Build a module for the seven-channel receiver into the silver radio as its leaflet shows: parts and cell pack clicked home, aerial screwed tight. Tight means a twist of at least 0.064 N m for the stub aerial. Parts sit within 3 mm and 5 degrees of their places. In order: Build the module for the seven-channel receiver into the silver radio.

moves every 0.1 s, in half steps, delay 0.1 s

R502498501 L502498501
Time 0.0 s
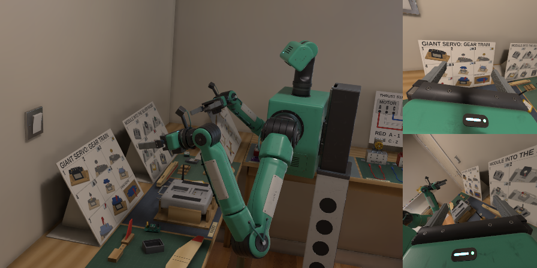C517 R507625746439512422432543560110e607673824 L466620604417531547550502587110e552685565

L493484501501498503500
L478460501506494505495
L460436501510490507500
L448420503514488508494
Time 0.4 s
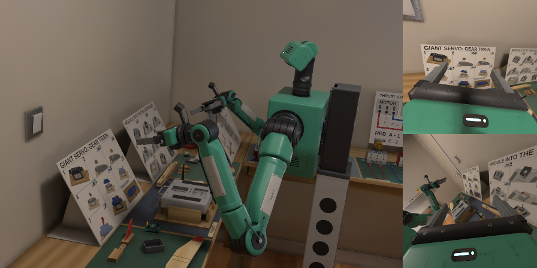C517 R507624746439512422432543560110e607673824 L461613604415527545546499589105e546680563

L444408503516486507500
L445404501521484503496
L445410499523480497500
L446422497526478492496
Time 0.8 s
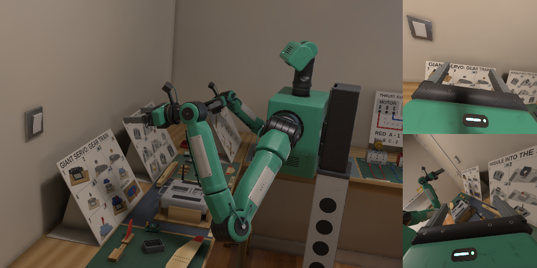C517 R507624746439512422432543560110e607673824 L447593604409519537535487593097e532664558

L453442496526478487500
L461462493524478482497
L467482491523480480500
L472494489523480478497
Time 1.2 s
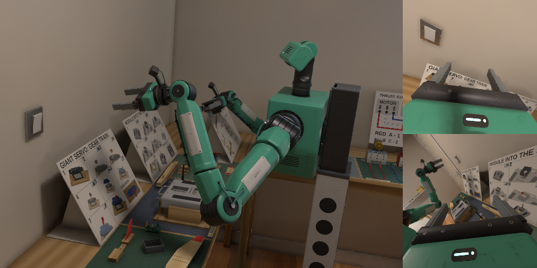C517 R507624746439512422432543560110e607673824 L439585603407524527519468593090e525652554

L476506489522480477500
L481514489520480476500e481472502
L484520486518480475500
L487526485516480474495
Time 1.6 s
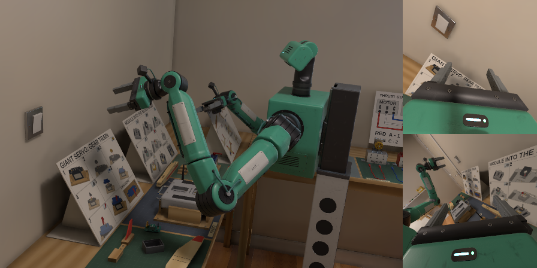C517 R507624746439512422432543560110e607673824 L433587600409537518498452588087e521643553

L491532485515478476500
L496536485515478476500
L499538482515476476500
L502542481513476475496
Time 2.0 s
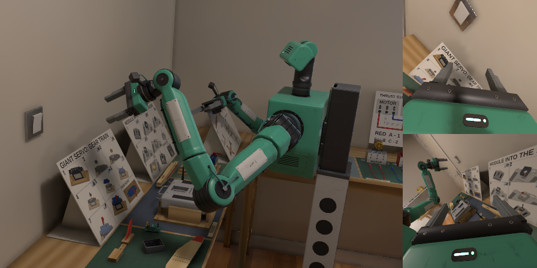C517 R507624746439512422432543560110e607673824 L430595597415552509474444579082e519640554

L506544481512476475500
L509546480511474476500
L512548479511474476500e512482483
L516552479511474476500e529462465
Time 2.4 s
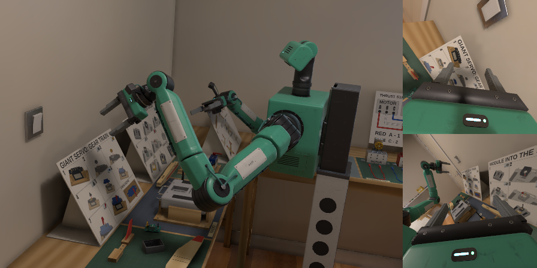C517 R507625746439512422432543560110e607673824 L431605593425567500450444566078e518639554

R504498500 L522552477508472477500e532458464
L523554478506472477500e534456465
L526556477506472478500e528462473
L529558476506470478500e526466477
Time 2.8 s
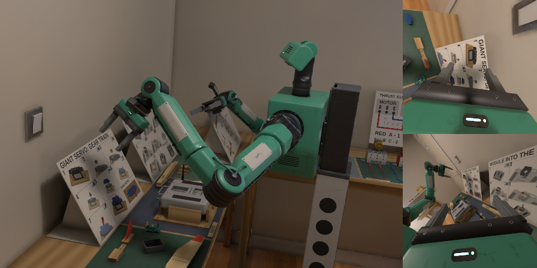C517 R507624746439512422432543560110e607673824 L435617587439579490428451549078e525630546

L533562476504470477500e524474480
L536560475503470479500e519486487
L540564474501468478500e516492490
L541564473498468479500e516490490
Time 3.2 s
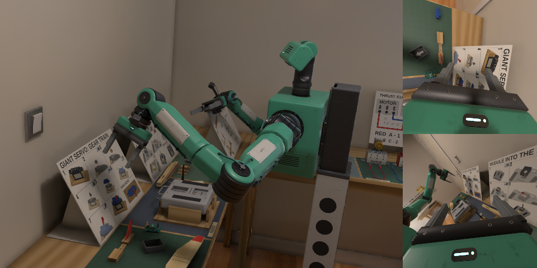C517 R507625746439512422432543560110e607673824 L443634581459589478410465526078e532623541

L545566474498470481500e515488491
L547568473498470481500e518484490
L549568474496468480500e516474490
L554570474493468481500e516470494
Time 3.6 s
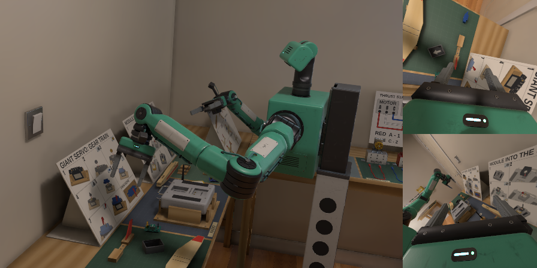C517 R507624746439512422432543560110e607673824 L451647576476592470403477507078e536619539

L555570475492470483500
L558576474490468482500
L559574472490468482500
L559576472489470482500
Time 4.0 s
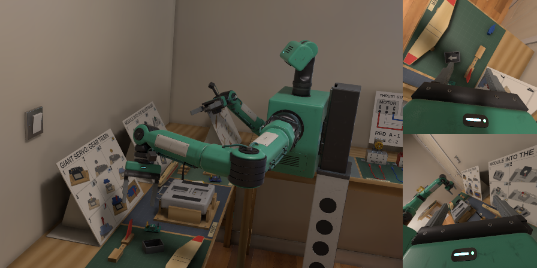C517 R507625746439512422432543560110e607673824 L463664571497592460402490484078e539611537

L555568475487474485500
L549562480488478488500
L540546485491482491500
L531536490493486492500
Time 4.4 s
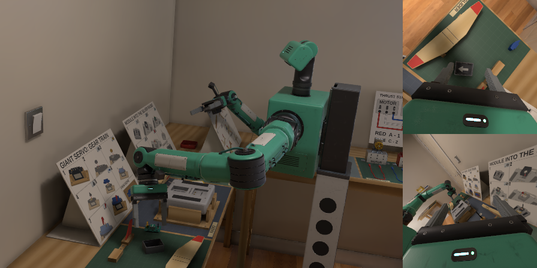C517 R507625746439512422432543560110e607673824 L474680565516587453406499465078e539613537

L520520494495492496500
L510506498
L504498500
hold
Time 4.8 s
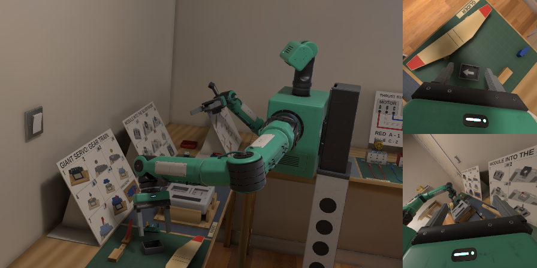C517 R507625746439512422432543560110e607673824 L476683564520586452408500462078e539615537

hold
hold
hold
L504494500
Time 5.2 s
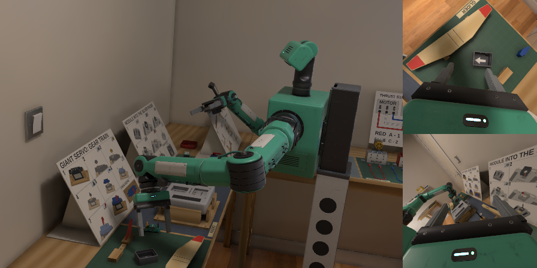C517 R507625746439512422432543560110e607673824 L476683564520586452408500462078e539615537

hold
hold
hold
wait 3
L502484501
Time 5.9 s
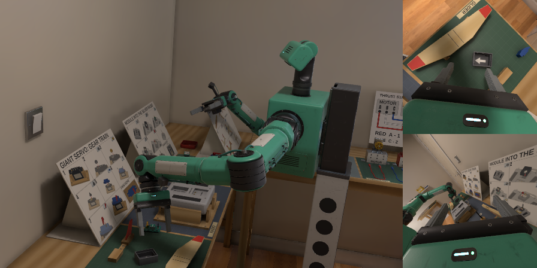C517 R507625746439512422432543560110e607673824 L477683564520586452408500462078e539614537

L500470496
L488468477500496500500
L480474458500490500500
L479486449500488500500
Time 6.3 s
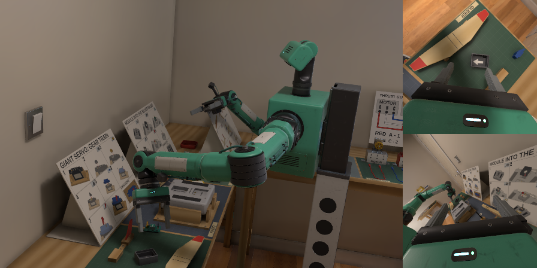C517 R507624746439512422432543560110e607673824 L474678561521586453409500460078e539610537

L483500450500492500500
L492516464500496500500
L500526480
L506528492
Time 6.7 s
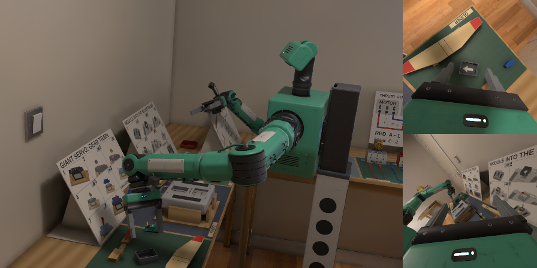C517 R507625746439512422432543560110e607673824 L471679552524586455411501455078e539609537

L508524497
L507512499
hold
hold
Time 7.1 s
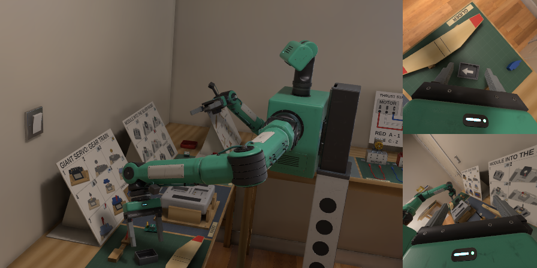C517 R507625746439512422432543560110e607673824 L472684551524586454411501455078e539610537

hold
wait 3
L504520502
L503542503
L502546501
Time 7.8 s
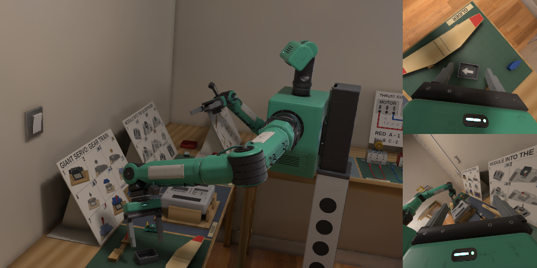C517 R507624746439512422432543560110e607673824 L472686551524586454411500455078e539612537

L502534501
L504516502
hold
hold
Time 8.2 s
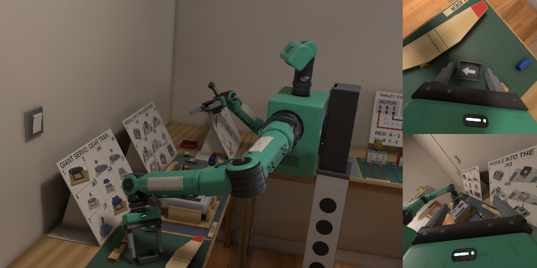C517 R507625746439512422432543560110e607673824 L472694551524586455411501455078e539619537

L502498501499500502460
L502498501500500500460
L504498500498500499460
L504498500500500500460
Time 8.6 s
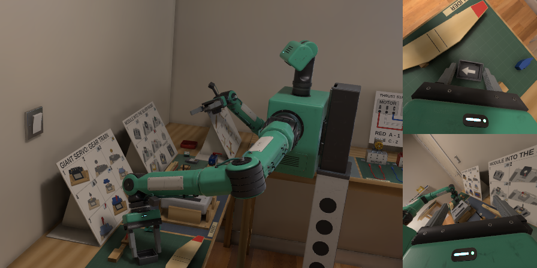C517 R507625746439512422432543560110e607673824 L472694551523586454411500455061e539619537

L504498502500500500490
L502498501500500500490
L502498501500500500490
hold
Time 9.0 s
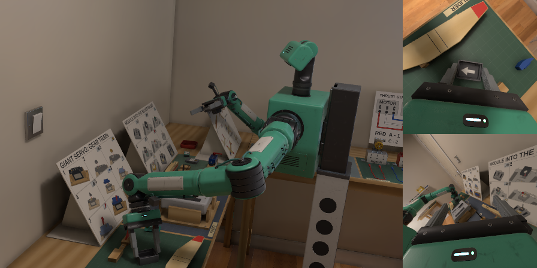C517 R507625746439512422432543560110e607673824 L472694551524586454411500455060e539619537

hold
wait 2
L489464506500504500500
L475430511500510500500
L470414513500524500500
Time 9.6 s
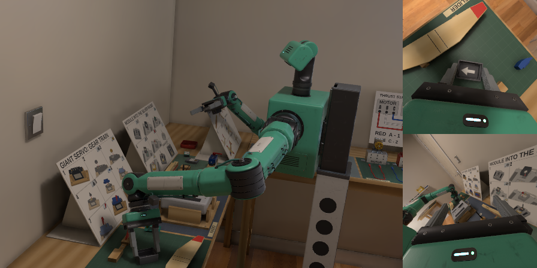C517 R507625746439512422432543560110e607673824 L470691552523586454410500456060e539620537

L467416514500538500500
L467422514500544500500
L468430516500546500500
L469434519499548502500
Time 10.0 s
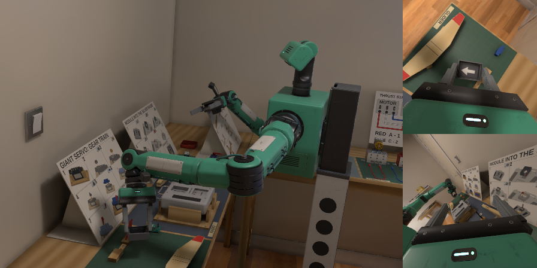C517 R507625746439512422432543560110e607673824 L462672555509586449401501484060e538616537

L471438524499548502500
L471440531500546500500
L471442535500546500500
L471446540500548500500
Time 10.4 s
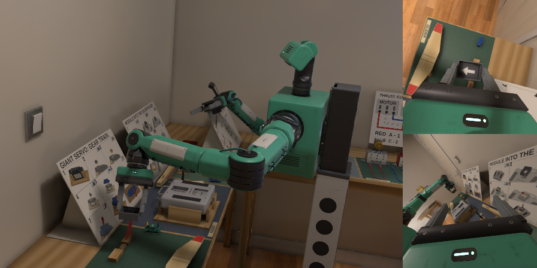C517 R507624746439512422432543560110e607673824 L455659561490586450402500520060e538615537

L473448545500548500500
L475452550500548500500
L474456556500548500500
L474464561499548502500
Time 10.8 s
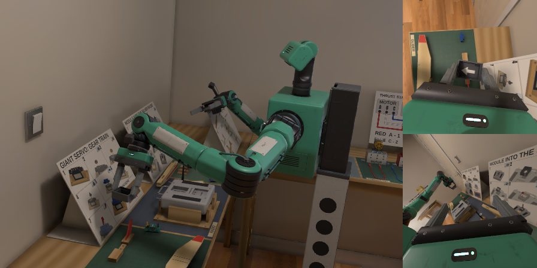C517 R507625746439512422432543560110e607673824 L449649569475586455413501550060e536620539

L476470566499548502500
L480474568500546500500
L482478573502548501500
L484486574502548501500
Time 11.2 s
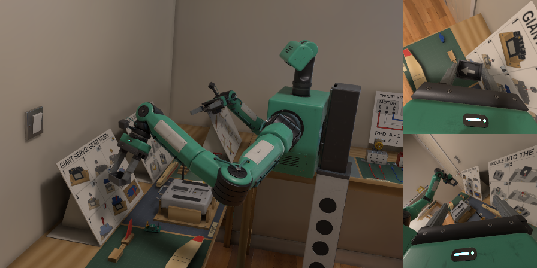C517 R507625746439512422432543560110e607673824 L443642583460586467437501577060e530628543

L488490574500546500500
L489490576500546500500
L491492577502548501500
L497492578502548501500
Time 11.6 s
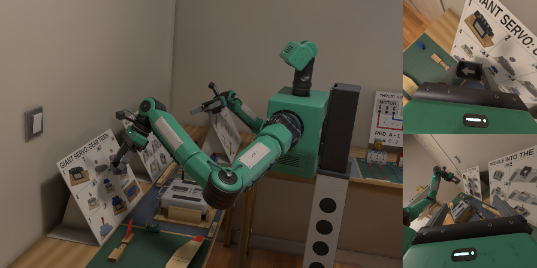C517 R507625746439512422432543560110e607673824 L439640600451586483468501595060e524633548

L503488576502548501500
L507486576500548500500
L512486574500548500500
L521484574502548501500
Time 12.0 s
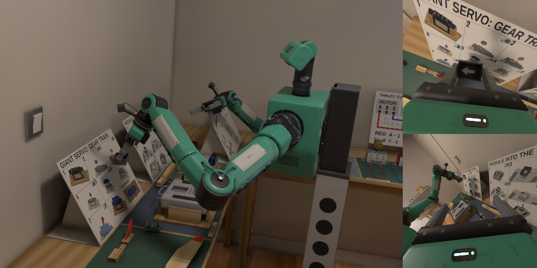C517 R507624746439512422432543560110e607673824 L439638616449586502505501600060e519636553

L529482571502548501500
L536480565500546500500
L545480560501546498500
L554478551501548498500
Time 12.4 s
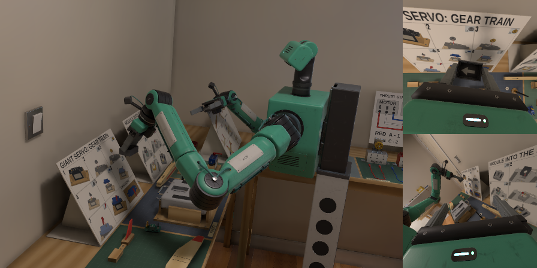C517 R507625746439512422432543560110e607673824 L446634633454586522544501590060e514638557

L560476543503548499500
L565476536502546501500
L569482532500548500500e500506500
L572490526501548498500
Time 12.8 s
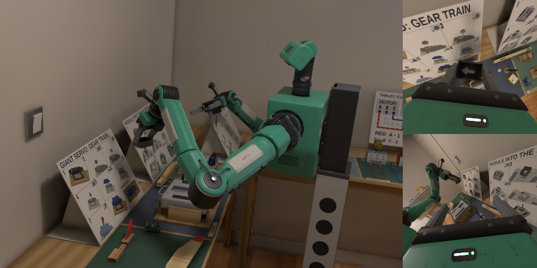C517 R507625746439512422432543560110e607673824 L457630642463586536570500571060e514638557

L574502521501548498500
L573516514500548500500
L567530507500546500500
L559542501501546498500
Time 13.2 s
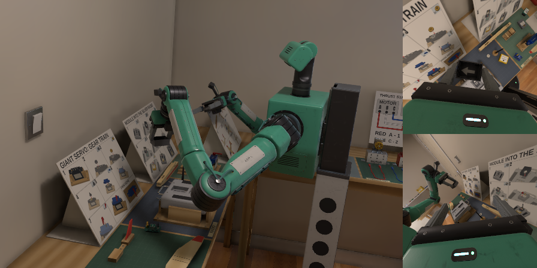C517 R507625746439512422432543560110e607673824 L472631647478586547591501541060e518639554

L552552497501548498500e533520485
L545558492500548500500e535526485
L541564488500546500500e534526489
L539576483498544499500
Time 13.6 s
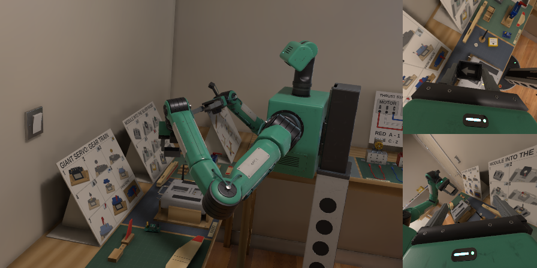C517 R507625746439512422432543560110e607673824 L483642646496586552600500506060e526642549

L536584479498536499500
L529580480500522500500
L522568481
L516550485e536524492
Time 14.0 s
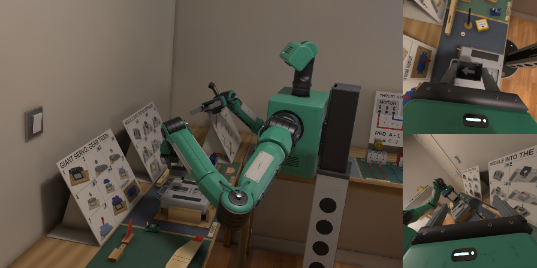C517 R507625746439512422432543560110e607673824 L491659642511585551598500480060e536648546

L510534492e522520499
L506518496e508508502
Le500500500
hold
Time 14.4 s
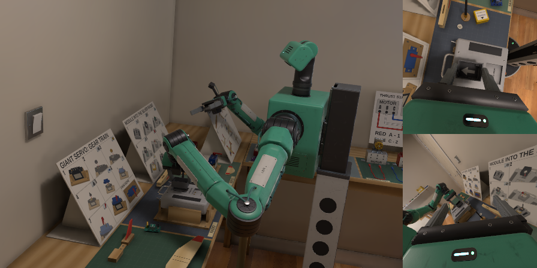C517 R507625746439512422432543560110e607673824 L493668640511586551598500480060e542652545

hold
hold
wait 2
L503498503500502500500
L501500507500504500500
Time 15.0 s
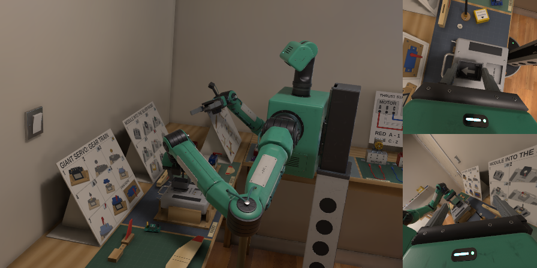C517 R507624746439512422432543560110e607673824 L493668640511586550598500479060e542651545

L499506506
L501512503
L503512499
L503512499
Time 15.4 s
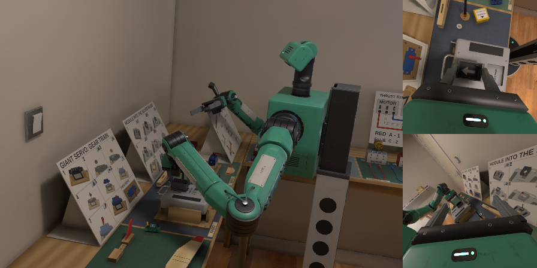C517 R507625746439512422432543560110e607673824 L492670641512586550598500478060e542652545

L502514501
L502512501
L503506499
hold
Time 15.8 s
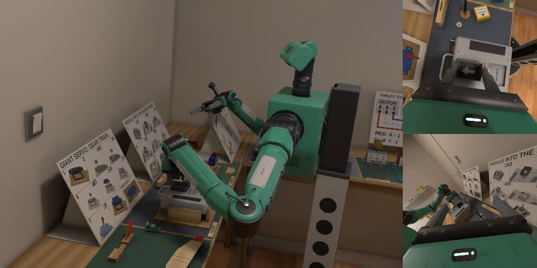C517 R507625746439512422432543560110e607673824 L492673641512586550598500478060e543653545

hold
hold
L502502501
L502504501
L503508499
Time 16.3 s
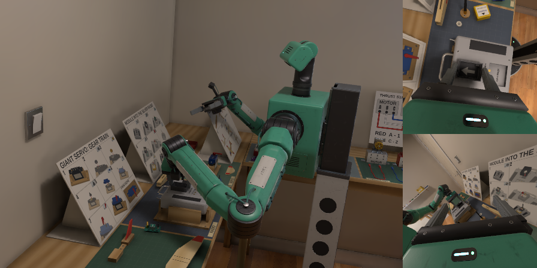C517 R507625746439512422432543560110e607673824 L492673641512586550598500478060e543653545

L503512499
L502512501
L502514501
L502520501
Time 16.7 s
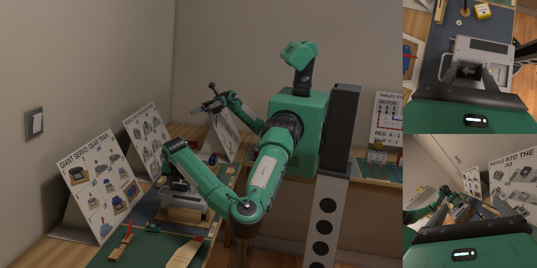C517 R507624746439512422432543560110e607673824 L492675641511585551598500478060e543654545

L502524501
L502524501
hold
L502518501
L502510501
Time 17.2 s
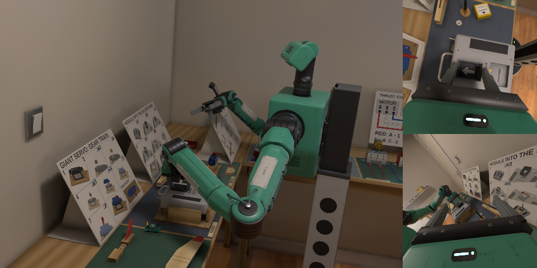C517 R507625747439512422432543560110e607673824 L492675641511585551598500478060e544654545

L502504501
L502498501
hold
hold
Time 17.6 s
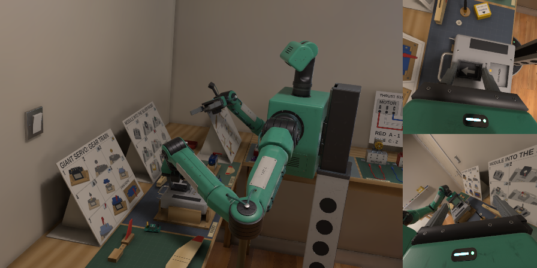C517 R507625746439512422432543560110e607673824 L492675641512585551598500478060e543654545

hold
hold
L503498499498500499510
L503498499498500499509
hold
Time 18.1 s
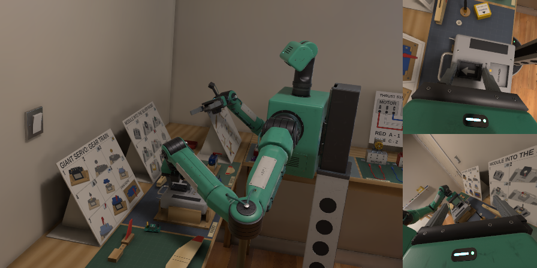C517 R507624746439512422432543560110e607673824 L492675641512586551598500478070e543654545

hold
hold
hold
R502500525512504497500 L502472501
R503502547525510494500 L502446501
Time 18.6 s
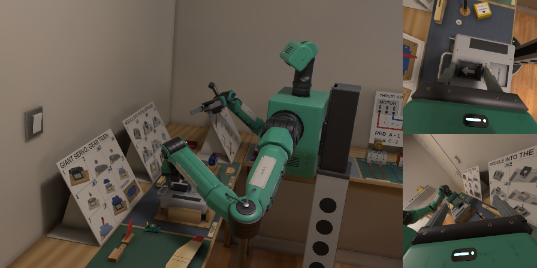C517 R507625747439514422433542561110e607673824 L492674641512586550598499478069e543654545

R504500559532512493500 L497434503502490501500
R506498560532512493500 L490434507502480501500e481484502
R508496559531512490500 L485446509502472501500
R509496557533510486500 L482464510503468499500
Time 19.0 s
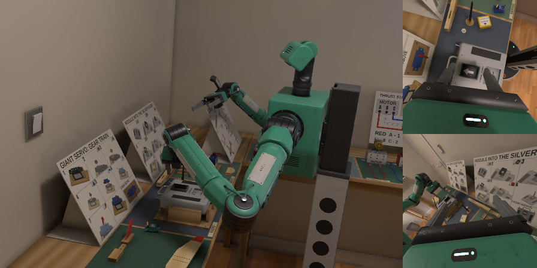C517 R507625761433537436442528576110e610658834 L490660642505585552600500491069e538649545

R512496551531510485500 L481478509504464500500
R514496546529510485500 L478484510504464502500
R517494539530510483500 L477488512504466502500
R520494533530508478500 L476490513504466502500
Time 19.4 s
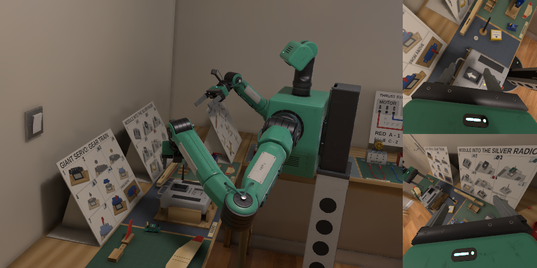C517 R510624771434558452451516586110e610646839 L485656645490584553598500518069e538647545

R520496524530506478500 L474494513504464502500
R519496515528504478500 L474498513502464501500
R520494505528502478500 L474500514502466501500
R520492500527500479500 L470502517503466503500
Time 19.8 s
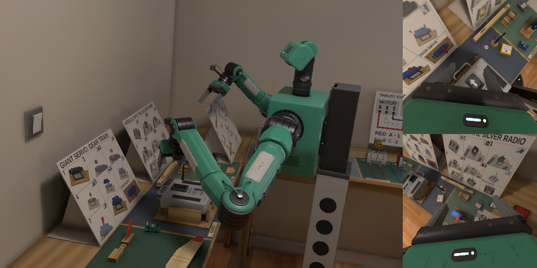C517 R513624775442574466455506589110e604639841 L480656647478583551591500540069e536647546

R514494498517500488500 L468508518503472503500
L468508518502482501500
R502498501501500498500 L481504513500490500500
R502498501
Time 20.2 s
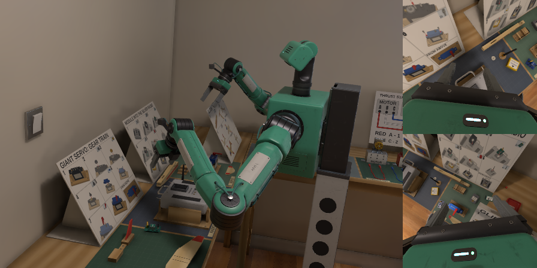C517 R515623775448582475456500590110e597634841 L472657651468582547583500556069e530650550

hold
hold
hold
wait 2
R504498500 L501500498
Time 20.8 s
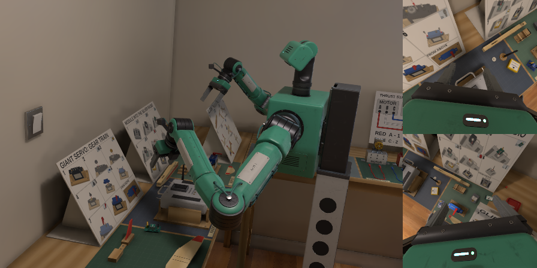C517 R515623775449582475455500590110e596634840 L472657651467582547582500557069e529651551

hold
hold
hold
B498503502
B492512508
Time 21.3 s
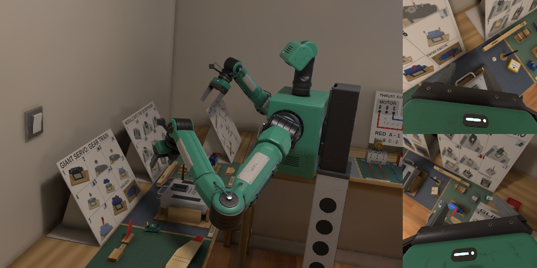C517 R515623775449582475455500590110e597634841 L472657651467582547582500557069e530651551

B483524516
B475535523
B469542528
B467545530
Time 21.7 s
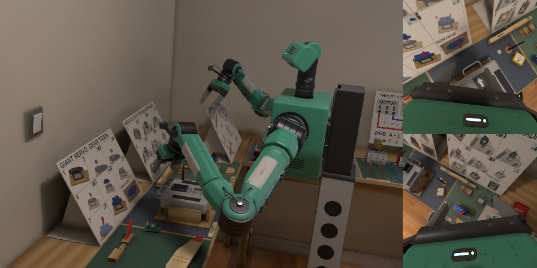C517 R514623760450582472451500587110e593634828 L476657634465582545580500561069e539651536

B469543529
B474537525
B480529520
B488517512
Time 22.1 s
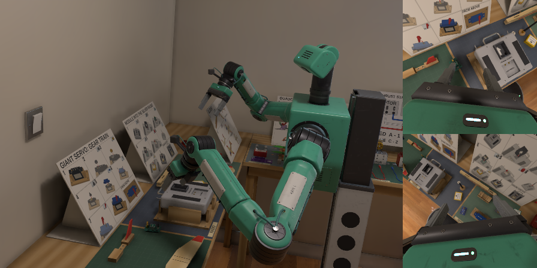C517 R515622727452582468444500583110e587634804 L488657599462582542574500567069e558651508

hold
hold
hold
hold
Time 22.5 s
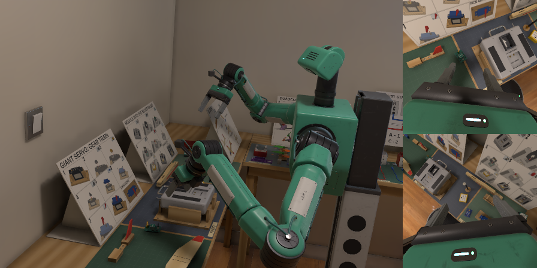C517 R514623722453582467443500582110e586634798 L490657593461582541573500569069e562651502

hold
hold
hold
hold
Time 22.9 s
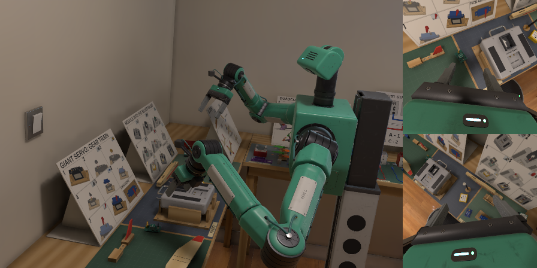C517 R515623721453582467442500582110e585634798 L491657592461582541573500569069e563651502

L484512506500494500492
L468524512500488500485
L461528513500478500500
L466526513499470502495
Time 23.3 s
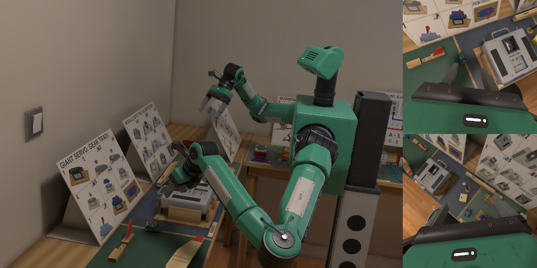C517 R515623721453582467443500582110e585634798 L487660594459582540570500572054e560654504

L472522509499466502500
L475520506499466502495
L475522506500466500500
L476524504500466500495
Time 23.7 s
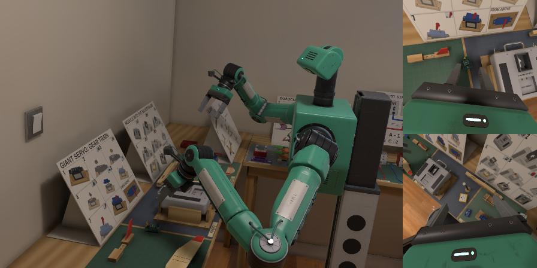C517 R515623721453582467443500582110e585634798 L479666596451582528550500587044e555661511

L478526505499466502500
L480526504499468502497
L483528503500468500500
L483530503500468500500
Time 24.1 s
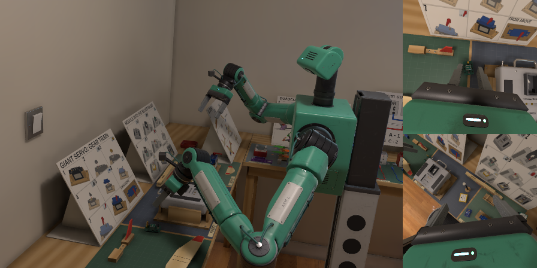C517 R515623721453582467443500582110e585634798 L474672597445582515527500596036e551667519

R503498499 L488538503499470502500
L492544503499476502500
L497540503500484500500
L500528500
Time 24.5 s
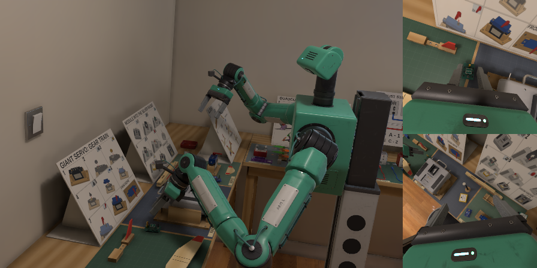C517 R515623721453582467443500582110e585634798 L470681598443582502503500600036e550675526

L500514500
hold
hold
hold
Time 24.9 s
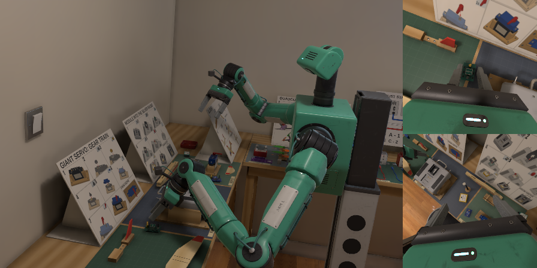C517 R515623721453582467443500582110e585634798 L470684598443582501502500600036e550675526

L503498499
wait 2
L502520501
L503540503500502500500
L504542502
L502530501
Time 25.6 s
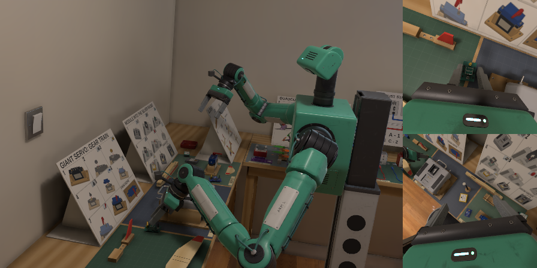C517 R515623721453582467443500582110e585634798 L470690598443582501503500600036e552676526

L503516499
hold
hold
L502498501500500500464
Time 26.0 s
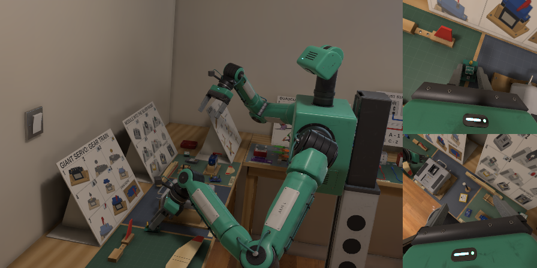C517 R515623721453582467443500582110e585634798 L470693598443582502503500600036e554677526

hold
hold
hold
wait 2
L504472500
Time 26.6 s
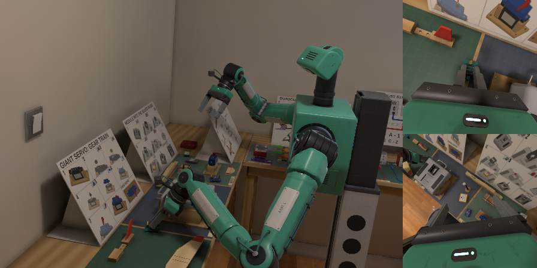C517 R515623721453582467443500582110e585634798 L470693598443582502503500600019e554677526

L509444504500502500500
L514420508500508500500
L520406514500514500500
L527404523500516500500e455462502
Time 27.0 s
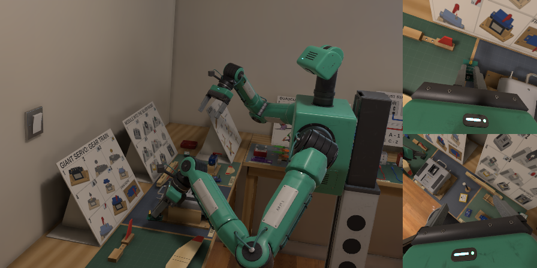C517 R515623721453582467443500582110e585634798 L473677600443582505509500600019e548673526

L533412533500516500500e450452499
L540436542500514500500e452452500
L547462557500512500500e455456508
L547484574e445460525
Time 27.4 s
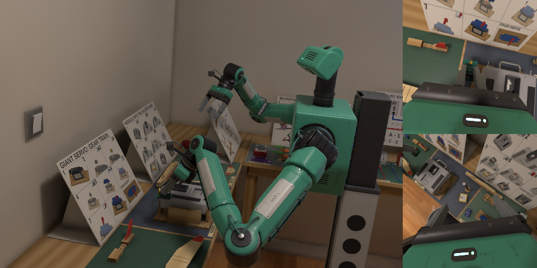C517 R515623721453582467443500582110e585634798 L480664608443582510518501598019e540665525

L545496589501504498500e434462544
L536504595e430464558
L524508592e434460562
L516512580e445462558
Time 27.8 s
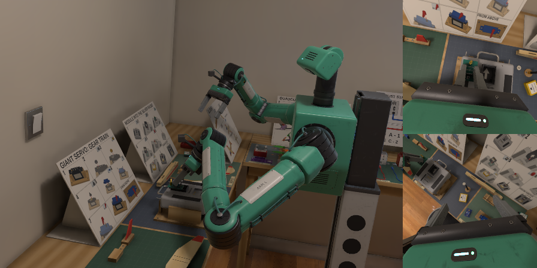C517 R515623721453582467443500582110e585634798 L488664627444582511521501598019e526657534

L515512564e457466546
L510518540e477484531
L507520519
L504514506
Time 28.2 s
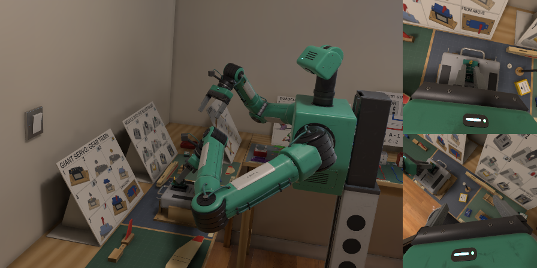C517 R515623721453582467443500582110e585634798 L491668640444582511521500598019e517651544

hold
hold
L501498498
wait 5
L502498496
hold
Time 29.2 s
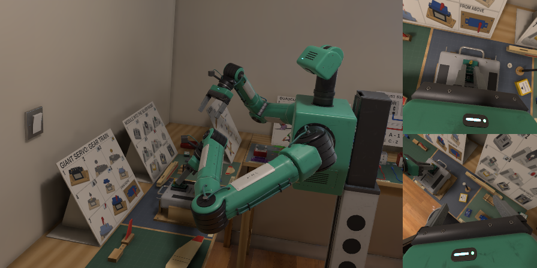C517 R515623721453582467443500582110e585634798 L490669640444582512521500598019e517651545

hold
hold
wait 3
L504502502498500504500e496494505
L505504502497500507500e491486505
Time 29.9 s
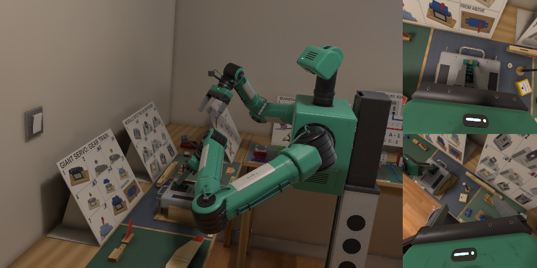C517 R515623721453582467443500582110e585634798 L490669640444582512521500598019e517651544

L504506502498500505500e492484503
L503506499e496488498
L506506501e498494499
L510504502501500498500
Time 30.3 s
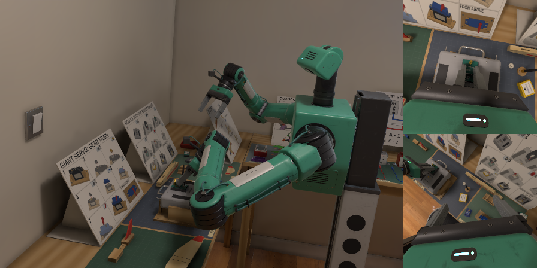C517 R515623721453582467443500582110e585634798 L491670640441580510521503598019e516648545

L506504501502500495500
L501502498503500493500
L499500497
hold
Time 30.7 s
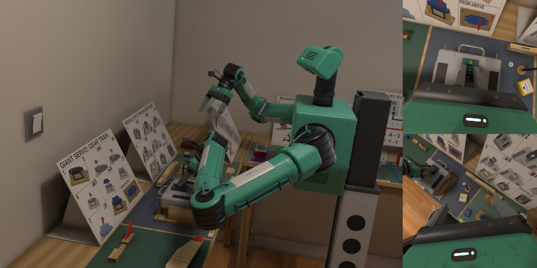C517 R515623721453582467443500582110e585634798 L491671641444582511521500598019e516648544

hold
L501500498
L499504497
L499508497
L501512498
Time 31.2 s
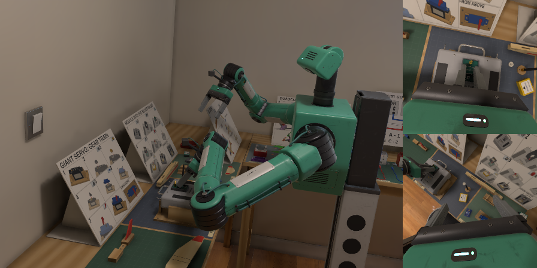C517 R515623721453582467443500582110e585634798 L491672641444582512521500598019e516648544

L501518498
L501522498
L499522497
hold
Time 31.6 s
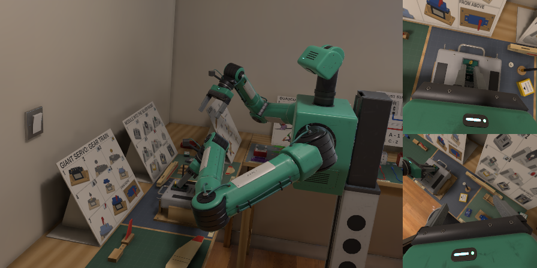C517 R515623721453582467443500582110e585634798 L491672641443581512521500598019e517649544

L499516497
L499508497
L499502497
L499496497
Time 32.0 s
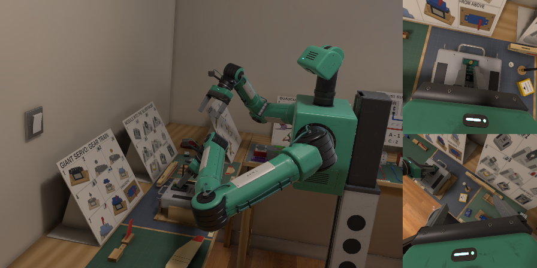C517 R515623721453582467443500582110e585634798 L491672641444582512521500598019e517649544

hold
hold
L503498499
hold
hold
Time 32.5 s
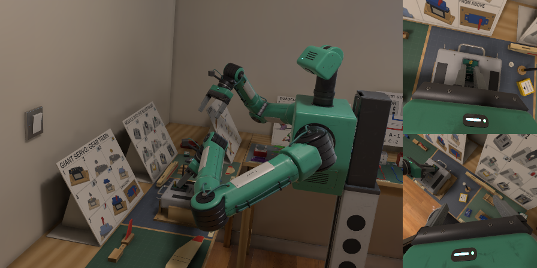C517 R515623721453582467443500582110e585634798 L491672641444582512521500598019e516649544

hold
L503498499500500500510
L503498499500500500509
hold
hold
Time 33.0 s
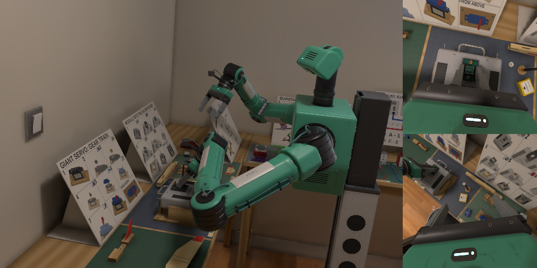C517 R515623721453582467443500582110e585634798 L491672641444582512521500598028e516649544

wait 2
R503474503500504500500 L497472492
R502448510500510500495 L490446482
R493444515500520500500 L480438462
R478454514502528501493 L470442440
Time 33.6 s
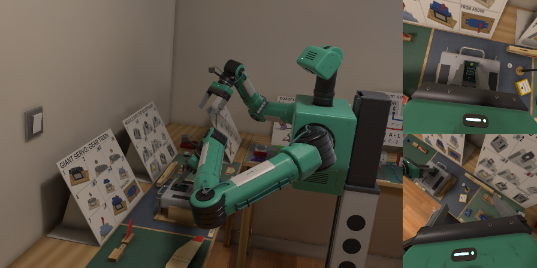C517 R515617723452582469446500584110e583631798 L490666639444582512521500598028e516646543

R459476512503532499500 L463448422
R449498512501534498500e467480485 L457456410
R445514510500536500500e475490488 L456460408502500501500
R446522508502538501495 L456458408
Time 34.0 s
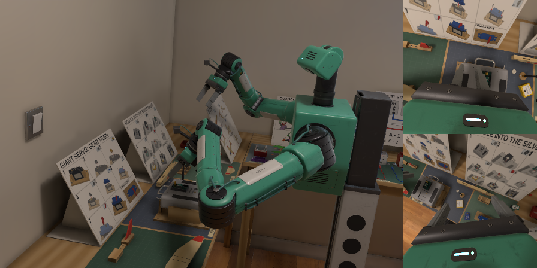C517 R506612726447583481466500594103e577625796 L482656623444582511521501598028e522638528

R448526507502538501500 L456456409
R449530505500536500500e471496482 L458456415
R451532506500536500500e473494483 L461458423
R452532509502536501495 L467460432
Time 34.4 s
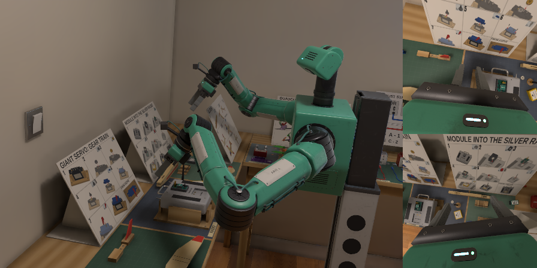C517 R493619727444583498497500600098e568624791 L471646602444582512521500598028e535629511

R454536510501536498500e467502476 L474466446
R457538511500536500500e473490481 L481476460
R460538515500536500500e480494486 L490486478
R465540519500536500495e476502480
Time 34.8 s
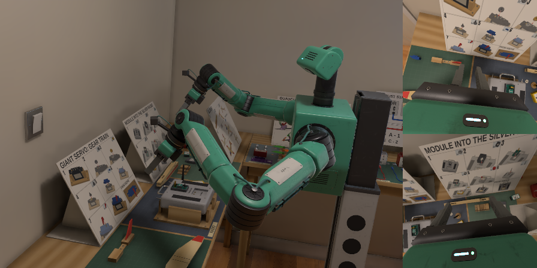C517 R483626729446584512522500598093e564624787 L466640591444582512521500598028e539626508

R471544524500536500500
R476546529500536500500
R486546535500536500500e495502496
R495544540500536500495e503494503
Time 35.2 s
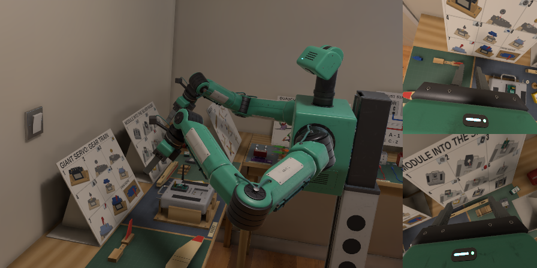C517 R476636734452584526548500588088e560626784 L466639590444582512521500598028e540626507

R504542544500536500500e505498504
R511544547500536500500e509492509
R520538549500536500500e511496509
R526534549500536500496e516492514
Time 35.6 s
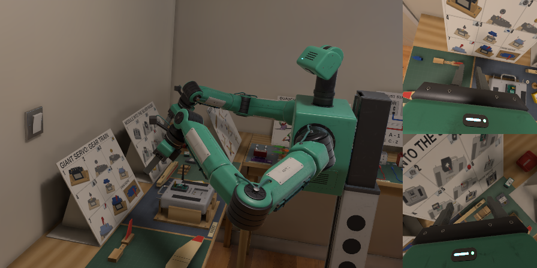C517 R476647744463584539572500569083e562624786 L466639590444582512521500598028e540626507

R529534548498536499500e514482513
R531530547498536499500e518488515
R536532545500536500500e515494511
R536532545500536500500e515490511 L502498501
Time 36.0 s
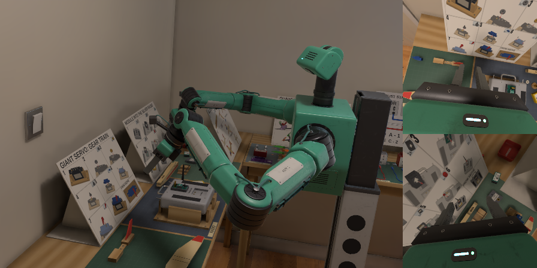C517 R481654754473585546587500549079e565622789 L466639591444582512521500598028e539626507

R536532545498536499500e515488511
R536532543498536499497e515486511
R537536539500536500497e510496507
R535536538500536500500e512498508
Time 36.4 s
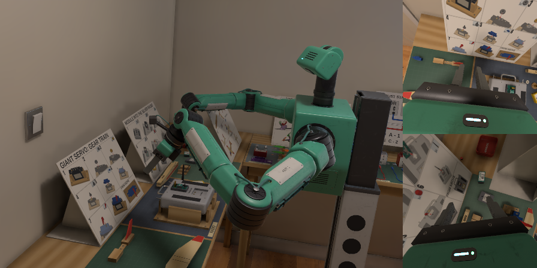C517 R488662763487585551597500524076e570619792 L466639591444582512521500598028e539626507

R535540534498536499500e510494507
R535542529498538499500
R533546524500536500500
R533552519500534500500
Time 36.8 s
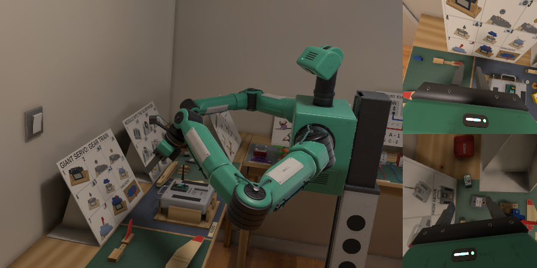C517 R496672772504585552600500492076e573620794 L466639591444582512521500598028e539626507

R530552511500530500500
R525550503500524500500
R518542495500512500500
R511532494500504500500
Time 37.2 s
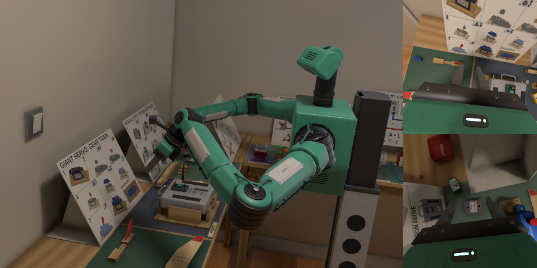C517 R501683774514585550596500473076e574625794 L466639591444582512521500598028e539626507

R506516496
hold
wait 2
R502498501
hold
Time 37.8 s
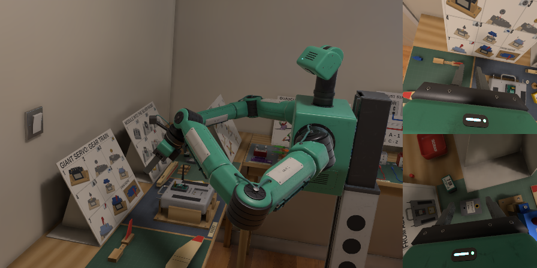C517 R503687773515585550596500471076e574627794 L466639591444582512521500598028e539626507

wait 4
L503498503
hold
L502498501
hold
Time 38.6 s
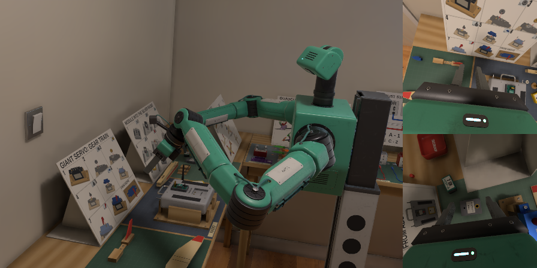C517 R503687773515585550596500471076e574627794 L466639591444582512521500598028e539626508

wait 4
R498510495
R495522491
R496530494
R499532497
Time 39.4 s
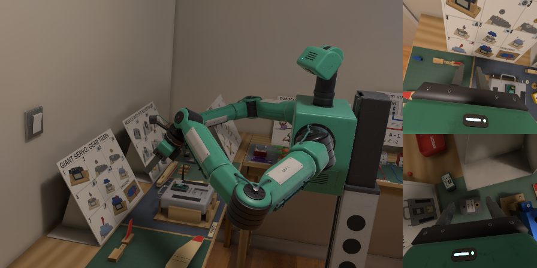C517 R502690772515585550596500471076e573628793 L466639591444582512521500598028e539626507

R503528499
R503520499
R502510501
hold
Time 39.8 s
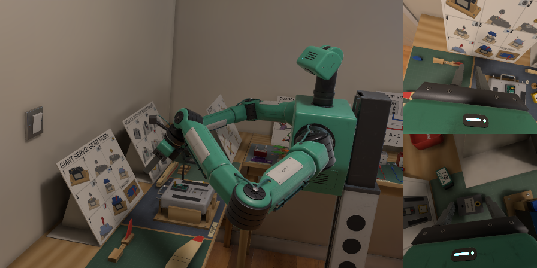C517 R502696772515585550596500471076e572631792 L466639591444582512521500598028e539626507

hold
R503498499497500501460
R501498498497500501460
R502498501500500500460
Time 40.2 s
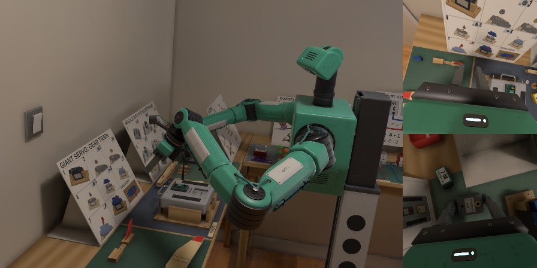C517 R502696772515586549596500471070e573631792 L466639591444582512521500598028e539626507

R502498501500500500490
R503498499500500500490
R503498499500500500490
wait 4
R504478502
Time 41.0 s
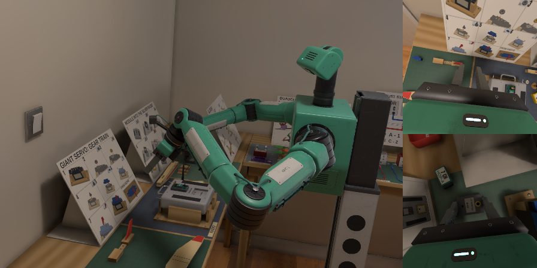C517 R502696772515586549596500471060e573631792 L466639591444582512521500598028e539626507

R508458506500496500500
R510446507500486500500
R509444504500478500500e516470514
R510442498500470500500e519468515
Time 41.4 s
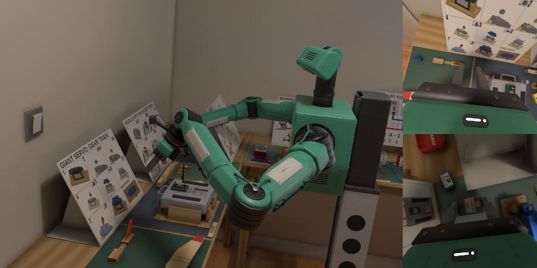C517 R503689773512586550597500476060e575628794 L466639591444582512521500598028e539626507

R509442491500464500500e523468517
R509446480500462500500
R509448471500462500500
R509454460500462500500
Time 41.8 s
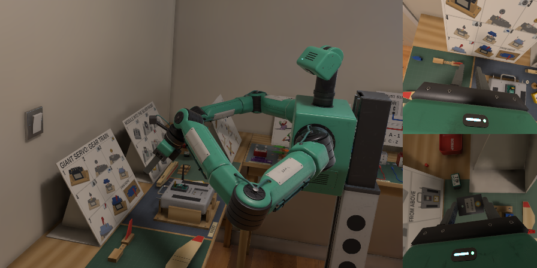C517 R504677771499586551600500502060e580621798 L466639591444582512521500598028e539626508

R510460454500462500500
R508468449500460500500
R507472446500460500500
R507478442498462499500
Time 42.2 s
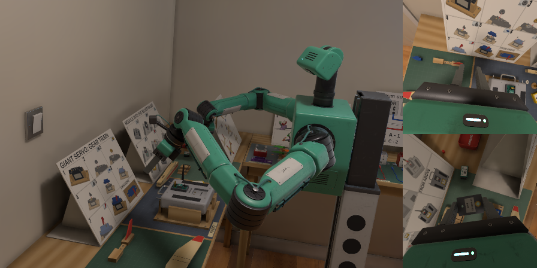C517 R507667760482586548594500535060e582617799 L466639591444582512521500598028e539626508

R508482440498462499500
R508484440500462500500
R506486439500460500500e489492495
R507488437500460500500e490490498
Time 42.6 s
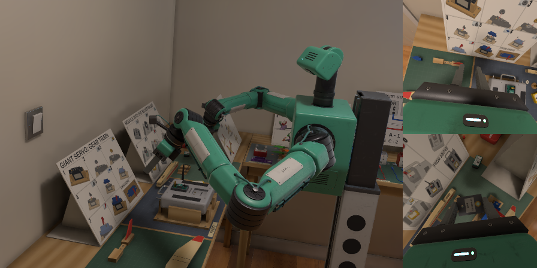C517 R508664748470586542582500558060e581617799 L466639591444582512521500598028e539626508

R507490437497462501500e489494495
R507494437498462499500e485498493
R506494434500460500500e482496492
R506494434500460500500
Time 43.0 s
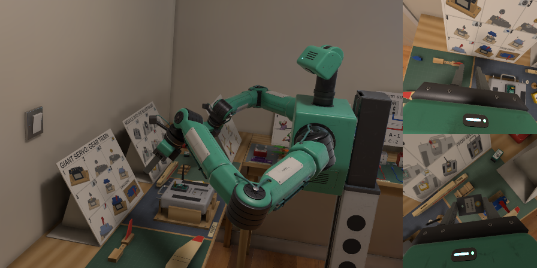C517 R509662732458586530557500582060e577615797 L466639591444582512521500598028e539626508

R505492436498462499500
R503494435498462499500
R504496434499460502500
R503496435499460502500
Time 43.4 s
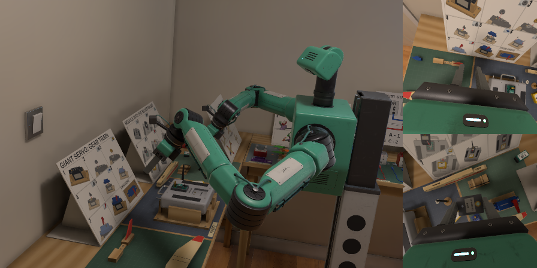C517 R510661720452586518534500594060e574615795 L466639591444582512521500598028e539626508

R501494435500460500500
R499496434498462499500e472494480
R499496434497462501500
R499496436499460502500
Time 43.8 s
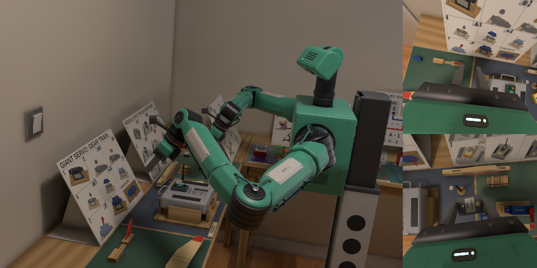C517 R510660703449586501501500600060e567614791 L466639591444582512521500598028e539625507

R497498435500460500500
R495498434498460499500
R492498435498462499500e472498480
R492498437499462502500
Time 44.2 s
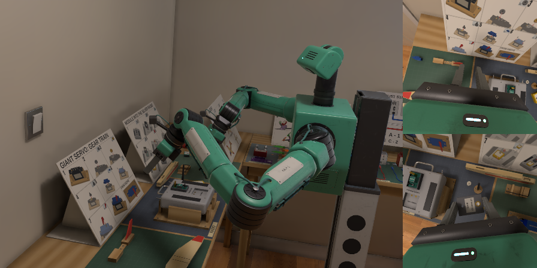C517 R509660688451586485471500596060e560614786 L466639591444582512521500598028e539625507

R490498436499460502500
R489500438500460500500
R486500439498460499500
R484502440498462499500
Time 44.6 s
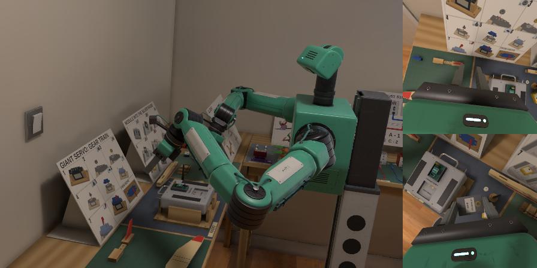C517 R507660676456586473447500585060e555615781 L466639591444582512521500598028e539625507

R480502443499462502500e467500465
R479502444499462502500
R479502444498460499500
R477502444498460499500
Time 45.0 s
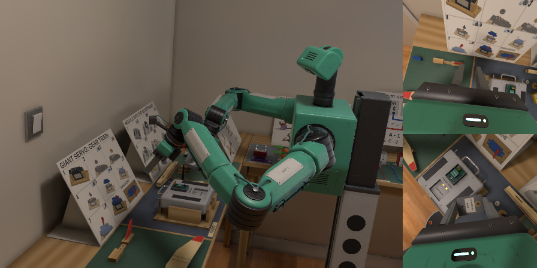C517 R502661663466586461425500566060e548615773 L466640591444582512521500598028e539626508

R478504446499462502500
R478504446499462502500
R478502446499462502500
R477504445500466500500
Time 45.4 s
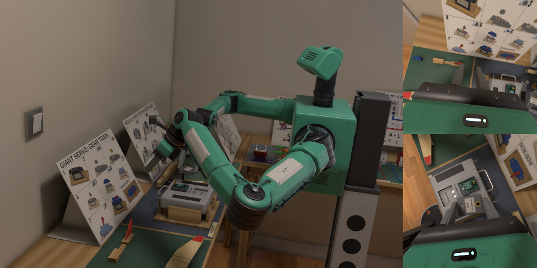C517 R497662650479586453409500540060e541617764 L466639591444582512521500598028e539626508

R478508448500474500500
R484514462499484502500
R491518481499494502500
R498514495
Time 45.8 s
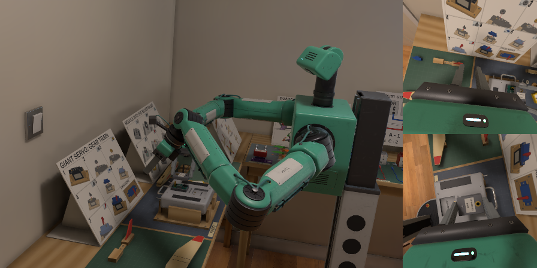C517 R492665639489586450402500521060e535620753 L466640591444582512521500598028e539626508

hold
hold
hold
hold
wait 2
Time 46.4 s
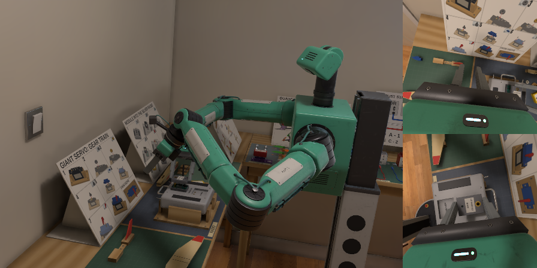C517 R492667638489586450402500521060e535622752 L466639591444582512521500598028e539626508

R504496502
hold
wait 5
R501500503500498500500
R499504502
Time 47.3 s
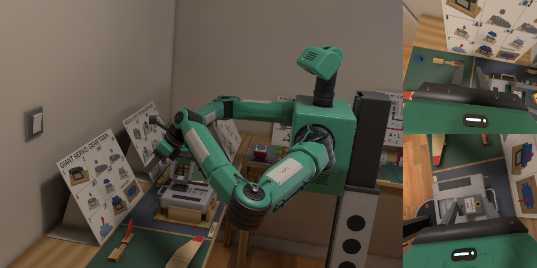C517 R492666638490586450402500520060e535622752 L466639591444582512521500598028e539626508

R500506500
R502508501e499500497
R504508502
R504508502
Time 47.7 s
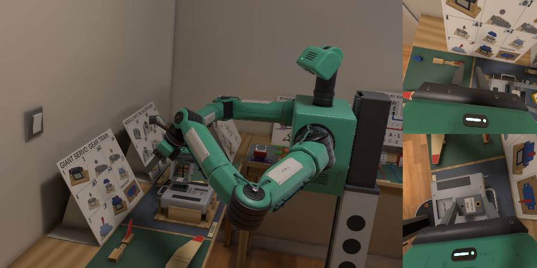C517 R491668638490586450402500520060e535622752 L466639591444582512521500598028e539626508

R504508502
R502506501
R502504501
hold
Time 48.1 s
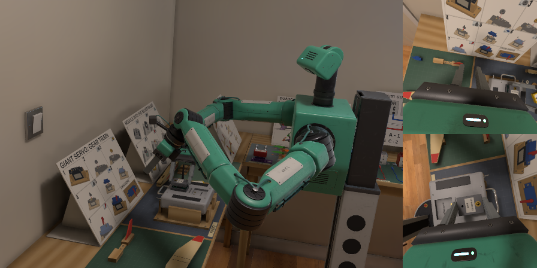C517 R492670638490586449402500520060e535623752 L466639591444582512521500598028e539626507

hold
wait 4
R503500499496500498500
R503502497493500497500
R504506500495500498500
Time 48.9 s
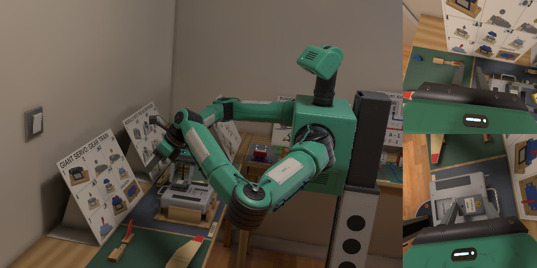C517 R492671637491585447402502520060e535624752 L466639591444582512521500598028e539626508

R504510502
R499506506
R498506510504500502500
R498506508
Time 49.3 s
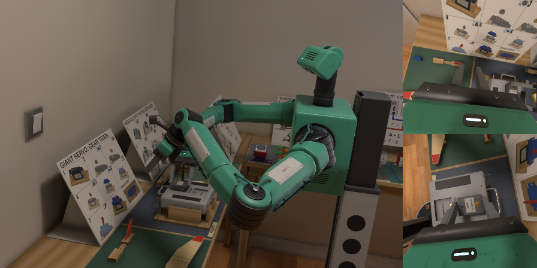C517 R491672638491584447402502520060e535625752 L466639591444582512521500598028e539626507

R500508504505500502500
R501516503
R502524501
R504524502503500499500
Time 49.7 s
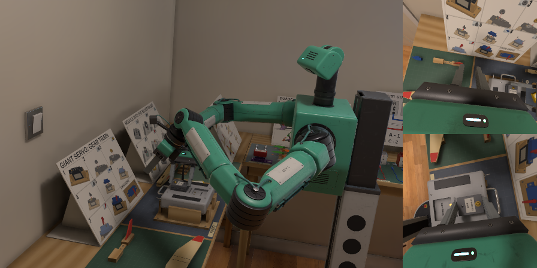C517 R492672638490585448402500520060e535625752 L466639591444582512521500598028e539626508

hold
R501516503
R501508503
R501502503
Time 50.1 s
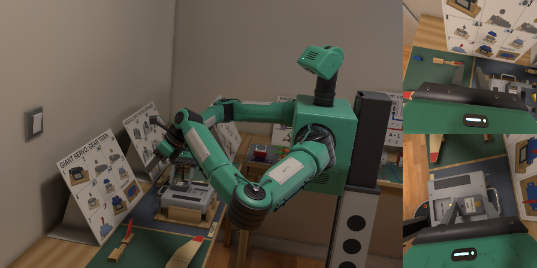C517 R492672638489585448402500520060e535625752 L466639591444582512521500598028e539626508

R501496503
hold
hold
R504496502503500499510
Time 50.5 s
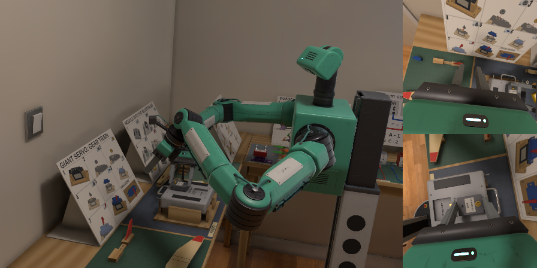C517 R491672638490585449402500520060e535624752 L466639591444582512521500598028e539626508

R504496502502500501509
R504496502500500500500
hold
hold
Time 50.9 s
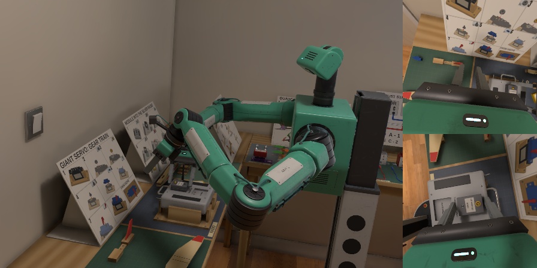C517 R492672638490585449402500520069e535624752 L466639591444582512521500598028e539626508

hold
R507478514500502500500 L513504482500494500500
R514456528500506500500 L524508462500486500503
R524442548497514501500 L529508456499478497500
R534442566497524501500 L525508461500470496500
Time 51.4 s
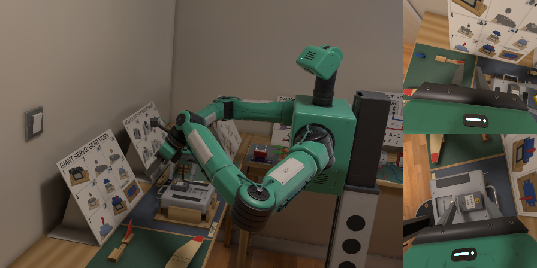C517 R493667641489586449402500522069e536621755 L468641587444582509516500599031e543625505

R538448581497530501500 L520508465500466496500
R541456584497534501500 L519508467500466496500
R543462588496536500500e565472580 L519508467500468496500
R546462587497534503500 L521506468500468496500
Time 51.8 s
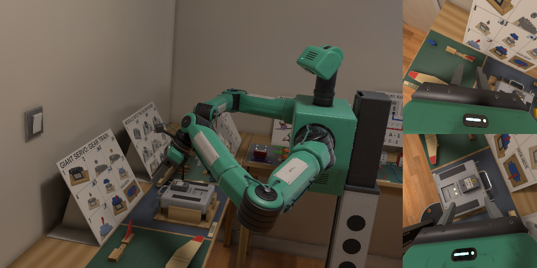C517 R500656657477584451410500543069e546615771 L472643578446584496492499600031e546624502

R545464589497534503500 L523506469500466496500
R544466586497532501500 L525506470500466496500e500494500
R539468577497528501500 L528506469500468496500
R535472569499522502500 L533506467499470497500
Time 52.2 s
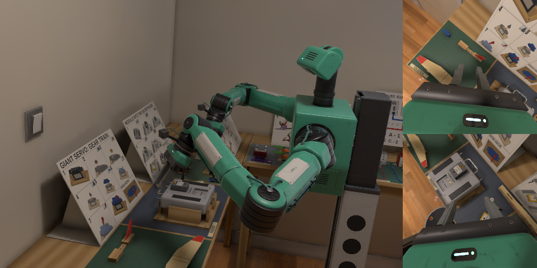C517 R509649676463582456423500564069e562610787 L477645571451586483467500594031e547623502

R530478555500512500500 L537504471501478498500
R523482541 L535500476501486498500
R514490522500502500500 L524498487
R506498507
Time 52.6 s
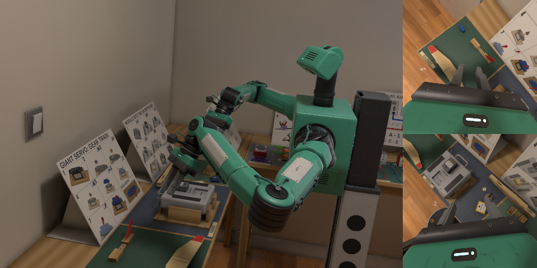C517 R515643689458582460431500572069e575609796 L484646565456586476452500587031e552622499

hold
L500500500
hold
hold
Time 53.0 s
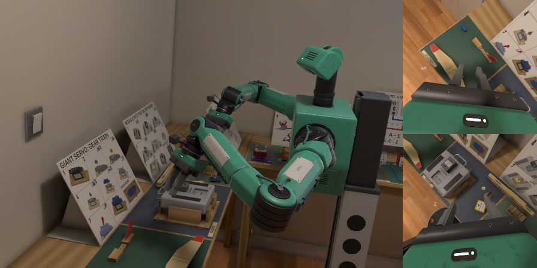C517 R516643690458582460431500573069e576609796 L485646564456587476451500587031e553621498

hold
R503498499
hold
hold
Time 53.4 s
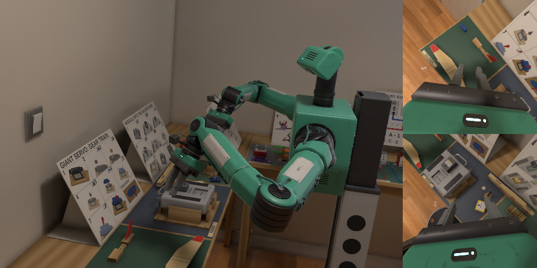C517 R516643689458582460431500573069e576609796 L485646564456587475451500587031e553621498

hold
B500500498
B502498491
B503497482
B505495472
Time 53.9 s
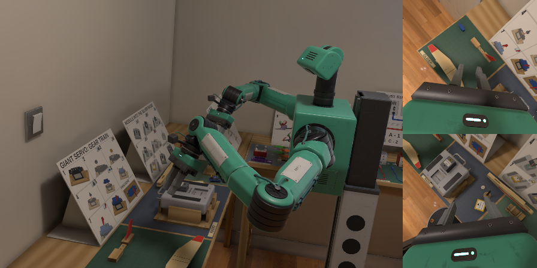C517 R517643693457582462433500574069e580609798 L482646568456587477454500589031e548621501

B506493463
B508492455
B509490447
B510489440
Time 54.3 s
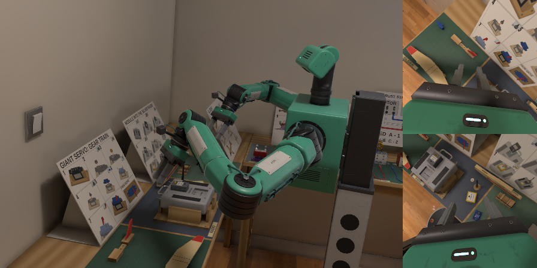C517 R521643709453582467442500582069e593609805 L473646589453587482464500593031e533621512

B511488433
B512487429
B512486425
B512485421
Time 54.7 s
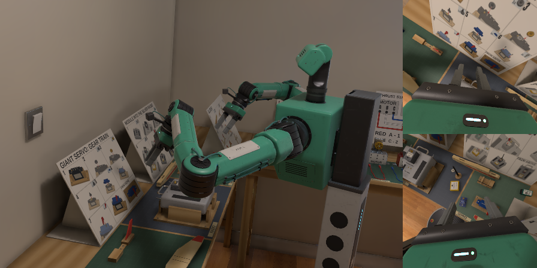C517 R533643737447582477460500592069e622609815 L461646629451587492484500599031e506621540

B513485421
B513485421
B513485421
B513486423
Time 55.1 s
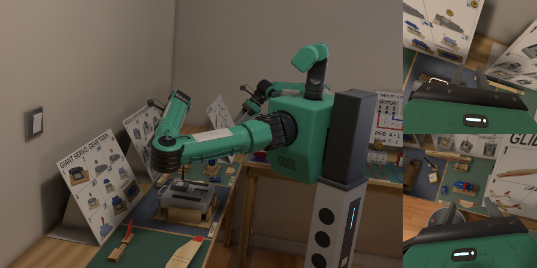C517 R554643765443582490483500599069e660609820 L459646678450587504508500600031e481621580

B512486425
B511487431
B510488436
B510490442
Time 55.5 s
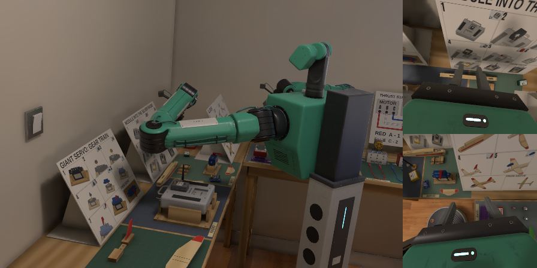C517 R580643785442582503506500600069e695609816 L467646722452587515530500595031e467621623

B509491449
B507492458
B505494467
B504496475
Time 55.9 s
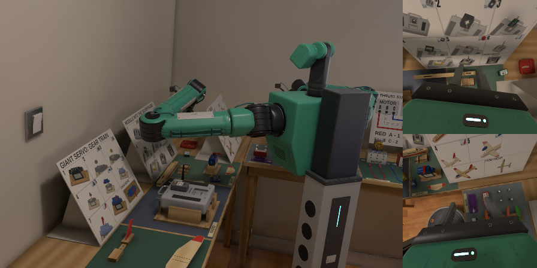C517 R600643796443582512521500598069e722609807 L479646751455587522544500590031e462621658

B503498485
hold
hold
hold
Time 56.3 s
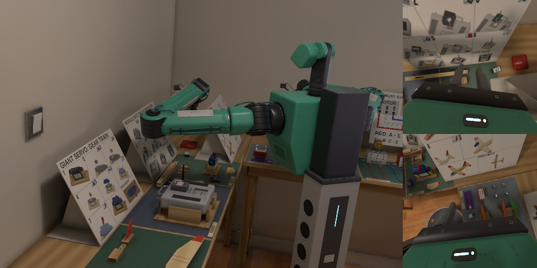C517 R603643798444582514524500597069e725609805 L481646756456586523547500588031e462621663

hold
hold
hold
hold
L501498503
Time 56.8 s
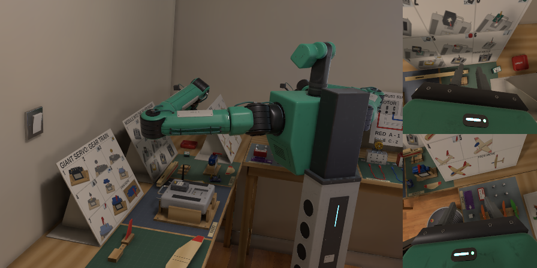C517 R603643798444582514524500597069e725609805 L481646756456587523547500588031e462621663

L501502522
L500506548
L497508573
L497510589
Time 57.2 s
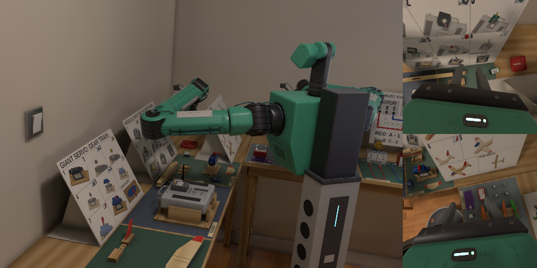C517 R603643797444582514524500597069e725609805 L480647761456587523547500588031e462624669

L498512596
L497514598
L495518599
L494520596501498503500
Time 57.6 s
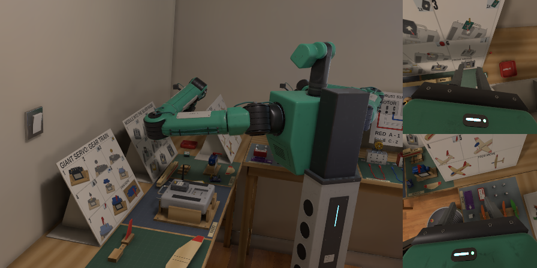C517 R603643798444582514524500597069e725609805 L479650782456587523547500588031e464630689

L492524591501490503500
L489526581502480501500e532512583
L490528566504472502500e530502573
L489526552503466503500e526484564
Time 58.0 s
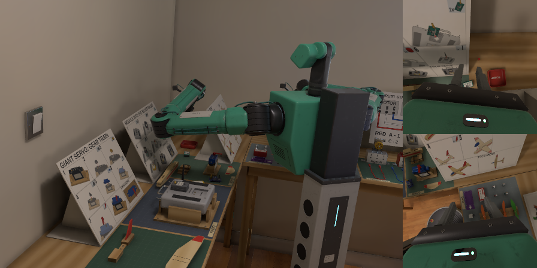C517 R603643798444582514524500597069e725609805 L477656802454587519539501592031e470633707

L489530543501464503500e527486561
L488534541502466501500e527484556
L487542534502466501500
L484546526501464503500
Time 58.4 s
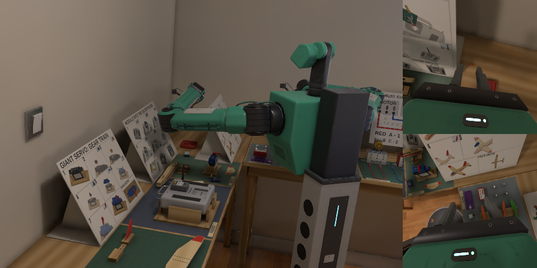C517 R603643798444582514524500597069e725609805 L474663813450586507514501599031e476630720

L484556515501466503500
L483560503501468503500e524516529
L484560493502478501500e509502513
L485554489502490501500e503506503
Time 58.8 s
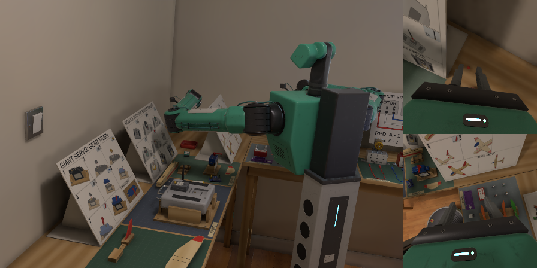C517 R603643798444582514524500597069e725609805 L470676817449586493488501599031e482633728

L488540488e502516496
L491530491
L495514496500500500500
L499504497
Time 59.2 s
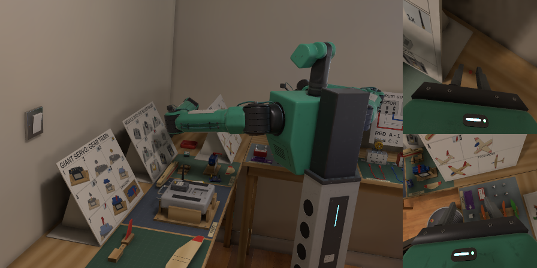C517 R603643798444582514524500597069e725609805 L468686816449586492483500599031e481635727

hold
hold
hold
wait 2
L504508506
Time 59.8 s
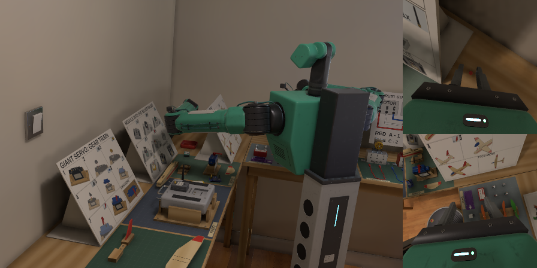C517 R603643798444582514524500597069e725609805 L467686815449586491483500599031e482636727

L506520511
L505530509
L502534501
L501530498
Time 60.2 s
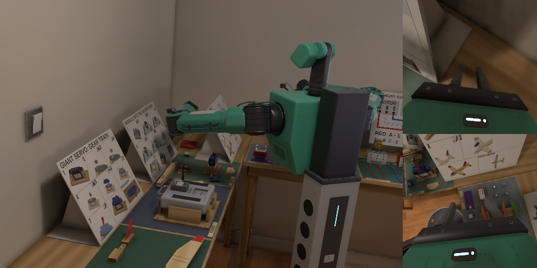C517 R603643798444582514524500597069e725609805 L468691817449586491483500599031e484637729

L501522498
L501510498
L501502498
hold
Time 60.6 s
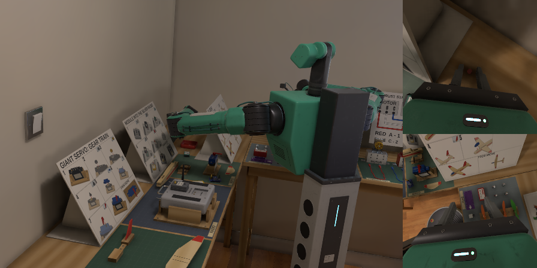C517 R603643798444582514524500597069e725609805 L468696817449586491483500599031e484640729

L501498498501500498469
hold
hold
hold
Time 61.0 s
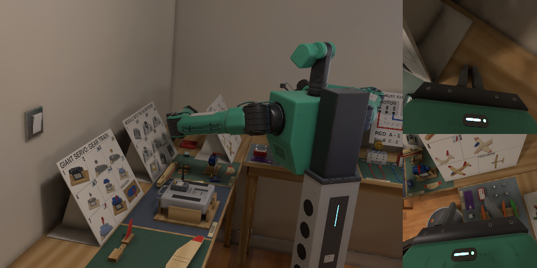C517 R603643798444582514524500597069e725609805 L468696818450586492483500599010e484640729

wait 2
L501470498
L503440499
L504412500
L506398501500504500500
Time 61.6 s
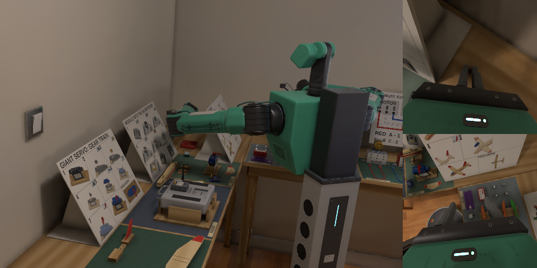C517 R603643798444582514524500597069e725609805 L468690818450586492483500599010e483637729

L508392506500516500500
L509398504500526500500
L510410487500530500500
L514426469500532500500
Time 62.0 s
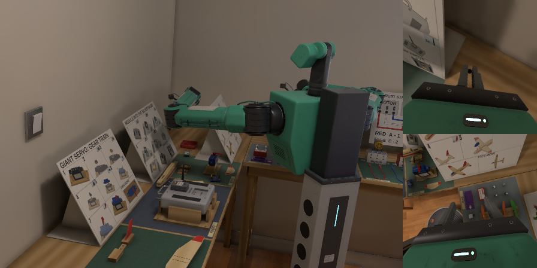C517 R603643798444582514524500597069e725609805 L470668819449586498495500600010e480628728

L517444444500534500500
L520456423500536500500
L518468412498536499500
L520478408498536499500
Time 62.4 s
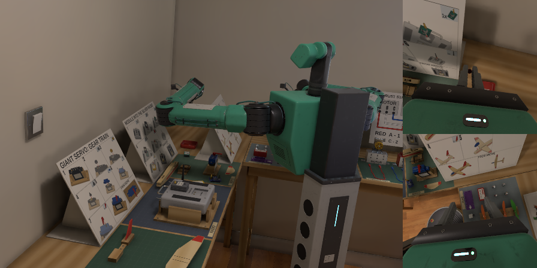C517 R603643798444582514524500597069e725609805 L474653805450585513524499597010e469623708

L520486404499534497500
L521490397499530497500
L520494395500518500500
L520498393
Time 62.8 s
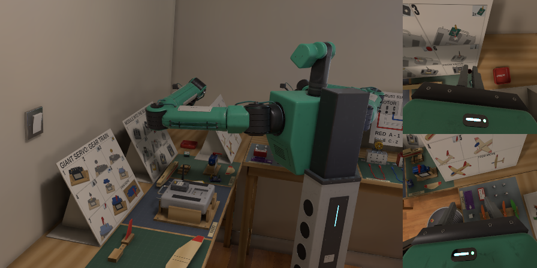C517 R603643798444582514524500597069e725609805 L478651784454585525547500588010e462621685

L519500401
L516500413
L514500427
L510500445
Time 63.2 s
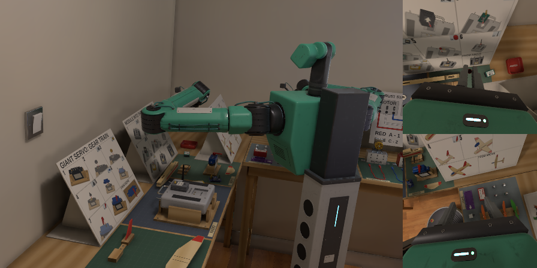C517 R603643798444582514524500597069e725609805 L481651765454585525548500588010e462619671

L505500469
hold
hold
hold
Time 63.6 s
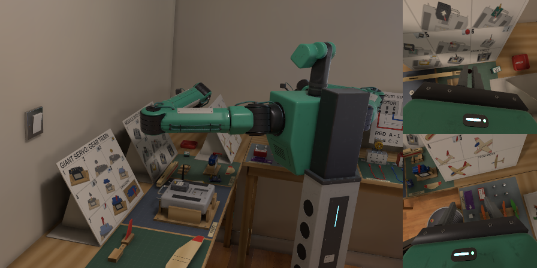C517 R603643798444582514524500597069e725609805 L482651758454585525547500588010e462618664

hold
B497500506
B492501518
L502498496501500498500 B486502531
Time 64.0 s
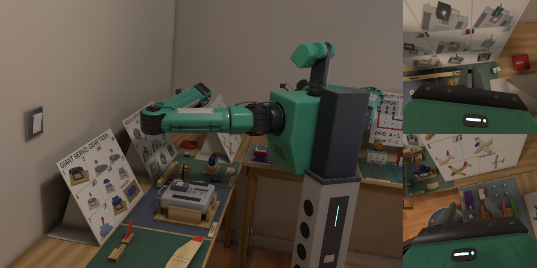C517 R602644797444582513523500597069e724609805 L482651757454585524547500588010e462618663

B481502542
B476502553
B472502562
B470502568
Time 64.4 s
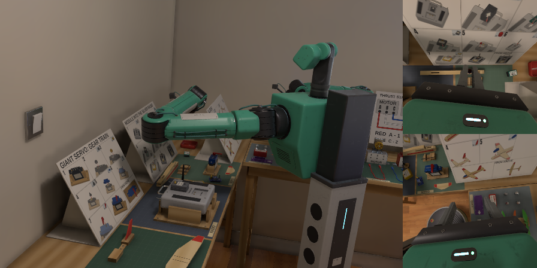C517 R588643783442582505508500600069e705609810 L475651725452586517533499594010e471618623

B468502573
B466502576
B466502576
B468502572
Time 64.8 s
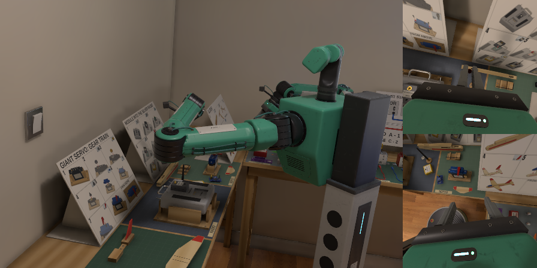C517 R570643758443582492486500599069e678609810 L473651677449586506511499599010e492618576

B470502567
B473502561
B477502551
B482502541
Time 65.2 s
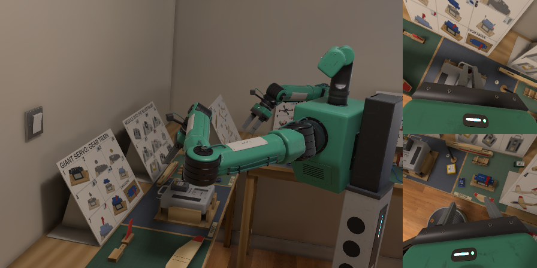C517 R560643736445582482469500595069e660609808 L479651639449586498494499600010e511618549

B488501529
B493500516
hold
hold
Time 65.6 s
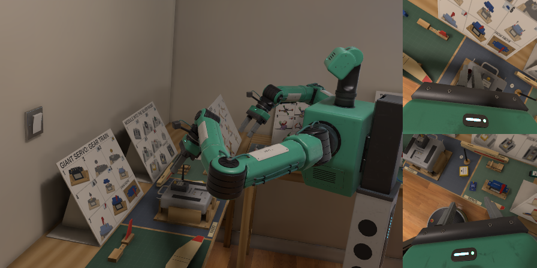C517 R557643724447582477460500592069e650609805 L485651620449586493484499599010e526618533

hold
hold
hold
hold
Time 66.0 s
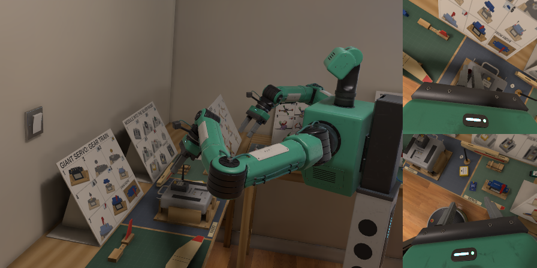C517 R557643724447582477460500592069e650609805 L485651620449586492484499599010e526618533

hold
R507486519 L513510519
R514472537500502500500 L526524540
R519460555500508500500 L533534557499504502500
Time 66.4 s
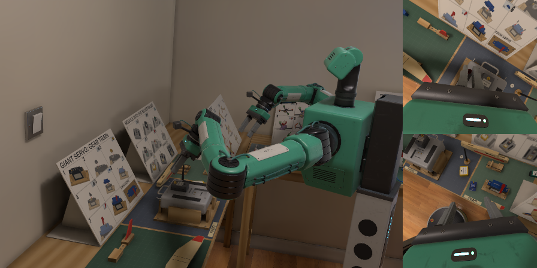C517 R557642726447582477460500592069e651608805 L486652622449586493484499599010e525619534

R520452566500512500500 L536540565498508499500
R522446572500512500500 L534540560498514499500
R522448572500510500500 L528536550500516500500
R520452562500506500500 L519530531500510500500
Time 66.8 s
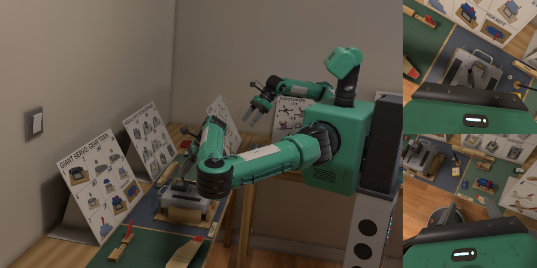C517 R561631742445582481468500595069e667605806 L493661636449586495492500600010e516626546

R518458552500504500500 L511526514500504500500
R516468542e530488496 L505516504
R512474532e521488497
R508484517e505498498
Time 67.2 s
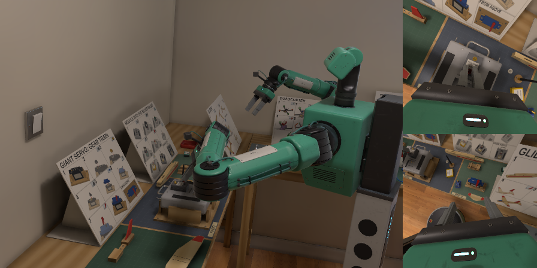C517 R565623753445582483470500595069e675604805 L495666639449586497495500600010e516628548

Re500502500
hold
hold
hold
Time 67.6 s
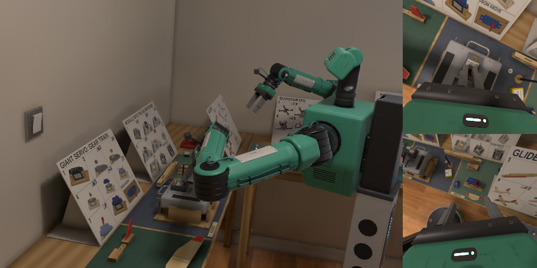C517 R565622754445582483470500595069e675604805 L495666639449586497495500600010e516628548

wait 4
R499500497
L502498496
hold
hold
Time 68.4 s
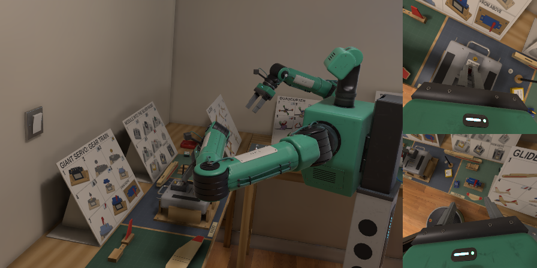C517 R565622754445582483470500595069e674604805 L495666639449586497495500600010e516628548

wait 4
L501502503
L501506503
L501508503
L502510501
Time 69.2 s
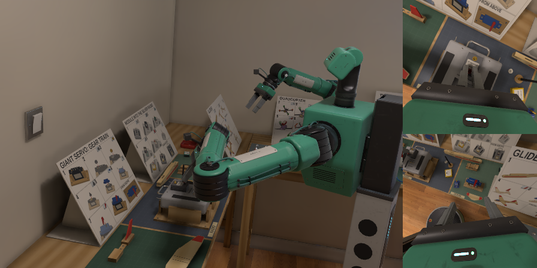C517 R565622754445582483470500595069e674604805 L495667639449586497495500600010e516628548

L501510498e500498500
L501510498
L501514498
L501518498
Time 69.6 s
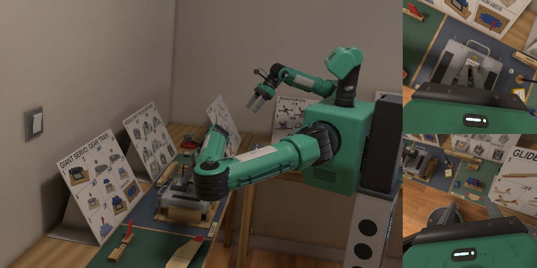C517 R565622754445582483470500595069e675604805 L495668640448585497495500600010e516628548

L501518498
R498498499
L501514498
L501510498
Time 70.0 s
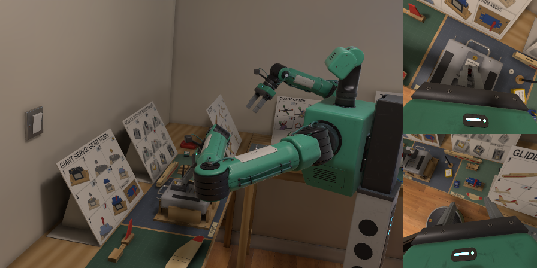C517 R565622754445582483470500595069e674604805 L495669640447585497494500600010e516628548

L501504498
L501502498
L501500498
hold
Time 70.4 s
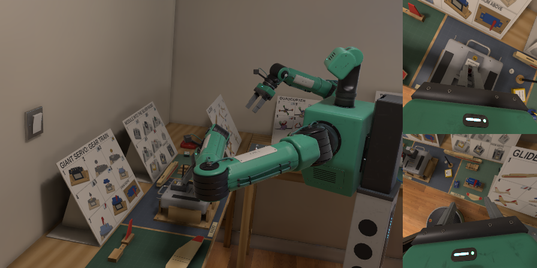C517 R565622754445582483470500595069e674604805 L495669639449586497495500600010e516628548

hold
L501500498500500500516
hold
hold
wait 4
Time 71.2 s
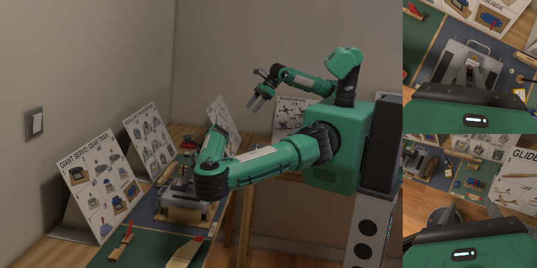C517 R565622754445582483470500595069e674604805 L495669639449586497495500600026e516628548

hold
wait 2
L496482505
L485468513501500498500
L468472532501498489500
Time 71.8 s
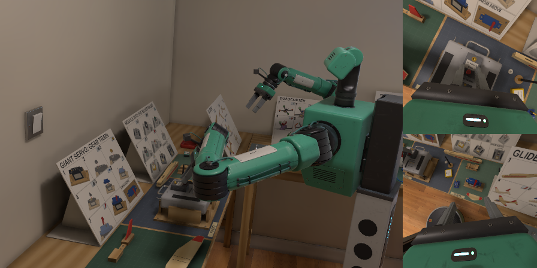C517 R565622754445582483470500595069e674604805 L494666640449586497495500600026e515628549

L453482549502496481503
L458492567503494475500
L474498581503494470500
L495502592503494469500e467508601
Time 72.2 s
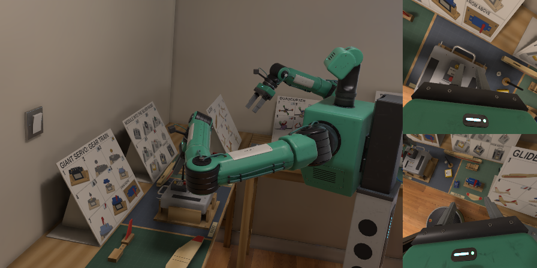C517 R565622754445582483470500595069e674604805 L485664652464593497491500600029e510628560

L512506598504492467500e472510604
L524508601504492467500e478502602
L530510604506492468500e482490597
L529508599505494474500
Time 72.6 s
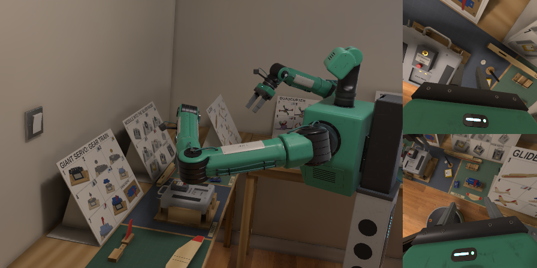C517 R565622754445582483470500595069e674603805 L488665674489599498486501599029e503630582

L528508592503496484500
L523508579503498493500
L517508563
L510512540
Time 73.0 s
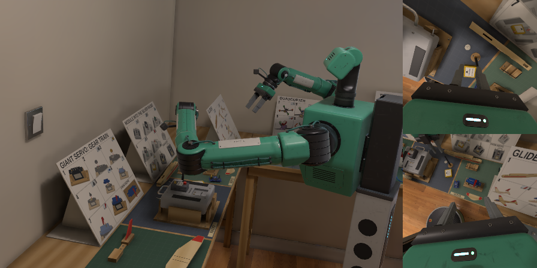C517 R565622755445582483470500595069e675604805 L493668694500600500483501599029e502630601

L506516520
L504510506
hold
hold
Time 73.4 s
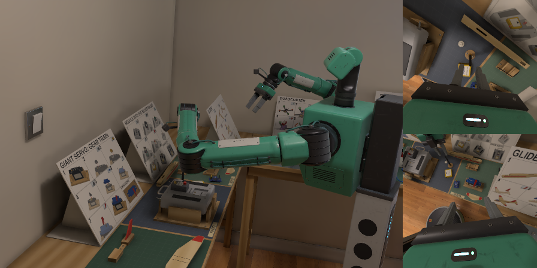C517 R565622754445582483470500595069e675604805 L494670699500600500483500599029e502631606

hold
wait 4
L501520498
L501544498
L501560498
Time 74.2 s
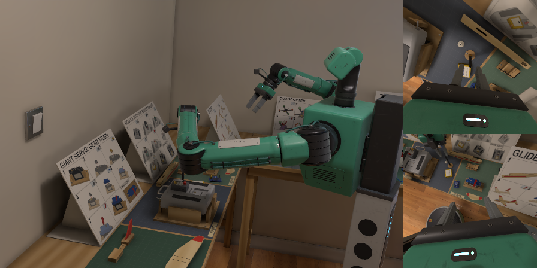C517 R565622755445582483470500595069e675604805 L494675699500600500483500599029e503634606

L501564498500500500500
L503562499
L501552498
L502538496
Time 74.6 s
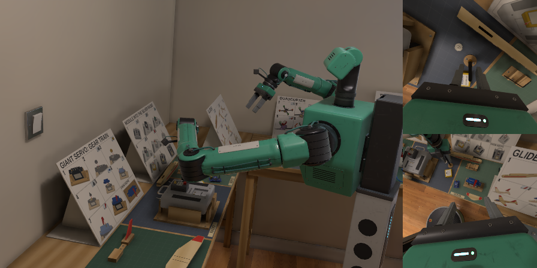C517 R565622755445582483470500595069e675604805 L494687699500600500483500599029e504638606

L501524498
L501512498
hold
hold
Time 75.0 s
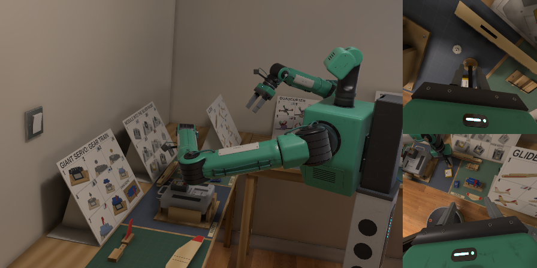C517 R565622755445582483470500595069e675604805 L494692699500600500483500599029e505641606

L501498498500500500471
hold
hold
hold
hold
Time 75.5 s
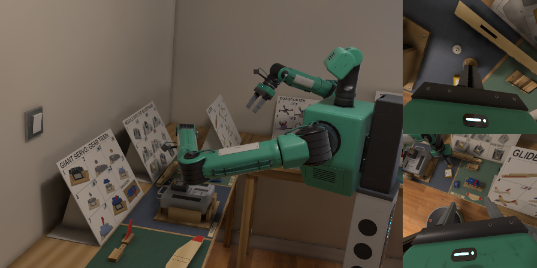C517 R565622755445582483470500595069e675604805 L494692699500600500483500599008e505641606

hold
L499474493
L496448489
L495426478
L493414466
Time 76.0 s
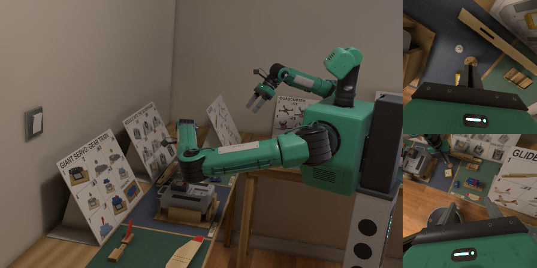C517 R565622755445582483470500595069e675604805 L494685697500600500483500599008e504639605

L492416450500498500500
L491426432500494500500
L492440417501486498500
L491452408499478497500
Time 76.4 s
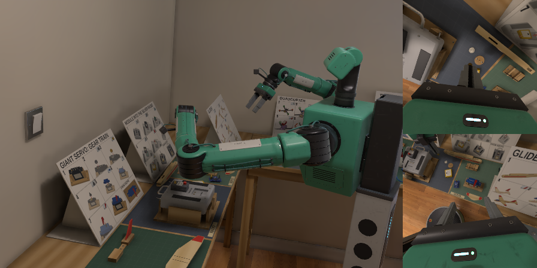C517 R565622755445582483470500595069e675604805 L492668685499600500480500598008e502631595

L493466404498476499500
L495472401498476499500
L496478399500476500500
L493478400500474500500
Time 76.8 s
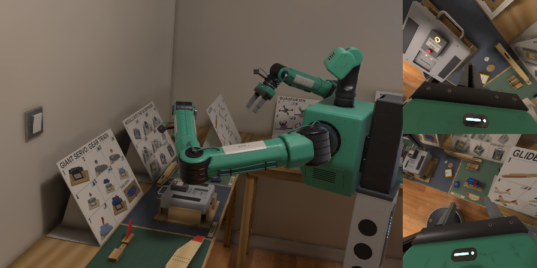C517 R565622754445582483470500595069e675604805 L490660661500600500460500592008e505627571

L494482407499476497500
L495486414499480497500
L495498434500486500500
L494510455
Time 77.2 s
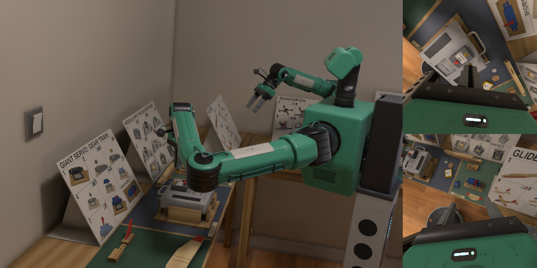C517 R565622754445582483470500595069e675604805 L489658645500600500448500585008e510625558

L497520479498498499500
L498524495
L499516502
hold
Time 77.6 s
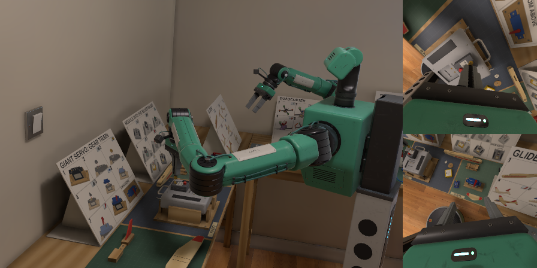C517 R565622754445582483470500595069e674604805 L488662641501600500446501584008e513626553

L502496501501500503500
hold
hold
hold
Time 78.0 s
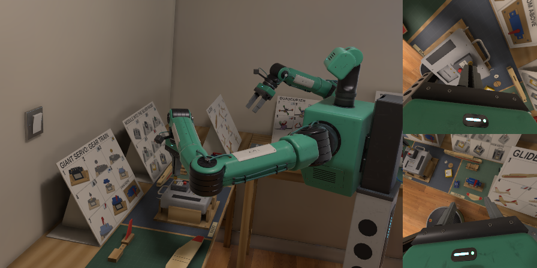C517 R565622754445582483470500595069e674604805 L488662641500600500446500584008e513626553

hold
L502502501
L504504502
L504508502
L502508501
L503508499
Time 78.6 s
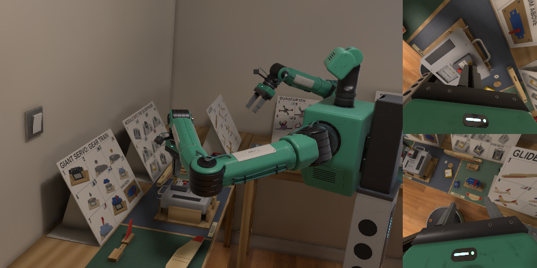C517 R565622754445582483470500595069e674604805 L488663642500600500446500584008e513627553

L503508499
hold
hold
hold
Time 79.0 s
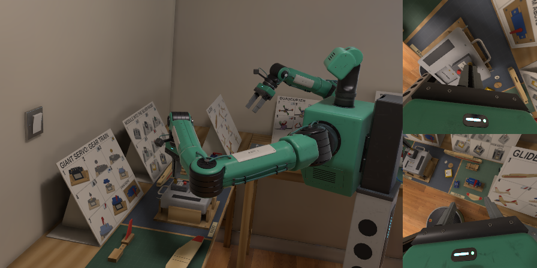C517 R565622754445582483470500595069e674604805 L488665642500600500446500584008e513627553

L501500498500544500500
L501500498500588500500e498490499
L501500498500604500500
L501500498500604500500
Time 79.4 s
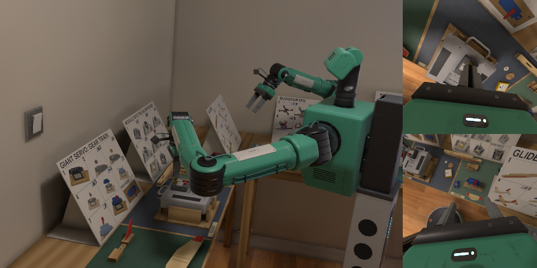C517 R565622754445582483470500595069e674604805 L488665642500600500486500599008e513626553

L503500499502604501500
L503500499502604501500
L502500501500606500500
L502500501500604500500
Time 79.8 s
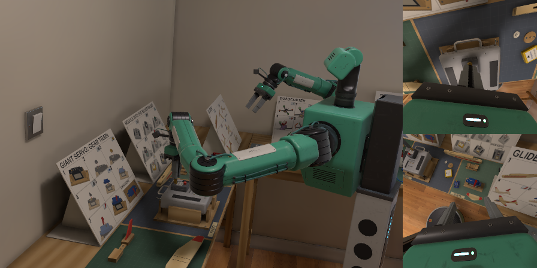C517 R565622754445582483470500595069e674604805 L488665641500600500561500579008e513626553

L502500501502606501500
L502500501503604499500
L502500501501606498500e498496504
L502500501500606500500
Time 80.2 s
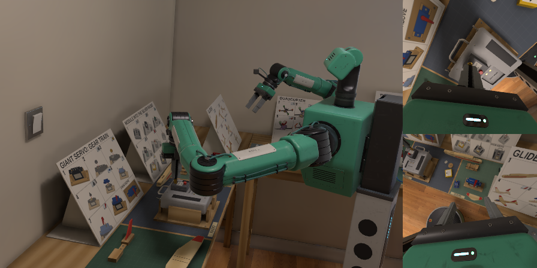C517 R565622754445582483470500595069e674604805 L488665641500600499600500502008e513625553

L504500502502606501500
L504500502501604498500
L504500502501604498500
L504500502501606498500
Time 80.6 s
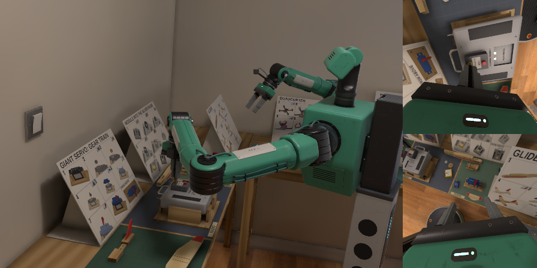C517 R565622754445582483470500595069e675603805 L487665641500600499578500437008e513625553

L504500502501604498500e498492499
L504500500501604498500
L504500500500606500500
L504500500500606500500
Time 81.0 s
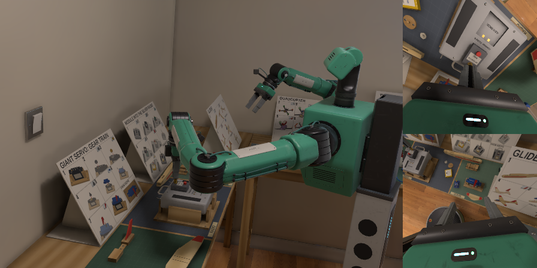C517 R565622754445582483470500595069e675604805 L487665642499600500499500400008e513623552

L504500500501604498500
L504500500501604498500
L504500500500606500500
L504500500500598500500
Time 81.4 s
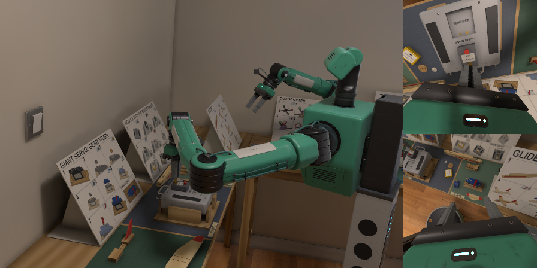C517 R565622754445582483470500595069e675604805 L488665642500600500435500424008e513623552

L503500499500560500500
hold
hold
L503500499500500500500
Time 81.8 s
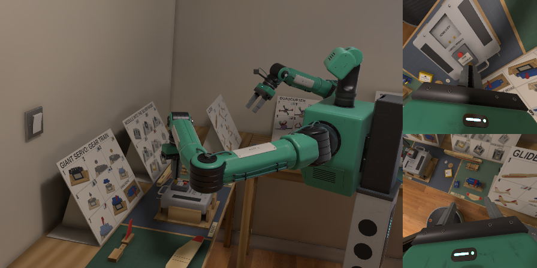C517 R565622754445582483470500595069e675604805 L488665642499600500412500453008e513623552

L503500499498500499510
L503500499498500499508
hold
hold
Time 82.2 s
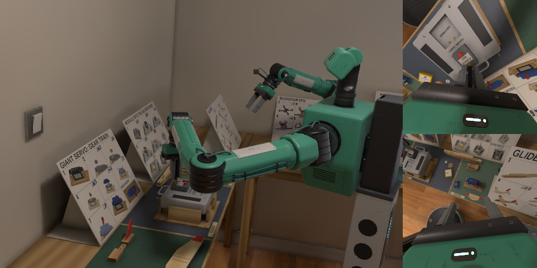C517 R565622754445582483470500595069e675604805 L488666642500600499412500453016e512624553

L501498498502492501500
L501498498502454501500
L503498499500414500500e498498504
L503498499500398500500
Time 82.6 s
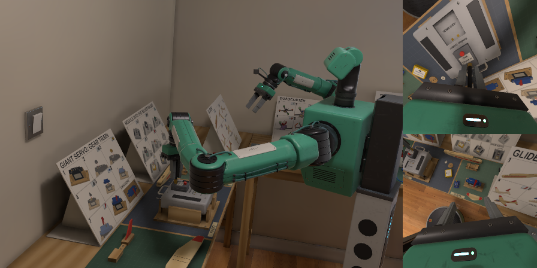C517 R565622754445582483470500595069e674604805 L488666642500600500426500433016e513624552

L503498499500394500500
L503498499500394500500
L500498500500392500500
L501498498500392500500
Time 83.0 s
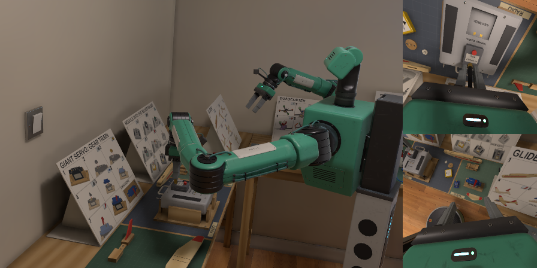C517 R565622754445582483470500595069e675603805 L488666642500600500497500400016e513624552

L503498499500394500500e498500504
L503498499500394500500
L503498499500394500500
L503498499500392500500
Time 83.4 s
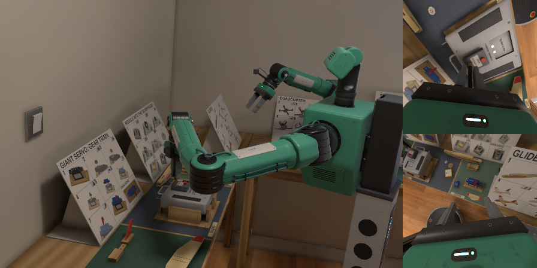C517 R565622754445582483470500595069e675603805 L488665642500600499571500429016e513624553

L501498498500392500500
L500498500500394500500e498500504
L502498501500392500500
L503498499499392502500
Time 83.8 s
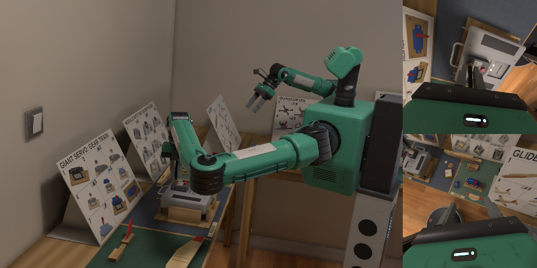C517 R565622754445582483470500595069e675603805 L488665642500600500600500503016e513625553

L503498499499392502500
L503498499500392500500
L503500499500392500500
L501498498500392500500e498500504
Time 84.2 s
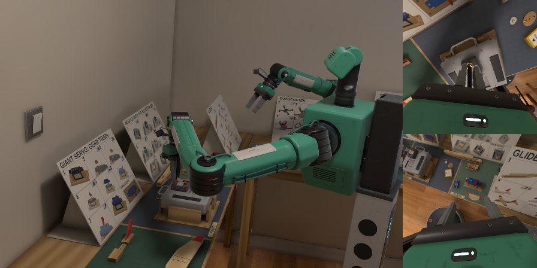C517 R565622754445582483470500595069e675603805 L488665642500600500566500575016e513626553

L501498498500394500500
L501498498499394502500
L502498501499392502500
L502498501500392500500
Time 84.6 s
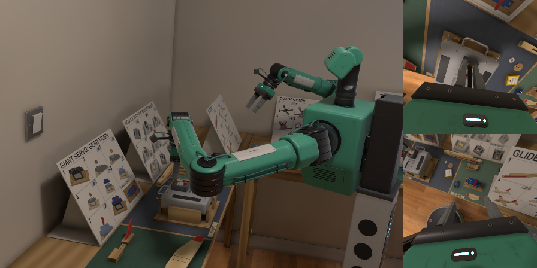C517 R565622754445582483470500595069e675603805 L488665642500600500481500598016e513627553

L503498499500392500500
L503498499500394500500e498498499
L501498498500394500500
L501498498500392500500
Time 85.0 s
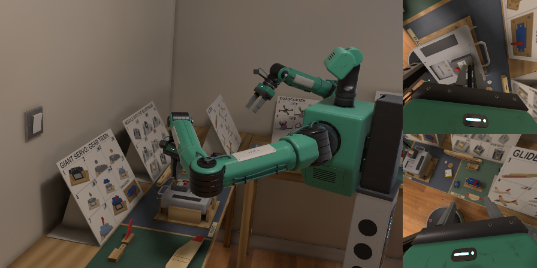C517 R565622754445582483470500595069e675604805 L488666642500600500421500561016e513627553

L503498499500400500500
L503500499500438500500
hold
hold
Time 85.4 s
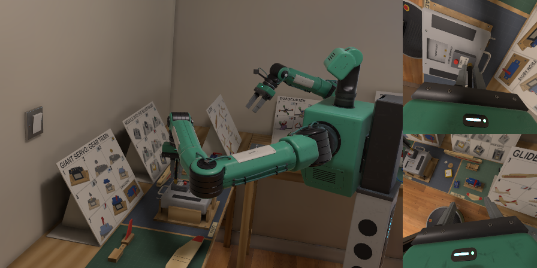C517 R565622754445582483470500595069e674604805 L488666642500600500400500507016e513628553

hold
L503498499500500500484
hold
hold
hold
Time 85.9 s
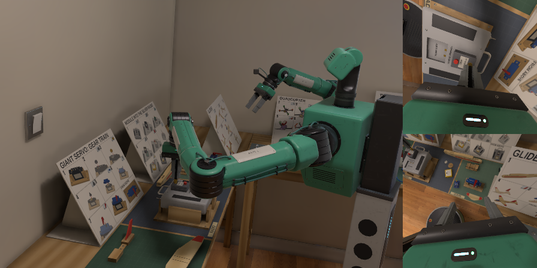C517 R565622754445582483470500595069e674604805 L488666642500600500400500507008e513628553

L501498498500524500500
L501498498500568500500
L501498498500598500500
L501498498500606500500
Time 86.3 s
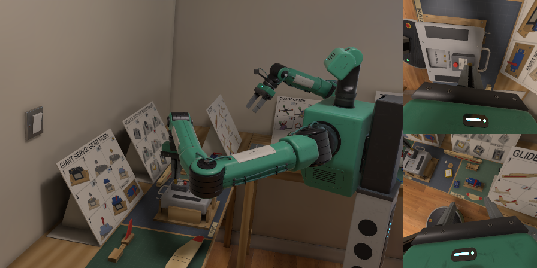C517 R565622754445582483470500595069e674604805 L488666642500600500408500540008e513628553

L501498498500608500500
L503498499500608500500e498494504
L502498501500606500500
L502498501502608501500
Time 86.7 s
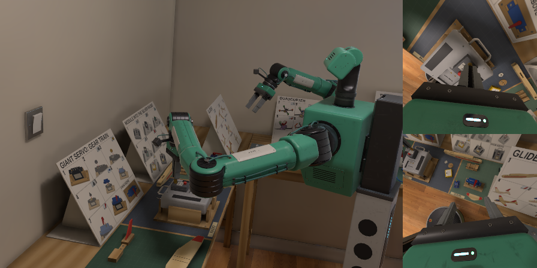C517 R565622754445582483470500595069e675603805 L488666642500600499476501597008e513627553

L503498499502606501500
L501498498500606500500
L502498501500608500500
L502498501500608500500e497492501
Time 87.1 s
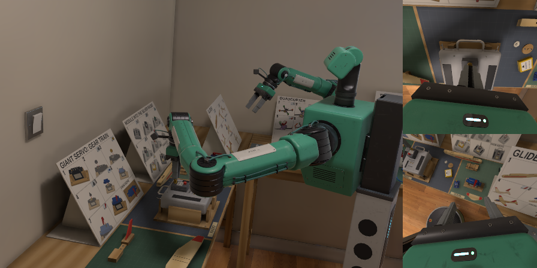C517 R565622754445582483470500595069e675603805 L488666641500600499554501584008e513626553

L502498501502608501500
L502498501502606501500
L502498501500606500500
L502498501501606498500
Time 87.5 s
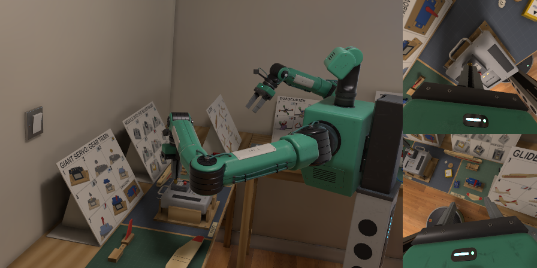C517 R565622754445582483470500595069e674603805 L488666641499600499596501528008e513625553

L502498501501608498500
L502498501502608501500
L502498501502608501500
L502498501500608500500e498490499
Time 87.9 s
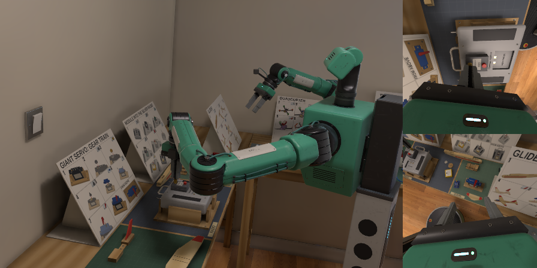C517 R565622754445582483470500595069e675603805 L488666641499600500580500440008e513625552

L504498502500606500500
L504498500501606498500
L504498500501608498500
L503498499500608500500
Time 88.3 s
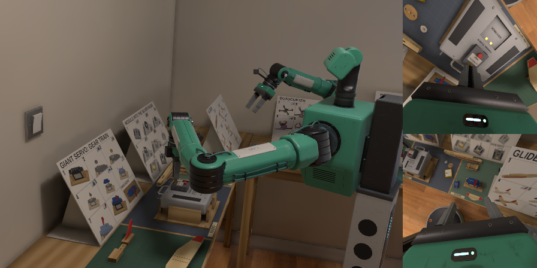C517 R565622754445582483470500595069e674604805 L488666641500600500522500402008e513624552

L503498499500608500500
L503498499500608500500
L503498499500606500500
L503498499500608500500
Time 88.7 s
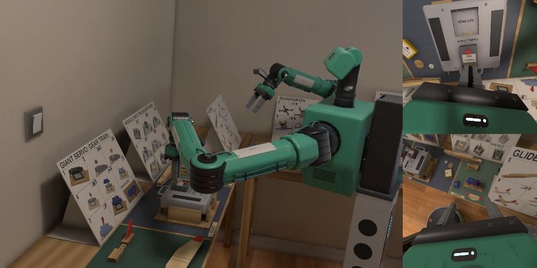C517 R565622754445582483470500595069e675604805 L488666642499600500436500423008e513624552

L503498499500584500500
L503498499500540500500
hold
hold
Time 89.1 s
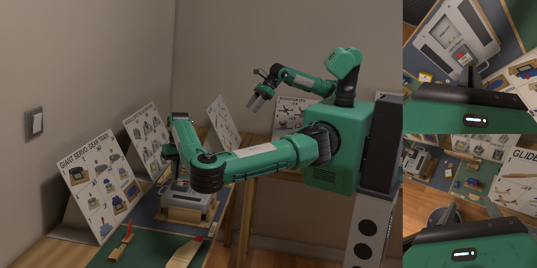C517 R565622754445582483470500595069e675604805 L488666642500600500412500453008e513624552

L503498499500500500510
L503498499500500500508
hold
hold
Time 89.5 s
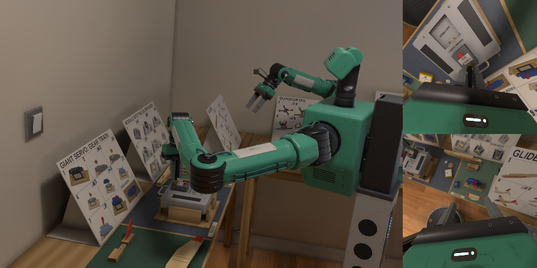C517 R565622754445582483470500595069e675604805 L488666642500600500412500453016e513624552

L501498498500492500500
L501498498500454500500e498496505
L502498501500414500500
L502498501500396500500
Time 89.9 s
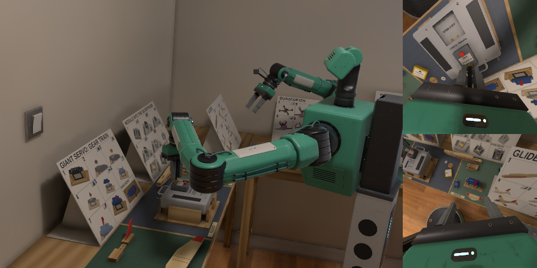C517 R565622754445582483470500595069e675604805 L488666642500600500425500434016e513623552

L503498499500392500500
L501498498500392500500
L503498499500394500500
L503498499500394500500e498500504
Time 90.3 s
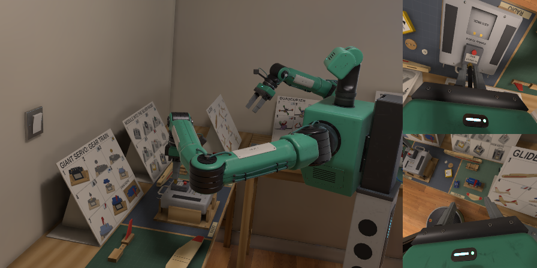C517 R565622754445582483470500595069e675603805 L488666642500600500497500400016e513624552

L503498499500394500500
L501498498500392500500
L503498499500392500500
L503498499500392500500
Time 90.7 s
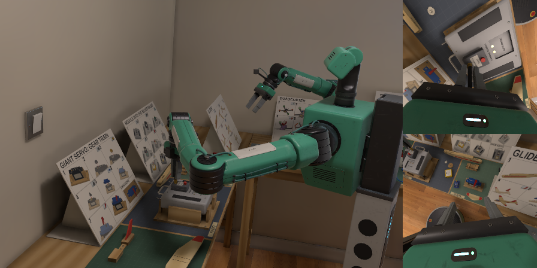C517 R565622754445582483470500595069e675603805 L488666642500600499571500429016e513625553

L502498501500392500500e498500504
L500498500500392500500
L501498498500392500500
L503500499499392502500
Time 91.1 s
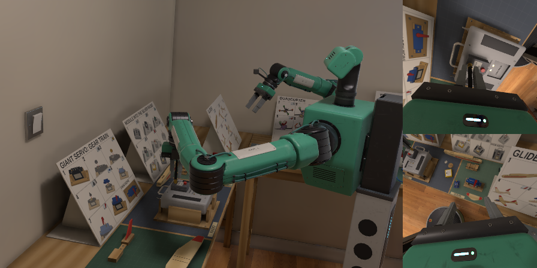C517 R565622754445582483470500595069e675603805 L488666642500600500600500504016e513625553

L503498499499392502500
L503498499500394500500
L501498498500394500500e497496501
L500498500500392500500
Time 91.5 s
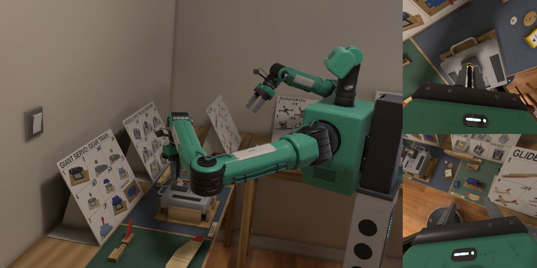C517 R565622754445582483470500595069e675603805 L488666642500600500566500575016e513626553

L502498501499392502500
L503498499499394502500
L503498499500392500500
L503498499500392500500
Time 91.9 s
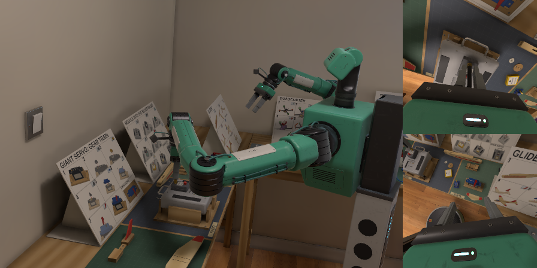C517 R565622754445582483470500595069e674604805 L488666642500600500480500598016e513626553

L503500499500392500500
L501498498500392500500
L501498498500392500500
L503498499500394500500
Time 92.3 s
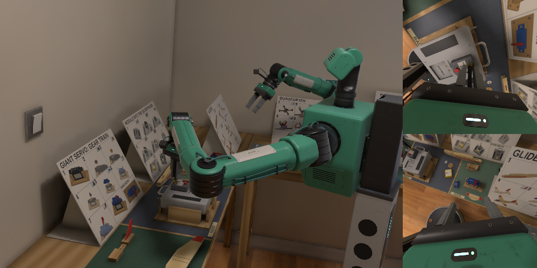C517 R565622754445582483470500595069e674604805 L488666642500600500415500552016e513628553

L503498499500400500500e499498502
L501498498500438500500
L501498498500478500500
hold
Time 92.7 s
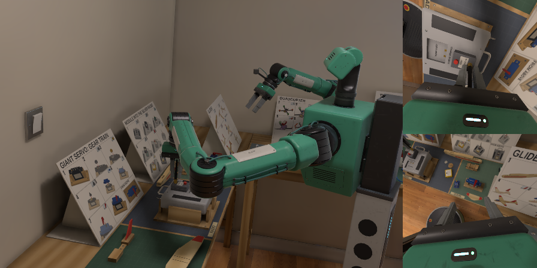C517 R565622754445582483470500595069e675604805 L488666641500600500400500507016e513627553

hold
L502498501500502500484
hold
hold
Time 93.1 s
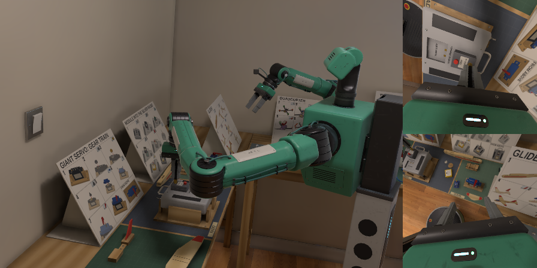C517 R565622754445582483470500595069e675604805 L488666642500600500400500507008e513627553

hold
L503498499500508500500
L503498499500546500500
L503498499500586500500
L503498499500602500500
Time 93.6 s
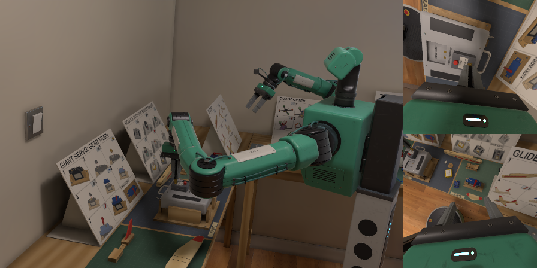C517 R565622754445582483470500595069e674604805 L488666642500600500402500522008e513627553

L503498499500606500500
L503498499500608500500
L503498499500608500500
L503498499500606500500
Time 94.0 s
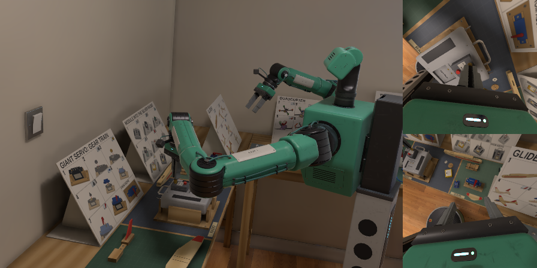C517 R565622754445582483470500595069e675604805 L488666642500600500448500585008e513627553

L502498501500608500500e498490499
L502498501500608500500
L502498501502606501500
L502498501502608501500
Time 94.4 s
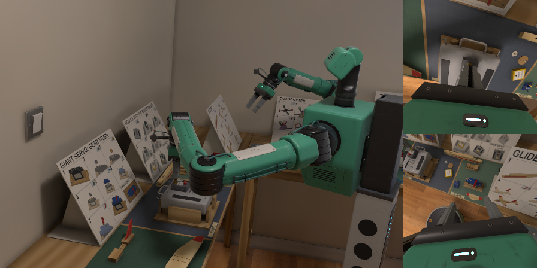C517 R565622754445582483470500595069e675603805 L488666642500600499526501597008e513626553

L502498501500608500500
L502498501500608500500
L502498501503608499500
L502498501503608499500
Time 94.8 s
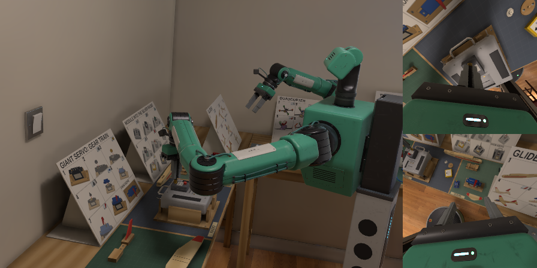C517 R565622754445582483470500595069e675603805 L488666641500600499593500537008e513625553

L502498501500606500500
L502498501500606500500
L502498501503608499500e499490497
L502498501503608499500
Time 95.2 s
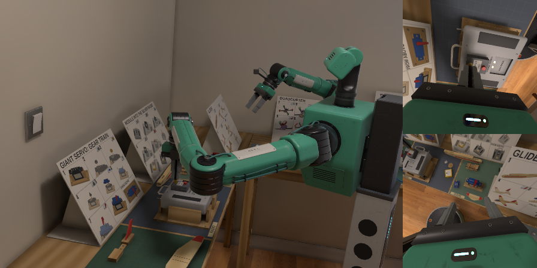C517 R565622754445582483470500595069e675603805 L488666641500600499595500468008e513625553

L502498501500606500500
L502498501500608500500
L503498499500608500500
L503498499500606500500
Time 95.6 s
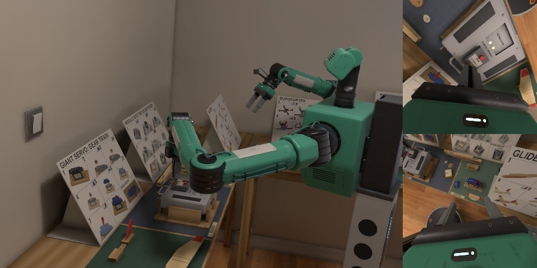C517 R565622754445582483470500595069e674604805 L488666642500600499531500405008e513624552

L503498499501606498500
L503498499501608498500
L503498499500606500500
L503498499500606500500e498494505
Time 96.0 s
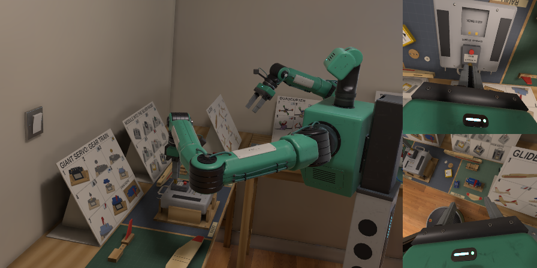C517 R565622754445582483470500595069e674604805 L488666642500600500461500408008e513624552

L503498499500600500500
L503498499500564500500
hold
hold
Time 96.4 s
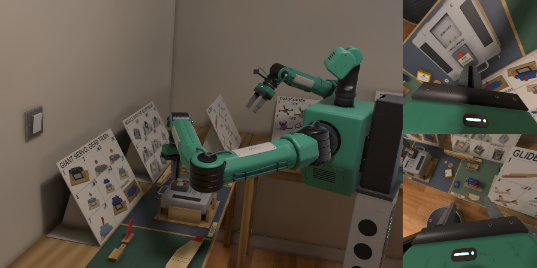C517 R565622754445582483470500595069e675604805 L488666642500600500412500452008e513623552

hold
L503498499500500500510
L503498499500500500508
hold
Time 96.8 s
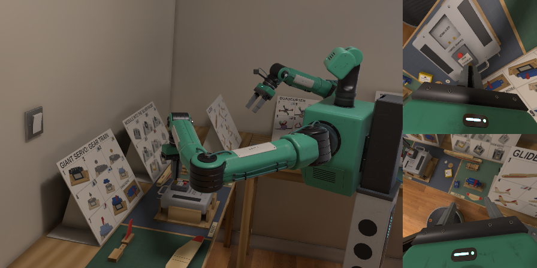C517 R565622754445582483470500595069e675604805 L488666642500600500412500453018e513623552

hold
L500498500500476500500
L500498500500432500500
L503498499500402500500
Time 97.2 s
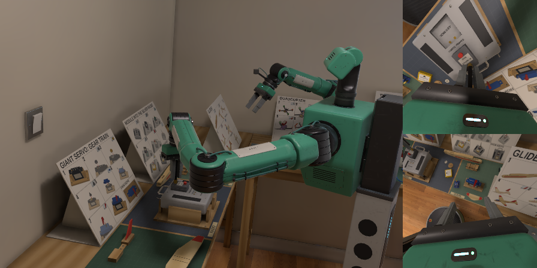C517 R565622754445582483470500595069e675604805 L488666642500600500415500447016e513623552

L503498499500394500500
L503500499500394500500e498500504
L503500499500392500500
L503498499500392500500
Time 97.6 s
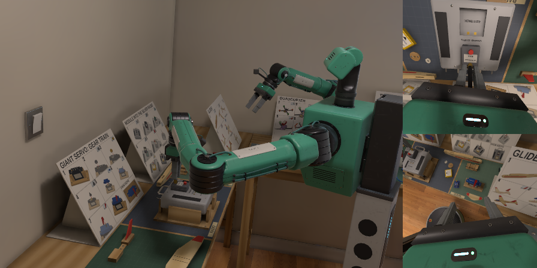C517 R565622754445582483470500595069e675603805 L488666642500600500476499403016e513624552

L503498499500394500500
L501498498500394500500
L501498498500392500500
L503498499500392500500e498500504
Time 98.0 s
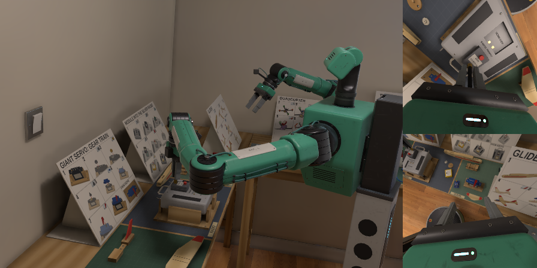C517 R565622754445582483470500595069e675603805 L488666641500600500563500422016e513625553

L502498501500394500500
L502498501499394502500
L503498499499392502500
L503498499500392500500
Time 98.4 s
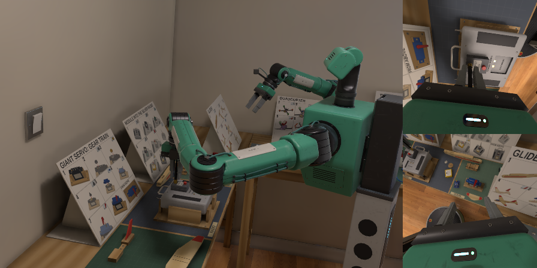C517 R565622754445582483470500595069e675604805 L488666642500600499600500493016e513625553

L501498498500392500500
L501498498500394500500e498500504
L503500499500394500500
L503498499500392500500
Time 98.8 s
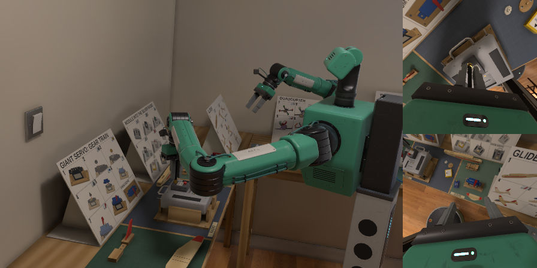C517 R565622754445582483470500595069e675604805 L488666642500600500574500568016e513626553

L503498499499392502500
L502498501499392502500
L502498501500392500500
L501498498500392500500e498500504
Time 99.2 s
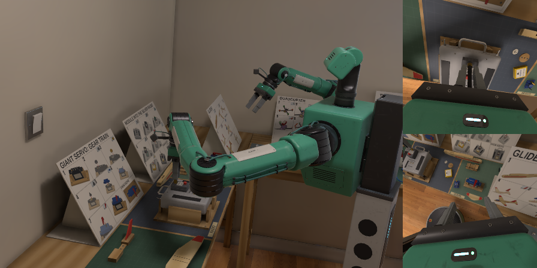C517 R565622754445582483470500595069e675604805 L488666642500600500500500600016e513627553

L501500498500394500500
L501498498500394500500
L503498499500392500500
L503498499500392500500
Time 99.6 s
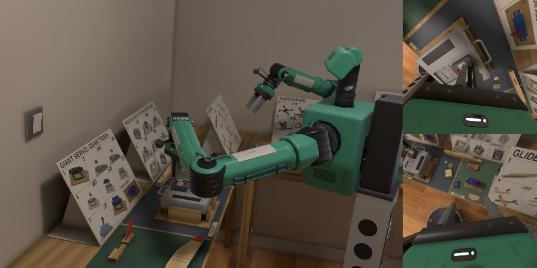C517 R565622754445582483470500595069e675604805 L488666642500600500428500569016e513628553

L503498499500392500500
L501498498500418500500e498498505
L501498498498460499500
hold
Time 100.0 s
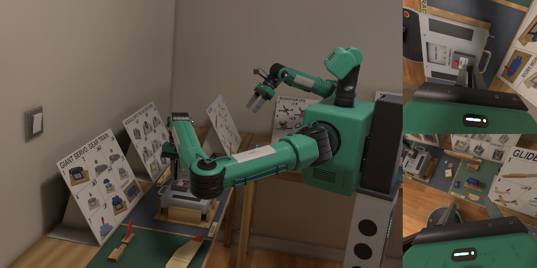C517 R565622754445582483470500595069e675604805 L488666642500600500401500512016e513628553

L502498501500500500500
hold
L503500499500500500484
hold
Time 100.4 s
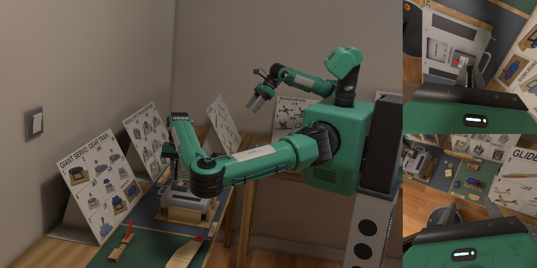C517 R565622754445582483470500595069e674604805 L488666642500600500400500507016e513628553

hold
hold
L503498499500524500500
L503498499500568500500
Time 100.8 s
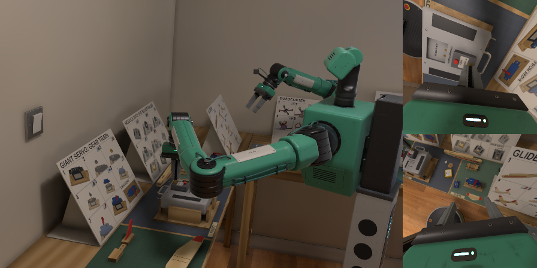C517 R565622754445582483470500595069e675604805 L488666642500600500401500514008e513628553

L503498499500598500500
L503498499500606500500
L501498498500608500500
L501498498500606500500
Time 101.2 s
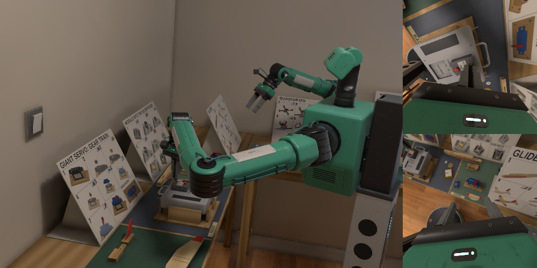C517 R565622754445582483470500595069e675604805 L488666642500600499440500580008e513627553

L501498498502606501500
L501498498502608501500e499490497
L500498500500608500500
L500498500500606500500
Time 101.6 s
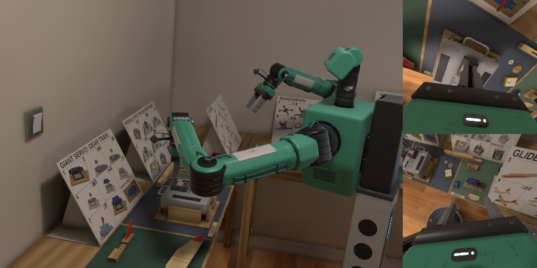C517 R565622754445582483470500595069e674604805 L488666641500600500506500600008e513626553

L502498501500608500500
L502498501502608501500
L502498501502606501500
L502498501500608500500
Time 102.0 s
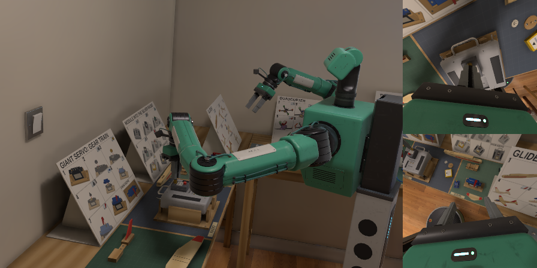C517 R565622754445582483470500595069e674604805 L488666641500600500577500564008e513626553

L502498501500608500500
L502498501501608498500e498494504
L502498501500608500500
L504498502502606501500
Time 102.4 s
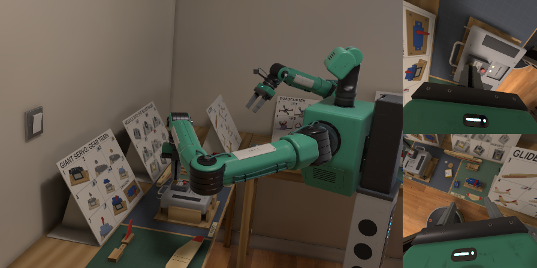C517 R565622754445582483470500595069e674603805 L488666641500600499599500488008e513625553

L504498502501608498500
L504498502501608498500
L504498500500608500500
L504498500500606500500
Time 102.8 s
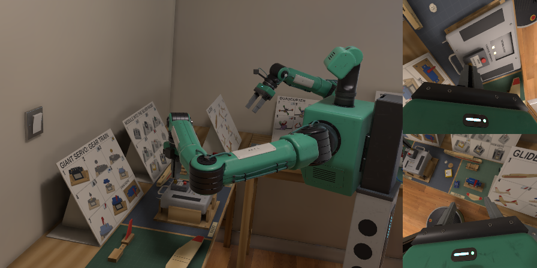C517 R565622754445582483470500595069e675603805 L487666641500600500559500419008e513625553

L504498500501608498500e498490499
L504498500501608498500
L504498500500608500500
L503498499500606500500
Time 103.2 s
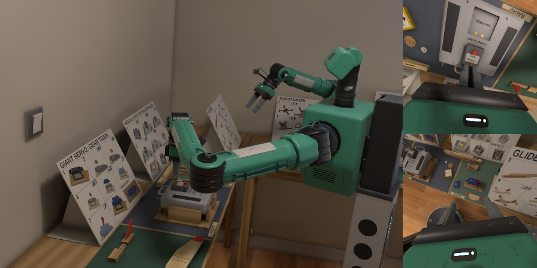C517 R565622754445582483470500595069e675604805 L488666642500600500481500402008e513623552

L503498499500606500500
L503498499500608500500
L503498499500584500500
L503498499500540500500
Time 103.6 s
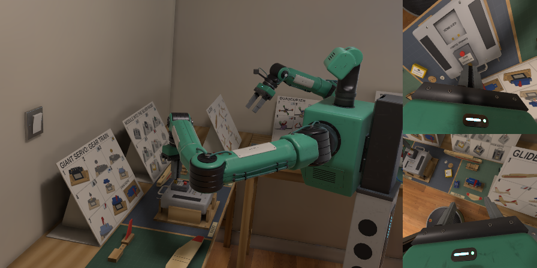C517 R565622754445582483470500595069e675604805 L488666642500600500417500444008e513623552

hold
hold
L503498499500498500510
L503498499500500500508
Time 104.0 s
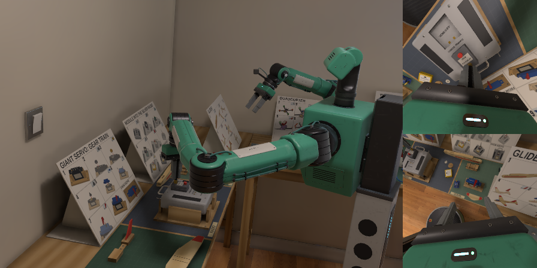C517 R565622754445582483470500595069e675604805 L488666642500600500412500453009e513623552

hold
hold
L501500498500492500500
L501498498500454500500
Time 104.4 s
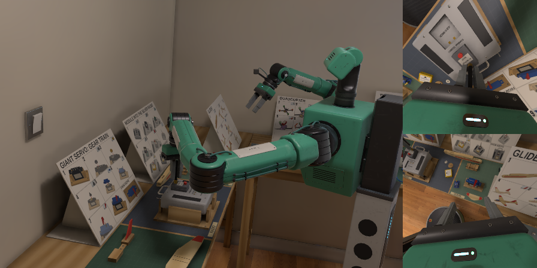C517 R565622754445582483470500595069e675604805 L488666642500600500413500451016e513623552

L500498500500414500500
L502498501500396500500e498500505
L503498499500392500500
L503498499500392500500
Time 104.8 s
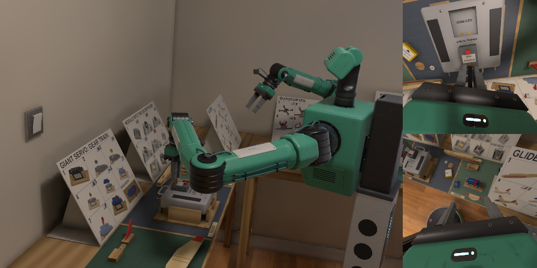C517 R565622754445582483470500595069e675603805 L488666642500600500458499409016e513624552

L503500499500394500500
L503500499500392500500
L503498499500394500500
L501498498500394500500e498500504
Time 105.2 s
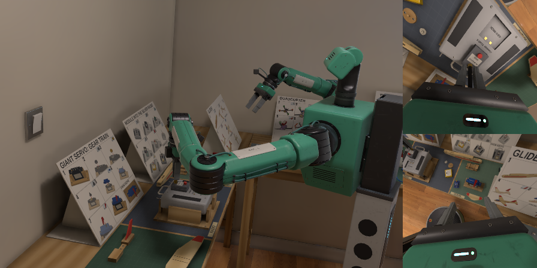C517 R565622754445582483470500595069e675603805 L488666642500600499547500412016e513625553

L501498498500392500500
L503498499500392500500
L502498501500392500500
L502498501500394500500
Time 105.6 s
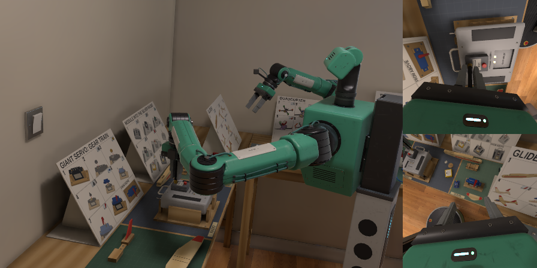C517 R565622754445582483470500595069e675603805 L488666642500600500593499464016e513625553

L503498499499392502500e498500504
L503498499499394502500
L501498498500392500500
L501498498500392500500
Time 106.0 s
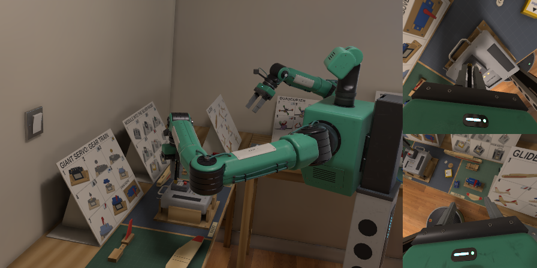C517 R565622754445582483470500595069e675603805 L488666642500600500585500552016e513626553

L503498499500392500500
L503498499500394500500
L502498501499394502500e498500505
L500498500499394502500
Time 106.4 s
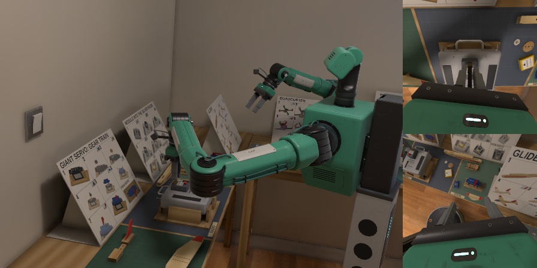C517 R565622754445582483470500595069e675603805 L488666642500600500530500595016e513627553

L501498498500392500500
L503500499500392500500
L503498499500392500500
L503498499500394500500
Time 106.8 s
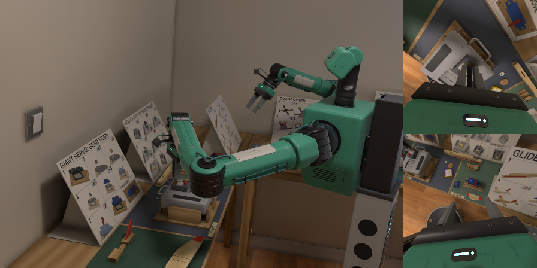C517 R565622754445582483470500595069e675603805 L488666642500600500443500582016e513628553

L501498498500392500500e498500505
L501498498500394500500
L501498498500400500500
L503498499500436500500
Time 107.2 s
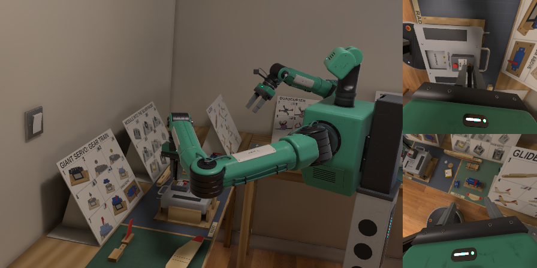C517 R565622754445582483470500595069e675603805 L488666642500600500401500517016e513628553

hold
hold
hold
L503500499500500500484
hold
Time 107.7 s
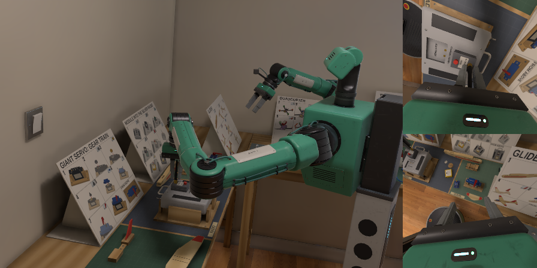C517 R565622754445582483470500595069e675603805 L488666642500600500400500507016e513628553

hold
hold
L501498498500524500500
L501498498500564500500
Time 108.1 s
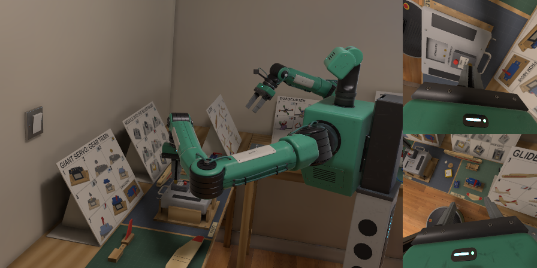C517 R565622754445582483470500595069e675603805 L488666642500600500400500507008e513628553

L501498498500590500500
L501498498500598500500
L500498500500600500500e497492503
L500498500499600502500
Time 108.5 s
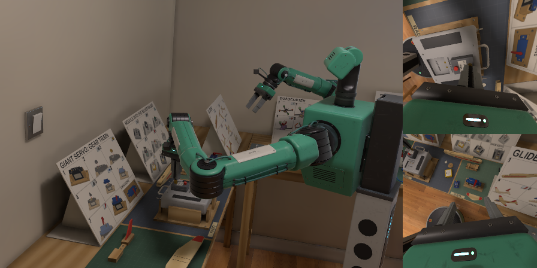C517 R565622754445582483470500595069e675603805 L488666642500600500422500562008e513628553

L503498499500600500500
L503498499500600500500
L503498499502600501500
L503498499502600501500
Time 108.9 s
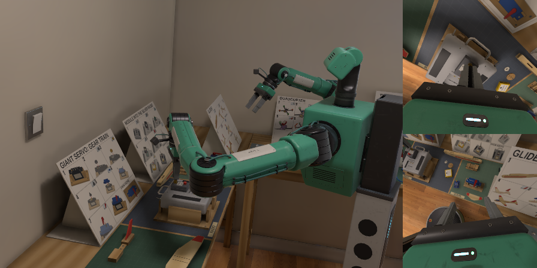C517 R565622754445582483470500595069e674604805 L488666642500600499486501599008e513627553

L502498501500600500500
L502498501500600500500
L502498501500600500500e498490499
L502498501502600501500
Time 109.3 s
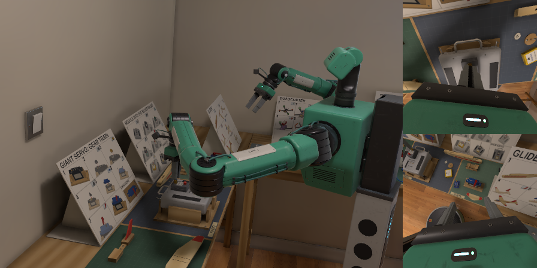C517 R565622754445582483470500595069e674604805 L488666641500600499566501575008e513626553

L502498501502600501500
L502498501500600500500
L502498501500600500500
L502498501501600498500
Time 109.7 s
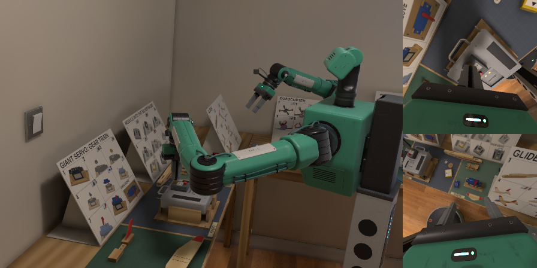C517 R565622754445582483470500595069e674604805 L488666641500600499600500509008e513625553

L503498499501600498500
L503498499500602500500
L503498499500600500500
L503498499500600500500
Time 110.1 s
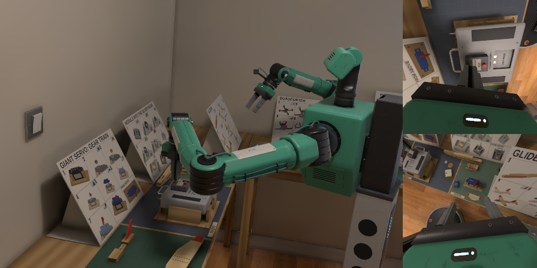C517 R565622754445582483470500595069e675604805 L488666642500600499584500446009e513625553

L503498499500588500500e498492499
L501498498500564500500
L501498498500540500500
L501498498500522500500
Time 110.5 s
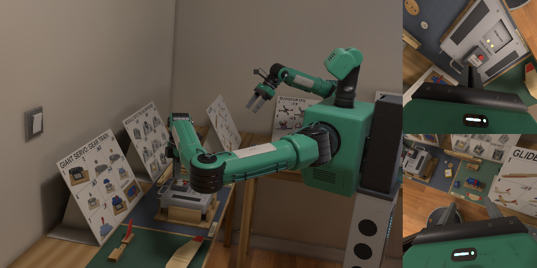C517 R565622754445582483470500595069e674604805 L488666642500600500535500406009e513624552

L501498498500510500500
hold
hold
L503498499500502500516
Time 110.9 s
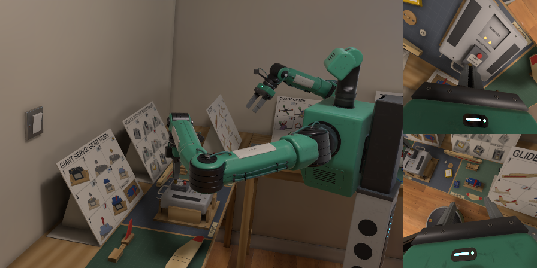C517 R565622754445582483470500595069e674604805 L488666642500600500526500403008e513624552

hold
hold
hold
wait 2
L507484499
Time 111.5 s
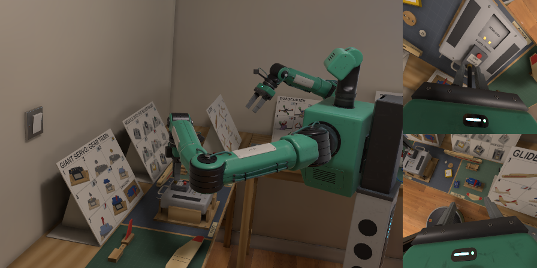C517 R565622754445582483470500595069e674604805 L488666642500600500525500403024e513624552

L513468500
L517460501500498500500
L520460500
L522458501501494498500
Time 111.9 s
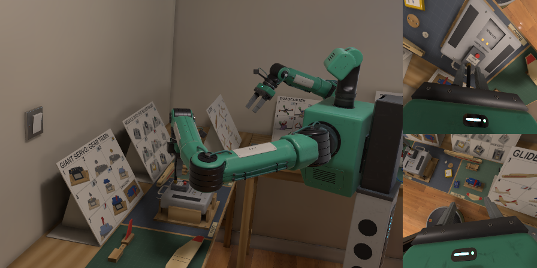C517 R565622754445582483470500595069e674604805 L490661642500600500526500403024e512622552

L522454501502486496503
L523450502502476496500
L525450503502468495505
L526448505503464493500
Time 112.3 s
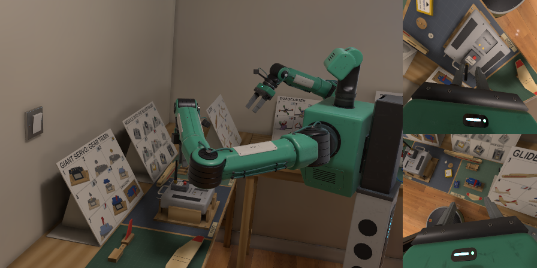C517 R565622754445582483470500595069e674604805 L495650642502600501539500408033e512619553

L526448505503460493505
L525448507503460493500e496476505
L526448510502460495506e497462503
L525446513504458495500e495466506
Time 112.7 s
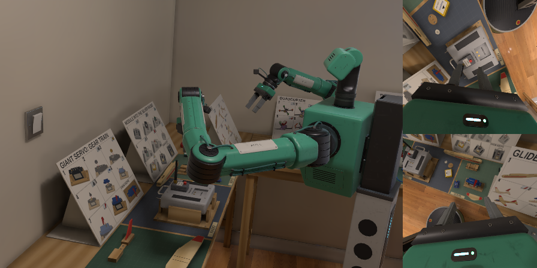C517 R565622754445582483470500595069e674604805 L500640643506600504561500421037e511616554

L525450518505460494506e495478511
L524454524507460494500e493484516
L523458532506460496505e489486524
L519468540506460496500e488488527
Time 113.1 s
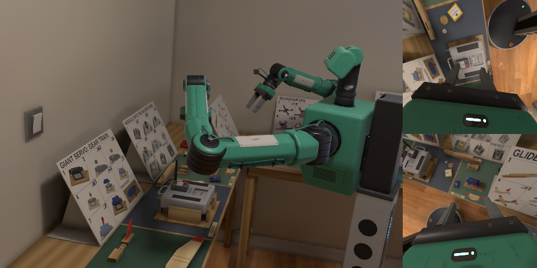C517 R565622754445582483470500595069e675603805 L505630648507599510583500444049e510609556

L515482549506458496506e486488535
L507496552506458496500
L502508554507460499505
L497514554507460499500
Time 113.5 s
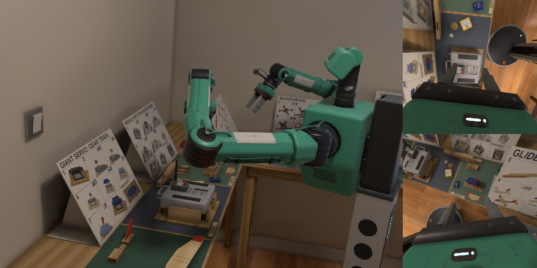C517 R565622754445582483470500595069e674604805 L507626658505599516596499472060e507607562

L495518550507460499504
L492522551506460501500
L492524551508460502500
L491524549508458502500
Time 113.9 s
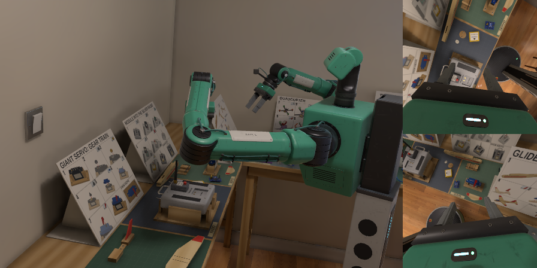C517 R565622754445582483470500595069e674604805 L506630670500598522600500503069e505608570

L488526545508458502500
L486526544507460503500
L486526544507460503500
L485530544507460503500
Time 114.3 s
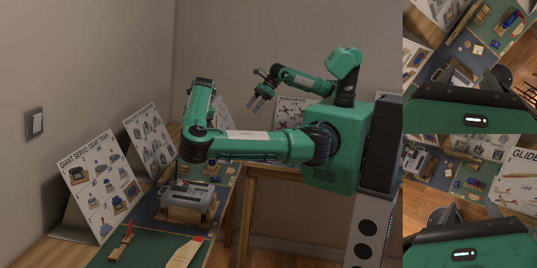C517 R565622754445582483470500595069e674604805 L503636680491596526594500534069e503610577

L485530544506460505500
L483530543505460504500
L484530539505460504500
L487534538506458505500
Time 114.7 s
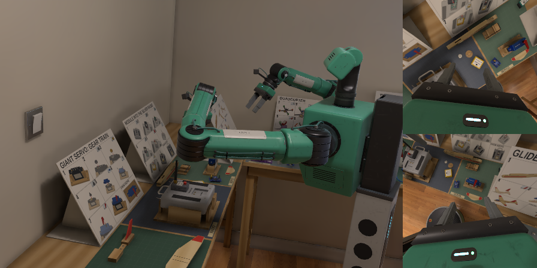C517 R565622754445582483470500595069e675604805 L498643692479594526577500564069e501613588

L490538535506458507500
L493540530504460506500e498508548
L496542527504460506500
L501544522503460508500
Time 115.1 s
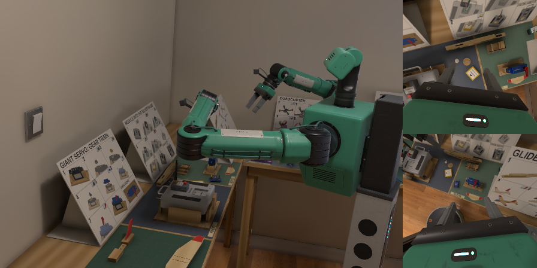C517 R565622754445582483470500595069e674604805 L496651699469593521556500583069e500615596

L506548516503460508500
L511550509503460508500
L515550505503458508500
L519548498501458507500
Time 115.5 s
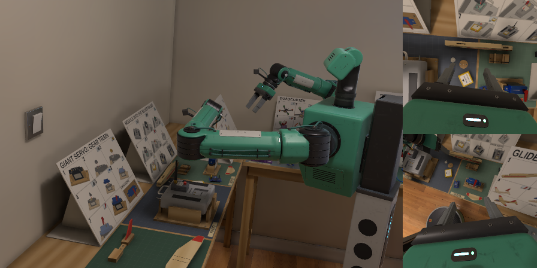C517 R565622755445582483470500595069e674604805 L498663703458590511524500597069e501621607

L523548493499460506500
L526548487499460506500
L527546484500460509500e507516532
L531546481499464506500e506494531
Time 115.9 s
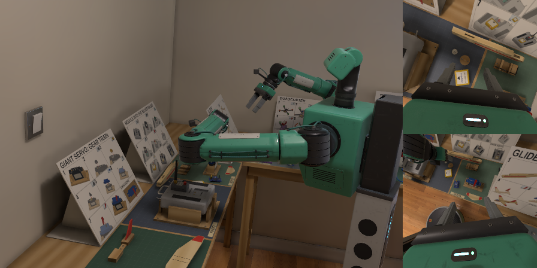C517 R565622755445582483470500595069e674604805 L502673702452588499497500600069e502626613

L531544481499472506500e503480528
L526538481498482504500e502492519
L522528486500492500500
L512514492
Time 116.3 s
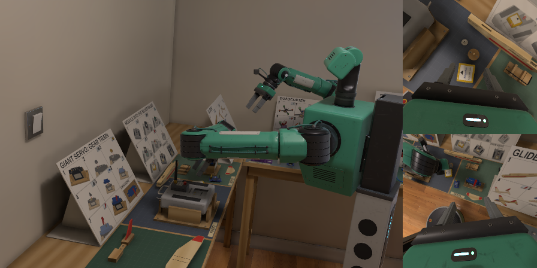C517 R565622755445582483470500595069e675604805 L508683699450586487476500597069e503624619

L502504495
hold
hold
hold
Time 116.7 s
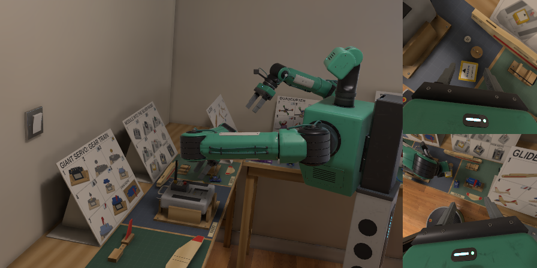C517 R565622755445582483470500595069e675603805 L509685698450586487475500597069e503626618

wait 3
L503522499
L504544500
L503544499
L499532497
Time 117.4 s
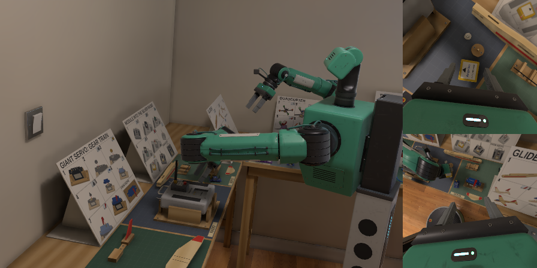C517 R565622755445582483470500595069e675604805 L510690698451586487475500597069e504629619

L502518496
hold
hold
L501498498500500500460
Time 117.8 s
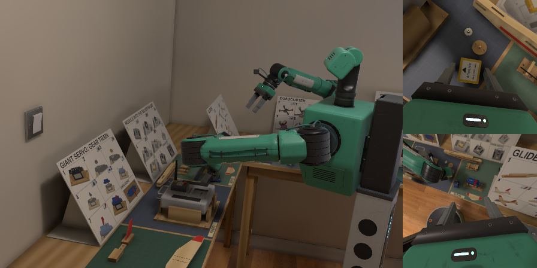C517 R565622755445582483470500595069e675603805 L510694698450586487475500597069e504631619

L499498497500500500460
L499498497500500500460
L501498498500500500460
L501498498500500500490
L501498498500500500490
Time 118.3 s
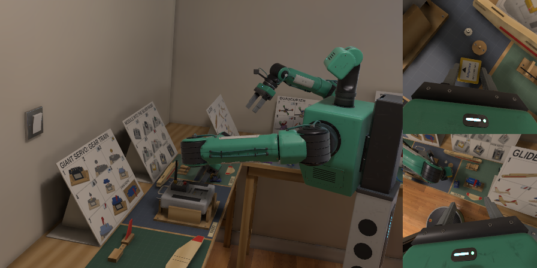C517 R565622755445582483470500595069e675604805 L510694698451586487475500597052e504631619

L502498496500500500490
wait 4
L498472499
L496444500
L494418499500504500500
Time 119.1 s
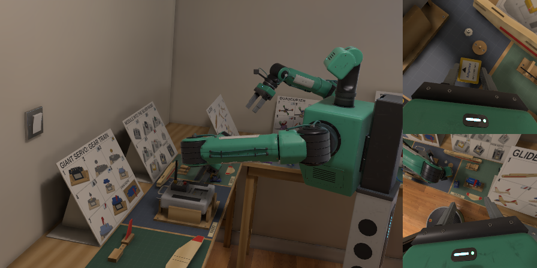C517 R565622755445582483470500595069e675604805 L510692698451586487475500597052e504630619

L494406499500510500500e490432493
L495414498500522500500e489414482
L496430494500532500500e491430472
L496446489500534500500
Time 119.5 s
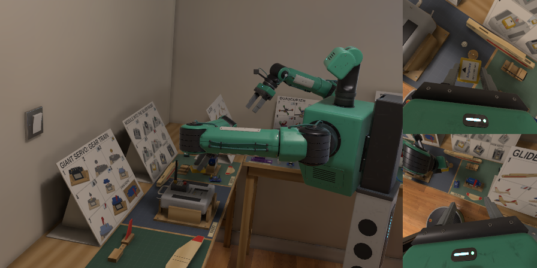C517 R565622755445582483470500595069e675603805 L508673698449586493487500599052e501613615

L495452487502536501500
L497454483502536501500
L499456478500536500500
L500460471500536500500
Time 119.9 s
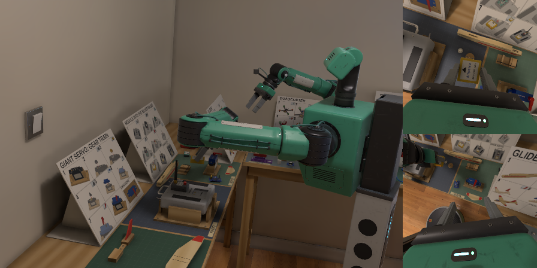C517 R565622755445582483470500595069e675604805 L507664696449586506511500599052e500608607

L500464467500536500500e499494429
L500472462501536498500e504502429
L500476461501536498500
L501480459500536500500
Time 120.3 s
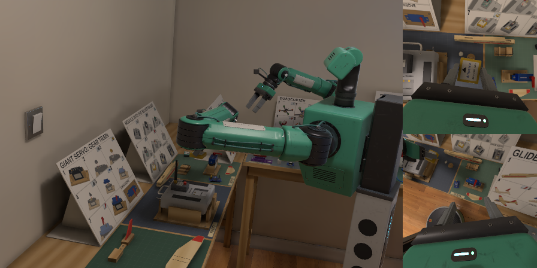C517 R565622755445582483470500595069e675604805 L507656690453586519538500592052e501606591

L502484457502536501500
L504490453502536501500
L504494453500536500500
L504496453500536500500
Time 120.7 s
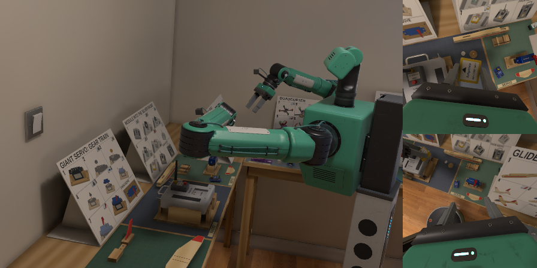C517 R565622754445582483470500595069e675603805 L508653679461586534565500576052e505607568

L506500454500536500500
L506502454500536500500
L506502452500536500500
L506504452500536500500
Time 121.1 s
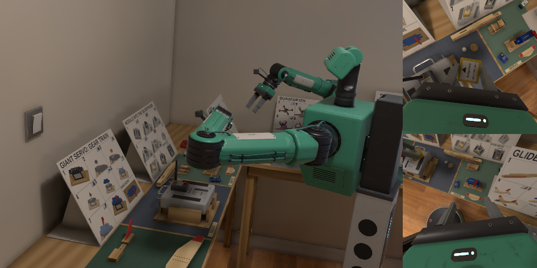C517 R565622754445582483470500595069e675603805 L508653670470586542581500558052e510608555

L505504452500536500500
L505504452500536500500
L506504452500536500500
L506504452500536500500
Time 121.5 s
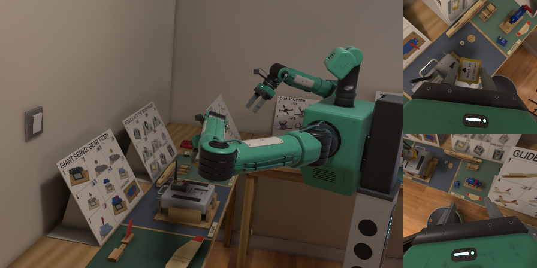C517 R565622754445582483470500595069e675603805 L509655660483586548594500533052e520610540

L506506452502536501500
L506508452502536501500
L508510453500536500500
L507518451498536499500
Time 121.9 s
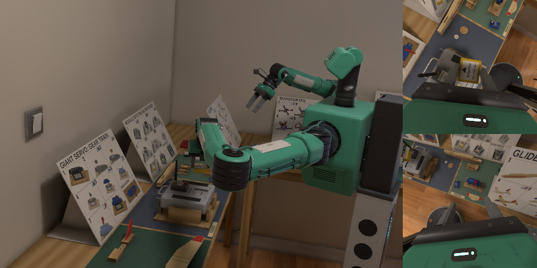C517 R565622754445582483470500595069e675603805 L511657650496585552600500506052e529612529

L507524451500534500500
L506536459500526500500
L504546467499516502500
L502544481
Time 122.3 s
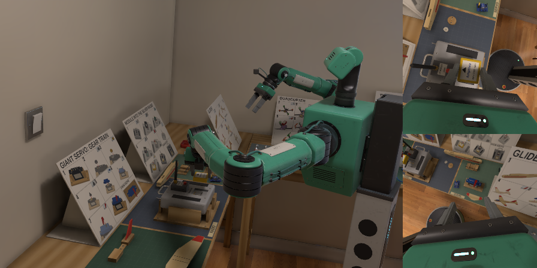C517 R565622754445582483470500595069e674603805 L512664639510586551598500481052e537613522

L502532495
L503516499
L503504499
hold
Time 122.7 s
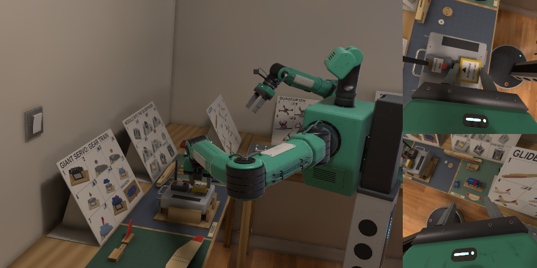C517 R565622754445582483470500595069e674603805 L512670638511586550598500479052e537613522

hold
hold
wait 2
L501500498500502500500
L501504498500504500500
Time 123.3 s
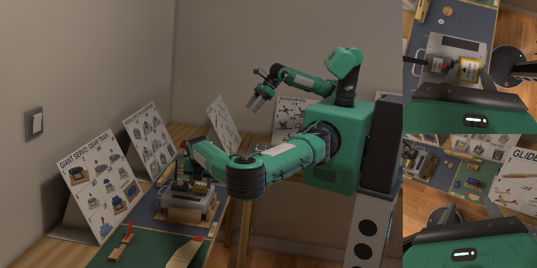C517 R565622754445582483470500595069e674603805 L512670637511586550598500479052e537613522

L503508499
L502510501
L502512501
L503512499
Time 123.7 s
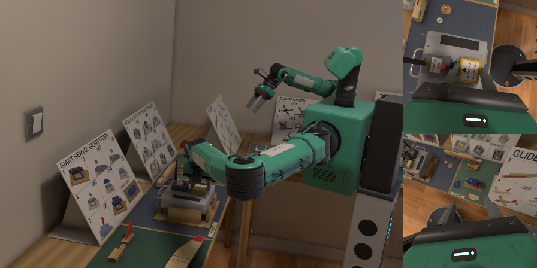C517 R565622754445582483470500595069e674603805 L512673637512586550597500478052e536614522

L501514498
L501516498
L501520498
L501524498
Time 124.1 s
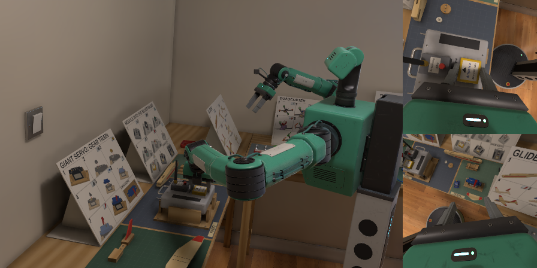C517 R565622754445582483470500595069e674603805 L512674637511585551597501478052e537614522

L501518498
hold
L501512498
L501504498
L501498498
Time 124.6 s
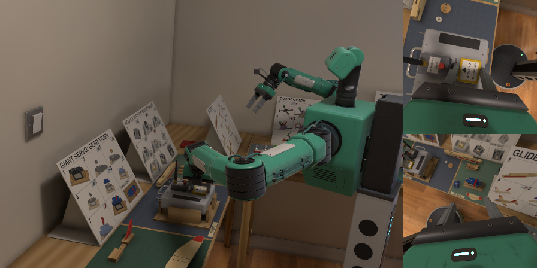C517 R565622754445582483470500595069e674604805 L512675638511585551597500478052e536614522

L501494498
L501492498
hold
hold
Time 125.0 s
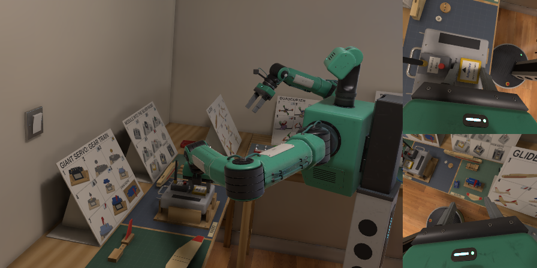C517 R565622754445582483470500595069e674604805 L512675637512586550597500478052e536614522

hold
L503498499500500500500
hold
hold
hold
L503498499500500500500
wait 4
L502498501500500500510
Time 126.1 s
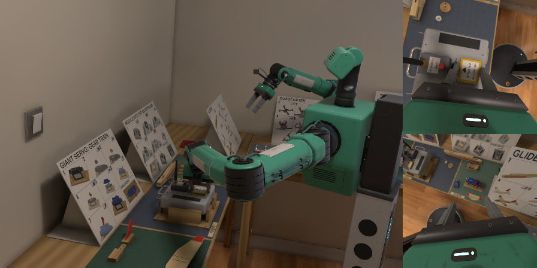C517 R565622754445582483470500595069e674603805 L512675637512586550597500478052e536614522

hold
hold
hold
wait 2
L509472504
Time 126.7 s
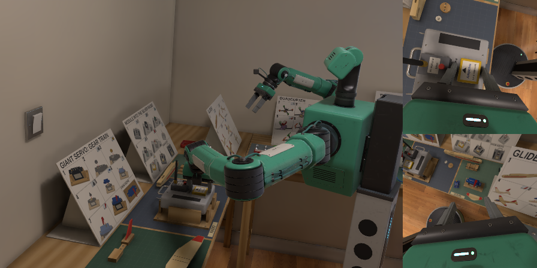C517 R565622754445582483470500595069e674603805 L512675638512586550597500478062e536614522

L517444510500498500521
L525426518503492499500
L529416524505488498528
L530412525507488499500
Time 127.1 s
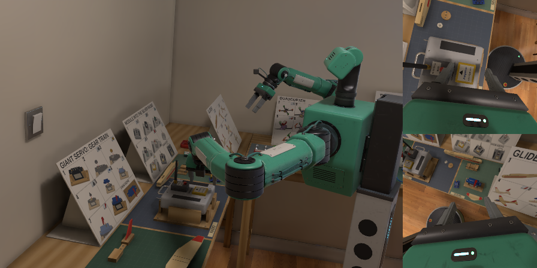C517 R565622754445582483470500595069e674603805 L515665640510585551598500480083e536613522

L529416524507488499500
L525426522
L522438519503498499500
L518452515
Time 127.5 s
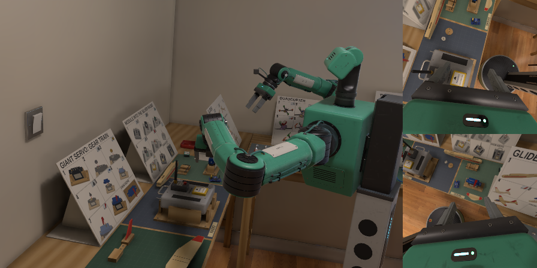C517 R565622754445582483470500595069e674603805 L521647645506583555599500488093e535611523

L513466510
L507482503
hold
hold
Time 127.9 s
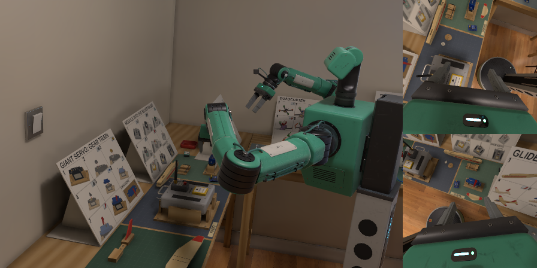C517 R565622754445582483470500595069e674603805 L523640647506583556599500489093e533610525

hold
hold
hold
hold
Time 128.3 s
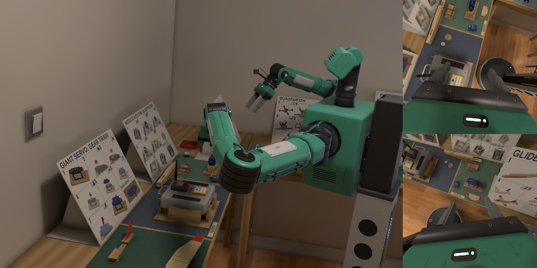C517 R565622754445582483470500595069e674603805 L523640647507583556599500489093e533610525

hold
hold
hold
hold
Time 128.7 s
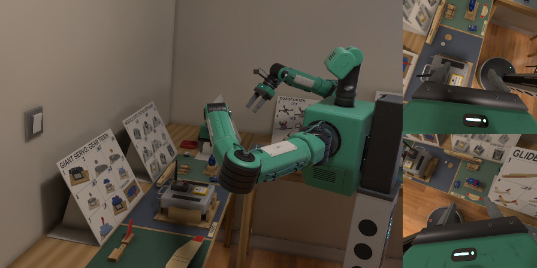C517 R565622754445582483470500595069e674603805 L523640647507583556599500489093e533610525

done
